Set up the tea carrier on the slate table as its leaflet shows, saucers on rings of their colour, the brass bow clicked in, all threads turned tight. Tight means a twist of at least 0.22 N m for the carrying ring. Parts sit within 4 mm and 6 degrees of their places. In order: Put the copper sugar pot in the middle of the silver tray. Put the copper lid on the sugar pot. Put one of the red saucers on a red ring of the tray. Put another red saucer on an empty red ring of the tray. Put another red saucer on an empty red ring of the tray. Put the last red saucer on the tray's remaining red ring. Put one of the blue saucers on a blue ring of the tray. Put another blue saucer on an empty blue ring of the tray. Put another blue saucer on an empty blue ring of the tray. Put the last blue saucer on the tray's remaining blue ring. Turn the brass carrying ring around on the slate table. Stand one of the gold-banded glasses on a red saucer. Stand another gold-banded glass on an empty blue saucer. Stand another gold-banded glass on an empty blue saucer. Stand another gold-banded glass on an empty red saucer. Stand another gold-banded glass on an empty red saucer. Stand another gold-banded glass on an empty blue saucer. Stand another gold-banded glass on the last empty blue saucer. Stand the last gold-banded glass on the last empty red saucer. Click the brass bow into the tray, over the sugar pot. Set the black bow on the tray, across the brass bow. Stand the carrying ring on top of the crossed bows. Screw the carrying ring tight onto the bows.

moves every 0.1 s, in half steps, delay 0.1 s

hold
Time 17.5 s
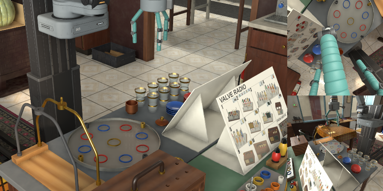C527 R511629622500600500431500428128e474539666

B504500500
B511500500
B514500500
hold
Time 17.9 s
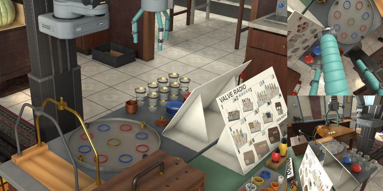C527 R512629621500600500431500428128e476539664

hold
hold
hold
hold
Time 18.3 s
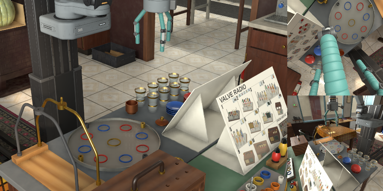C527 R513629620500600500431500428128e478540663

hold
hold
hold
hold
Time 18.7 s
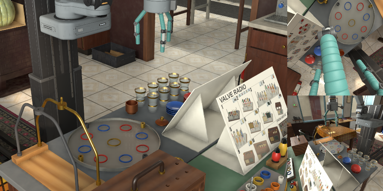C527 R514629619499600500431500428128e477539663

hold
hold
R500504500
R500512500e500514500
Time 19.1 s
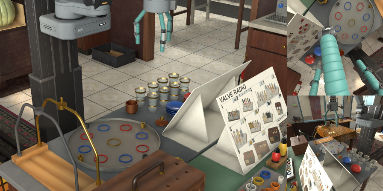C527 R514629619500600500431500428128e477539663

R500526500e500528500
R500538500e500538500
R500546500e500540500
R500550500e502542499
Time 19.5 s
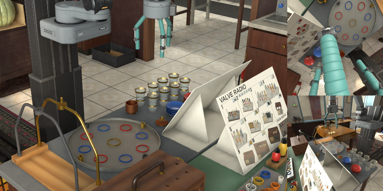C527 R514636619500600500431500428128e477545663

R500546500e502542499
R500540500e500540500
R500540500e500540500
R500542500e500540500
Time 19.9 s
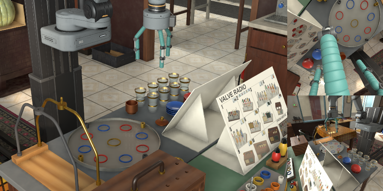C527 R514646619500600500431500428128e478554663

R500538500e500540500
R500538500e498540501
R500540500e500540500
R500542500e500540500
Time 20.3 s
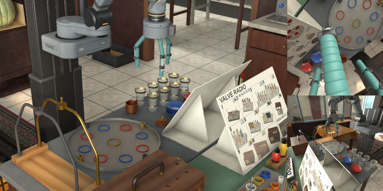C527 R514655619500600500431500428128e478563663

R500540500e500540500
R500540500e500540500
R500536500e500540500
R501540502e500540500
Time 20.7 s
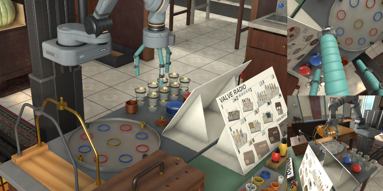C527 R514664619500600500431500428128e478571663

R500540500e500540500
R500536500e498540501
R500526500e497538503
R500512500
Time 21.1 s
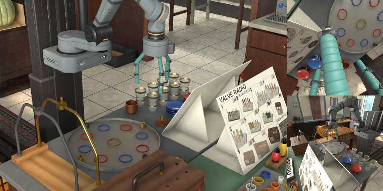C527 R514672620499600500431500428128e478580663

hold
hold
hold
hold
R500502500
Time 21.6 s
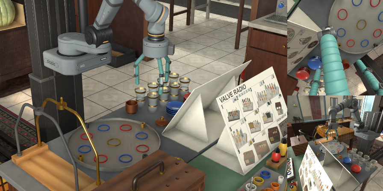C527 R514672619500600500431500428128e477583663

R492510515500502500460
R480524541500508500460
R470534564500514500460
R461540577500516500500
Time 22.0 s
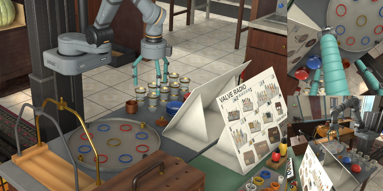C527 R511676625500600500428500431128e476581666

R456544581500516500500
R457546583501516502500
R457546585501516502460
R459546584502518501460
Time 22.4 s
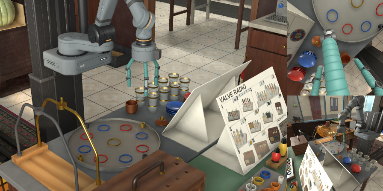C527 R502686643500600499420500440113e472577678

R458546582502518501461
R458546580501516502500
R463542575501514502500e505502540
R468540563501512502500e512508530
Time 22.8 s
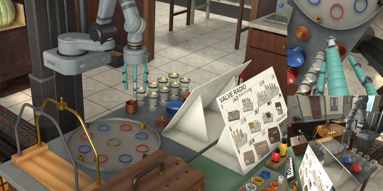C527 R493696661500600499413500451077e470575687

R478530541501508502500e513508515
R490514515e507504504
Re502502499
R500500500
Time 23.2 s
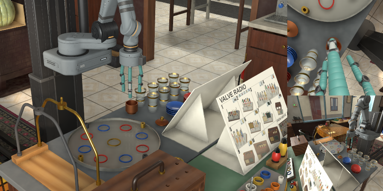C527 R489701668500600500410500456070e472576691

hold
R502510499
R501530498
R502548499502502499500e531528469
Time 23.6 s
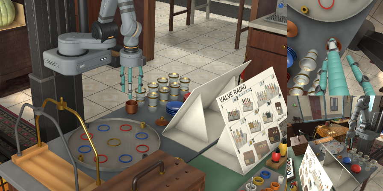C527 R489703668500600500411500455070e472576690

R502560499e534538464
R502560499e529544469
R501548498e519538480
R500530500
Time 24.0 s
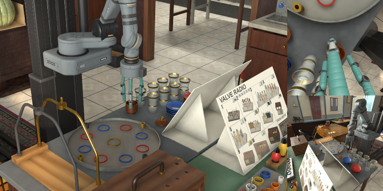C527 R489714668500600501410500456070e479584683

R500512500
hold
hold
R500500500498500501479
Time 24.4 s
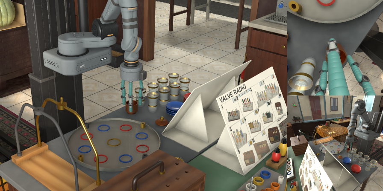C527 R489718668500600501410500456070e481587681

hold
hold
hold
hold
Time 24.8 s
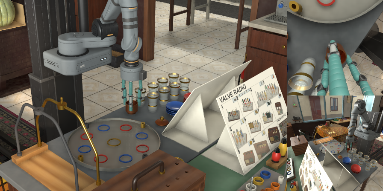C527 R489718668500600500410500456057e481587681

hold
R500494500
R500464500e479478537
R500430500e461462569
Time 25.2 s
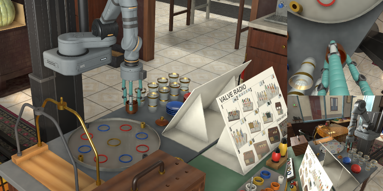C527 R489717668500600500410500456056e481587682

R498406494e452456582
R495404481500500500500e455462562
R485444446e474484503
R477490411
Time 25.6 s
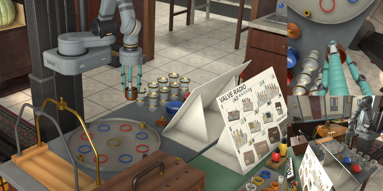C527 R489700666500600499410500456056e471578696

R472514392
R472516392
R471516396
R471516396
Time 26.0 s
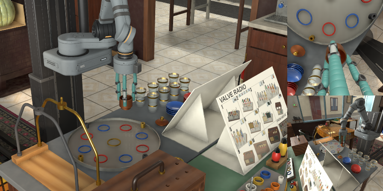C527 R483700642500600501410500456056e470582680

R473518393
R472518392
R471518396
R472516400
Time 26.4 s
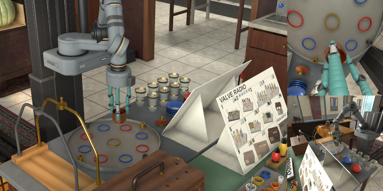C527 R477705619499600501410500456056e468588661

R477520411
R482522428
R489514461
hold
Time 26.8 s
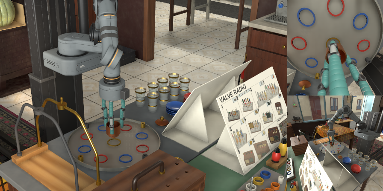C527 R472709601500600501410500456056e465596646

hold
hold
R505510503
R507520504
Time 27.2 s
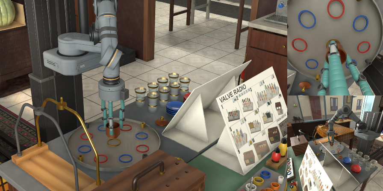C527 R472709601500600500410500456056e465597645

R505526505
R501528502
R500524500
R499516498
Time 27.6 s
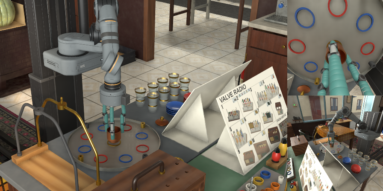C527 R473715602500600500410500456056e466600643

R500508500
hold
hold
R500498500500500500514
hold
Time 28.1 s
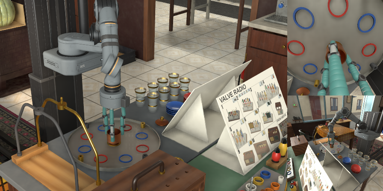C527 R473717602500600500410500456056e466601642

hold
hold
hold
hold
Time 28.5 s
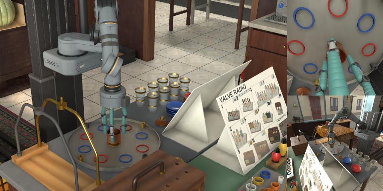C527 R473717602500600500410500456070e466601642

R500494500
R501466502
R507438504
R532442526
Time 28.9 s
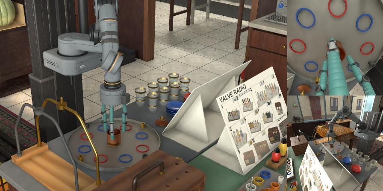C527 R473714602500600500410500456070e465599644

R559466548
R577492562e545492552
R583506566e549500551
R583512568e550504546
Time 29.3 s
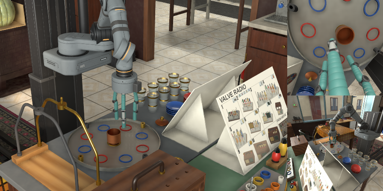C527 R486706612500600500410500456070e471593654

R583512566
R583512568
R585510568
R585510568
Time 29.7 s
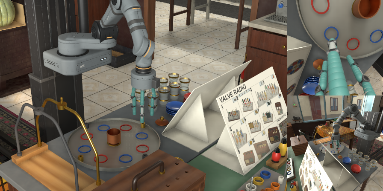C527 R504708627500600500410500456070e482594664

R580512563
R567516556
R554518545
R532512524
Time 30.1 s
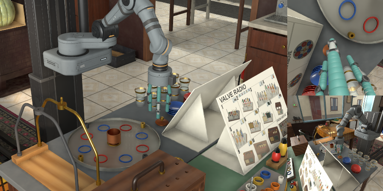C527 R519711639499600500410499456070e492597673

hold
hold
hold
hold
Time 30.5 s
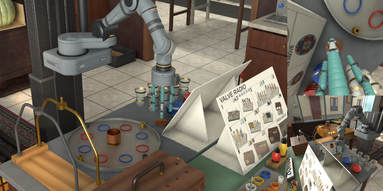C527 R523712642500600500410500456070e495598674

R500516500500500500460
R501530498
R501534498
R501530498
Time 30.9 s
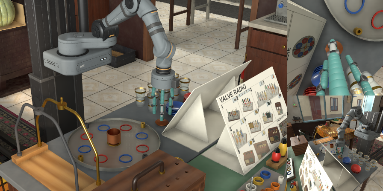C527 R523717642500600500410500456060e496600673

R500518500
hold
hold
hold
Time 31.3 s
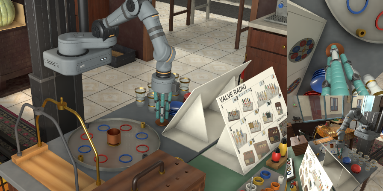C527 R523720642500600500410500456030e497602672

R500500500500500500480
hold
hold
hold
hold
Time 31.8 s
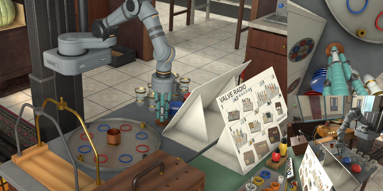C527 R523720642500600500410500456018e497602672

hold
R498494499
R492468494500500500495
R482442486500500500504
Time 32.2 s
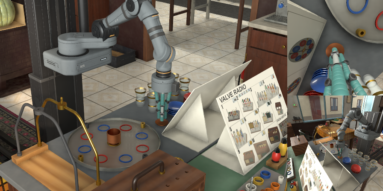C527 R523719642500600500410500456015e497602672

R457444466
R431462446
R417474434
R417478434
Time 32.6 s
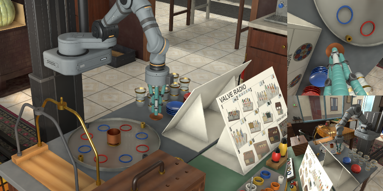C527 R514709635500600499410500456015e489595670

R418480436e452492468
R418480436
R417478434
R417480432
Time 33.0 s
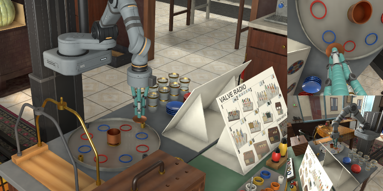C527 R496704621500600500410500456015e478592662

R417482434500500500500
R423486438
R439508451
R457528466
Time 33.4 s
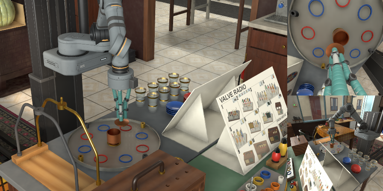C527 R478700606501600500410501456015e467591652

R479524483
hold
hold
hold
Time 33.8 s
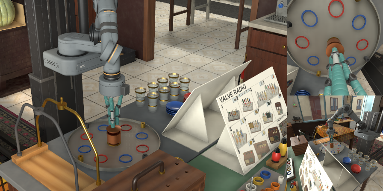C527 R473704601500600501410500456015e464594647

R500510500
R500518500
R500518500
R500514500
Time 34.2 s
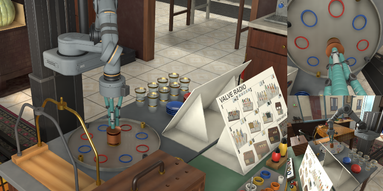C527 R473705601500600500410500456015e465595647

R500508500
hold
hold
R500500500500500500540
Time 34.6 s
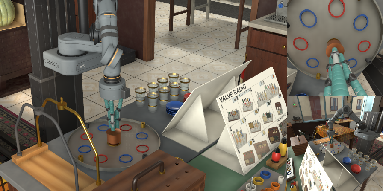C527 R473708601500600500410500456015e465596646

R500500500500500500540
R500498500500500500540
R500498500500500500540
R500500500500500500540
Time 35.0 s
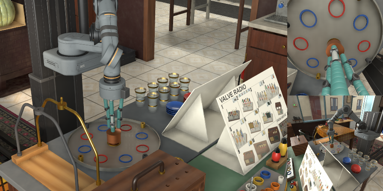C527 R473708601500600500410500456029e465596646

R500500500500500500540
R500500500500500500540
R500500500500500500540
R500500500500500500536
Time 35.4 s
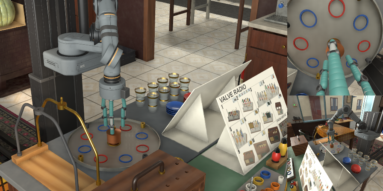C527 R473708601500600500410500456069e465596646

hold
hold
hold
hold
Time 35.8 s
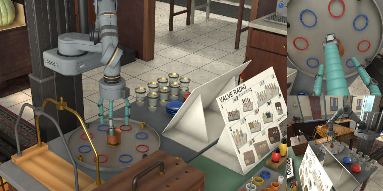C527 R473708601500600500410500456100e465596646

hold
R502494501
R506468507500498500500
R514444515500494500500
R540454539500492500500
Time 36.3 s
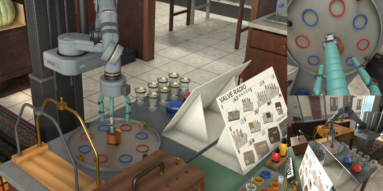C527 R474703602500600500411500455100e465594648

R565478563500490500500
R579494576501488502500
R579498576502488501500
R577500574502488499500
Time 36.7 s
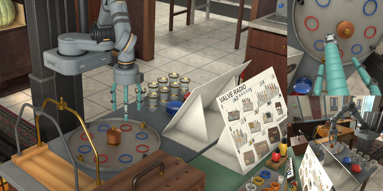C527 R488698616500600499415500448100e471589659

R577500574500488500500
R577500576500488500500
R579500576502488499500e538502554
R577500574502488499500
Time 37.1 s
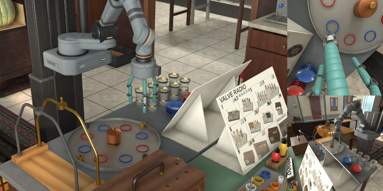C527 R504698632500600499419499441100e480587670

R577498574500488500500
R577498574500488500500
R577500576501488498500
R577500576501488498500
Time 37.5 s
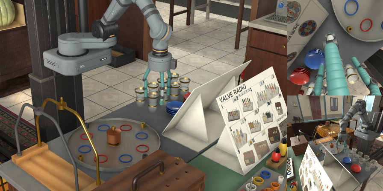C527 R519698647499600499424499435100e488588682

R579498574500488500500
R577498574500488500500
R577500574501490498500
R577500576501488498500
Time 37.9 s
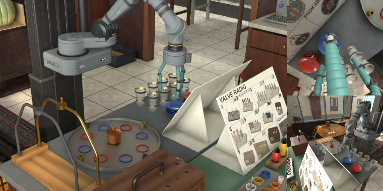C527 R538698665499600499431499427100e497590691

R577500574502488499500
R577500574500488500500
R574502571499488498500
R557518557501490498500
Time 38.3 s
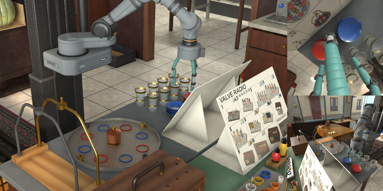C527 R553698680499600500437499422100e506595700

R539532537501492498500
R521526515
hold
hold
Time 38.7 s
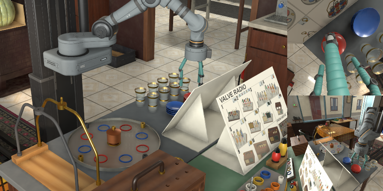C527 R562703689499600500442499419100e512601704

hold
R501528496
R504554491
R504562493e518538497
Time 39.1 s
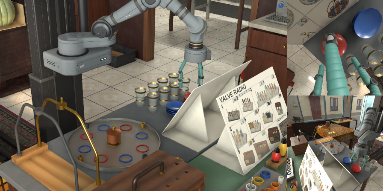C527 R562704688500600500442500419100e513602703

R501554498
R499532502
R500510500
hold
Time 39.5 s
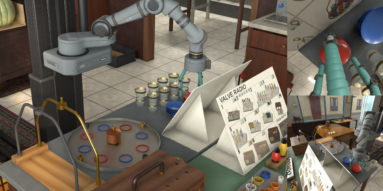C527 R562716687500600500442500419100e516609703

hold
R500500500500500500481
hold
hold
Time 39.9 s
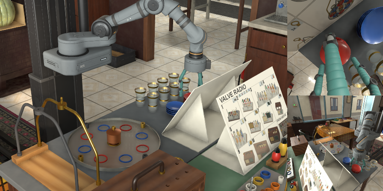C527 R562716687500600500442500419097e516608703

hold
hold
hold
R500494500
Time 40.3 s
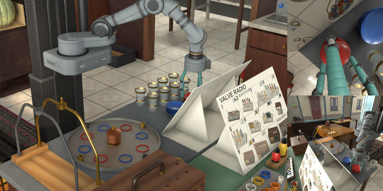C527 R562716687500600500442500419087e516609703

R499464498
R494434493500498500500
R470434467500494500500
R446456438500492500500
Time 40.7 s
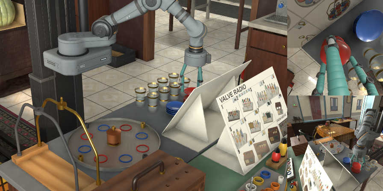C527 R562708687500600500442500419086e514604703

R431478422502490501500
R427488416501490502500
R428494418501490502500
R425494417499490502500
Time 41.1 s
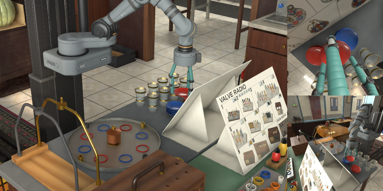C527 R547702669501600500449501414086e504595694

R427494416499490502500
R427494416501490502500
R427494416500490500500
R428494418500490500500
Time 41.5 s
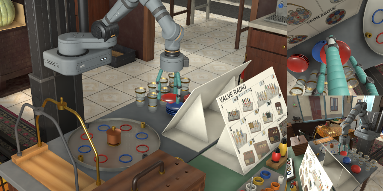C527 R531700651501600500456501410087e496591683

R425492417499490502500e462496454
R425492417499490502500e463500456
R428494418500490500500
R427494416500490500500
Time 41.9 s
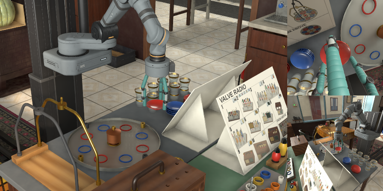C527 R516699635500600500463500407086e487590672

R427494416498490501500
R427494416498490501500
R427494416499490502500
R428494418501490502500
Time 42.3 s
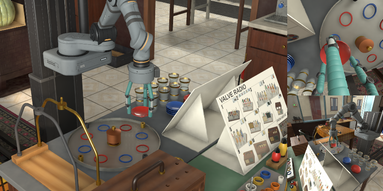C527 R500698617501600500470500405086e478590660

R428496418500490500500
R427498416498490499500
R427500416498490501500
R427502416498490501500
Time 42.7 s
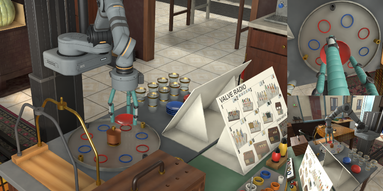C527 R485697599500600500478500402086e469593646

R427510416500490500500
R431522422499490498500
R442550433498490499500
R457574450498490499500
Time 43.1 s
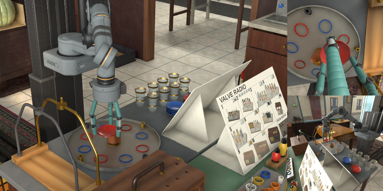C527 R467701579500600501487501401086e459599631

R472580468498490501500
R487570483496494501500
R496542495
hold
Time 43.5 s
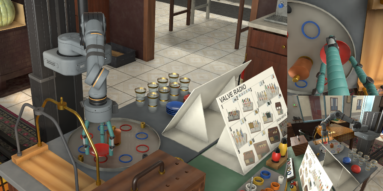C527 R462717572500600501493501400086e455610621

hold
hold
R501510498502498499500e502514499
R501518498
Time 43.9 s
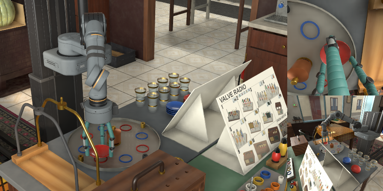C527 R462717573500600500493500400086e455610621

R501520498500500500500
R501514498
hold
R501502502
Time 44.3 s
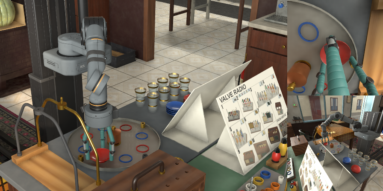C527 R462721572500600500493500400086e456614620

hold
hold
R500500500500500500513
hold
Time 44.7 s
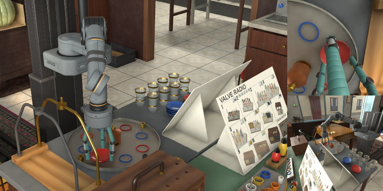C527 R462721572500600500493500400086e456614620

hold
hold
hold
hold
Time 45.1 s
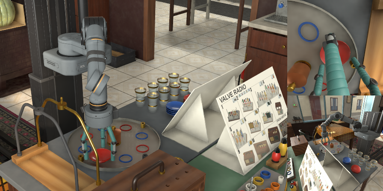C527 R462721572500600500493500400100e456614620

R500494500
R502464501
R506432507
R518414520
R533416537
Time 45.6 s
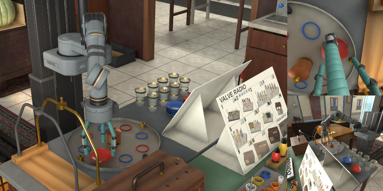C527 R463713573500600500493500400100e456609623

R551444556
R564476574
R570492580
R572496582
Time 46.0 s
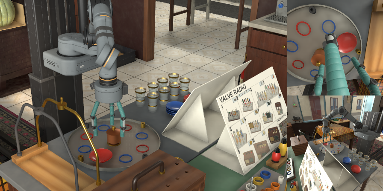C527 R473701584500600499493499400100e462598635

R571498582
R571498582
R572498582
R572498582
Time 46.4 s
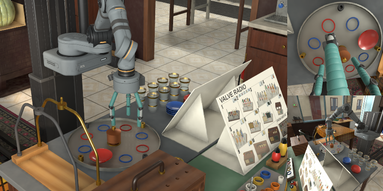C527 R488700602500600499493499400100e471593648

R570498580
R570496580e541494559
R570496580e539496560
R571498582e538496556
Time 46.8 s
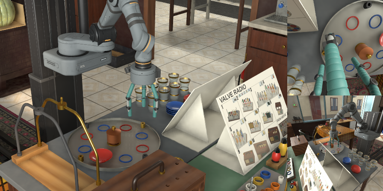C527 R504700620500600500493500400100e480590661

R570498580e536496554
R571496578e535498552
R572498580e535502552
R571498582
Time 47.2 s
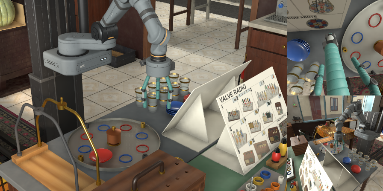C527 R519699637500600500493500400100e489589673

R571498582
R570496580
R572498580
R571498582
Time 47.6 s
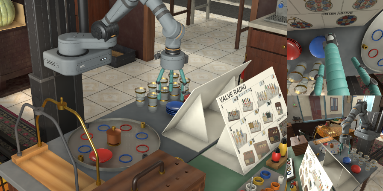C527 R533699653500600499493499400100e496591685

R571498582
R570498580
R572498580
R569500576
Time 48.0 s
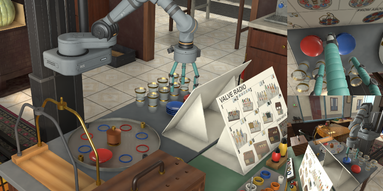C527 R550698673499600499493499400100e505594695

R554518562
R534532540
R517524518
R505508505
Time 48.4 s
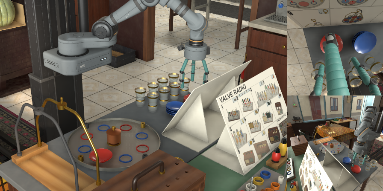C527 R562701687499600499493499400100e512600702

hold
hold
R499518498502500499500
R499538498
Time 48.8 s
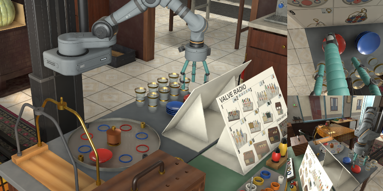C527 R562702687500600500493500400100e513601702

R499554498
R500558500
R501550502
R500538500
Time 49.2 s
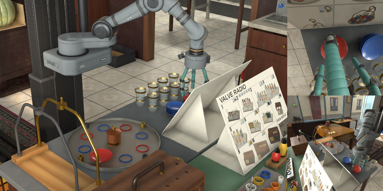C527 R562711687500600501493500400100e516606701

R499520498
hold
hold
hold
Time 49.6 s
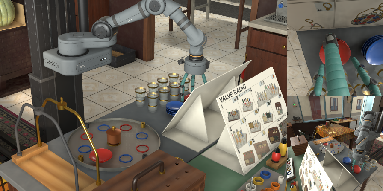C527 R562718687500600500493500400100e517609700

hold
R500500500500500500482
hold
hold
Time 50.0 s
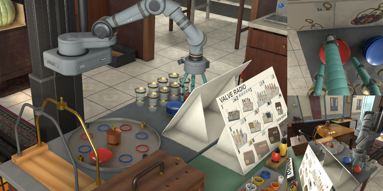C527 R562718687500600500493500400096e517608700

hold
hold
hold
R500482500500500500494
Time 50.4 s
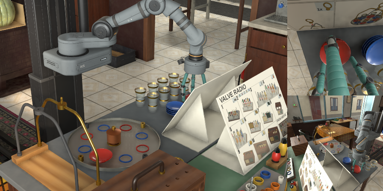C527 R562718687500600500493500400087e517608700

R500450500e482476511
R491424496
R478412487
R457426472500502500500
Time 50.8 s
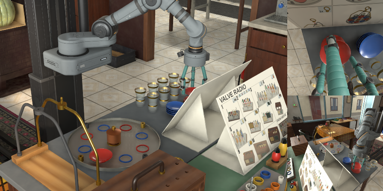C527 R561706687501600500493500400087e514603702

R432452457501504502500
R415476447
R412486444501504502500
R412494444
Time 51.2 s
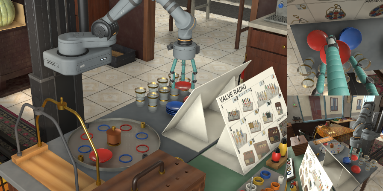C527 R546696677501600500491501400087e502591699

R410498444
R410500444499504502500
R410500444
R410500444
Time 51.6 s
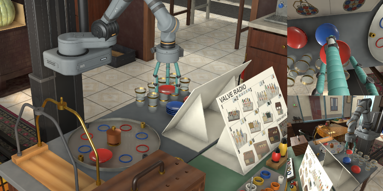C527 R527696665501600500489500401087e491585693

R410500444501504502500
R412500444
R412502444e461496471
R412506445499504502500
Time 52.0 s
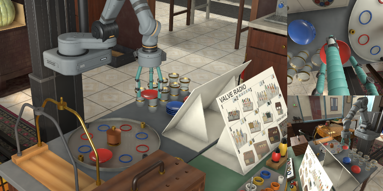C527 R507696652502600501487501401087e481581685

R411508448
R412506444499502502500
R411506442501502502500
R410508444501504502500
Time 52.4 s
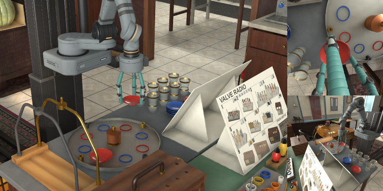C527 R488697640501600500485500401087e472580678

R412508445
R412508445499504502500
R412506444
R412510445500502500500
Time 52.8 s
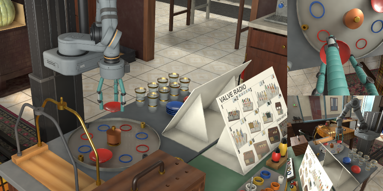C527 R468699628500600500483500401087e463581667

R413518447500504500500
R417534448
R427552454
R444562464498502501500
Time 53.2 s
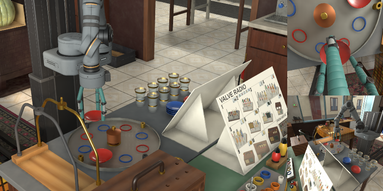C527 R452704618501600501481501402087e453584654

R464564477
R483548490498502501500
R495522497
hold
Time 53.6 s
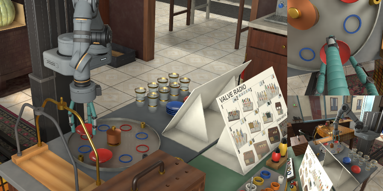C527 R443717612501600501480501402087e446592642

hold
hold
R502510501
R502520501
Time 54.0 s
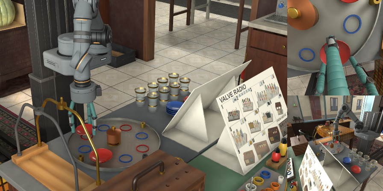C527 R443717612501600500480500402087e446592642

R502520499
R502514499
hold
R500502500
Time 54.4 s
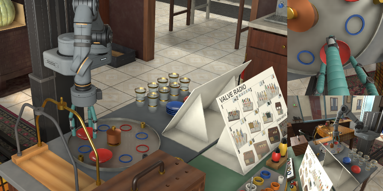C527 R444721612501600500480500402087e447595640

hold
R500500500
R500500500500500500513
hold
hold
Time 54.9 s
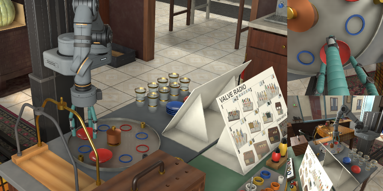C527 R444721612501600500480500402087e447595639

hold
hold
hold
R500494500
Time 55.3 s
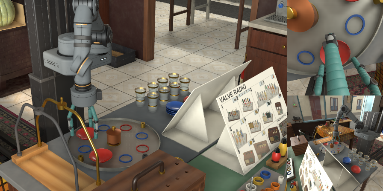C527 R444721612501600500480500402100e447595639

R502466501
R508434506
R526418518
R548420530
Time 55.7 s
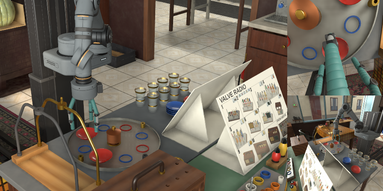C527 R445714613501600500480500402100e447590644

R570444543
R583472554
R588490556
R591494558
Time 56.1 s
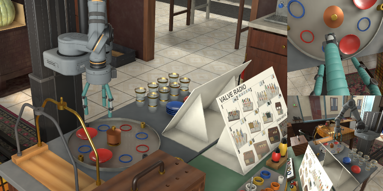C527 R458701621500600500480500402100e456582659

R590496556e550498553
R591498558
R591498558
R590496556
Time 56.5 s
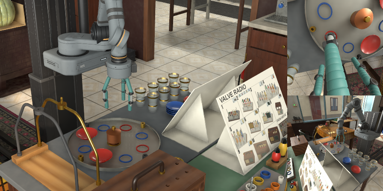C527 R480700636500600500480500402100e467581670

R590496556
R590498556
R591498558
R590498556
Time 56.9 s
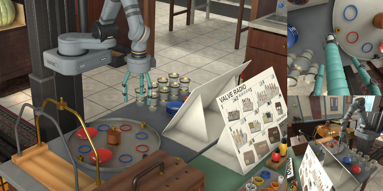C527 R497700646500600500479500402100e477582680

R590498556
R590496556
R591496558502500499500
R588498556
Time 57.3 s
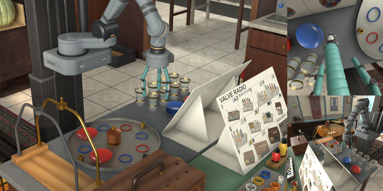C527 R520699660499600500479500402100e487584688

R590498556
R590498556
R590496556
R590496556
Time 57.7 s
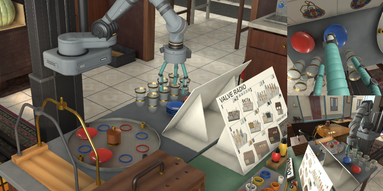C527 R539698673499600500479500402100e497589694

R590498556
R587502553
R568518541
R545532527
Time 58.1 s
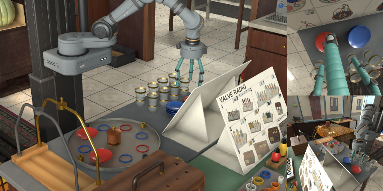C527 R556698684499600500479500402100e508596700

R522524513
R507508502
hold
hold
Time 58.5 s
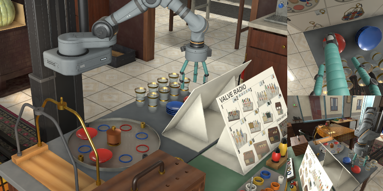C527 R562703687499600500479500402100e513601702

hold
hold
R500522500
R500544500e513526503
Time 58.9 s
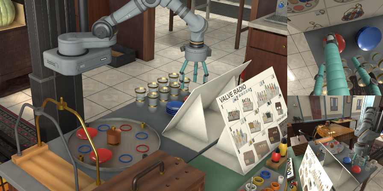C527 R562703687500600500479500402100e513601702

R500560500
R502566499
R501560498
R501544498
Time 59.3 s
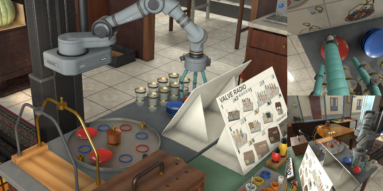C527 R562715687499600500479500402100e516607702

R500522500
hold
hold
hold
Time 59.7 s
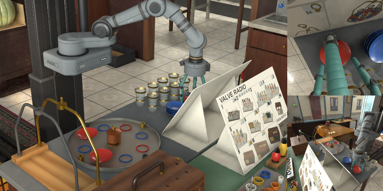C527 R562721687500600500479500402100e518611701

R500500500500500500481
hold
hold
hold
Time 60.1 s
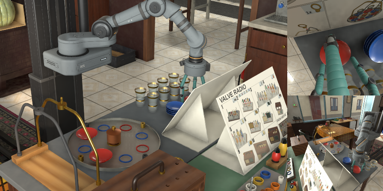C527 R562721687500600500479500402089e518611701

hold
hold
R500494500
R500464500
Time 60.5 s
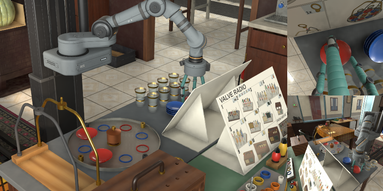C527 R562721687500600500479500402086e518611701

R499432496
R485420483500502500500
R470428467501504502500
R452458441501508502500
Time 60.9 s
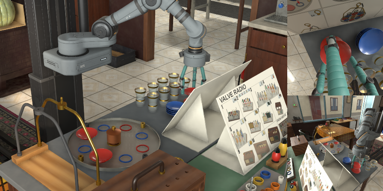C527 R561707685501600500478500402086e514603701

R437490424501510502500
R431504415501510502500
R431504415500508500500
R431504415498508501500
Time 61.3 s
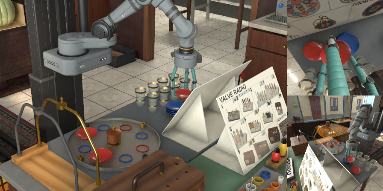C527 R547704669500600500472500404086e506596693

R429504416499510502500e467494455
R431504415501510502500
R431504417500508500500
R431506415498508501500
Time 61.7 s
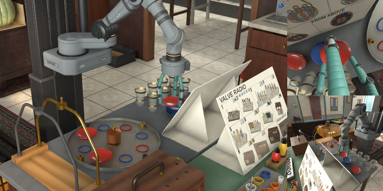C527 R534705652500600500466500406086e498594681

R431508417498510501500
R432512419501510502500
R433512417501510502500
R442510410498508501500
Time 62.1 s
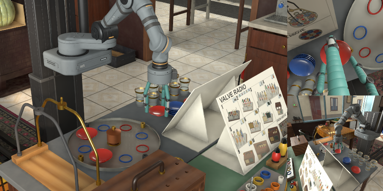C527 R517707632500600501459500409086e491594669

R451510406498508501500
R462512401498510501500
R468512399500510500500
R469512396499508498500
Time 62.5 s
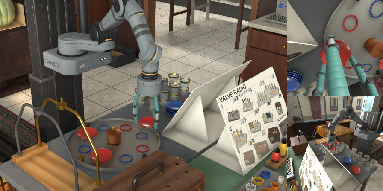C527 R507709611499600500453500412086e485599654

R472514400498508499500
R479528425498508499500
R487540452498506499500
R496530478
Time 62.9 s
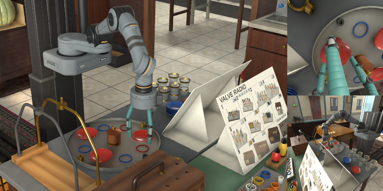C527 R502714592499600501448501415086e481608638

R498510494
hold
hold
R502510501
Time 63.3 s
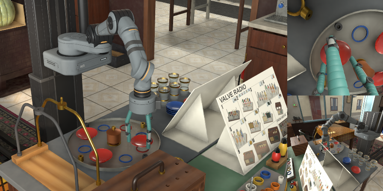C527 R501717591500600500447500415086e480611636

R502520499
R504522499
R502516499
hold
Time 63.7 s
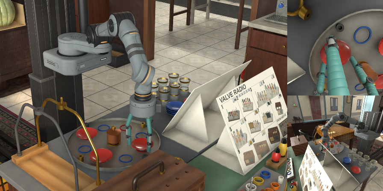C527 R502721590500600500447500415086e481613635

hold
hold
R500500500500500500514
hold
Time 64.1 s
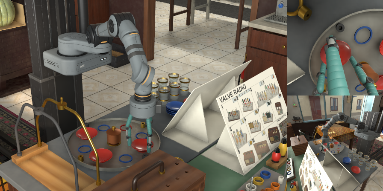C527 R502721590500600500447500415086e481614635

hold
hold
hold
hold
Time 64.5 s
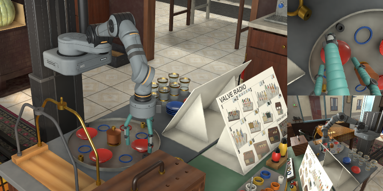C527 R502721590500600500447500415100e481614635

R502484506
R504452515
R511440540e505456546
R521458575
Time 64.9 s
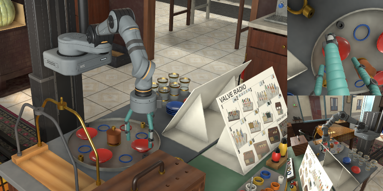C527 R502717592500600500447500415100e481610637

R530478602
R532484607
R533484605
R537486602
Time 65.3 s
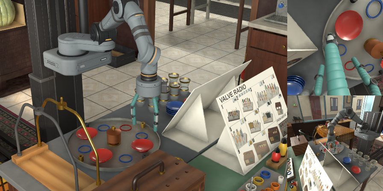C527 R508709614500600499447499415100e485600653

R546486599
R559486594
R568486587
R571488584
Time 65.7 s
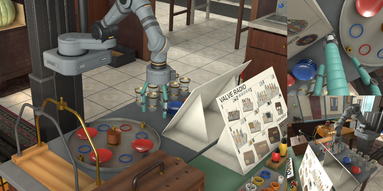C527 R519706635500600499447499415100e490594669

R571486584
R569486585
R569486585
R569486585
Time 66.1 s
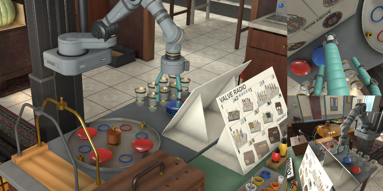C527 R535703653500600499447499415100e497593682

R570486587502500499500
R572488586
R571486584
R569486583
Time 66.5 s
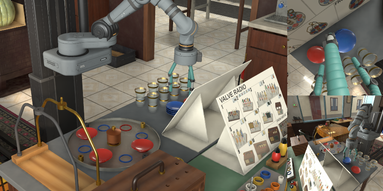C527 R548700670499600500447499415100e504595693

R560498575
R547520556e530532533
R528528532
R512516513
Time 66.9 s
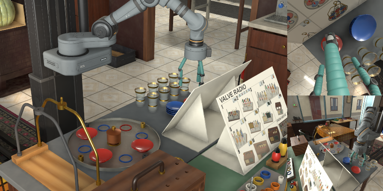C527 R562701687499600500447499415100e512600702

hold
hold
hold
R499524498
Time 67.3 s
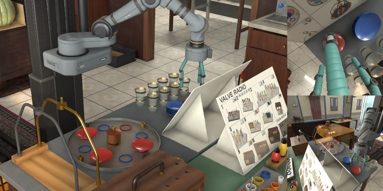C527 R563702687500600500447500415100e513602703

R499548498
R499570498
R500576500
R498568501
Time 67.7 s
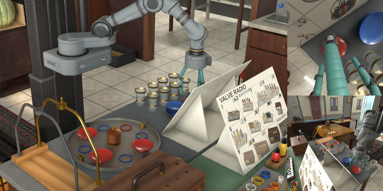C527 R562714687499600500447500415100e515606702

R498550501
R500526500
R500508500
hold
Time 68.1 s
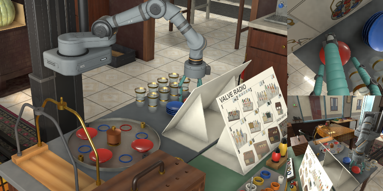C527 R562723687500600500447500415100e519613701

hold
R500498500500500500481
hold
hold
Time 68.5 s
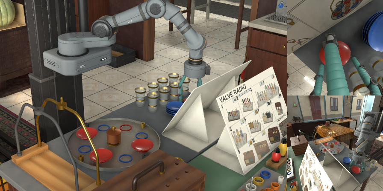C527 R562723687500600500447500415099e518612702

hold
hold
hold
R500496500
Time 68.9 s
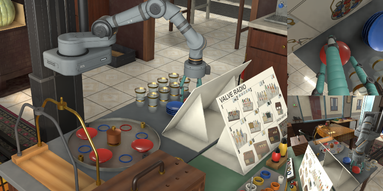C527 R562723687500600500447500415087e518612702

R500466500
R500430500
R495404497500502500500
R485400490502506499500
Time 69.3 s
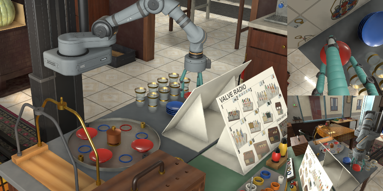C527 R562713687500600500447500415086e516608702

R458424470502512501500
R432452448501516502500
R416474438501516502500
R410484438501516502500e448468477
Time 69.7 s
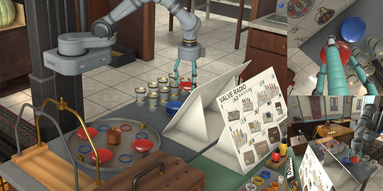C527 R552698679501600500440501420086e506595700

R410492436501518502500
R410498436499516502500
R410500436499516502500
R410502436499516502500
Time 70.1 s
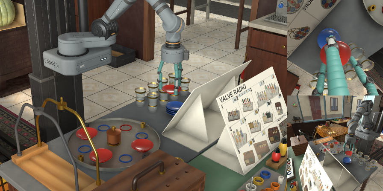C527 R532697665501600500430501428086e494588694

R410502436501516502500
R411506435501516502500
R414518437501516502500
R415532441499518502500
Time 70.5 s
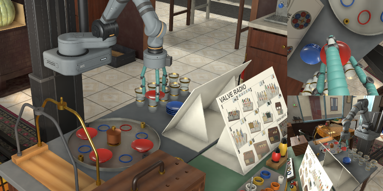C527 R513698651501600500422501437086e485585686

R417538442499518502500
R417540442499516502500
R417542440500516500500
R422544443500516500500
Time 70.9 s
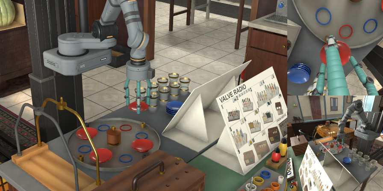C527 R495706639500600500415500448086e478587674

R441550458498514501500e478534452
R464552477498510501500e490536463
R485532492
hold
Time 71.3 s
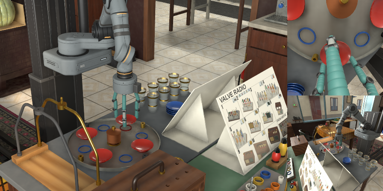C527 R483717631501600501410501456086e473593662

hold
hold
R500500500
hold
R500506500
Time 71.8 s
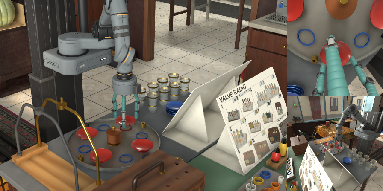C527 R483717631501600500410501456086e473594661

R501516498
R501520498
R501518498
R500512500
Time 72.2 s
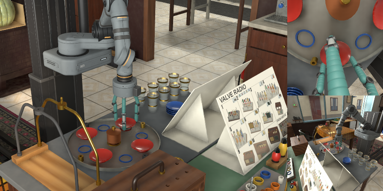C527 R484719630501600500410501455086e474596660

hold
hold
R500500500
hold
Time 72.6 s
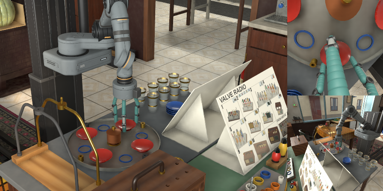C527 R484722630501600500410501456086e474597659

R500500500500500500514
hold
hold
hold
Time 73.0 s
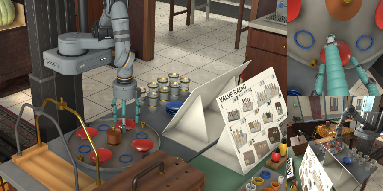C527 R484722630501600500410501456097e474597659

hold
hold
R502482501
R507452504
R527438515
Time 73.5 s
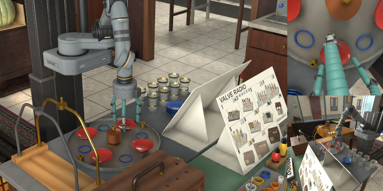C527 R484720630501600500410501456100e474596660

R555444533
R576454543501500502500
R584460547
R584464549
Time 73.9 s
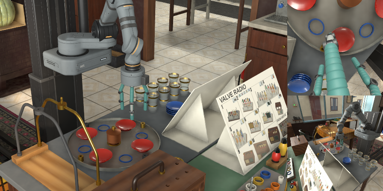C527 R494708636500600500410500456100e478589671

R584468549
R586474549
R587486551
R587496553
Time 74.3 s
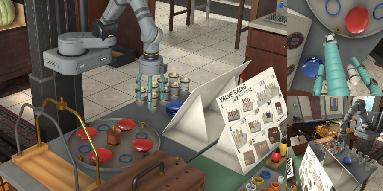C527 R512701647500600499410499456100e486587681

R589500552
R587506551
R584518549
R566536538501500498500
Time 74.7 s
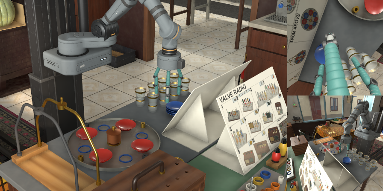C527 R532701658499600499410499456100e496591688

R539552522
R515548508
R504524501
R499504498
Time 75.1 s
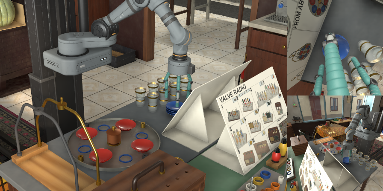C527 R541710664499600500410499456100e504598689

hold
hold
hold
R496520499
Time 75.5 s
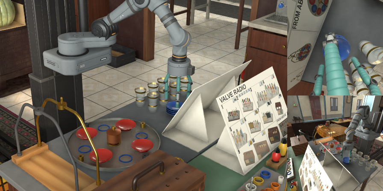C527 R541710664500600500410500456100e504598689

R492536500
R494528502
hold
hold
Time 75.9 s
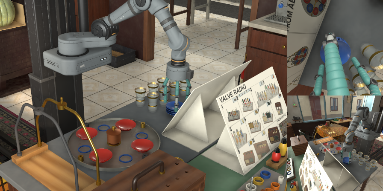C527 R540715664500600500410500456100e505601688

hold
R500500500500500500481
hold
hold
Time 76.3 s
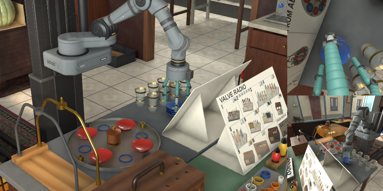C527 R540716664500600500410500456100e505601688

hold
hold
hold
hold
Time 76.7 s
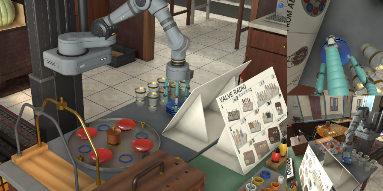C527 R540716664500600500410500456087e505601688

R500500500500500500505
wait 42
R500494500
R499464498
R495434495e475470515
R471426479501504502500
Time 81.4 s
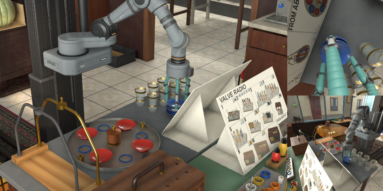C527 R540710664500600500410500456087e504599688

R447438459501506502500
R428464441500506500500
R417484434501506502500
R413494433501508502500
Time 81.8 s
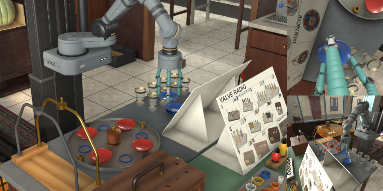C527 R528699654501600500409501459087e494591687

R415496432501508502500
R413496433501506502500
R413496433501506502500
R415496434500506500500
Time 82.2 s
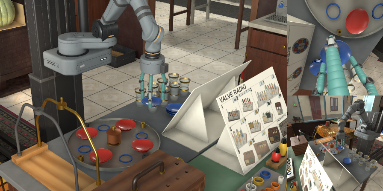C527 R509698640500600500407500464087e484587678

R415496434498508501500
R415496432499508502500
R415496434501506502500
R415498432500506500500
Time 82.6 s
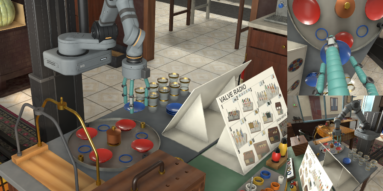C527 R491697625500600500405500469087e475586669

R417498434500506500500
R415498434498506501500
R415500434498508501500e457514456
R415500432498508501500e456518454
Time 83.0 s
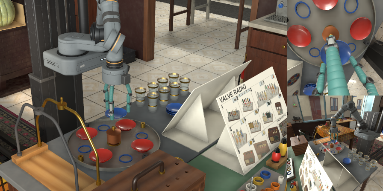C527 R472697610500600500404500473087e465587658

R415502434501506502500
R418510436501506502500
R423524438498506501500
R434550448498506501500
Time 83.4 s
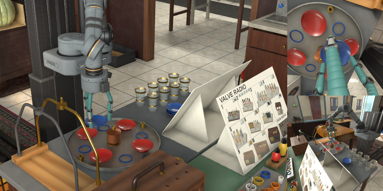C527 R456698598500600501403500478087e455591646

R449574460498506501500
R471580477
R489570491498504501500
R499538498
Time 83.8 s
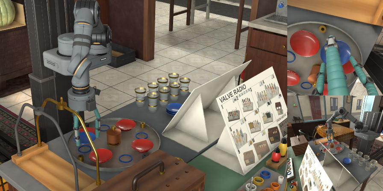C527 R445712589500600501402500481087e448601634

R502512501
hold
hold
R500500500
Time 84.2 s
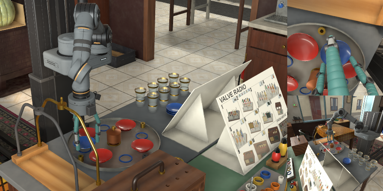C527 R445717589500600500402500482087e448604632

R500510500
R500518500
R499518498
R499512498
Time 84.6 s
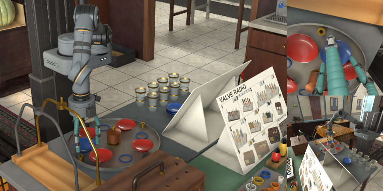C527 R445720589500600501402500482087e448605631

R500508500
hold
hold
R500500500500500500513
hold
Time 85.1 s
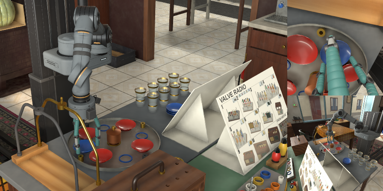C527 R445721588500600500402500482087e448607630

hold
hold
hold
hold
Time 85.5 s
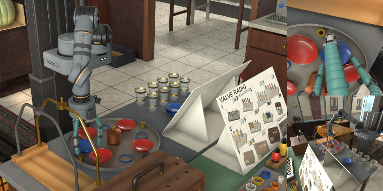C527 R445721588500600500402500482100e448607630

R500494500
R502462501500498500500
R505428505
R521412517500496500500
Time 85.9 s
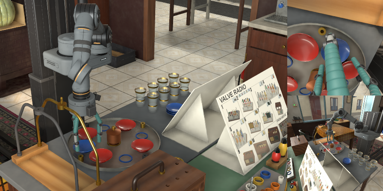C527 R445716588500600500402500482100e448604632

R540416532500494500500
R564446551500492500500
R582478564502494499500
R590494570502494499500
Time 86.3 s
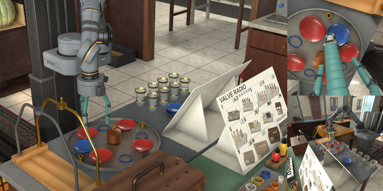C527 R455701597500600499403500477100e453593643

R590496570502492499500
R588496569502494499500
R588496569502494499500e550496553
R588498571502492499500
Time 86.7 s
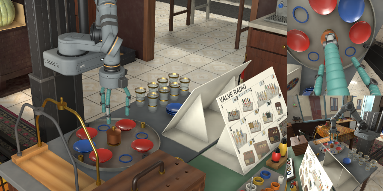C527 R474700612500600499404500473100e464589655

R588496569500494500500
R587496567500494500500
R588496569502492499500
R588498569502492499500
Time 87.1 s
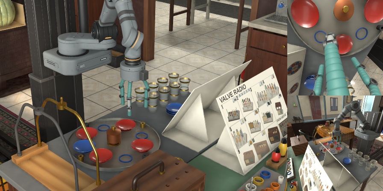C527 R491699625500600499405500469100e475587668

R588498569502494499500
R588496569500494500500
R588496569499494498500
R588498569501492498500
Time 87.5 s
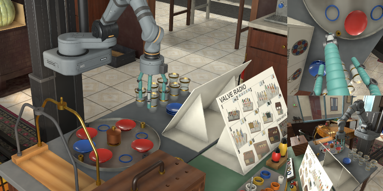C527 R513699642499600499407499463100e484588678

R587496567501492498500
R587496567500494500500
R585500568500494500500
R567518554501494498500
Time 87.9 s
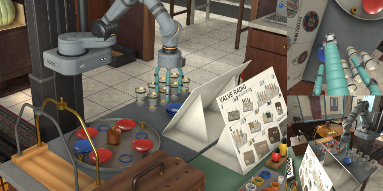C527 R532698657499600499409499459100e494590687

R545532535501494498500
R523524514
hold
R500500500
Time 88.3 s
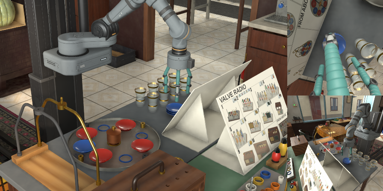C527 R540703664499600500410499456100e501594690

hold
hold
hold
R499518498
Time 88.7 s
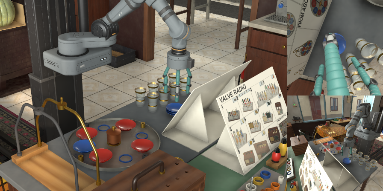C527 R540703664500600500410500456100e501594690

R499538498
R498552499
R498558499e515534494
R499550498
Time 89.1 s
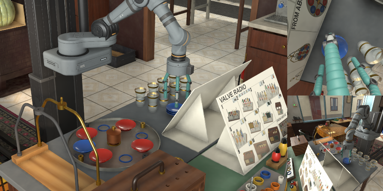C527 R540711664500600500410500456100e503597689

R499536498
R499520498
hold
hold
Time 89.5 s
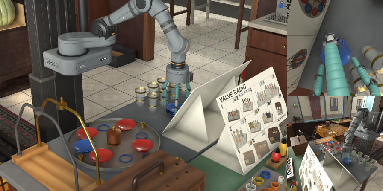C527 R540718664500600500410500456100e506603687

hold
R500500500500500500482
hold
hold
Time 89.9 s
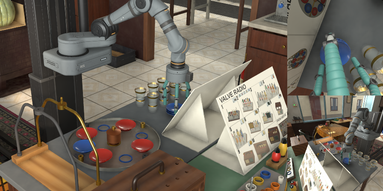C527 R540718664500600500410500456098e505603688

hold
hold
hold
R500494500500500500495
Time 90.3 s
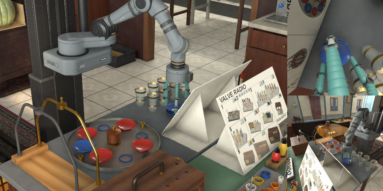C527 R540718664500600500410500456086e505603688

R500466500
R497436497500502500500
R483428478500508500500
R467440455500514500500
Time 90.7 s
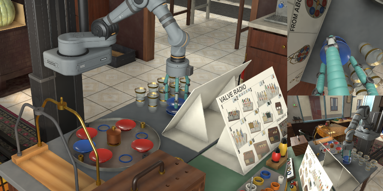C527 R540709663501600500410500457086e503598689

R453466434501518502500
R443488422501518502500
R440496417500520500500
R437496416500520500500
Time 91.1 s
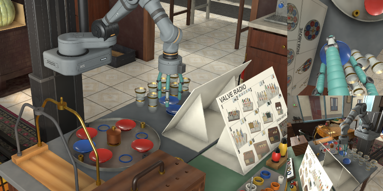C527 R529702648500600500405500469086e495593683

R437496416501520502500
R438498418501520502500
R437498416498520501500
R439496415498520501500
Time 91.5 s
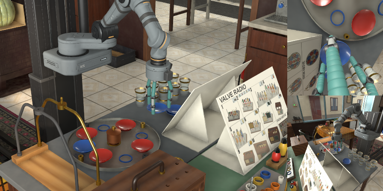C527 R515702630500600500401500484086e489593670

R445496414500520500500
R450496410500520500500
R454496409498518501500
R455496407498520501500
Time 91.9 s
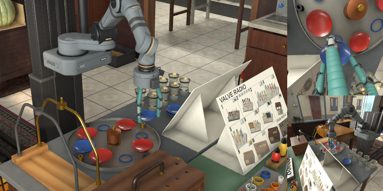C527 R505701613500600500400500498086e482596657

R455498407498520499500
R455500407498520499500e473534439
R456508408499520498500
R457520412499520498500
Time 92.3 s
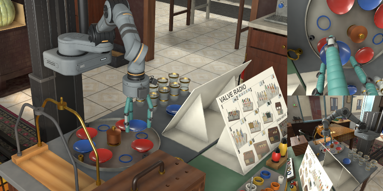C527 R495700593499600500401499513086e476602643

R461540418498518499500
R466556431498518499500
R482564457498514501500
R493562481496508501500
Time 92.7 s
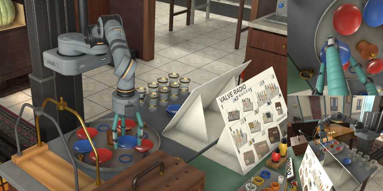C527 R486709575500600501404499527086e471614628

R501538496
R502512501498500499500
hold
hold
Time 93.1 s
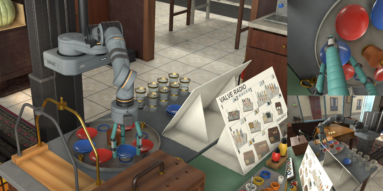C527 R485717573499600499405500530086e471620625

R501510502
R501518502
R501520502
R500516500
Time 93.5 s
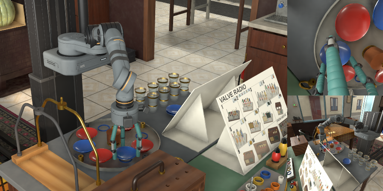C527 R485719573500600499405500530086e471621625

R498508501
hold
hold
hold
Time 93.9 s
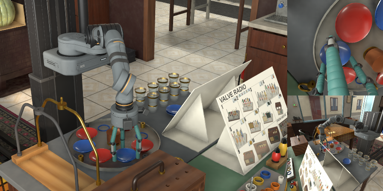C527 R485721573500600499405500530086e471622625

R500500500502500499514
hold
R500500500
hold
hold
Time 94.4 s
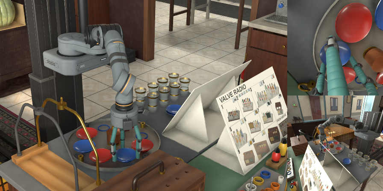C527 R485721573500600500405500530086e470622624

hold
hold
hold
R500494500
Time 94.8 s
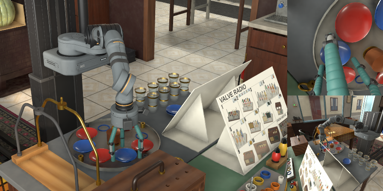C527 R485721573500600500405500530100e470622624

R501466502500498500500
R504436507500494500500
R513418525500488500500
R523418546500484500500
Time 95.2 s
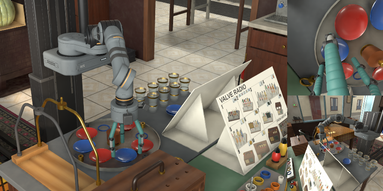C527 R485714574500600500404500528100e470617626

R533442568501482502500
R541470586502482501500
R547490593502484501500
R547496595502484501500e532472572
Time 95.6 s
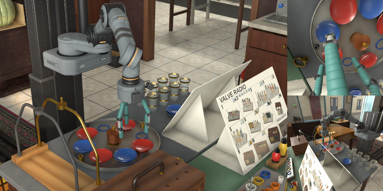C527 R491702585500600499402501517100e474604639

R545498595501482502500
R545498595501482502500
R547498595502482501500
R548500592502482501500
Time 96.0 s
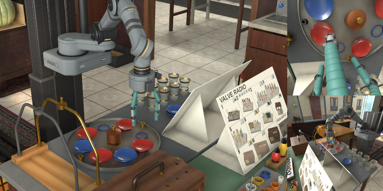C527 R502701608500600499400500503100e480597655

R554500589502484501500
R558498588502484499500
R561498585502482499500
R563500584500482500500
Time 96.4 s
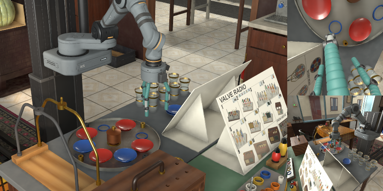C527 R512700625500600500400500492100e486593668

R563500584500482500500
R563498584502482499500
R562500582502484499500
R562506580502484499500
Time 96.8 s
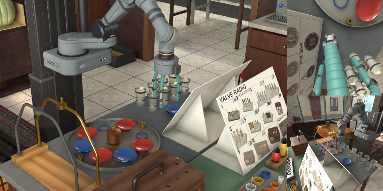C527 R527700646500600500403500476100e493592680

R556528574500482500500
R543552559500484500500
R526566534502488499500e534540509
R509562510e522540498
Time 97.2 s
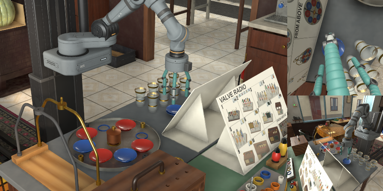C527 R539706662499600500407499464100e501596689

R500538500e509522495
R498512499
hold
hold
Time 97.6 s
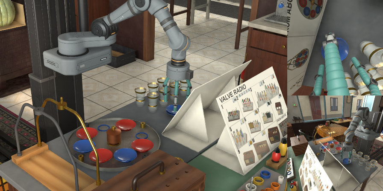C527 R540715664500600501407500462100e505601688

R500512500
R500524500
R500528500
R500522500
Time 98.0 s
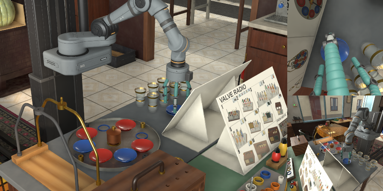C527 R540717664500600501407500462100e505603688

R500512500
hold
hold
R500500500498500501481
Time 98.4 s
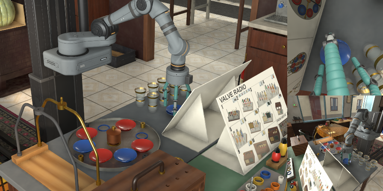C527 R540720664500600501407500462100e506605687

hold
hold
hold
hold
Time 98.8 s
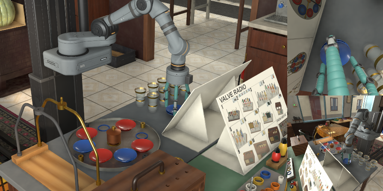C527 R540720664500600500407500462087e506605687

hold
R500494500
R500464500
R498430499
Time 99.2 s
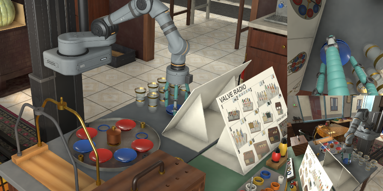C527 R540719664500600500407500462086e506604688

R484410494500498500500
R467408486500494500500
R441428475502492501500
R416454465502492501500
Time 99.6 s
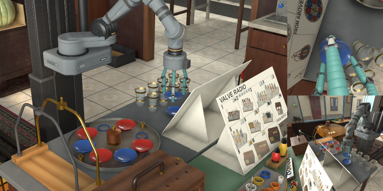C527 R535700662501600499409501460086e498593691

R401478459501492502500
R399494457501490502500
R399508457501490502500
R398516456501492502500
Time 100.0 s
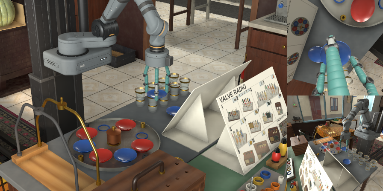C527 R514696653501600500412501453086e485585687

R399520457501492502500
R399522457499492502500
R401524459499492502500
R401524459501490502500e458508462
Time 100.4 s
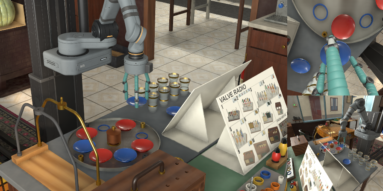C527 R495700644501600500414501448086e476583680

R401522459501490502500e456508460
R399522459499492502500
R403526458499492502500
R411534463501492502500
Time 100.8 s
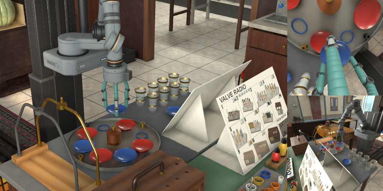C527 R471706634501600500419501441086e466584670

R439550475499494502500
R472558489
R493538498
hold
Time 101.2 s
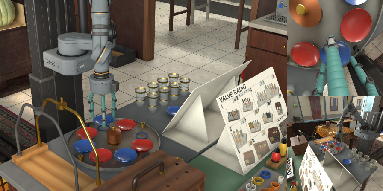C527 R460717630500600500421500439086e459590658

R500498500500500500500
hold
R502500499
hold
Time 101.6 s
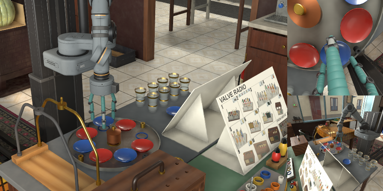C527 R460717630500600500421500438086e459591657

hold
R500510500
R499520498
R501520498
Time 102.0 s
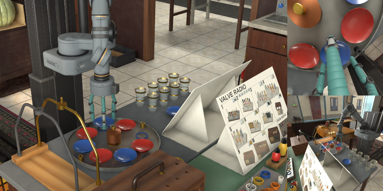C527 R460719630500600500421500439086e459592656

R501514498
R500508500
hold
R500500500
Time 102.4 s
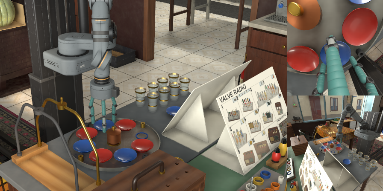C527 R460722629500600500421500438086e459594654

hold
R500500500500498500514
hold
R500500500500500500500
hold
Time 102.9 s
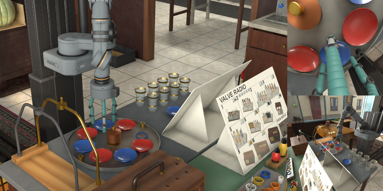C527 R460722629500600500422500438088e459594654

hold
hold
R502496499
R507468504500498500500
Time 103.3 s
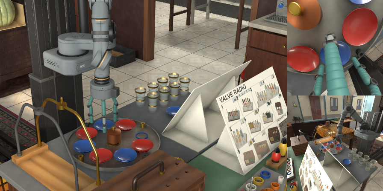C527 R460722629500600500421500438100e459594654

R519440509500496500500
R550442522500492500500
R578460534500488500500
R594470540502486499500
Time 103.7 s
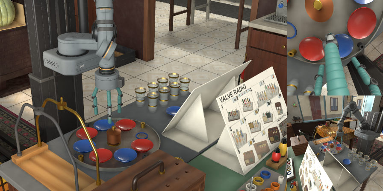C527 R468711632500600499424500435100e462588662

R597472542502486499500
R596474540502486499500
R596474540500486500500
R597474542500486500500
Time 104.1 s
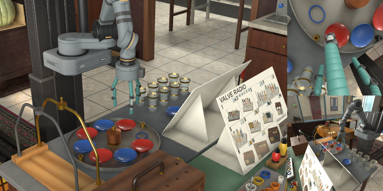C527 R486705640500600500431499428100e473585673

R597476542501486498500
R596484540501488498500
R597494542501488498500
R597500542501486498500
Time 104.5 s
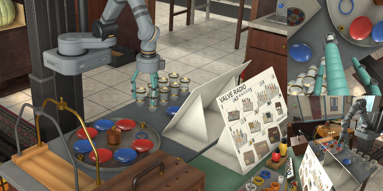C527 R509700650499600500439499421100e483585682

R599500541499486498500
R599500541499486498500
R594508540501486498500
R573538532501488498500e551544511
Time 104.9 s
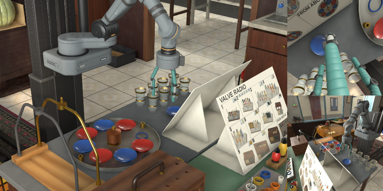C527 R531700660499600500448499415100e494589687

R549568520499490498500
R523578508499494498500
R506568500
R499540498
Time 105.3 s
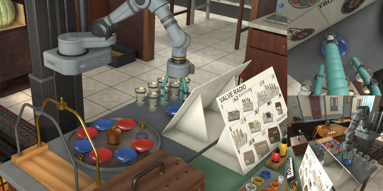C527 R540714664499600500453499412100e504599688

R498512499
hold
hold
hold
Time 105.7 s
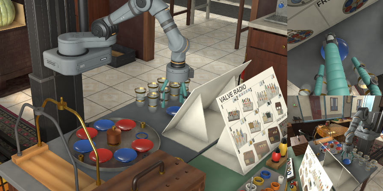C527 R540717664500600500453500412100e506602687

hold
R500514500
R500526500
R502530499
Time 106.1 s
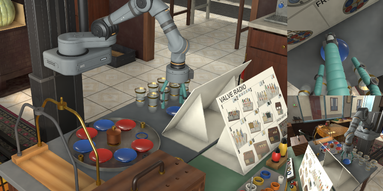C527 R540718663500600500453500412100e506602686

R502524499
R500514500
hold
hold
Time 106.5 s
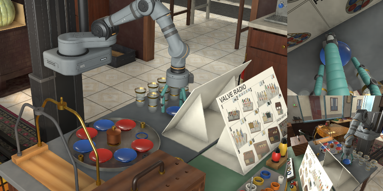C527 R540724663500600500453500412100e508606685

R498500501500498500481
hold
R500500500
hold
hold
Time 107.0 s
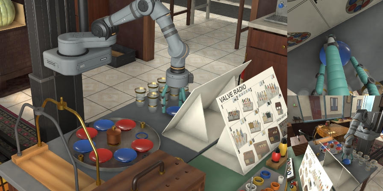C527 R540724663500600500454500411087e508605685

hold
R500494500
R500464500
R499432498
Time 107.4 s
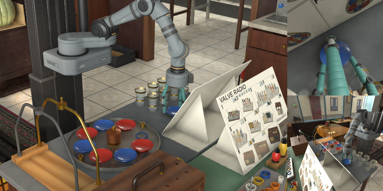C527 R540723663500600500454500411086e508605685

R492410492
R482412480500498500500
R462448452502496501500
R442488427502494501500
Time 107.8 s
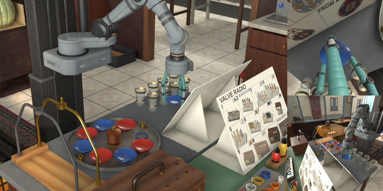C527 R539708662501600499454500411086e501595688

R433510415500494500500
R433510415500494500500
R433508417500494500500
R433510417498494501500
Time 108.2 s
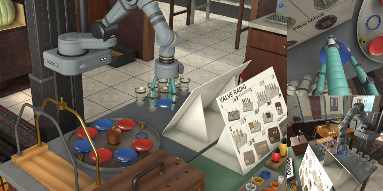C527 R527705647501600500458500409086e493593676

R433512417499496502500
R431510417499496502500
R433512417500494500500e465516441
R437520422499494498500e467524441
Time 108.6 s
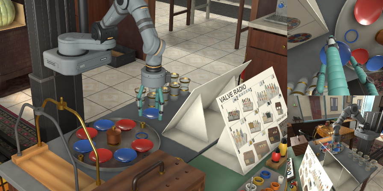C527 R512708629500600500462500408086e486594662

R456540448498496501500
R480552474498498501500
R496536493498498501500
hold
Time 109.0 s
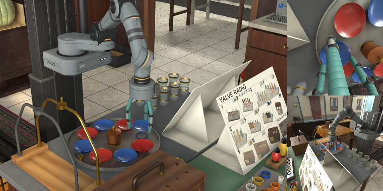C527 R501716614500600501466501406086e482600651

hold
hold
R502512499
R501522498
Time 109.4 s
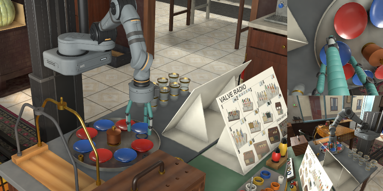C527 R501717614500600500466500406086e482601651

R499522498
R500518500
hold
hold
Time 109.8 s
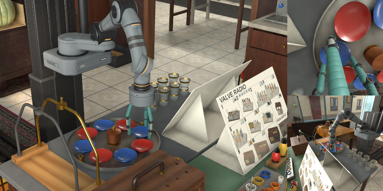C527 R501722614500600500466500406086e483604649

hold
R500500500500500500514
hold
hold
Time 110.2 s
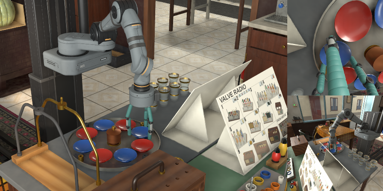C527 R501722614500600500466500406087e483604649

hold
hold
hold
R500488500
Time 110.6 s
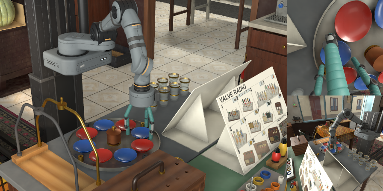C527 R501722614500600500466500406100e483604649

R500466500
R500452500
R500450500
R500462500
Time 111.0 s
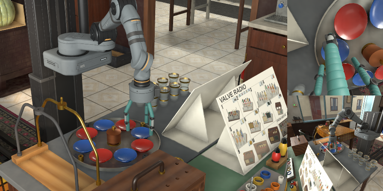C527 R501716614500600500466500406100e482600651

R500482500
hold
hold
hold
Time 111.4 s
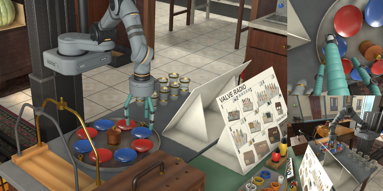C527 R501711614500600500466500406100e481597653

R519500472498520494460
R538502442498542486460
R548504426501552481460
R553504421501556481460
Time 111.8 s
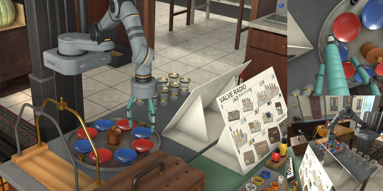C527 R504711610503600499456500410097e481600650

R557502420502558479460
R557502420504560476466
R556502416506560476500
R556502416506558476500
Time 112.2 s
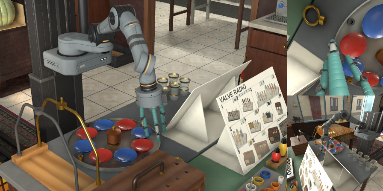C527 R517711591518598497420512441059e482609639

R556500416508558475500
R557502420510556476500
R549508430510550476500
R538514444509540479500
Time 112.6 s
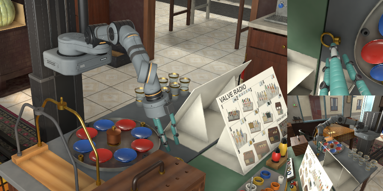C527 R528712573531595493406529481043e482622629

R522510467504522486500
hold
R504500499499502498500
hold
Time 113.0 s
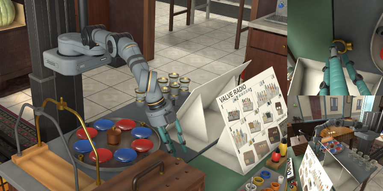C527 R534714566538592491407538499043e481631624

hold
hold
hold
R500504500500500500465
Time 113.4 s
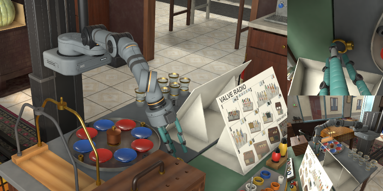C527 R534714566538592491408538500043e481631624

R499508498
R499510498
R500512500
R500522500
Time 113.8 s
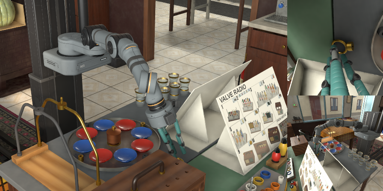C527 R534715566538592491408538500028e481632623

R500536500
R499538498
R499530498
R500518500
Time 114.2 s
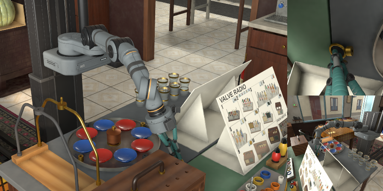C527 R534722566538592491408538500005e481636623

R505510503498498499500
R517504508494486500500
R529500515490470501500
R533500522484452502500
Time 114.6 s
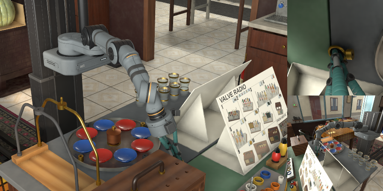C527 R535725566539592491408538495005e482638623

R530500525480438503500
R526498532478432502500e512498513
R518498534477434500500
R512500536476434503500
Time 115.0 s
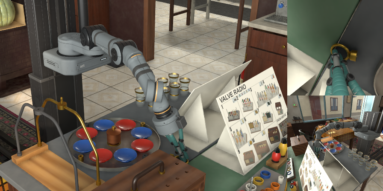C527 R541724572540591495419533452004e484638624

R504500536474432505500
R495502535475432507497
R488502532474432509500
R481504528474434509497
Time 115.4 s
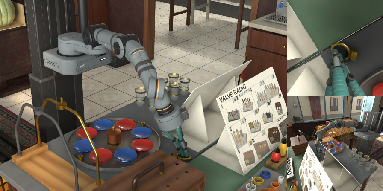C527 R543724579540592498453518413004e487633628

R475506522475434509500
R471508514476432511505
R467508509476430511500
R465510501478430510500
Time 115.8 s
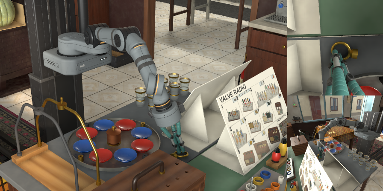C527 R538724584535594498501497400005e487626630

R463510496478432510500
R464510489480432510500
R465510485480430510500
R467510478480430510497
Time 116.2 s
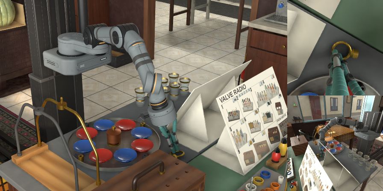C527 R532724584530595499552483416004e485624629

R470510475482430509500
R476510473482430509500
R480510474484436509500
R490508486490460507500
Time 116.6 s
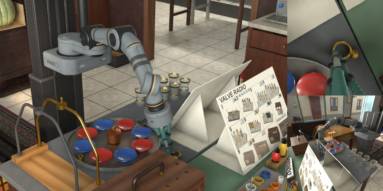C527 R527724581526597500584478451002e483625625

R498506499
R501498504
R501492504
R502480499500500500505
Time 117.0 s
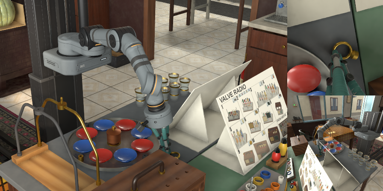C527 R525724579522598499594479475002e483625625

R499476498
hold
R500496500
hold
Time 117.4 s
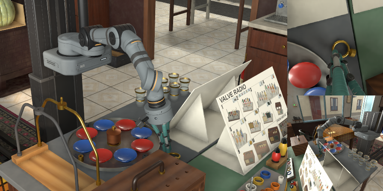C527 R526720579522598500594479475005e482623625

hold
hold
R500500500500500500540
R500500500500500500540
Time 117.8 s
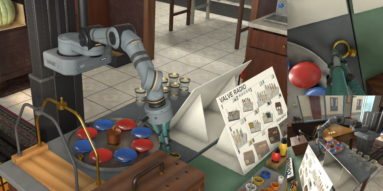C527 R526720579522598500594479475005e482623625

R500498500500500500540
R500498500500500500540
R500500500500500500540
R500502500500500500540
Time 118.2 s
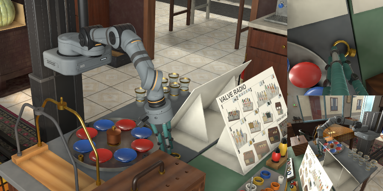C527 R526720579522598500594479475028e482622626

R500502500500500500534
R500500500
hold
hold
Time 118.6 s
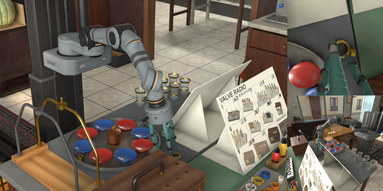C527 R526720579522598500594479475063e482623625

hold
hold
hold
hold
R499488502
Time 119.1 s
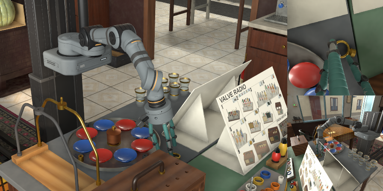C527 R526720579522598500594479475066e482623625

R497458505
R491440521502506501500
R476450554505520505500
R462468581506530507500
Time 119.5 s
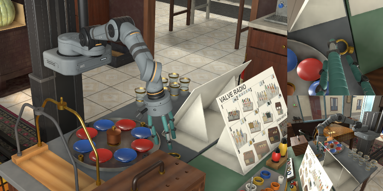C527 R524711583522598500593479471066e481616628

R459480592507532509500
R456486595508534508500
R456488595508534508500
R456488595507534509500
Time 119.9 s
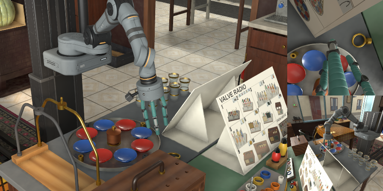C527 R515707602517598499584485448066e479599641

R456488595507532509500
R463488598507532509500
R480488601507534510500
R499488602507534510500
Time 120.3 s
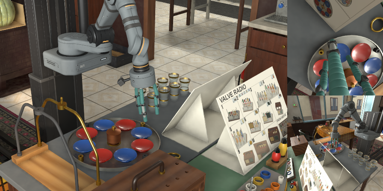C527 R506704623513599499569490428066e477588656

R512488603507534509500
R516488603505534509500e521486581
R520488602505532509500e521488583
R521488604504532507500
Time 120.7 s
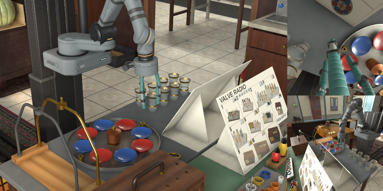C527 R509701645506600499548496413066e480583674

R520488602502534508500
R517490593502532508500
R516500579502526506500
R512508559501520504500
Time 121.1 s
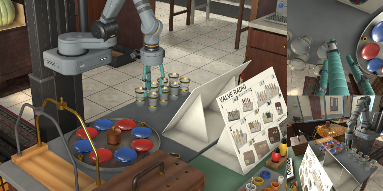C527 R513699666501600499526499404066e483580691

R504506530
R500502506502502501500
R499500498
hold
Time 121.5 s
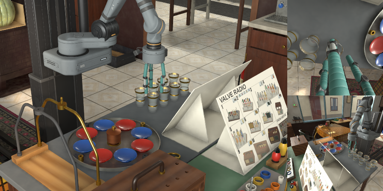C527 R514700672500600500520500402066e484580695

R501506502
R500526500
R500542500
R498546501
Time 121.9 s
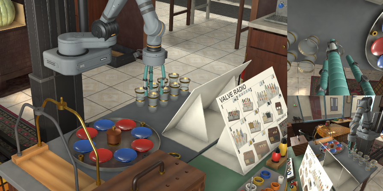C527 R514703672499600500520500402066e486581694

R498536501
R498518501
hold
hold
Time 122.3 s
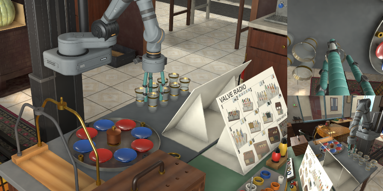C527 R513710672499600500520500402066e490585691

R500498500499500498477
hold
R500500500
hold
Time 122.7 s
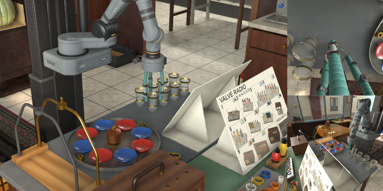C527 R513709672500600500520500402057e490585691

hold
hold
R500498500
R500472500
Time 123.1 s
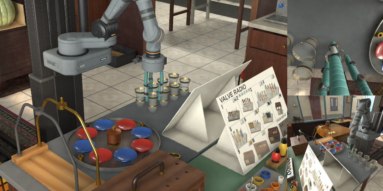C527 R513710672500600500520500402051e490585691

R499440498
R487428477
R473438447
R462458421
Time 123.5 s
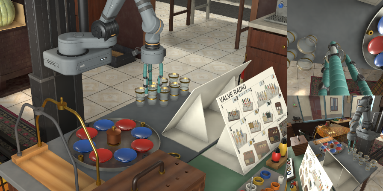C527 R512697669501600499520499402051e483580694

R454474409
R451480406
R451482406
R451482406
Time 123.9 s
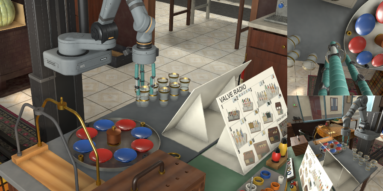C527 R503692652501600500520500402051e475578685

R452482408
R452482408
R452482408e481512447
R452484408
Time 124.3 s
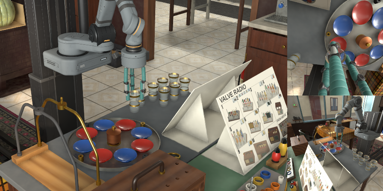C527 R491687629500600501520501402051e470578672

R452484408
R450488404
R450494404
R451498406
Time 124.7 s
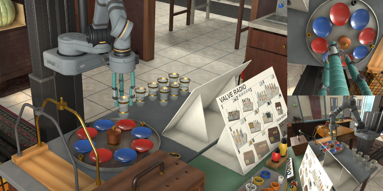C527 R481684609500600501520501402051e465582659

R453500407
R452508408
R452520410
R456538415
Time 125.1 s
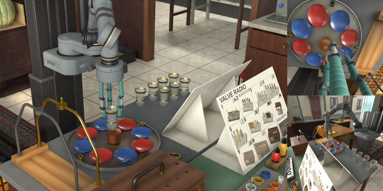C527 R470686588500600501520501402051e459588643

R460554422
R471562442
R484562463
R493540483
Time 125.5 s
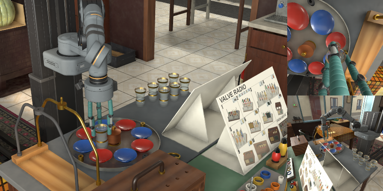C527 R462697573500600501520501402051e454599627

R499514496
hold
hold
R501512502
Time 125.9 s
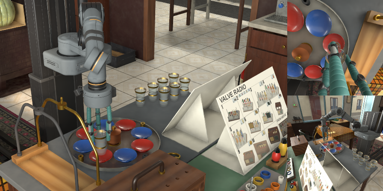C527 R462701572500600500520500402051e453602625

R500526500
R500528500
R500520500
hold
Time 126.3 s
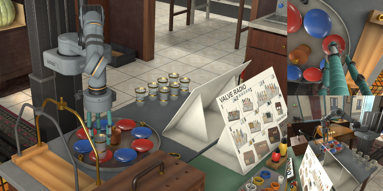C527 R462706572500600500520500402051e454604623

R501502502
hold
hold
R500502500500500500515
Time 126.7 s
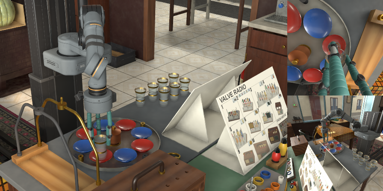C527 R462706572500600500520500402051e454604623

hold
hold
hold
hold
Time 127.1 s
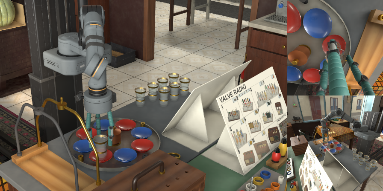C527 R462707572500600500520500402066e454604623

hold
R500482500
R500448500
R507434517
R516444550
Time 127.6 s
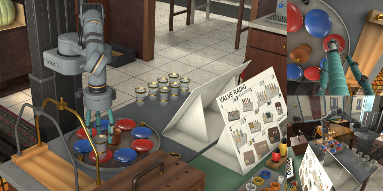C527 R462702572500600500520500402066e454601625

R526468578
R532488593e528458571
R534502599e532468572
R534506601
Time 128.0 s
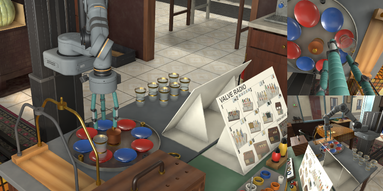C527 R466693584500600499520499402066e457591638

R534504601
R532504599
R532504601
R534504601
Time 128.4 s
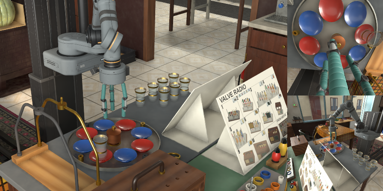C527 R474695609501600499520499402066e463584654

R534504599
R532506599
R532506599
R534504599
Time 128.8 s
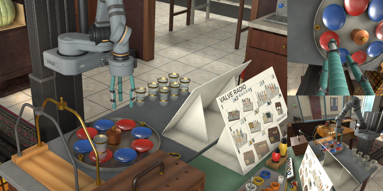C527 R480695628500600499520499402066e467579670

R534504599
R534504601
R534504601
R534504599e516498572
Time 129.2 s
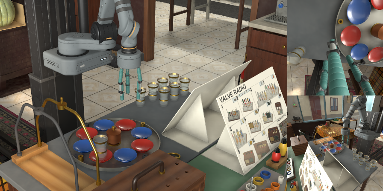C527 R487697650500600499520499402066e470576685

R534504599e516504579
R532504601e511506578
R529508590e510506566
R525512574e511508549
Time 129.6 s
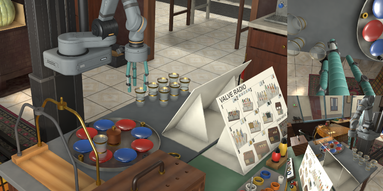C527 R495698674500600499520499402066e473576702

R518512549e510506528
R508506521e505504511
R501500504502500499500
hold
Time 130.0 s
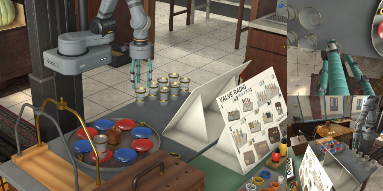C527 R499700686500600499520499402066e475578709

hold
R501520502
R501540502e522524483
R501548502
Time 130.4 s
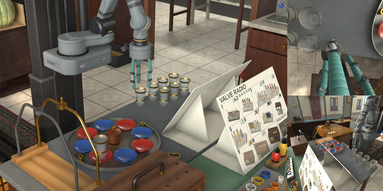C527 R499701686500600500520500402066e476578708

R499540502
R498522501
hold
hold
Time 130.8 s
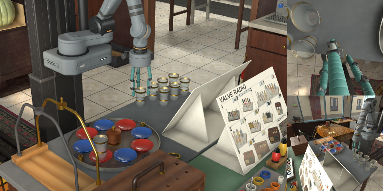C527 R499710686500600500520500402066e480583704

R500500500500500500477
hold
R502500499
hold
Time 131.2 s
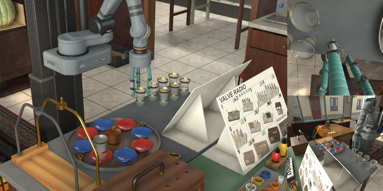C527 R499710686500600500520500402062e480583704

hold
hold
hold
hold
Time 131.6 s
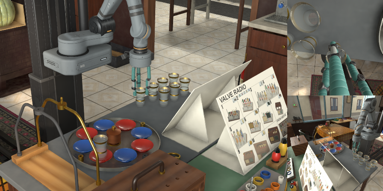C527 R499710686500600500520500402051e480583704

R498494499
R496468493
R488444480
R472452450
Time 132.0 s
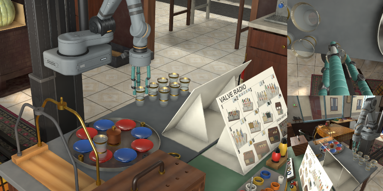C527 R499707685500600500520500402051e478581706

R455474421
R449490406
R447494405
R447494407
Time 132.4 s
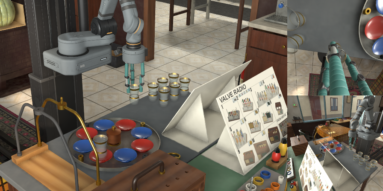C527 R491700671501600501520501402051e472578699

R447492407
R447494407
R447494407
R447496407e478514444
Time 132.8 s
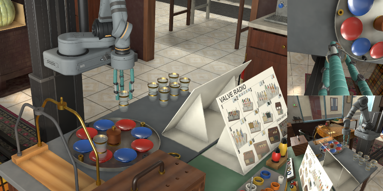C527 R481698653500600501520501402051e467579685

R447496407
R448496409
R447496407
R447496407
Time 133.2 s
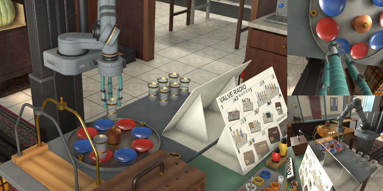C527 R468697630500600501520501402051e462582671

R448496409
R448496409
R449496406
R449496406
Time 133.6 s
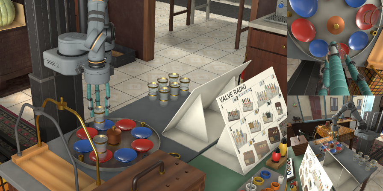C527 R457697612500600501520501402051e456587655

R451500412
R460518432
R473532456
R490524478
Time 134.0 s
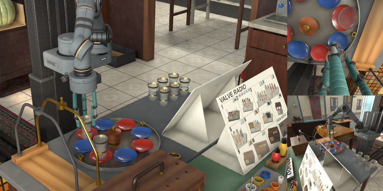C527 R446698591500600502520502402051e449593640

R498508494
hold
hold
R501514502
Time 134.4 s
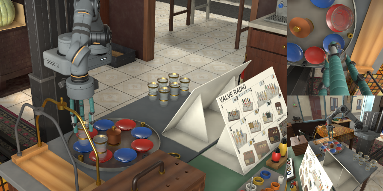C527 R444701588500600500520500402051e448595638

R501526502
R500526500
R500520500
R500510500
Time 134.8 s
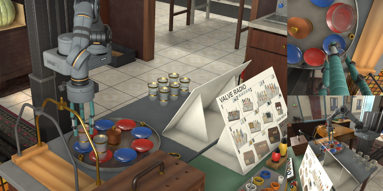C527 R444705589500600501520501402051e448597636

R501502502
hold
hold
R500502500500500500515
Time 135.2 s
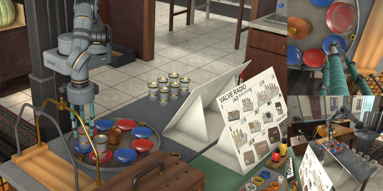C527 R444706589500600500520500402051e448598636

hold
hold
hold
hold
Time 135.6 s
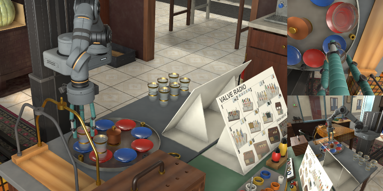C527 R444707589500600500519500402064e448598636

hold
R500492500
R500462500
R505434505
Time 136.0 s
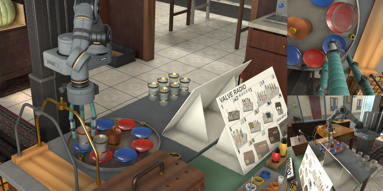C527 R444706589500600500520500402066e448598636

R528438532
R551460563500502500500e535468565
R568484579500504500500
R574498585502504501500
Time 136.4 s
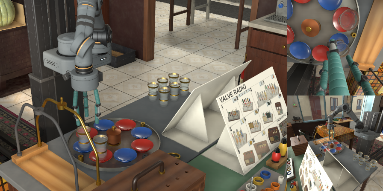C527 R448695593500600500519500402066e452590646

R572506586502504501500
R571506584
R574504587502504499500
R572504586
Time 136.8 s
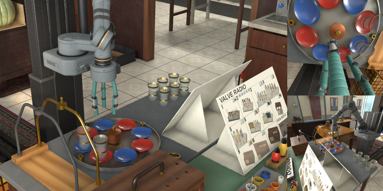C527 R466695614500600499516499401066e461585661

R571504584502502499500
R571504584502504499500
R574504585
R574504585502502499500
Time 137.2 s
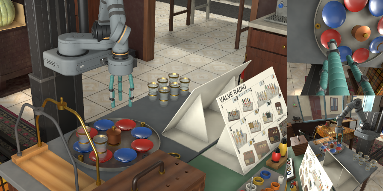C527 R481695632500600500513500401066e469582675

R572504586502504499500
R572506586
R574506585500502500500
R572504586500504500500e531506560
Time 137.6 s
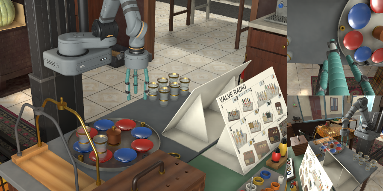C527 R497696651500600500511500401066e476581687

R572504586502504499500
R572504586
R573504584501502498500
R572506582499504498500
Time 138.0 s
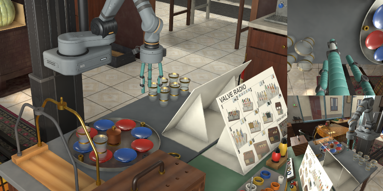C527 R513698670499600500508500400066e483583699

R562510574
R548512559502502499500
R525508530
R508504508501500498500
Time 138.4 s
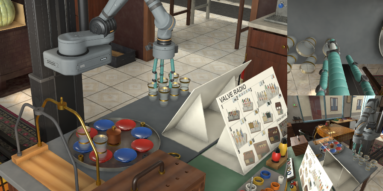C527 R526699686499600499506499400066e490585708

hold
hold
R499520498
R501540498
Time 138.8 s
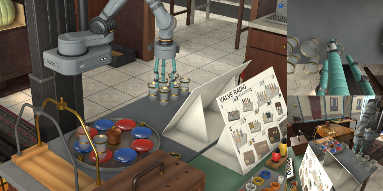C527 R527700687500600500506500400066e490585709

R499546498
R499540498
R499522498
R500506500
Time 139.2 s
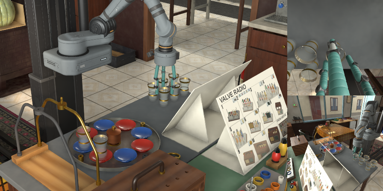C527 R527709687500600500506500400066e495590706

hold
hold
R500500500500500500477
hold
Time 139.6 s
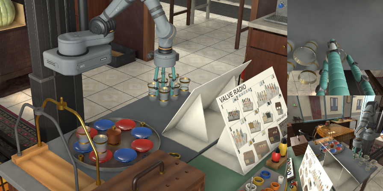C527 R527710687500600500506500400066e495590706

hold
hold
hold
hold
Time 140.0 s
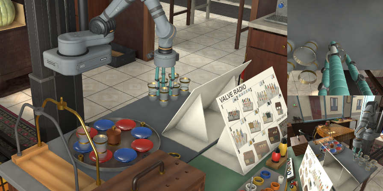C527 R527710687500600500506500400052e495590706

hold
hold
R500494500
R500464500
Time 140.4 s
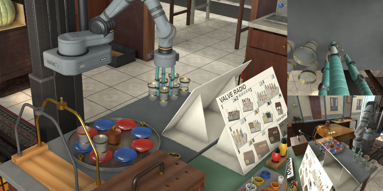C527 R527710687500600500506500400051e495590706

R498434494
R488434464
R475454432
R466476408e479496454
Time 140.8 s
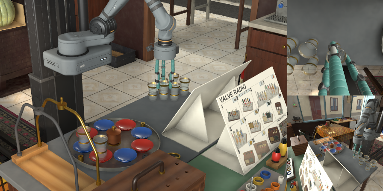C527 R526699684500600500506500400051e489585707

R463492398
R461500399
R461500397
R461500397
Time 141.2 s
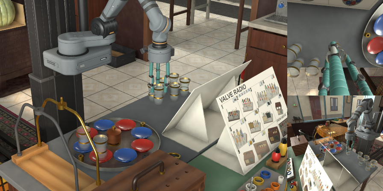C527 R520696666500600501506501400051e486585694

R463498398
R461500399
R461500399
R461500399
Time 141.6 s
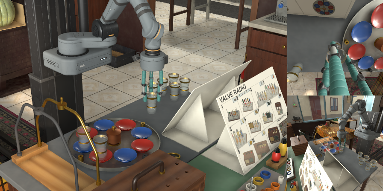C527 R510696641500600501506501400051e483587679

R461500399
R463500398
R463498396
R461498397e478530429
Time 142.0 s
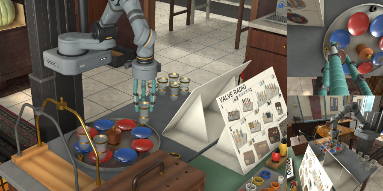C527 R502696618500600501506501400051e480591662

R461500399e477534432
R462500401
R461500399498500499500
R461500399
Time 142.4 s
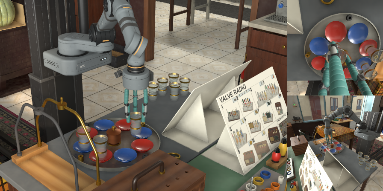C527 R494696596499600501506501400051e475598646

R464504402
R472520423
R482534449
R494526477
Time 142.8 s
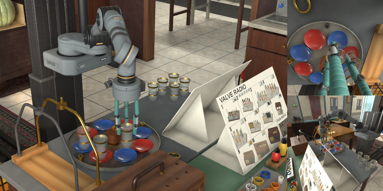C527 R486698576500600501506501400051e469608629

R500508494
hold
hold
R499514502
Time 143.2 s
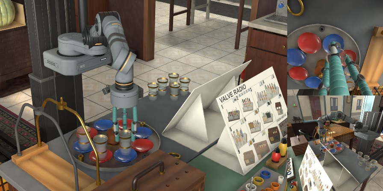C527 R485701573500600500506500400051e469611627

R499526502
R501526502
R501520502
R501510502
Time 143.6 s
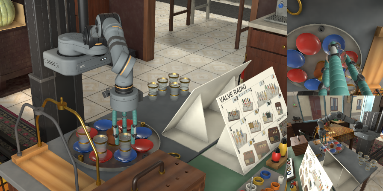C527 R485705573500600500506500400051e469612626

hold
hold
hold
R500500500500500500515
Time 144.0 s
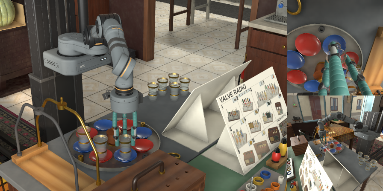C527 R485706573500600500506500400051e469613626

hold
hold
hold
hold
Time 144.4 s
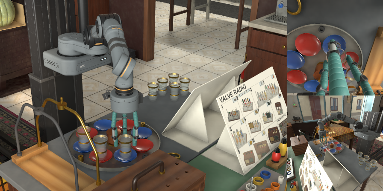C527 R485706573500600500506500400063e469613626

hold
R500494500
R500466500
R502438506
R507438533
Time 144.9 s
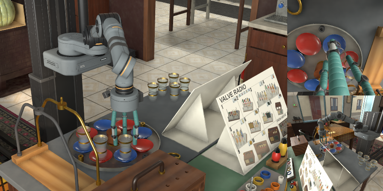C527 R485703573500600500506500400066e469611627

R516456566
R523480589e521452577
R523496599
R525504603
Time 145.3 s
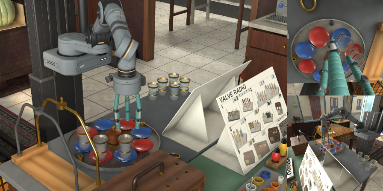C527 R488694585501600499506499400066e471600639

R523506604
R525504603
R524504601
R524504601
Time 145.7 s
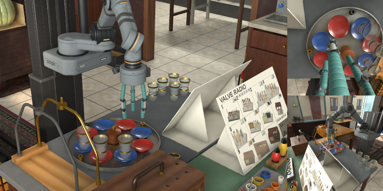C527 R492694605501600499506499400066e475592656

R524504601
R525504603
R524504601
R524504601
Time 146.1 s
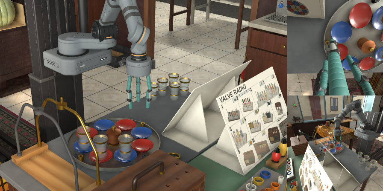C527 R498695627501600499506499400066e477586673

R524504601
R524504601
R524504601e506494573
R523504599
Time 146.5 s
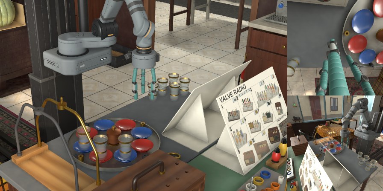C527 R504696653500600499506499400066e479582688

R524504601
R524504601
R524504601
R524504601
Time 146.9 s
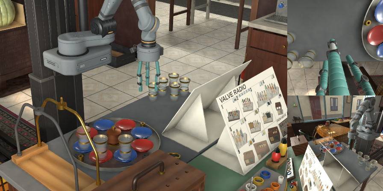C527 R508697672500600499506499400066e479581704

R523504599
R520508586
R516512564
R508510537
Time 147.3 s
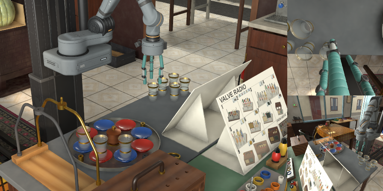C527 R513699695500600499506499400066e480580716

hold
hold
hold
hold
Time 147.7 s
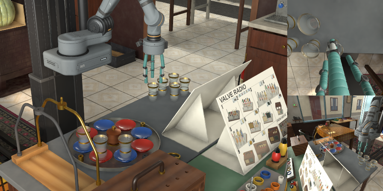C527 R514700700500600500506500400066e481581718

R500520500
R500540500
R500546500
R500540500
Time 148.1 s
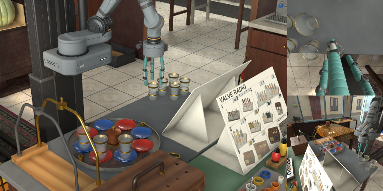C527 R514704700500600500506500400066e484583717

R498522501
R498506501
hold
hold
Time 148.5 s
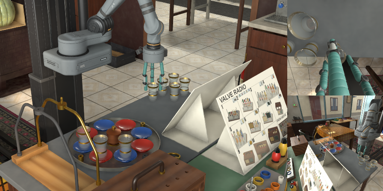C527 R514710700500600500506500400066e487585715

R500500500500500500477
hold
hold
hold
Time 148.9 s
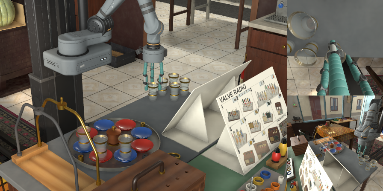C527 R514710700500600500506500400056e487585715

hold
hold
R500494500
R500464500
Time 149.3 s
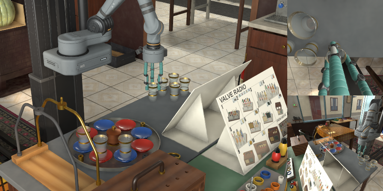C527 R514709700500600500506500400051e487585715

R496434495
R474436468
R452456439
R436480420
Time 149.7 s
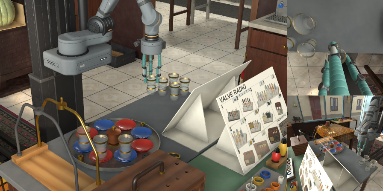C527 R511698696501600500507500400051e479580717

R430494413
R430500413
R430500413e479502454
R430500412
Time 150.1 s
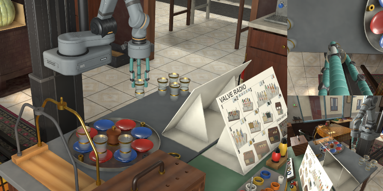C527 R498696680501600501506501400051e472577707

R428498412
R429500410
R429500410
R428500412
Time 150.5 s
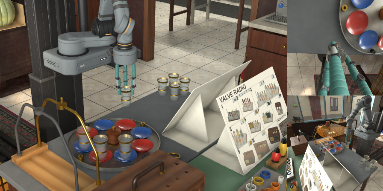C527 R481696658501600501506501400051e468577695

R428498414
R430498413
R430500413
R430500413
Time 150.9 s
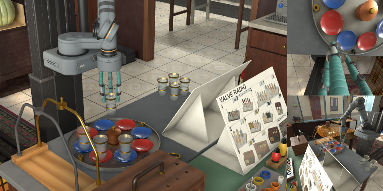C527 R466696639501600501506501400051e462579681

R430500413
R431500415
R433502417
R449520435
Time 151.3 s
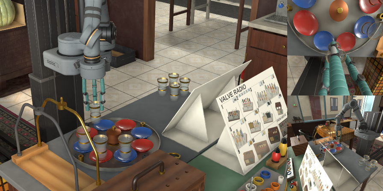C527 R450696620500600501506501400051e455582665

R465536458e481528460
R484526480496500501500
hold
hold
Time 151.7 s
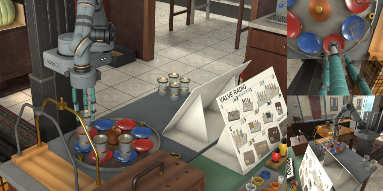C527 R444701612500600501506501400051e450588655

hold
R500514500
R498526501
R499526502
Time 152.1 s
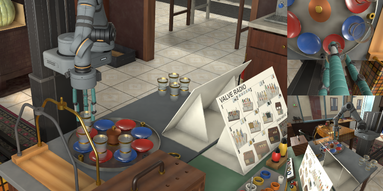C527 R444702612500600500506500400051e450588655

R501518502
R501510502
hold
hold
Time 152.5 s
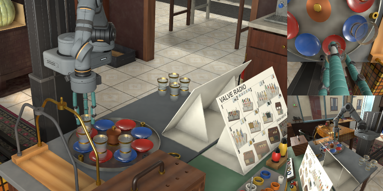C527 R444706612500600500506500400051e450590653

R500500500
hold
hold
hold
R500500500500500500515
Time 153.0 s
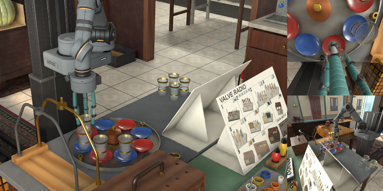C527 R444706612500600500506500400051e450590653

hold
hold
hold
hold
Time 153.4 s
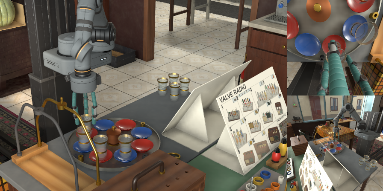C527 R444706612500600500506500400065e450590653

hold
R500488500
R500458500
R511438509
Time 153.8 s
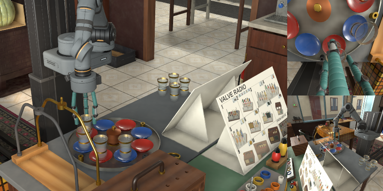C527 R444705612500600500506500400066e450589653

R534444532
R559464554
R572486565
R577500570
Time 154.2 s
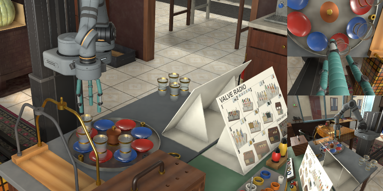C527 R451694619500600499506499400066e454583664

R577504570
R578504572
R578504572
R578504572
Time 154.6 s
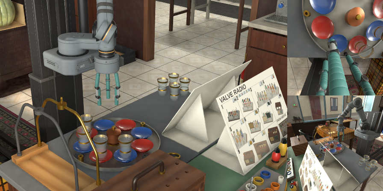C527 R467695634500600499506499400066e462580677

R577504570
R578504572
R578504572
R576504570
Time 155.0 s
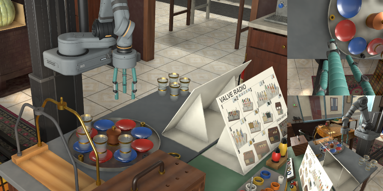C527 R484695650499600499506499400066e469579688

R576504570
R577504570
R578504572e535514542
R577504570e535516542
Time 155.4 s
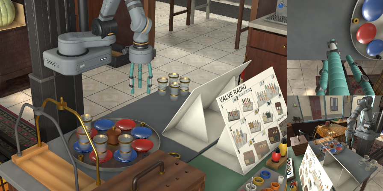C527 R499696663499600499506499400066e477580697

R578504572
R577504570
R577504570
R577504570
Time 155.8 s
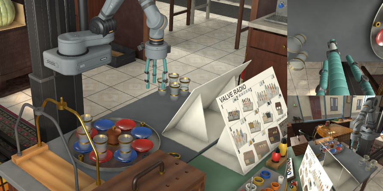C527 R518697681499600499506499400066e485583707

R576504570
R573506567
R563512555
R544514540
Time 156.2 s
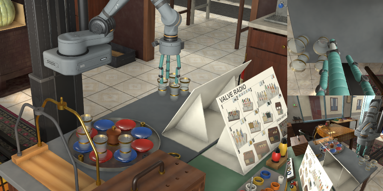C527 R535698696499600499506499400066e493587714

R522508519
hold
hold
R499498498502500499500
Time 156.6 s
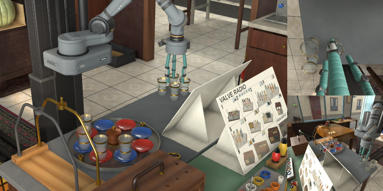C527 R541700702500600499506499400066e497589717

hold
hold
R501520498
R501540498
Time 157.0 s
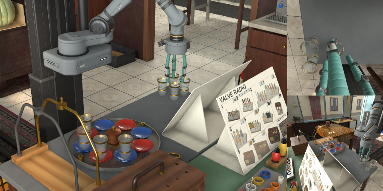C527 R541700702500600500506500400066e497589716

R503546497
R504540499
R502522499
R500508500
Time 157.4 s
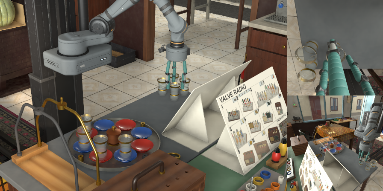C527 R541709701499600500506500400066e502594715

hold
hold
R500498500500500500477
hold
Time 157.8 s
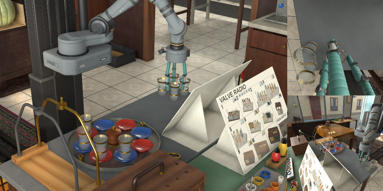C527 R541710701500600500506500400066e502594715

hold
hold
hold
hold
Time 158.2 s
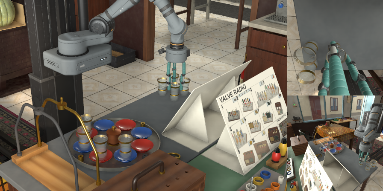C527 R541710701500600500506500400052e502594715

hold
hold
R500496500
R500466500
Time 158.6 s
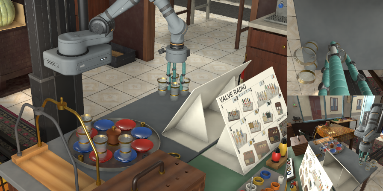C527 R541710701500600500506500400051e502594715

R498436494
R487434468
R476452436500502500500e470480473
R469476411
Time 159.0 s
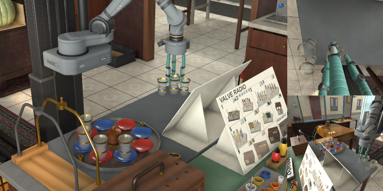C527 R539698697500600500506500400051e497589714

R466492401
R463500398500502500500
R464500400
R462500401498502501500
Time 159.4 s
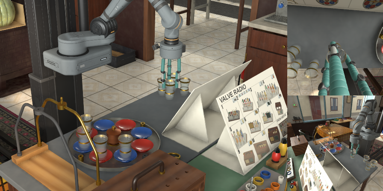C527 R532696675500600501505500400051e493587703

R464500402
R464500400498502501500
R464498400
R464498400500502500500
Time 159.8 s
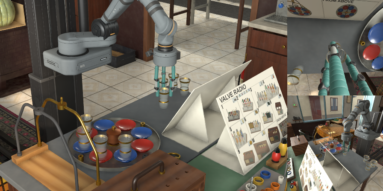C527 R524696654500600500503500400051e490588689

R464498400500502500500
R464500400
R464500400498502501500e485520438
R464500400e486526435
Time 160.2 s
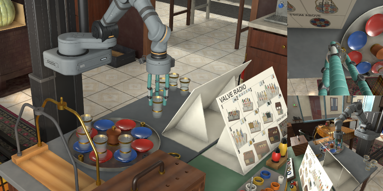C527 R516696632500600501502501400051e487590674

R464500400498502499500
R466500399499504498500
R464500400
R464500400
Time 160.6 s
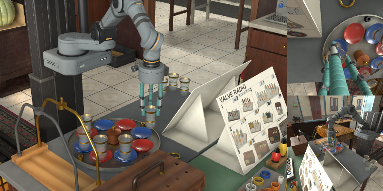C527 R509696610500600501500501400051e484596658

R466504406498502499500
R473520426
R483534453
R494526479
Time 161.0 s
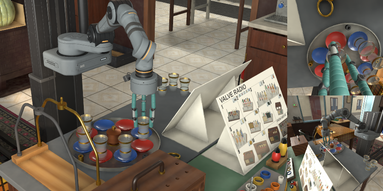C527 R502699592500600501499501400051e480603642

R501508496
hold
hold
R499512502
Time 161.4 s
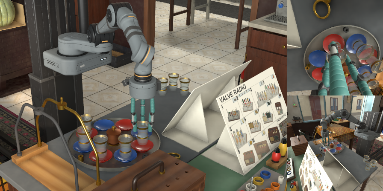C527 R501701590500600500499500400051e479605640

R497524505
R499526502
R501520502
R500510500
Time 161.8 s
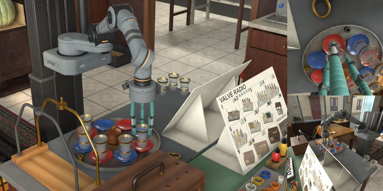C527 R501706591500600500499500400051e480607640

hold
hold
R500502500500500500515
hold
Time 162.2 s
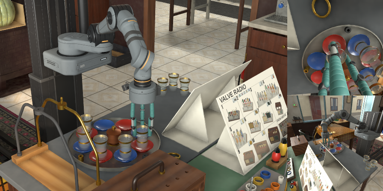C527 R501706591500600500499500400051e480607640

hold
hold
hold
hold
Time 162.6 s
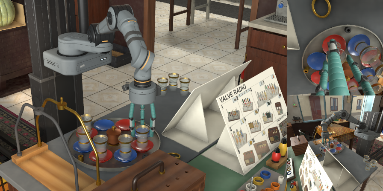C527 R501707591500600500499500400066e480607640

R500480500
R500444500
R504430522
R512446559
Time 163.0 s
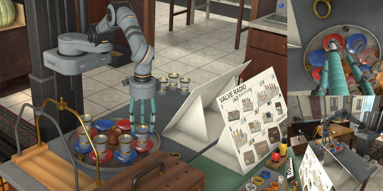C527 R501701591500600500499500400066e479605641

R521472590e513458575
R523490606e517466583
R522502610
R522506608
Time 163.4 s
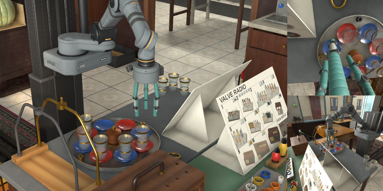C527 R505694611501600499499499400066e480595656

R524504608
R524504610
R522504610
R522504608
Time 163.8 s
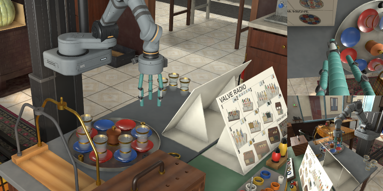C527 R510695631501600499499499400066e483589673

R522504608
R524504610502500501500
R524504610
R522506608
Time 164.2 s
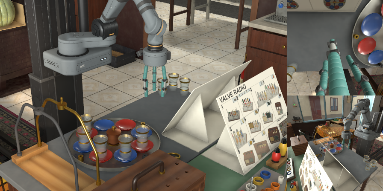C527 R515696658500600499499499400066e484585690

R522504608
R522504608
R524504608
R524506608e503502570
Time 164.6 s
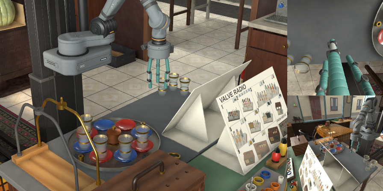C527 R519697679500600499499499400066e485582705

R524504608
R522504610
R522508600
R517512583
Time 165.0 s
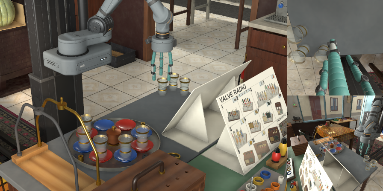C527 R524698703500600499499499400066e486583720

R512512557
R505506526
hold
hold
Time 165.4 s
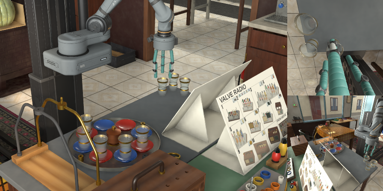C527 R527700715500600499499499400066e487584727

hold
R500520500
R500540500
R500548500
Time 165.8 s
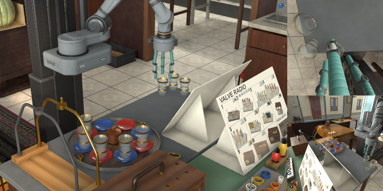C527 R527703715500600500499500400066e488585726

R499540498
R499522498
R500506500
hold
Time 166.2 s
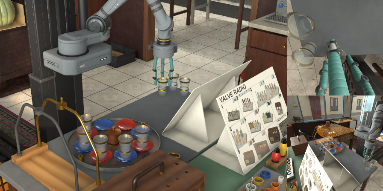C527 R527710715500600500499500400066e493589725

hold
R500500500500500500477
hold
hold
hold
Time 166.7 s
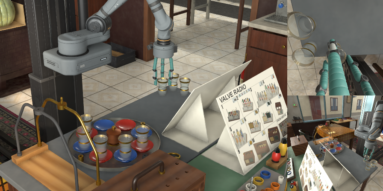C527 R527710715500600500499500400065e493589725

hold
hold
hold
hold
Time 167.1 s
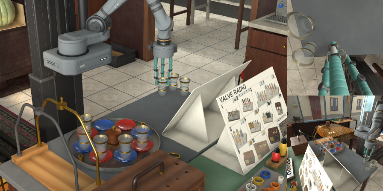C527 R527710715500600500499500400051e493589725

R499496498
R493470491
R484446481
R465454456
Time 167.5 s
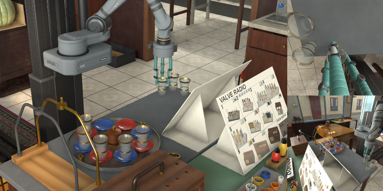C527 R527707714500600500499500400051e491587725

R445478430
R438492418
R438494418
R436494418e470492460
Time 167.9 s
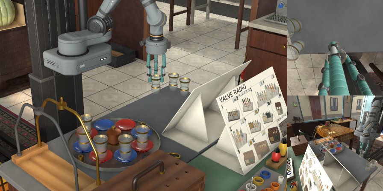C527 R518701704501600500499500400051e482581718

R434494419
R434496419
R436496418
R438496418
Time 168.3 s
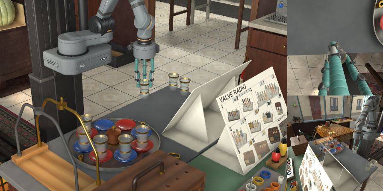C527 R502699684501600501499501400051e476579709

R436496418
R435494416
R435494416
R436494418
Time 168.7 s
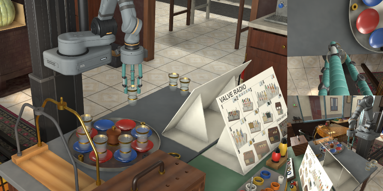C527 R488698666501600501499501400051e470578697

R436496418
R436496420
R436494418
R436494418
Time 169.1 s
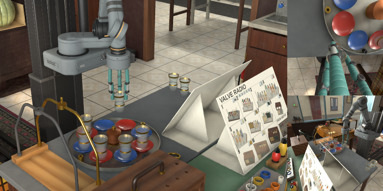C527 R475697648500600501499501400051e465579685

R439500422e474518445
R454518440
R471532462
R486524481
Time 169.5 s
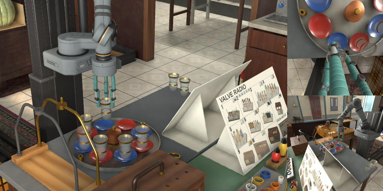C527 R463697633501600501499501400051e460582672

hold
hold
hold
hold
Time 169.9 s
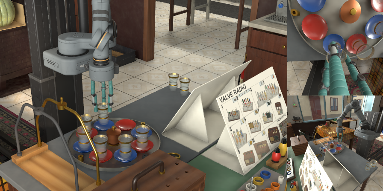C527 R460701629500600500499500400051e459584669

hold
R498514501
R498526501
R500526500
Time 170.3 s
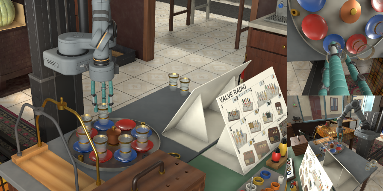C527 R460702629500600500499500400051e459584668

R500518500
R501510502
hold
hold
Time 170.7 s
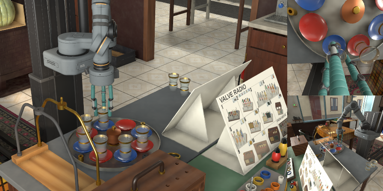C527 R460706630500600500499500400051e459586666

R500500500500500500500
hold
hold
hold
R499500498500500500515
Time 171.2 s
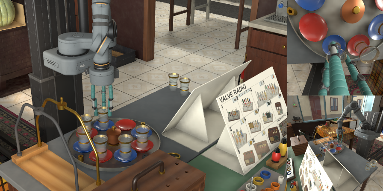C527 R460706630500600500499500400051e459586666

hold
hold
R500500500
hold
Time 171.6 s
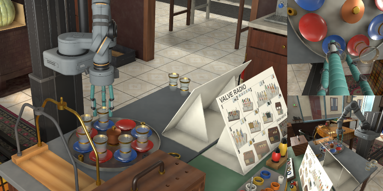C527 R460706629500600500499500400063e459586666

hold
R500498500
R501472502
R503440503
R525436524
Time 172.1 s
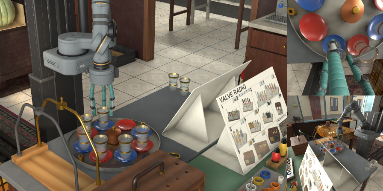C527 R460704629500600500499500400066e459585668

R553456550
R573480567
R581496575
R582504577502500499500
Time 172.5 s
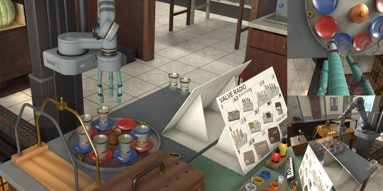C527 R468694636500600499499499400066e463579681

R582506577
R583506575
R583504575
R581504575
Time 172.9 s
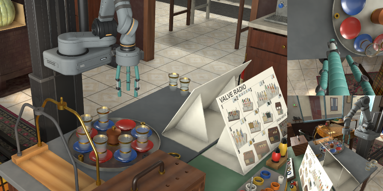C527 R485695653499600500499500400066e470578692

R581504575
R582504577
R583504575
R583506575
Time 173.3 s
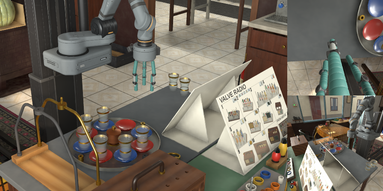C527 R503696670499600499499499400066e478579702

R583506575e538518541
R581504575e537522544
R581504575
R583504575501500498500
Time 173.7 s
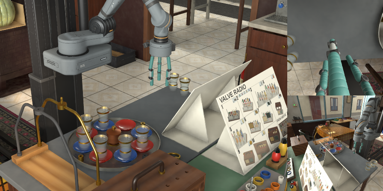C527 R523697688499600499499499400066e487583711

R582504573
R583504575
R581506575
R572510565
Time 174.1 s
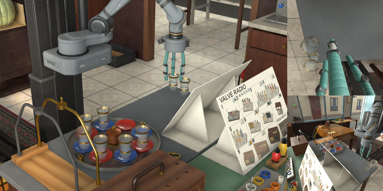C527 R541698705499600499499499400066e497589719

R560514552
R537510529
R513504511
hold
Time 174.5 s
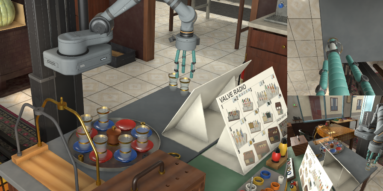C527 R554700717499600499499499400066e505595725

hold
hold
hold
R503518495
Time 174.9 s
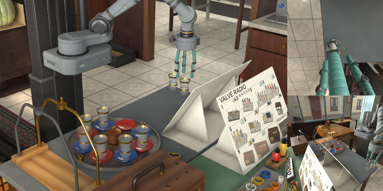C527 R554700717500600500499500400066e505595725

R506538492
R506546492
R503540497
R500524500
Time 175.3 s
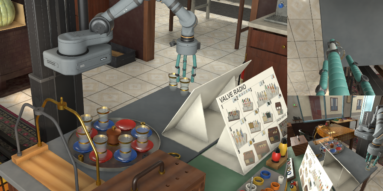C527 R555707716500600500499500400066e508599724

hold
hold
hold
R500500500500500500477
hold
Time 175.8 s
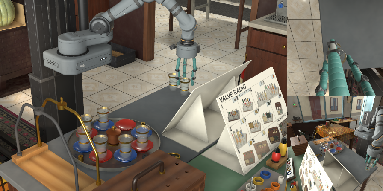C527 R555710716500600500499500400066e509600723

hold
hold
hold
hold
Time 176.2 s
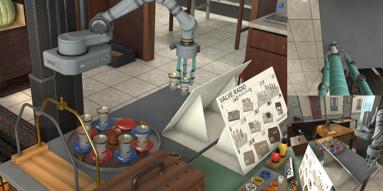C527 R555710716500600500499500400052e509600723

hold
hold
R499482498
R499450498
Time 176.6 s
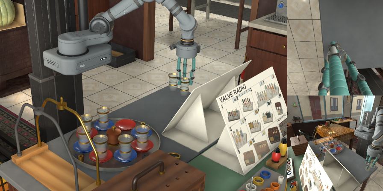C527 R555710716500600500499500400051e509600723

R489432484
R476440459
R465462433e468474467
R456484415e472482458
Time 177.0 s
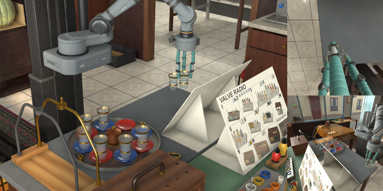C527 R553698712501600500499500400051e503593721

R452496408e476484451
R450500408e478488450
R452500410
R452500408
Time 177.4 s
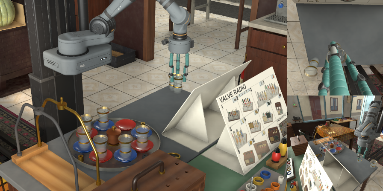C527 R543696692500600500499500400051e497589711

R450498408
R450500408
R452498408
R450500408
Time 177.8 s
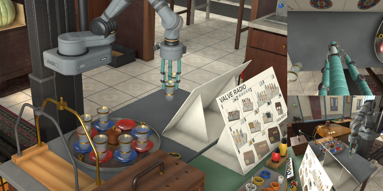C527 R532696672500600500499500400051e493587699

R450500408
R452500408
R452498410
R452500410
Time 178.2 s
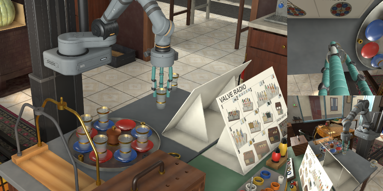C527 R521696652500600501499501400051e488587686

R450500410
R452498408e480516443
R452500408
R450500410
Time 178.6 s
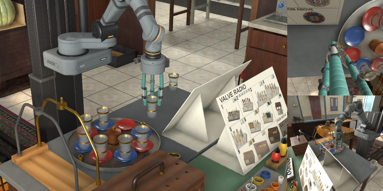C527 R510696632500600501499501400051e484589673

R458512422
R470530444
R485532469
R495516489
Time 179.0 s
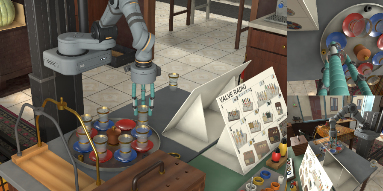C527 R501699615500600501499501400051e480594660

hold
hold
hold
R500512500
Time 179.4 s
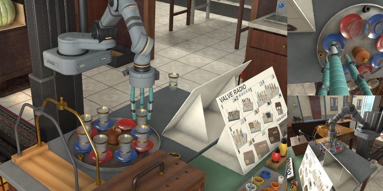C527 R501701614500600500499500400051e480595658

R500524500
R500526500
R500520500
R499510502
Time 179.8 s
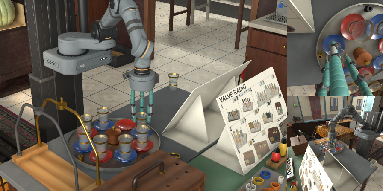C527 R501705614500600500499500400051e481597657

hold
R500500500
hold
R500500500500500500515
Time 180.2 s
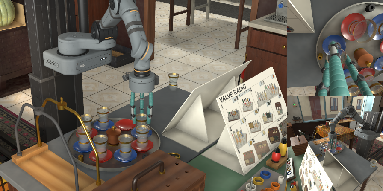C527 R501706614500600500499500400051e481597657

hold
hold
hold
hold
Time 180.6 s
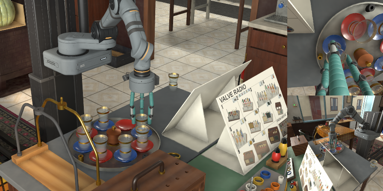C527 R501706614500600500499500400062e481597657

hold
R500494500
R500464500
R502436506
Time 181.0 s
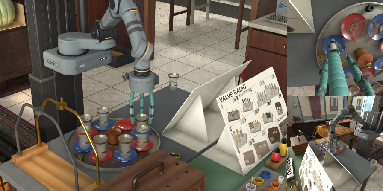C527 R501705614500600500499500400066e481597657

R512438536
R525458568
R533480590
R536498600
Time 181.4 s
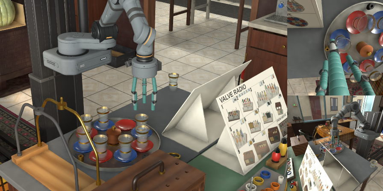C527 R503694621500600500499500400066e480590666

R537504602
R537504602
R537504602
R537506602e515496569
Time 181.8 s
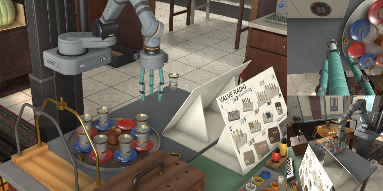C527 R512694646500600500499500400066e483585682

R537504602e513498569
R537504604
R539504601
R536506600
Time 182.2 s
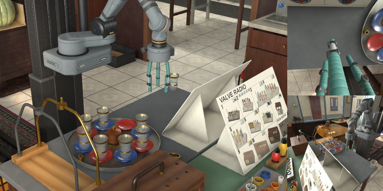C527 R519695666500600500499500400066e485584697

R536504600
R537504602
R537504602
R537504602
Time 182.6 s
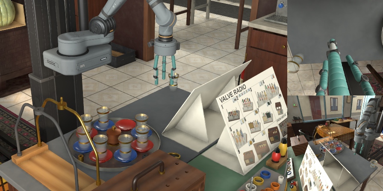C527 R527696688500600499499499400066e488584710

R537504602
R537506602
R536506600
R536506598
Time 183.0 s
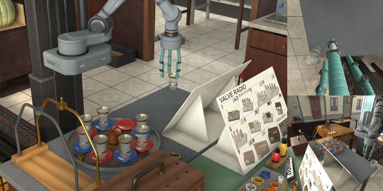C527 R536697713500600499499499400066e492585723

R530508585
R523512568e513520540
R514510536e506514523
R505504509
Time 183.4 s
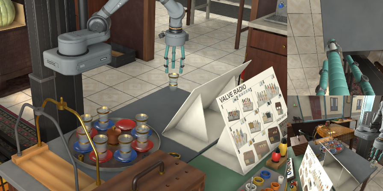C527 R542700730499600499499499400066e495589734

hold
R499500498
R500502500
R500520500
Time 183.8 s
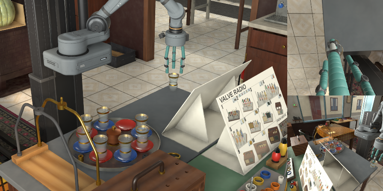C527 R542700730500600500499500400066e496590734

R498538501
R498546501502500499500
R500540500
R500522500
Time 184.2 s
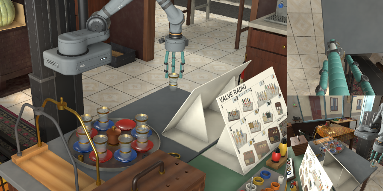C527 R542708730500600500499500400066e499593734

R500506500
hold
hold
R500500500500500500477
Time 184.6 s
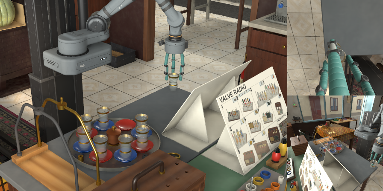C527 R542709730500600501499501400066e500594734

hold
hold
hold
hold
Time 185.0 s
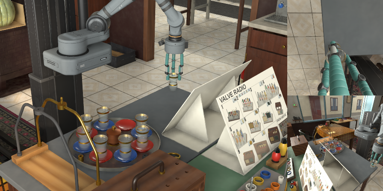C527 R542709730500600501499501400053e500594734

hold
R499496498
R495468489
R487442477
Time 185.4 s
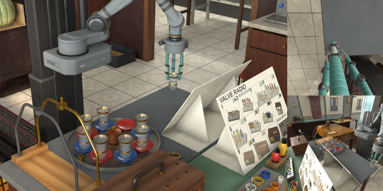C527 R541709730500600501499501400051e500594734

R469452446
R450478418
R445492405
R445496405
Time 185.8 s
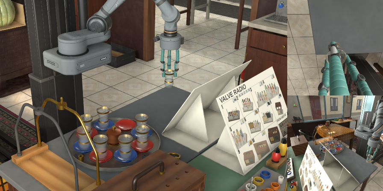C527 R534700717501600501499501400051e492587728

R445496405
R445494405e475494453
R445494405e475496453
R445494407e478494450
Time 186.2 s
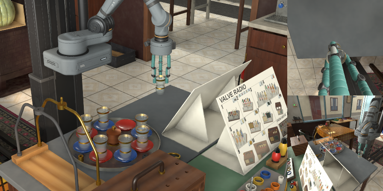C527 R522699696501600502499502400051e486583716

R445496405e477492448
R444496403e478492444
R445496405
R445494405
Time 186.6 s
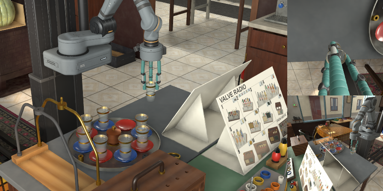C527 R510698675501600501499501400051e481581704

R445494405
R445494405498500501500
R445496407
R445496405
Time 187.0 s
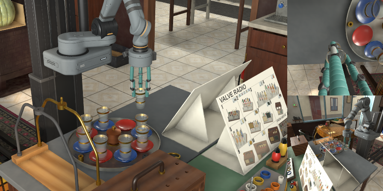C527 R498697655500600501499501400051e476581691

R445494405
R448498409
R457516429
R473534454
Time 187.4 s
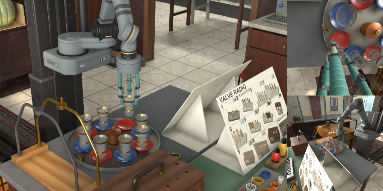C527 R486697634500600501499501400051e472583677

R488526478496500501500
hold
hold
hold
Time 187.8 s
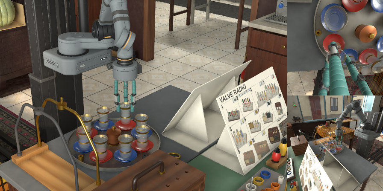C527 R484701630500600500499500400051e471586670

R499514498
R500526500
R500526500
R500518500
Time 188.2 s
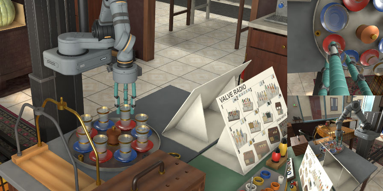C527 R484705630500600500499500400051e471587669

R500510500
hold
hold
R500500500
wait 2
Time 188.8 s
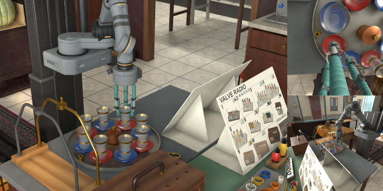C527 R484706630500600500499500400051e472588667

hold
R500500500500500500515
hold
hold
hold
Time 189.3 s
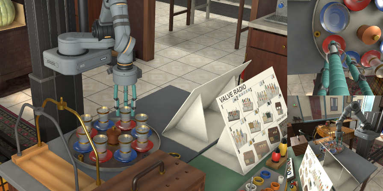C527 R484706630500600500499500400056e472588667

hold
hold
R500486500
R500454500
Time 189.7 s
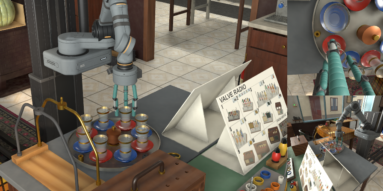C527 R484706630500600500499500400066e472588667

R500422500
R500402500
R500394500502506499500
R502396499502518499500
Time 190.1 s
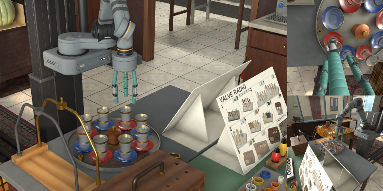C527 R483691630500600499499499400066e469581675

R502402499502530499500
R500406500499536498500
R489414497499538498500
R464430489501538498500
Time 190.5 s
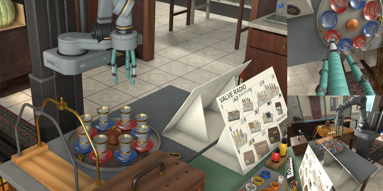C527 R483667630501600498476499403066e465576684

R440452479501538498500
R424474473501538498500
R413486470501538498500
R409490471502536499500
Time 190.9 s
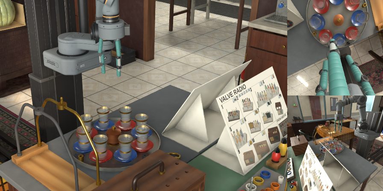C527 R470657626503600498450500414066e460574685

R409490471500536500500
R411490471499538498500
R411490471499538498500
R408492469499538498500
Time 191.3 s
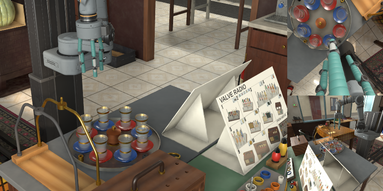C527 R450655619504600497428501431066e454573680

R415492463499538498500
R432490448499536498500
R452488432501536498500
R479490417501536498500
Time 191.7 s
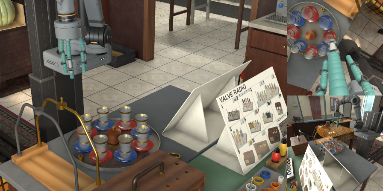C527 R435653612505600496413502451066e446574671

R497492407499538498500
R505492405499538498500e486536419
R505490407499536496500
R503490406497536497500
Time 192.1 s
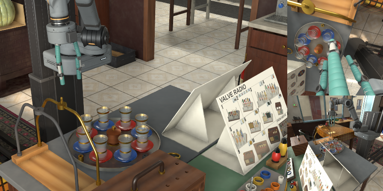C527 R433651590506600496402505481066e441580653

R502492404497536497500
R504490403498536494500
R503494408498536494500
R502502416499532496500
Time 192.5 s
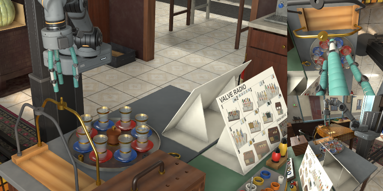C527 R433649572507600495400507506066e436590632

R503506435499524496500
R505504465497512497500
hold
hold
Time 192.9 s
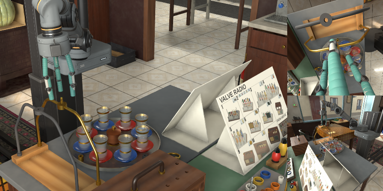C527 R433650559507600494403509524066e430600618

hold
hold
hold
R502498499
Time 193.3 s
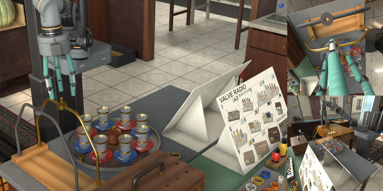C527 R433650559508599493403509524066e430599618

hold
hold
R495528491499498498497
R494554485498496499497
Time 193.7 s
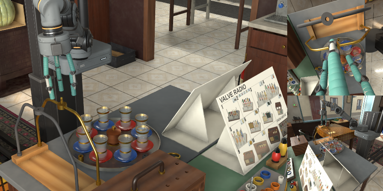C527 R433650558508599492403510523066e430599618

R497562488498498499500
R501554496
R500532500e514516506
R500510500
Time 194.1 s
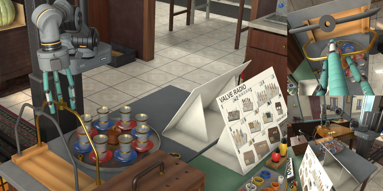C527 R433662557509599492403511522063e432603619

hold
hold
hold
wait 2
R501498502
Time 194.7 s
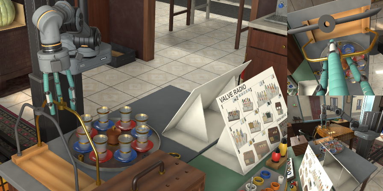C527 R433663557509599492403511522063e433604619

hold
hold
hold
R500500500500500500460
R500500500500500500460
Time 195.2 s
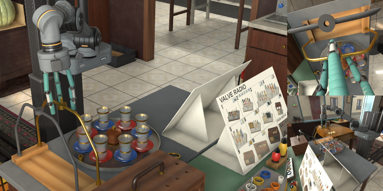C527 R433663557509599492403511522063e433604620

R500500500500500500460
R500500500500500500460
hold
hold
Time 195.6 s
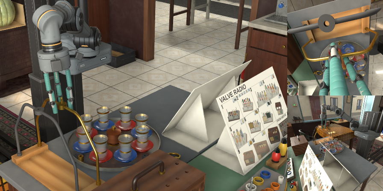C527 R433662557509599492403511522040e433604620

hold
hold
hold
hold
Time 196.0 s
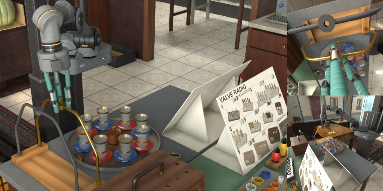C527 R433663557509599491403511522032e433604620

R500496500
R500476500
R503452503
R521440523
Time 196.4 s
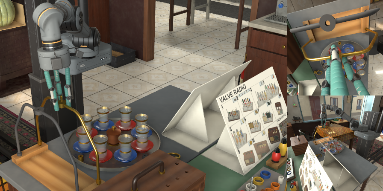C527 R433659557508599492403510522031e433603619

R541442545
R568456558
R584476558
R594492547
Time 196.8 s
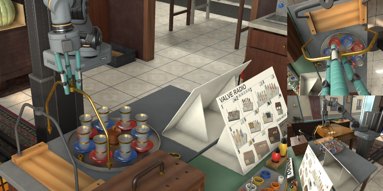C527 R444648566509599491403511522031e438595627

R597498542
R583500558e560488558
R563498576500498500500
R537496565500484500500
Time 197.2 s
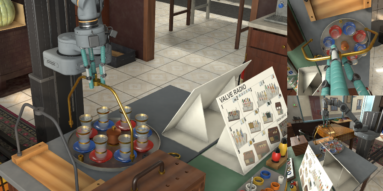C527 R462648577509599491403511522031e452591639

R516496537502470501500
R504502515502466501500
R505504511502464499500
R509498518500464500500
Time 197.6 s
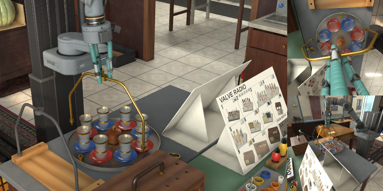C527 R466648585510599493401511501031e456588648

R508496521500466500500
R505498517500466500500
R504500515502464499500
R507500517502464499500
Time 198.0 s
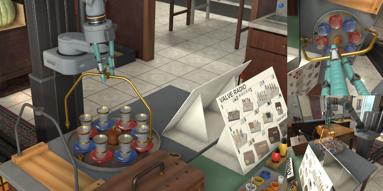C527 R468648589512599496404511474031e455586650

R509500518500466500500
R509498518500466500500
R507498519500464500500
R505500517500466500500
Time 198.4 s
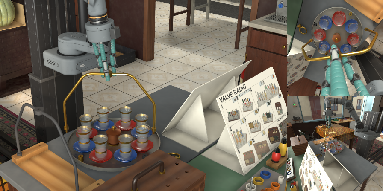C527 R470648593512599500415511449031e456584651

R507498517500466500500
R507498519500464500500
R507500519500464500500
R507502517500466500500
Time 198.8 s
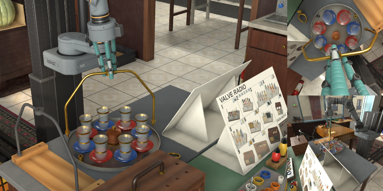C527 R471648597512599503429511430031e456583653

R506504515500466500500
R506508515500466500500
R506510513500466500500
R503514510500464500500
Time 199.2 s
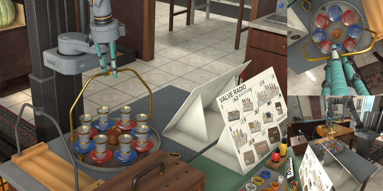C527 R473650600511599506454511412031e456582654

R502516506500466500500
R501522504502474499500e507510496
R501526502500482500500
R501516502
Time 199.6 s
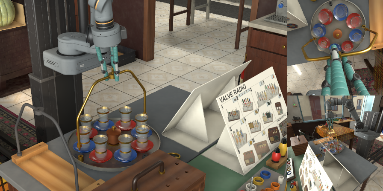C527 R473653602510599509474511404031e458582653

R500504500500498500500
hold
hold
hold
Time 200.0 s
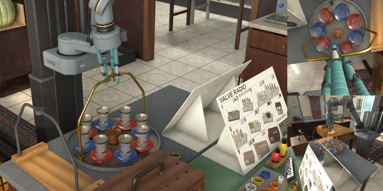C527 R473656602509599509477511403031e458583653

R499502502498498501500
R495508504496498501500
R497510503
R498510501
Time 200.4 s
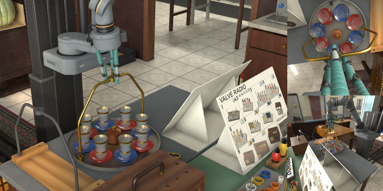C527 R472657602509599508478509403031e458583654

R499510498
R500510500
R500510500
R500510500
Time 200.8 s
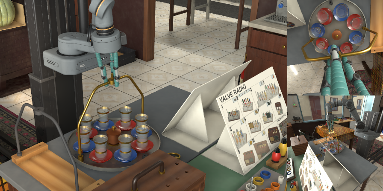C527 R472660602509599508478510403031e458583654

R498510501
R498510501
R498508501
R500506500
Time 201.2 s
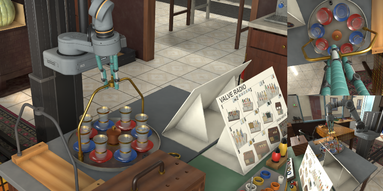C527 R472662602509599508478510403031e458583654

R500504500
hold
hold
R499508502
R499514502
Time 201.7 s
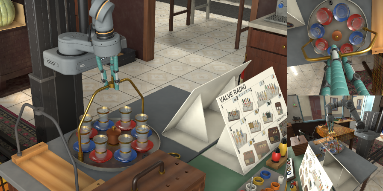C527 R472663602509599508478509403031e459584654

R499518502
R501522502
R501522502
R499522502
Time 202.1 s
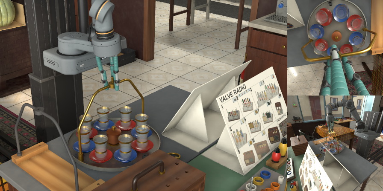C527 R472663602509599506478508403031e459584654

hold
hold
R501514502
R502506499
R502500499
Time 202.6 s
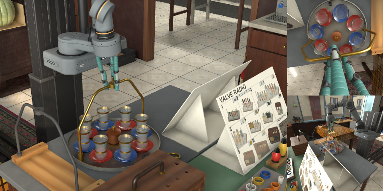C527 R473663601509599506478508403031e459584655

R502496499
hold
hold
R500498500500500500500
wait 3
R500500500500500500533
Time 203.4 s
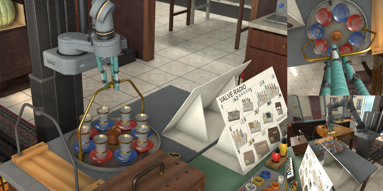C527 R473663601509599507478509403031e459584654

R500498500
R502496499
hold
hold
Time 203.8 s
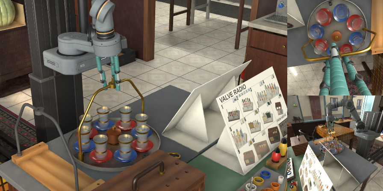C527 R473663601509599507478509403046e459584654

hold
hold
hold
R500496500
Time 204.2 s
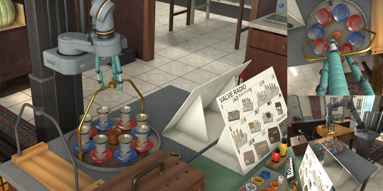C527 R473663601509599507478509403064e459584654

R498474501
R491446498500502500500
R473446493500514500500
R455466486500526500500
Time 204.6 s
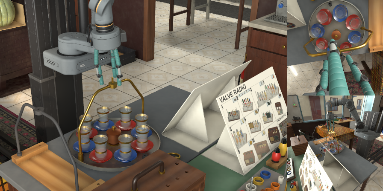C527 R472657601509599507477509403064e458582654

R443484481499534502500
R440492479499536502500
R438494480497536503500
R436494480497534503500
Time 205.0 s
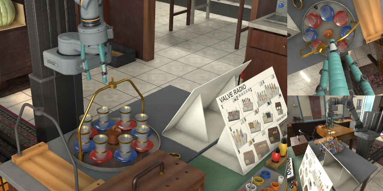C527 R461651597509600504455507411064e452581653

R436494480496534501500
R438494480498536501500
R438494480498536501500
R438494478496534501500
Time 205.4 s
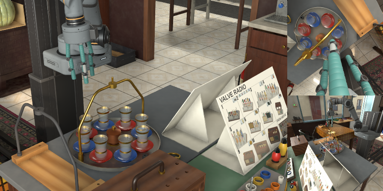C527 R447650593508600499433505426064e447581652

R439494475496534501500
R443494472496534499500
R448494463496536499500
R456494452496536499500
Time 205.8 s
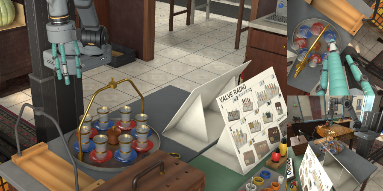C527 R433649587508600494414503448064e440582649

R465494448498534499500e475528455
R466494445498534499500
R467494443495534497500
R466494443495534497500
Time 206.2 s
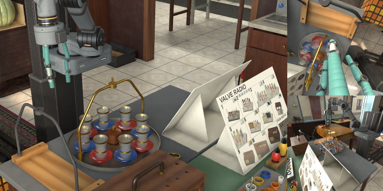C527 R426647577506599491405503470064e434587639

R466494443495534495500
R466494443495534495500
R467494443495534495500
R468494445493534496500
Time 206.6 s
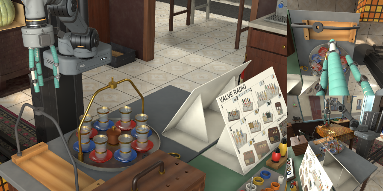C527 R417646563506599486400506499064e427593628

R469500446493532496500
R470506450495530495500
R480508466496520495500
hold
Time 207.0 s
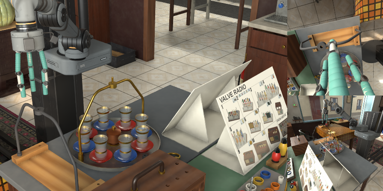C527 R411646552505598482403509523064e418600618

R501498498
R504496499498500501500
hold
hold
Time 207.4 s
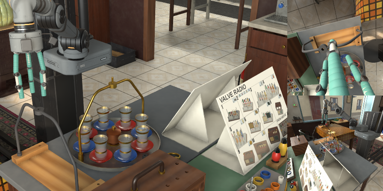C527 R411646551505598481403510524064e417601617

hold
hold
R496526493497498505478
R494552485496498507500
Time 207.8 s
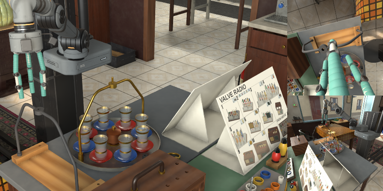C527 R410647551505598480403510524064e417601617

R501560489e528534503
R499554496
R496534501501500502500
hold
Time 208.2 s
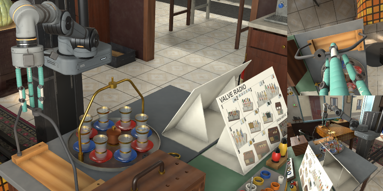C527 R410659549502598479403507523042e422607618

hold
hold
hold
hold
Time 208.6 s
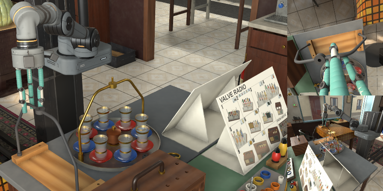C527 R410659549502598479403507523042e423607618

hold
hold
hold
hold
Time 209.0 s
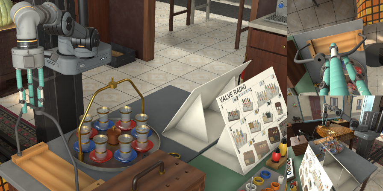C527 R410659549502598479403507523042e423607618

hold
hold
hold
hold
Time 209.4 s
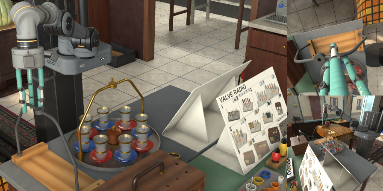C527 R410659549502598479403507523042e423607618

R500500500500500500466
hold
hold
hold
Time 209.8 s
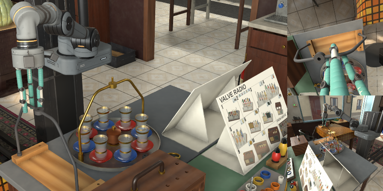C527 R410659549502598479403507523035e423607618

hold
hold
hold
hold
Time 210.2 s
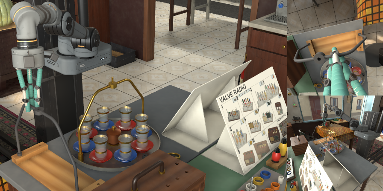C527 R410659549502598479403507523017e423607618

hold
hold
R500490500
R500468500
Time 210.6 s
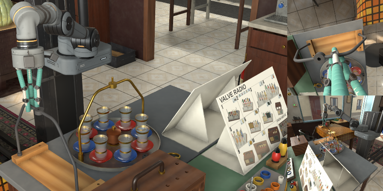C527 R410659549502598479403507522017e423607618

R508446508
R528436532
R550444554
R570462572
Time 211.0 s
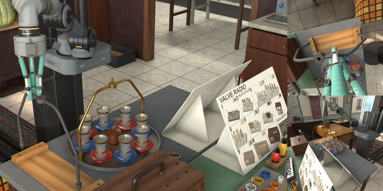C527 R413648554502598479403507523016e423601620

R576482581e575468583
R574494581e574480585
R575498583
R575500583
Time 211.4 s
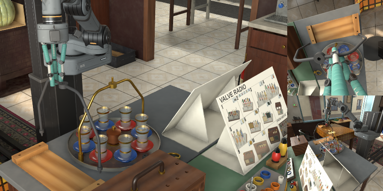C527 R429645570502598478403507523016e438594638

R575500583
R575498583
R575498583
R575500583
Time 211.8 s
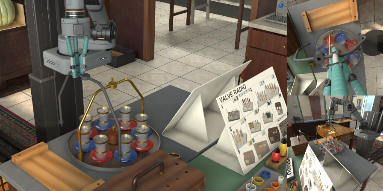C527 R445645588502598479403507523016e450589658

R574500581
R572502582
R563510570500498500500e520492573
R539530545
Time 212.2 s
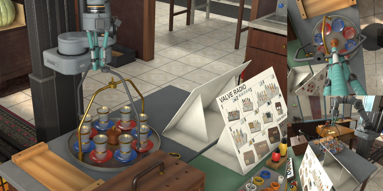C527 R459645604501598479403506523016e458584678

R519538522
R505524505
R502506499502500499500
hold
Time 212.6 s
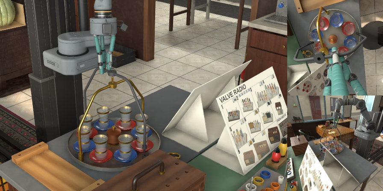C527 R465651610501598479403506522016e459584684

hold
hold
R500502500499498498500
R500506500
R500510500
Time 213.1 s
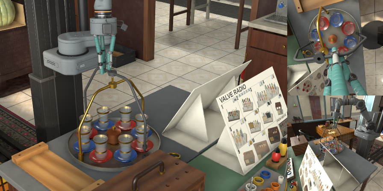C527 R465652610502598479403507522016e459584684

R500510500
R500510500
R500510500
R500510500
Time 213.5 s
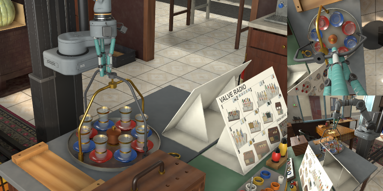C527 R465654610502598479403507521016e459585684

R500510500
R500510500
R500510500
R500508500
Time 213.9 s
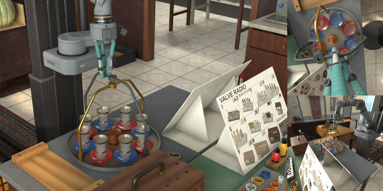C527 R465657610502598479403507521016e459585684

R501510502
R501510502
R501510502
R500508500
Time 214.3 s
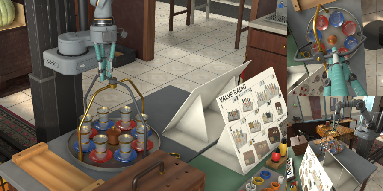C527 R465659610502598479403507521016e458586684

R500504500
hold
R500500500
hold
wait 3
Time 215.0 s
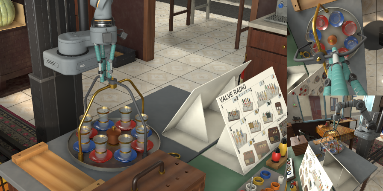C527 R465660610502598479403507521016e458586684

hold
R500500500500500500525
hold
hold
hold
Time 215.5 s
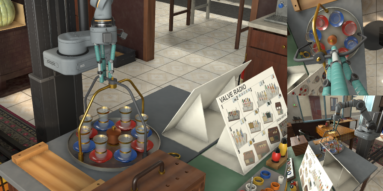C527 R465660610502598479403507521027e458586684

hold
hold
hold
R500498500
R500480500
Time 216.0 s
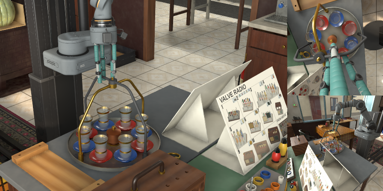C527 R465660610502598479403507521042e458586684

R500448500
R510430493501494502500
R530432481499482502500
R554458469499472502500
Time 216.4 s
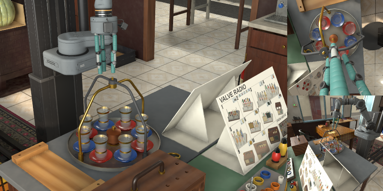C527 R467648609502598478402506518042e459584684

R577494456497466503500
R589518448495466504500
R593526445495466504500
R593526445495464504500
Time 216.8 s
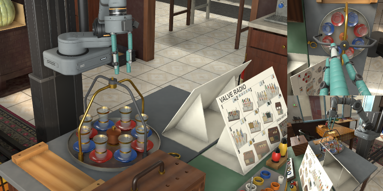C527 R483647600505597477400503494042e466586674

R593528445492464502500e543540445
R595528447492466502500e544542448
R595526447492466502500e544540442
R593524445492464502500e542542441
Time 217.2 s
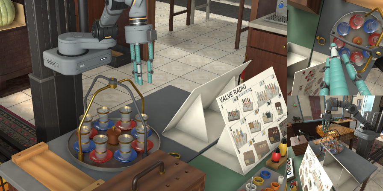C527 R503652588507597475405499468042e476594661

R593526445492464502500
R586524451490468503500
R573522457492474502500
R564518461494476500500
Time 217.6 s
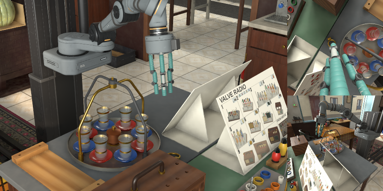C527 R522658577510596473416494446042e485603648

R554530464492474500500e522546459
R548560472492470502500
R539586483490468503500
R520602490491466505500
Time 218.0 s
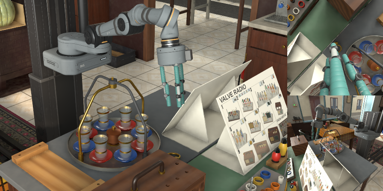C527 R532667571513595471428489431042e490613639

R506606498491468505500e509554531
R499608498492476502500
R500610500494484502500
R502610499
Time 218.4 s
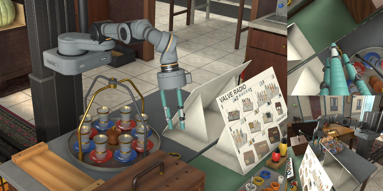C527 R534687570516594469443483419042e492624643

R502604499
R500588500
R498562501
R501530502e500524506
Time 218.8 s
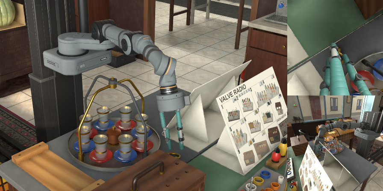C527 R534709570517594469446482418042e493636644

Re501514502
hold
hold
R500502500500500500540
R499506502500500500540
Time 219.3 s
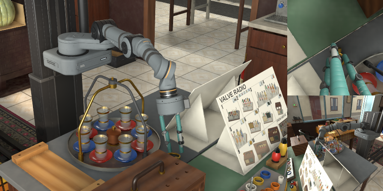C527 R534713570517593469446482418042e493639645

R499506502500500500540
R500506500500500500540
R500506500500500500536
R498510501
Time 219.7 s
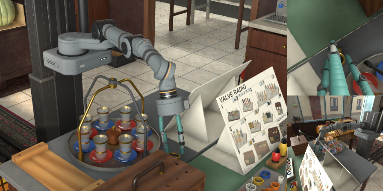C527 R534714570517593469446482418062e493640645

R498522501
R500534500
R500534500
R500528500
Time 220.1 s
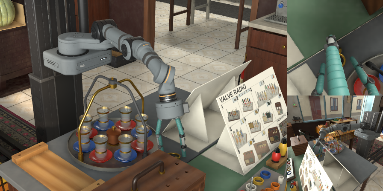C527 R534719570517593469446482418090e493642645

R500516500
R498508501
R489504499
R481502499
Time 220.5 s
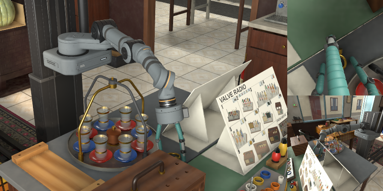C527 R533723570517593469446482418090e493645645

R476500503
R479498506
R494500508
R510500507
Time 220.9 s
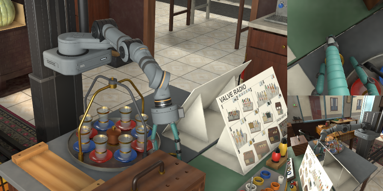C527 R529723571517593469446482418090e490644646

R511502503
R504500501
hold
hold
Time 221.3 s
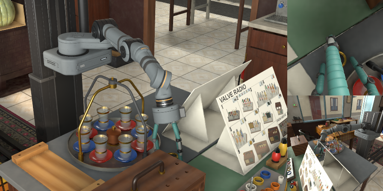C527 R531723572517593469446482418090e491644647

R501500498498508499500
R501500496496516499500
R500500500498512499500
hold
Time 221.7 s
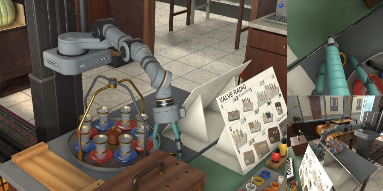C527 R530723572516593467443482420090e492645648

hold
hold
hold
R499500498500500500475
R498500499500498500500
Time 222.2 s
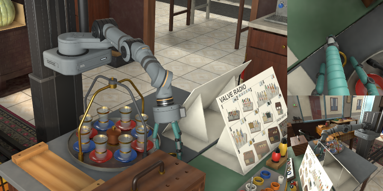C527 R530723572515593466440481422090e492645648

hold
hold
hold
hold
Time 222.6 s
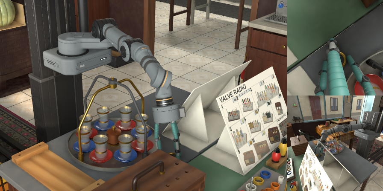C527 R530723572516593466440481422071e492645648

hold
R502500499
R501494498
R503486495
R502480493
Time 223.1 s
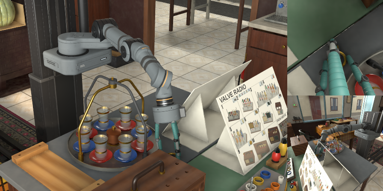C527 R530723571516593466440481422067e492645648

R503480495
R504480493
R505480488
R506484486
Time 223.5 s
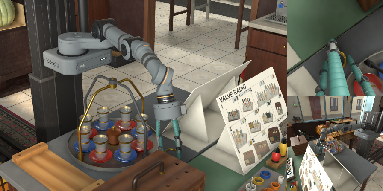C527 R531718570515593466441481422067e492642647

R504486486
R504490493
hold
hold
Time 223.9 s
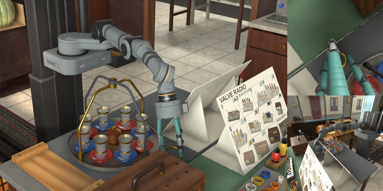C527 R532716567515593466440481422067e492641644

hold
R499500498500500500490
hold
hold
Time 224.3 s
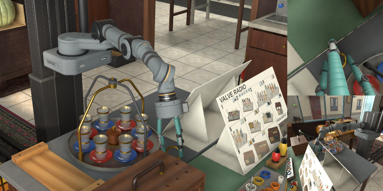C527 R532715567516593466440481422067e493641644

hold
R500494500
R500462500
R501426502501500502500e502460499
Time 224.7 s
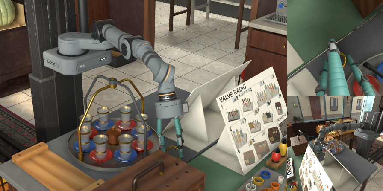C527 R532715567516593466440481422067e493640644

R499400502500494506500e502444499
R498394501499486513500e504434491
R498396501500476521500e507432479
R498402501499468527500e510446468
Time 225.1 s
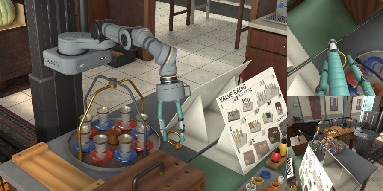C527 R532698567514593466444479420067e493629643

R489404513500462531500
R473408530503460534500
R459416553503460534500
R449430570506458536500
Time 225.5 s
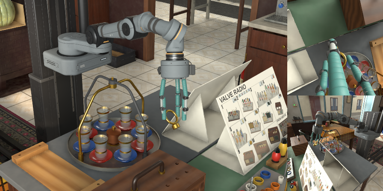C527 R530675570500595468475469408067e494616640

R444438582508458537500
R440440583508460537500
R434442576510460537500
R430440569515458537500
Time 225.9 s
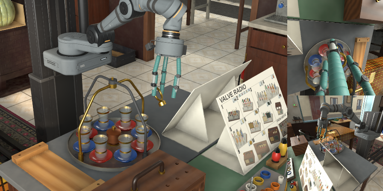C527 R518660586486594469512471405067e490598653

R421440551516460537500
R408440528518462536500
R402440513520460536500
R400442507520460534500
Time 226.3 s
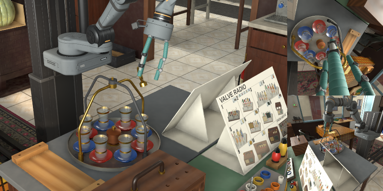C527 R501647597471591472547487412067e484587661

R400444507520462534500
R401446509522464535500
R423484507521470530500e483488507
R457532504514480521500
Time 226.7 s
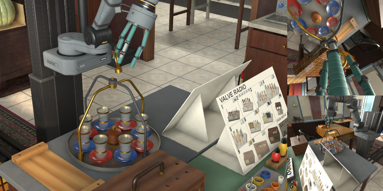C527 R480634598458587474570513430067e475582662

R486542502508490512500
R498522501
hold
hold
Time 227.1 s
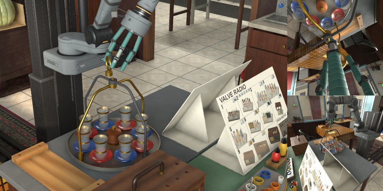C527 R475640599451584476574525438067e475581663

hold
R500500500500498500500
R501500502
R502500506
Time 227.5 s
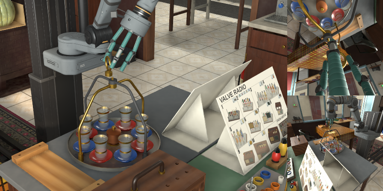C527 R474640599452584476575525438067e474581663

R505502509
R507502509
R507502509
R507502509
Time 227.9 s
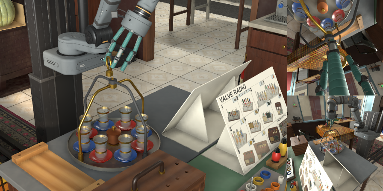C527 R475640600452584476575525439067e475581664

R507502510
R507504510
R507504509
R507502509500502500500
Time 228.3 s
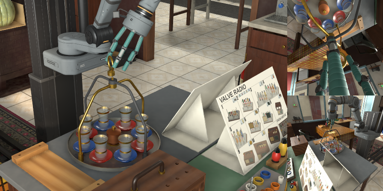C527 R477641602452584476575525439067e475580666

R504506505
R501510502
R500510500
R501510502
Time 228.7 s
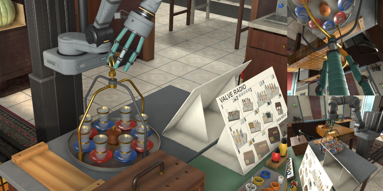C527 R477642603452584476575525438067e476580666

R500510500
R500510500
R500512500
R500512500
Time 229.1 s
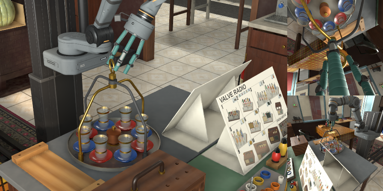C527 R478645603452584476574525438067e476581666

R500500500
hold
hold
hold
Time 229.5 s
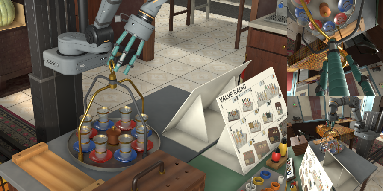C527 R478645603452584476575525438067e476580667

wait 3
R500502500
hold
hold
R500502500500500500511
R498502501501500498500
R495504497507500488500
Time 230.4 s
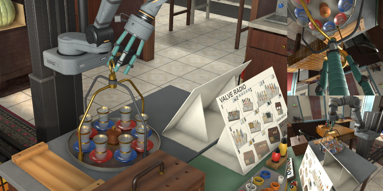C527 R478645603452584476575525438068e476580667

R490504494511500478500
R485504492513502472500
R486506494516502467500
R488510493515502465500
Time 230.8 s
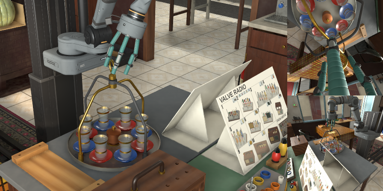C527 R475646602466593484578517439078e470579665

R488512495516502467500
R491514496516502467500
R493514498516502467500
R495514497514502469500
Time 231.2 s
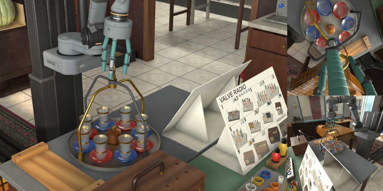C527 R473649601491599496580505440078e460577660

R496512499510502476500
R498508501506502486500
hold
hold
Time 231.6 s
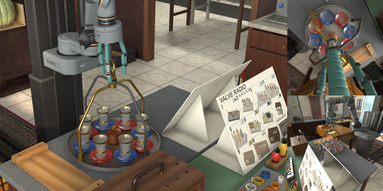C527 R473651601506600503579497439078e453577656

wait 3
R498502501
hold
R500500500
hold
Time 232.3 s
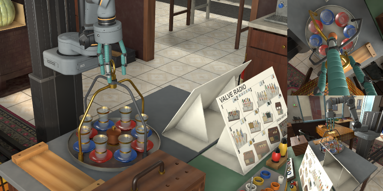C527 R472652601506600502579497439078e453577656

hold
R500500500500502500460
R500500500500506500460
R500500500500508500460
R500502500500504500460
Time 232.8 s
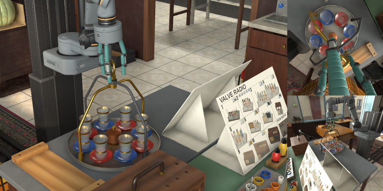C527 R473652601506600502578497437074e453577656

R500502500500500500460
R500500500500500500460
R500498500500500500467
hold
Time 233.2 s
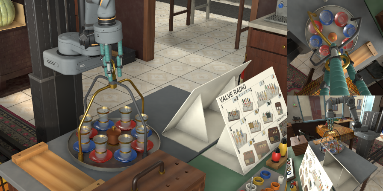C527 R473652601506600502577497436036e453577656

R500500500500524500500
R500500500500566500500
R500500500500592500500
R500502500500602500500
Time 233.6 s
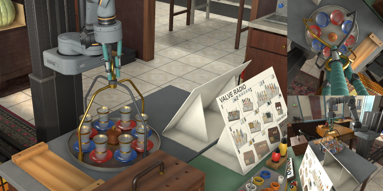C527 R473652601506600500552497415027e454577658

R500502500502602499500
R500502500502602499500
R501502502502604499500
R501500502502604499500
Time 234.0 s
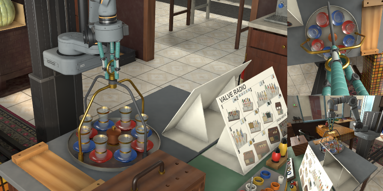C527 R473652601505600496487496401026e456577662

R501500502502602499500
R501502502502602499500
R502502501502604499500
R502502501502604499500
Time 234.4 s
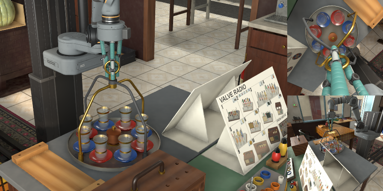C527 R473652601500600493421496438026e459578664

R502500501501602498500
R502500499501602498500
R502502499501604498500
R502502499501602498500
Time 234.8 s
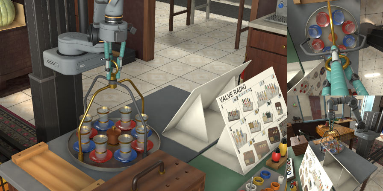C527 R473652601495600495403496522026e462580662

R502502499499602498500
R502502499500602500500
R502500499500604500500
R501500498498604501500
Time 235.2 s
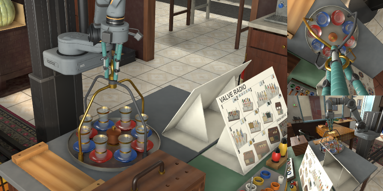C527 R473652601493600500446496584026e464582659

R501500498500604500500
R499500498500602500500
R499500498500602500500
R499500498502604499500
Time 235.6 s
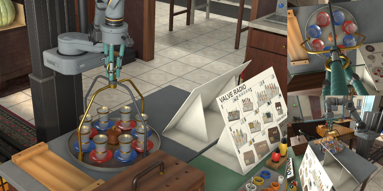C527 R473652601494600505512496599026e464585655

R500500500502604499500
R500500500502604499500
R500500500499602498500
R499500498499588498500
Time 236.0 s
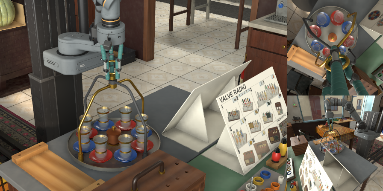C527 R473652601499600508579496562026e463588653

R499500498502550499500
R499500498500516500500
hold
hold
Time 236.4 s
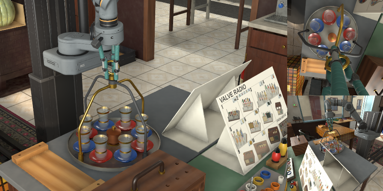C527 R473652601503600507597495524026e463589653

R499498498
R499496498
hold
hold
R500500500500500500500
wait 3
R500500500500500500540
R499496498500500500540
R499494498500500500540
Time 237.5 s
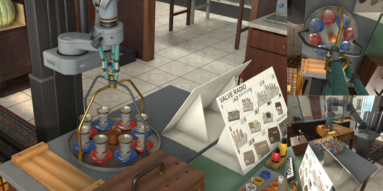C527 R473652601503600507597495524028e463589653

R500496500500500500540
hold
hold
hold
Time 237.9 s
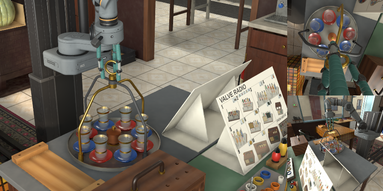C527 R473651601503600507597496524060e462589653

hold
hold
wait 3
R500500500499482498500
R502502499499442498500
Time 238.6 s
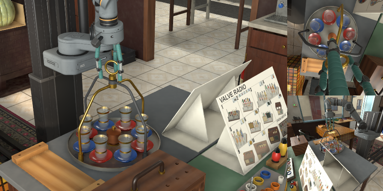C527 R473651601503600507597495524071e462589653

R502502499498408501500
R499500498498394499500
R500500500498392499500
R500500500498394499500
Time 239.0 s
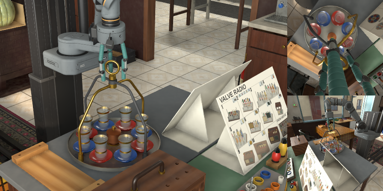C527 R473651601500600507574495567070e463587653

R501500502499394498500
R501500502499394498500
R500500500499394496500
R500500500501394496500
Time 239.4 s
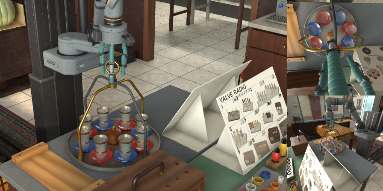C527 R473651601496600504492495600070e463584655

R500500500501394498500
R500500500499394498500
R501500502501394498500
R500500500502394499500e497496505
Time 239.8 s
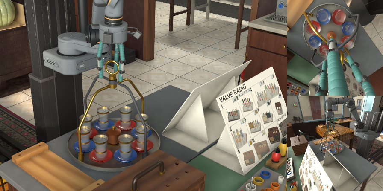C527 R473651601496600502429496570070e461581657

R499502498502396499500
R500500500502394499500
R498500501502394501500
R498500501502394501500
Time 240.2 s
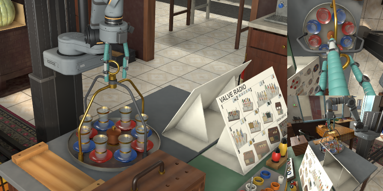C527 R473652601496600499401496486071e460579658

R502500499502394501500
R502500501502394501500
R500500500502394501500
R498500501502394501500
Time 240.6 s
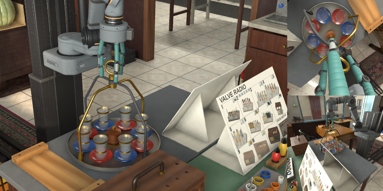C527 R473652601496600498434495425070e458578659

R498500501501394502500
R500500500501394502500
R501502502501394502500e491496507
R500502500499394502500
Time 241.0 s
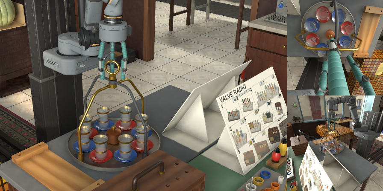C527 R473652601497600496519496402070e454576659

R500500500499412502500
R500498500500452500500
hold
R500500500500500500500
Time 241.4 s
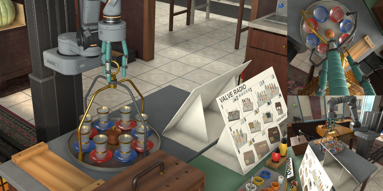C527 R473652601499600494572496431071e452575661

hold
R500500500500502500460
R498500501501502502460
R499500502501502502460
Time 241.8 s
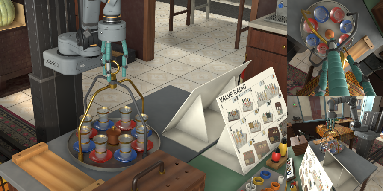C527 R473652601499600494572496431070e452575661

R501500502500502500460
R500500500500500500460
hold
R502500499500516500500
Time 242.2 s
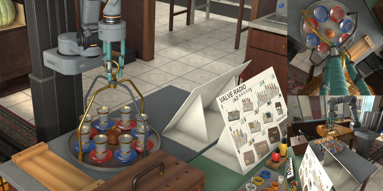C527 R473652601498600494572497430040e452575661

R502500499500556500500
R501500502500590500500
R502500501500602500500
R502500501502604499500
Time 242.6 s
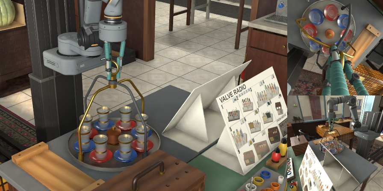C527 R473652601496600495541497409027e454576660

R502500501502602499500
R501500502500604500500
R500500500499606498500
R500500500499604498500
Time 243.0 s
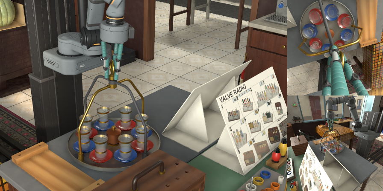C527 R473652601493600499465497407026e458578657

R500500500500602500500
R500500500500602500500
R500500500500602500500
R500500500500604500500
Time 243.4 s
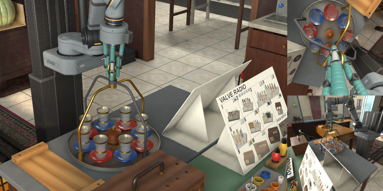C527 R473652601494600504409496459026e459580654

R500500500500604500500
R499500498502602499500
R499500498502602499500
R499500498500602500500
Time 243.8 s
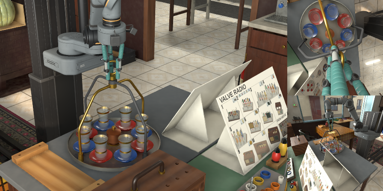C527 R473652601499600507407496535026e459582653

R500500500500602500500
R500500500500602500500
R498500499500602500500
R498500499500602500500
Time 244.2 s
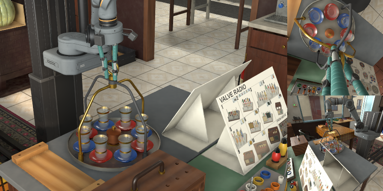C527 R473652601504600506458497591026e459582655

R500500500501604502500
R500500500501602502500
R500500500501602502500
R500500500502602501500
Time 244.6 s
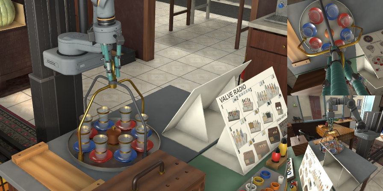C527 R473652601507600501534497594026e460582659

R500500500502602501500
R500500500502602501500
R500500500502598501500
R500500500502560499500
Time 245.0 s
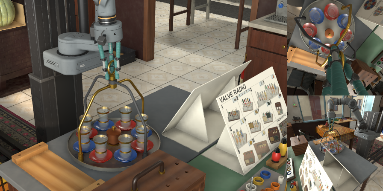C527 R473652601505600496590497543026e461583663

R500500500502520499500
hold
hold
R500500500502500499540
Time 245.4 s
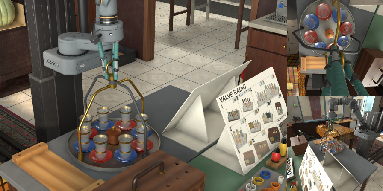C527 R473652601504600494598497518026e462583664

R500498500502500499540
R500498500502500499540
R500500500502500499540
R501500502
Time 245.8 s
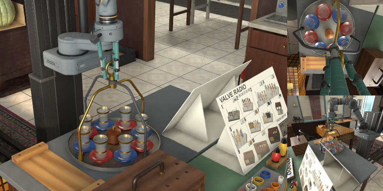C527 R472652601504600495598497518038e462583663

hold
hold
hold
hold
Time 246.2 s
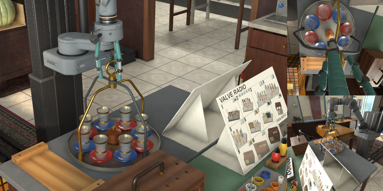C527 R473652601504600495598496518070e462583663

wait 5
R500500500499476502500
R500500500499434502500
R499500498501404502500
R499502498501394502500
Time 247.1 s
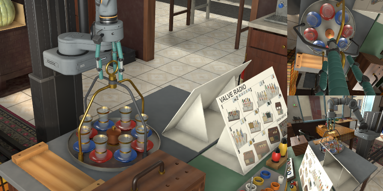C527 R473652601504600496595498531070e462583662

R499502498499394502500
R500500500499394502500
R500498500499394502500
R500500500498394501500
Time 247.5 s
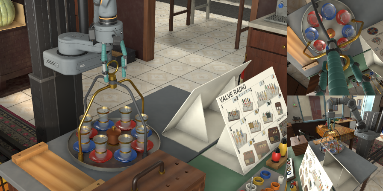C527 R473652601504600500535499594071e460582659

R500500500498394501500
R500500500498396501500
R500500500498394501500
R499500498498394499500
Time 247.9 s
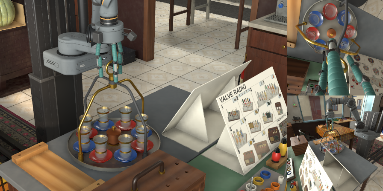C527 R473652601503600501457500590071e459580658

R499500498498394499500
R500500500498396499500
R501500502499396498500e499500496
R500500500499394498500
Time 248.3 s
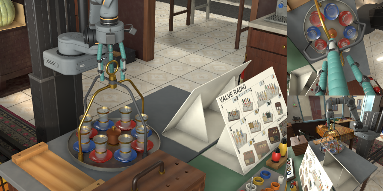C527 R473652601502600501405502531071e457579657

R502500499499394498500
R500500500499394498500
R500500500499394498500
R500500500499396498500
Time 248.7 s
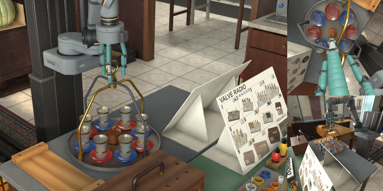C527 R473652601502600503412503453070e456579656

R500502500501394498500
R500502500501394498500
R500500500501394498500
R500500500501394498500
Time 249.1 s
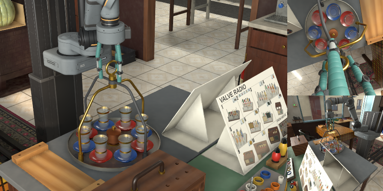C527 R473652601501600504463504407071e454578654

R500500500502394499500
R500500500502394499500
R500500500502418499500
R500500500502462499500
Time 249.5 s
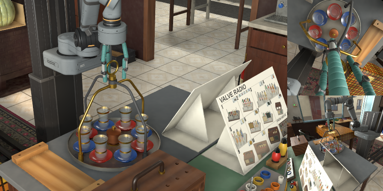C527 R473652601498600505551506414071e453578652

hold
hold
hold
R501500502498500501460
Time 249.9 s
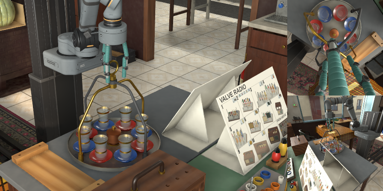C527 R473652601497600505564506424071e452578651

R500500500498500501460
R500500500499502502460
R498500501501502502460
R500500500500500500462
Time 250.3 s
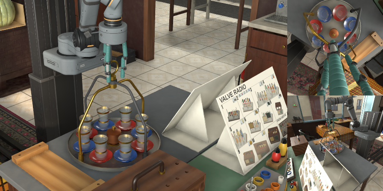C527 R473652601496600505564506424059e453578652

hold
R500500500500524500500
R500500500500564500500
R500500500500592500500
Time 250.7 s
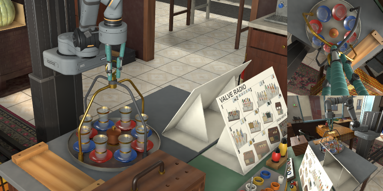C527 R473652601496600505558506419027e453578652

R500500500500602500500
R500500500500604500500
R500500500500602500500
R500500500500602500500
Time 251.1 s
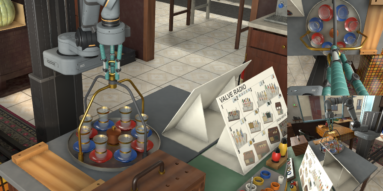C527 R473652601500600506498506400027e453578652

R500500500500602500500
R500500500500604500500
R500500500500604500500
R500500500500602500500
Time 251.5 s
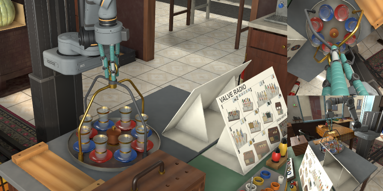C527 R473652601505600504422506437026e454578655

R500500500502602499500
R500500500502602499500
R500500500500604500500
R501500502501604502500
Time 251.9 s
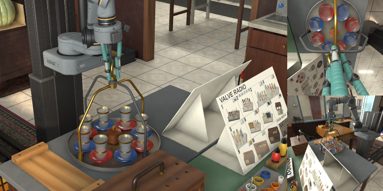C527 R473652601506600500401506510026e455577659

R501500502501602502500
R501500502500602500500
R501500502502602499500
R501500502502604499500
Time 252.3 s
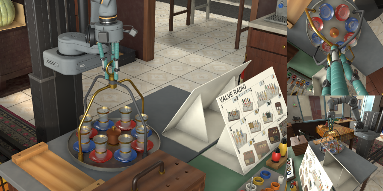C527 R473652601505600495429507570026e458577663

R501500502502604499500
R502500501502602499500
R502500501502602499500
R502500501502604499500
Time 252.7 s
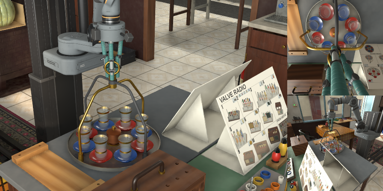C527 R473652601500600493499507600026e461579664

R502500499500604500500
R502500499500602500500
R502500499500602500500
R502500499500602500500
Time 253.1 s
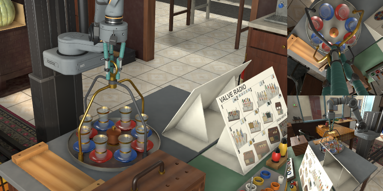C527 R473652601495600495576507564026e463581662

R502500499501590502500
R502500499500552500500
hold
hold
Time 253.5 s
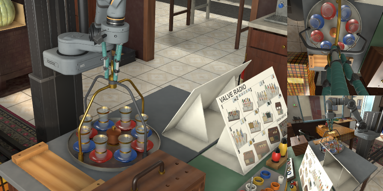C527 R473652601492600499599508509026e465584659

R502500499500500500540
R502500499500500500540
R500500500500500500540
R498498501500500500536
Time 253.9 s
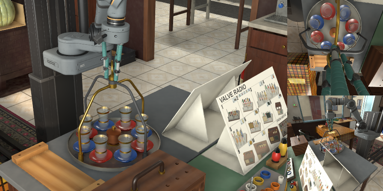C527 R473652601492600499599508508034e465584658

hold
hold
hold
hold
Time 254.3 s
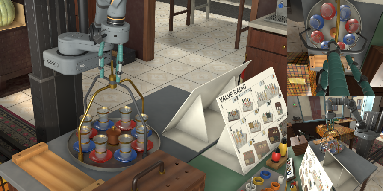C527 R473652601492600499599508508069e465584658

hold
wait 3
R500500500500498500500
R500500500499468498500
R500500500499424498500
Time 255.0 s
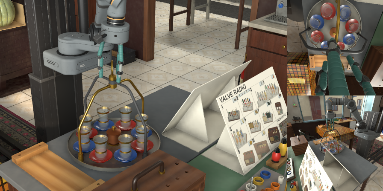C527 R473652601492600499599508508070e465584658

R498500501501400498500
R501500502502396499500
R500500500502394499500
R500500500502394499500
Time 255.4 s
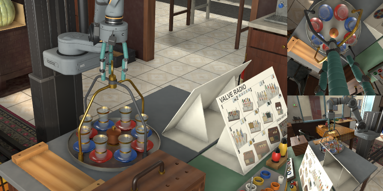C527 R473652601495600496565506575070e463581661

R499500498502396499500
R498500499502394499500
R500500500502394501500
R500500500501394502500
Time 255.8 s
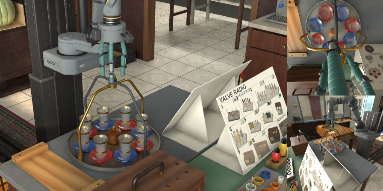C527 R473652601499600495491505599070e460579662

R500500500501394502500
R500500500502396501500
R500500500502396501500
R500500500501394502500
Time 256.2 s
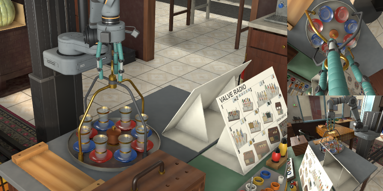C527 R473652601501600497422503563070e458577661

R500500500499394502500
R500500500499394502500
R500500500499394502500
R500500500499394502500e493498498
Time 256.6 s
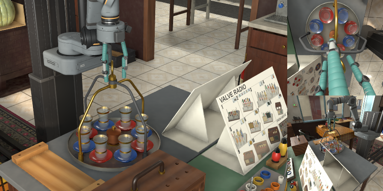C527 R473652601501600497400501497070e455576660

R498500501498396501500
R501500502498396501500
R498500499498394501500
R499500498498394501500
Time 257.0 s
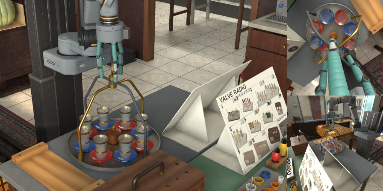C527 R473652601503600497441499420070e453576660

R500502500498394501500
R500500500498394499500
R500500500498396499500
R500500500498396499500
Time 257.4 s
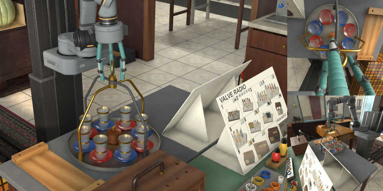C527 R473652601505600498507498400070e449575658

R500500500499426498500
R500500500499470498500
R500500500500494500500
hold
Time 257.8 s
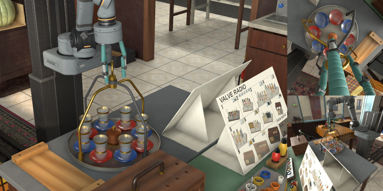C527 R473652601506600500557497418070e446575656

hold
R499500498500502500460
R499500498500502500460
R498500501502502499460
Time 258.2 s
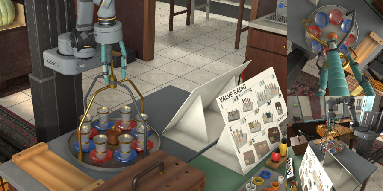C527 R473652601506600500557497418068e447575655

R498500501502502499460
R498500499500500500460
R500500500
R500500500500502500500
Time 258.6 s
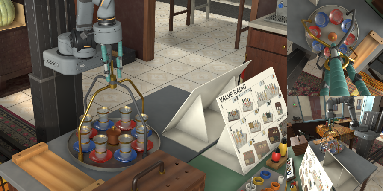C527 R472652601506600501556497417035e446575655

R500500500500532500500
R498500501500572500500
R498500501500596500500
R500500500500604500500
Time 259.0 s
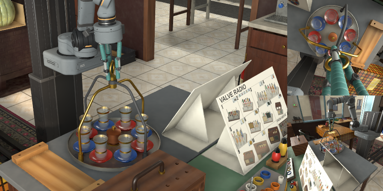C527 R473652601506600499524497403027e447575657

R500500500500604500500
R500500500500602500500
R500500500502602499500
R500500500502602499500
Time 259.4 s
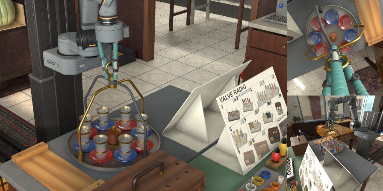C527 R473652601504600495457497410026e450575661

R500500500502602501500
R500500500502602501500
R502500499502604499500
R502500499500604500500
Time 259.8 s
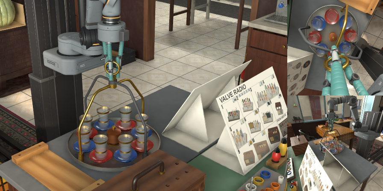C527 R473652601499600494406497466026e455576662

R502500499500602500500
R501500498500602500500
R501500498500602500500
R501500498500602500500
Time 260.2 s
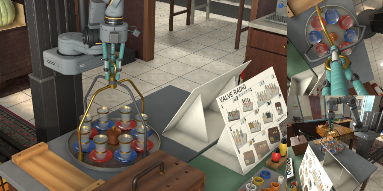C527 R473652601495600496409497542026e458577660

R501500498500602500500
R501500498500602500500
R501500498498604501500
R499500498498604501500
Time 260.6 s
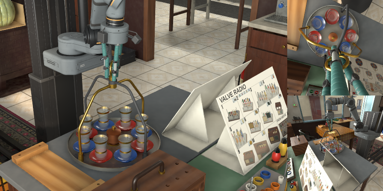C527 R473652601493600501474497597026e461580657

R499500498498604501500
R499500498500604500500
R499500498501604502500
R499500498501602502500
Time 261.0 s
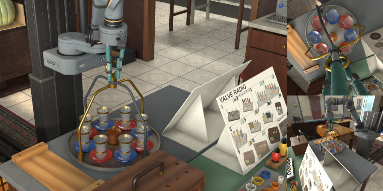C527 R473652601495600505542497590026e462582654

R498500501501604502500
R498500501501606502500
R498500501500604500500
R498500501500582500500
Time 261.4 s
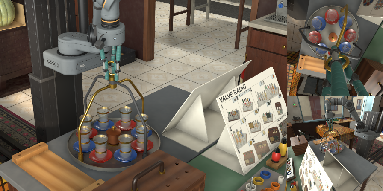C527 R473652601501600507597497524026e461584653

R498500501500542500500
hold
hold
R498500501500500500540
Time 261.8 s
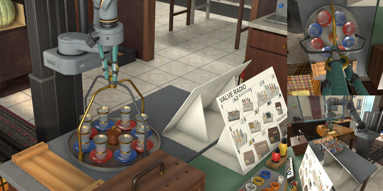C527 R473653601503600507600497496026e461585654

R498500501500500500540
R500498500500498500540
R502498499500498500536
hold
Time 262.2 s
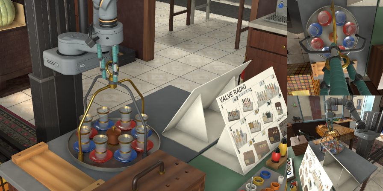C527 R472652601503600507600497496046e461585654

R500500500
hold
hold
hold
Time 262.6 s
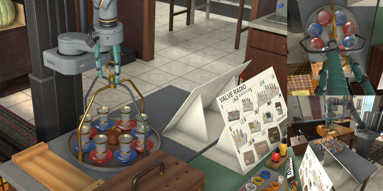C527 R472652601503600507600497496070e461585654

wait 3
R500500500500496500500
R500500500500460500500
R500500500498418501500
R500500500498398499500
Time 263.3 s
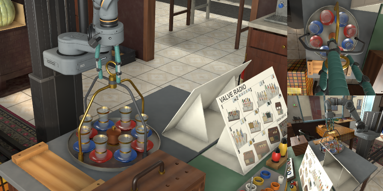C527 R472652601501600507598497518070e461585654

R502500501498396499500
R500500500498394499500
R500500500498394499500
R500500500499394498500
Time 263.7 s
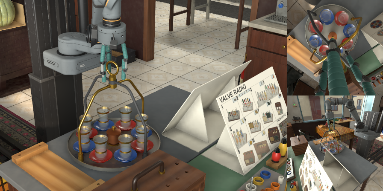C527 R472652601497600505556497583070e461582655

R500500500499394498500
R500500500499394498500
R500500500501396496500
R500500500501394498500
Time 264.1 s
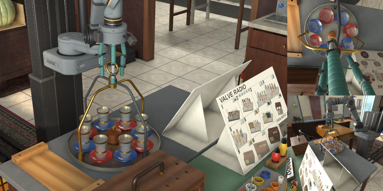C527 R473652601496600502479497598070e460580656

R500500500501394498500
R501500502501394498500
R500500500501396498500
R499500498502396499500
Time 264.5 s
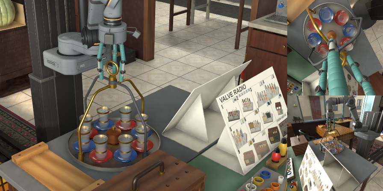C527 R473652601497600500415497552070e458578657

R499500498502394499500
R500500500502394499500
R501500502502394501500
R500500500502394501500
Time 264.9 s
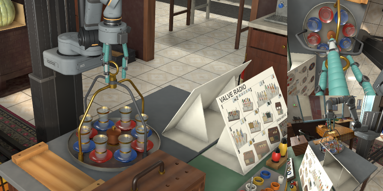C527 R473652601497600500401497485070e455577657

R500500500502396501500e495500497
R500500500502394501500
R502500501502394501500
R500500500501396502500
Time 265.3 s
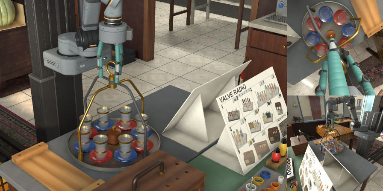C527 R473652601496600498443497418070e453577657

R498500501501396502500
R501500502501394502500
R500500500499400502500
R499500498499436502500
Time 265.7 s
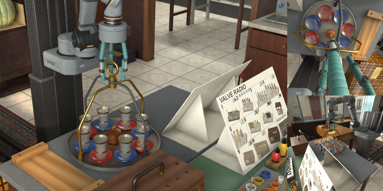C527 R473652601497600496519497402070e450576657

R500500500500476500500
hold
hold
R500500500500502500460
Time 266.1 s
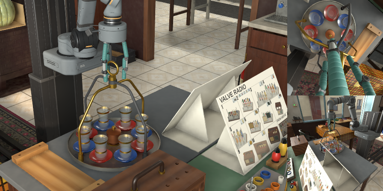C527 R473653601497600495547497412070e448575658

R501500502501502502460
R501500502501502502460
R500500500501502502460
R498500501500500500460
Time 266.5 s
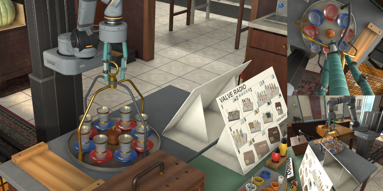C527 R473652601496600495546497411055e449575657

R500500500500500500466
R500500500500504500500
R500500500500538500500
R501500502500576500500
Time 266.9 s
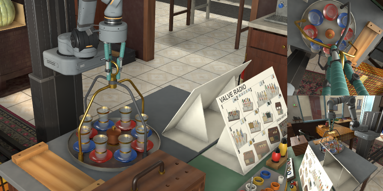C527 R473652601496600495542497409028e449575657

R502500501500596500500
R502500501500600500500
R502500499501598498500
R500500500499598498500
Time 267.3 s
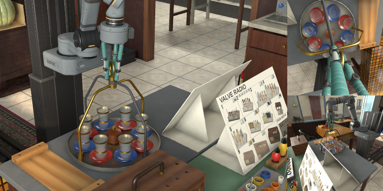C527 R473653601493600499472497404027e453577656

R500500500499600498500
R500500500500600500500
R500500500500598500500
R500500500500600500500
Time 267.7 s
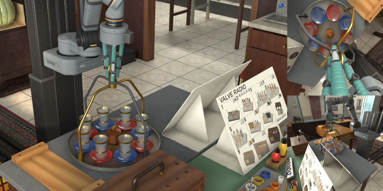C527 R473653601494600503414497449026e455578654

R500500500500600500500
R499500498500598500500
R499500498500598500500
R499500498499598498500
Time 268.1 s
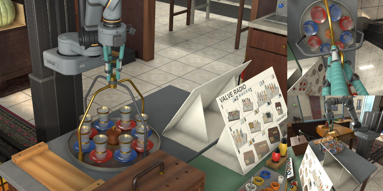C527 R473653601497600506401497513026e456579652

R499500498499600498500
R499500498499600498500
R499500498500600500500
R499500498500600500500
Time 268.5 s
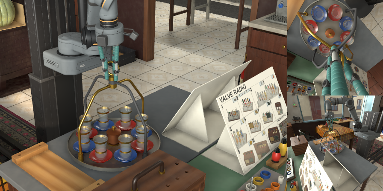C527 R473653601503600506436497577026e456580654

R500500500500598500500
R498500501500598500500
R498500501500598500500
R498500501500580500500
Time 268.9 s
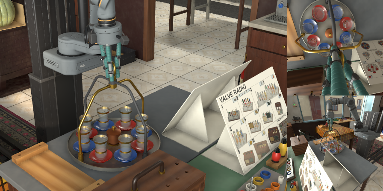C527 R473653601506600502515497599026e457579657

R500500500500558500500
R500500500501550502500
R500500500501548502500
R500500500501534502500
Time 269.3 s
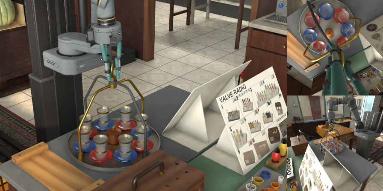C527 R472653601507600499555497584027e458579660

hold
hold
R500496500
R500492500
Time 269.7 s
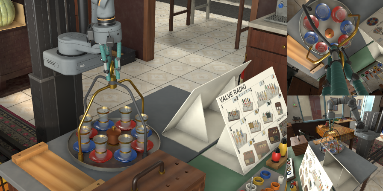C527 R472653601507600498562497579026e458579661

hold
hold
R498504501
R498512501500504500500
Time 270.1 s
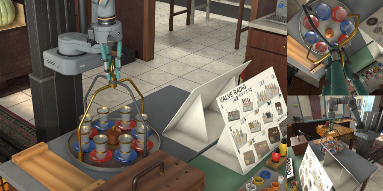C527 R473652601507600498562497578026e458579660

R499514502
R500516500
R500520500
R500522500
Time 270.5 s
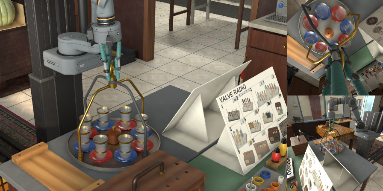C527 R473653601508600497562497578026e458579661

hold
hold
R500510500503504503500
R501500502502504501500
R501498502
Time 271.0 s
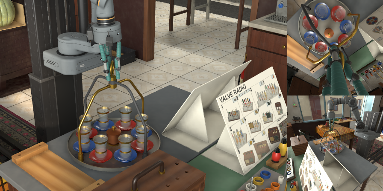C527 R473653601508600497563497578027e458579661

R501498502501504502500
hold
hold
R500496500
R500492500503502503500
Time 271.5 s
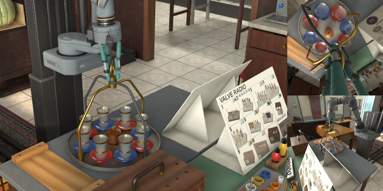C527 R473653601508600497563497578027e458579662

hold
hold
R496504501
R496512501
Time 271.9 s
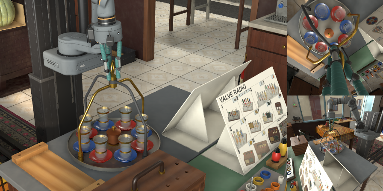C527 R473652601507600498563497578027e458579661

R498514501
R500516500
R500520500
R500524500
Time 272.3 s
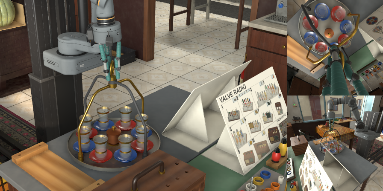C527 R472653601508600498563497578027e458579661

R500524500
hold
hold
R500512500
R501502502501504502500
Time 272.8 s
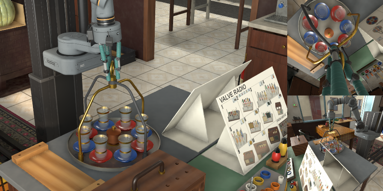C527 R473653601508600497563497578027e458579661

R501498502
hold
hold
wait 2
R501498502501504502525
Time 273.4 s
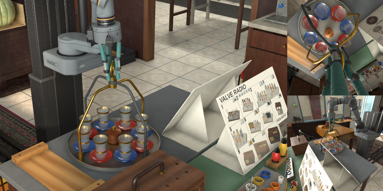C527 R473653601508600497563497577026e458579662

hold
hold
hold
R499500498
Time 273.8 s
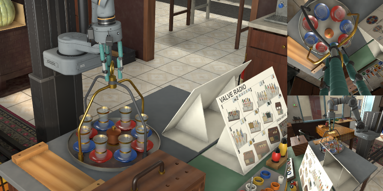C527 R473653602507600497564497576047e458579662

hold
hold
hold
R500488500
R502468499501500502500
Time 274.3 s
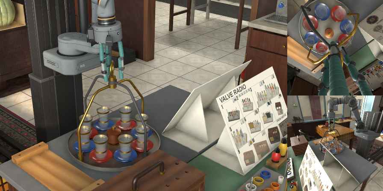C527 R473652601507600497564498576052e458579662

R504446499501500504500
R502430499504500505500
R500418500504500505500
R498414499504500507500
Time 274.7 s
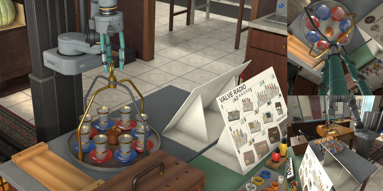C527 R473644601505600498565499576052e458579659

R498422501504500507500
R498436501504500505500
R498454501
R500480500
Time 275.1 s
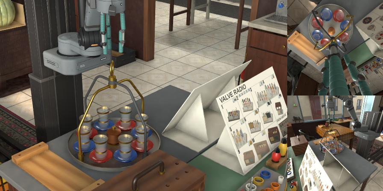C527 R473626601500600499565501576052e456580650

R502498499
R502502501
hold
hold
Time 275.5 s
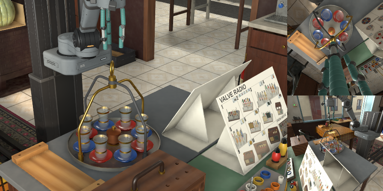C527 R473621601499600500565501576052e455581646

hold
hold
hold
hold
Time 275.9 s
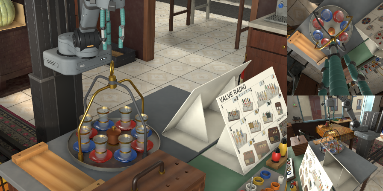C527 R473621601500600500565500576052e455581646

hold
hold
hold
hold
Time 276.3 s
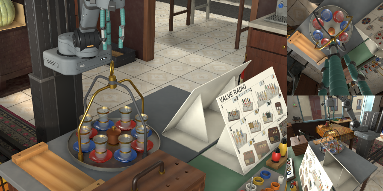C527 R473621601500600500565500576052e455581646

hold
hold
hold
hold
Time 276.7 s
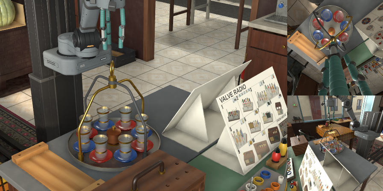C527 R473621601500600500565500576052e455581646

done
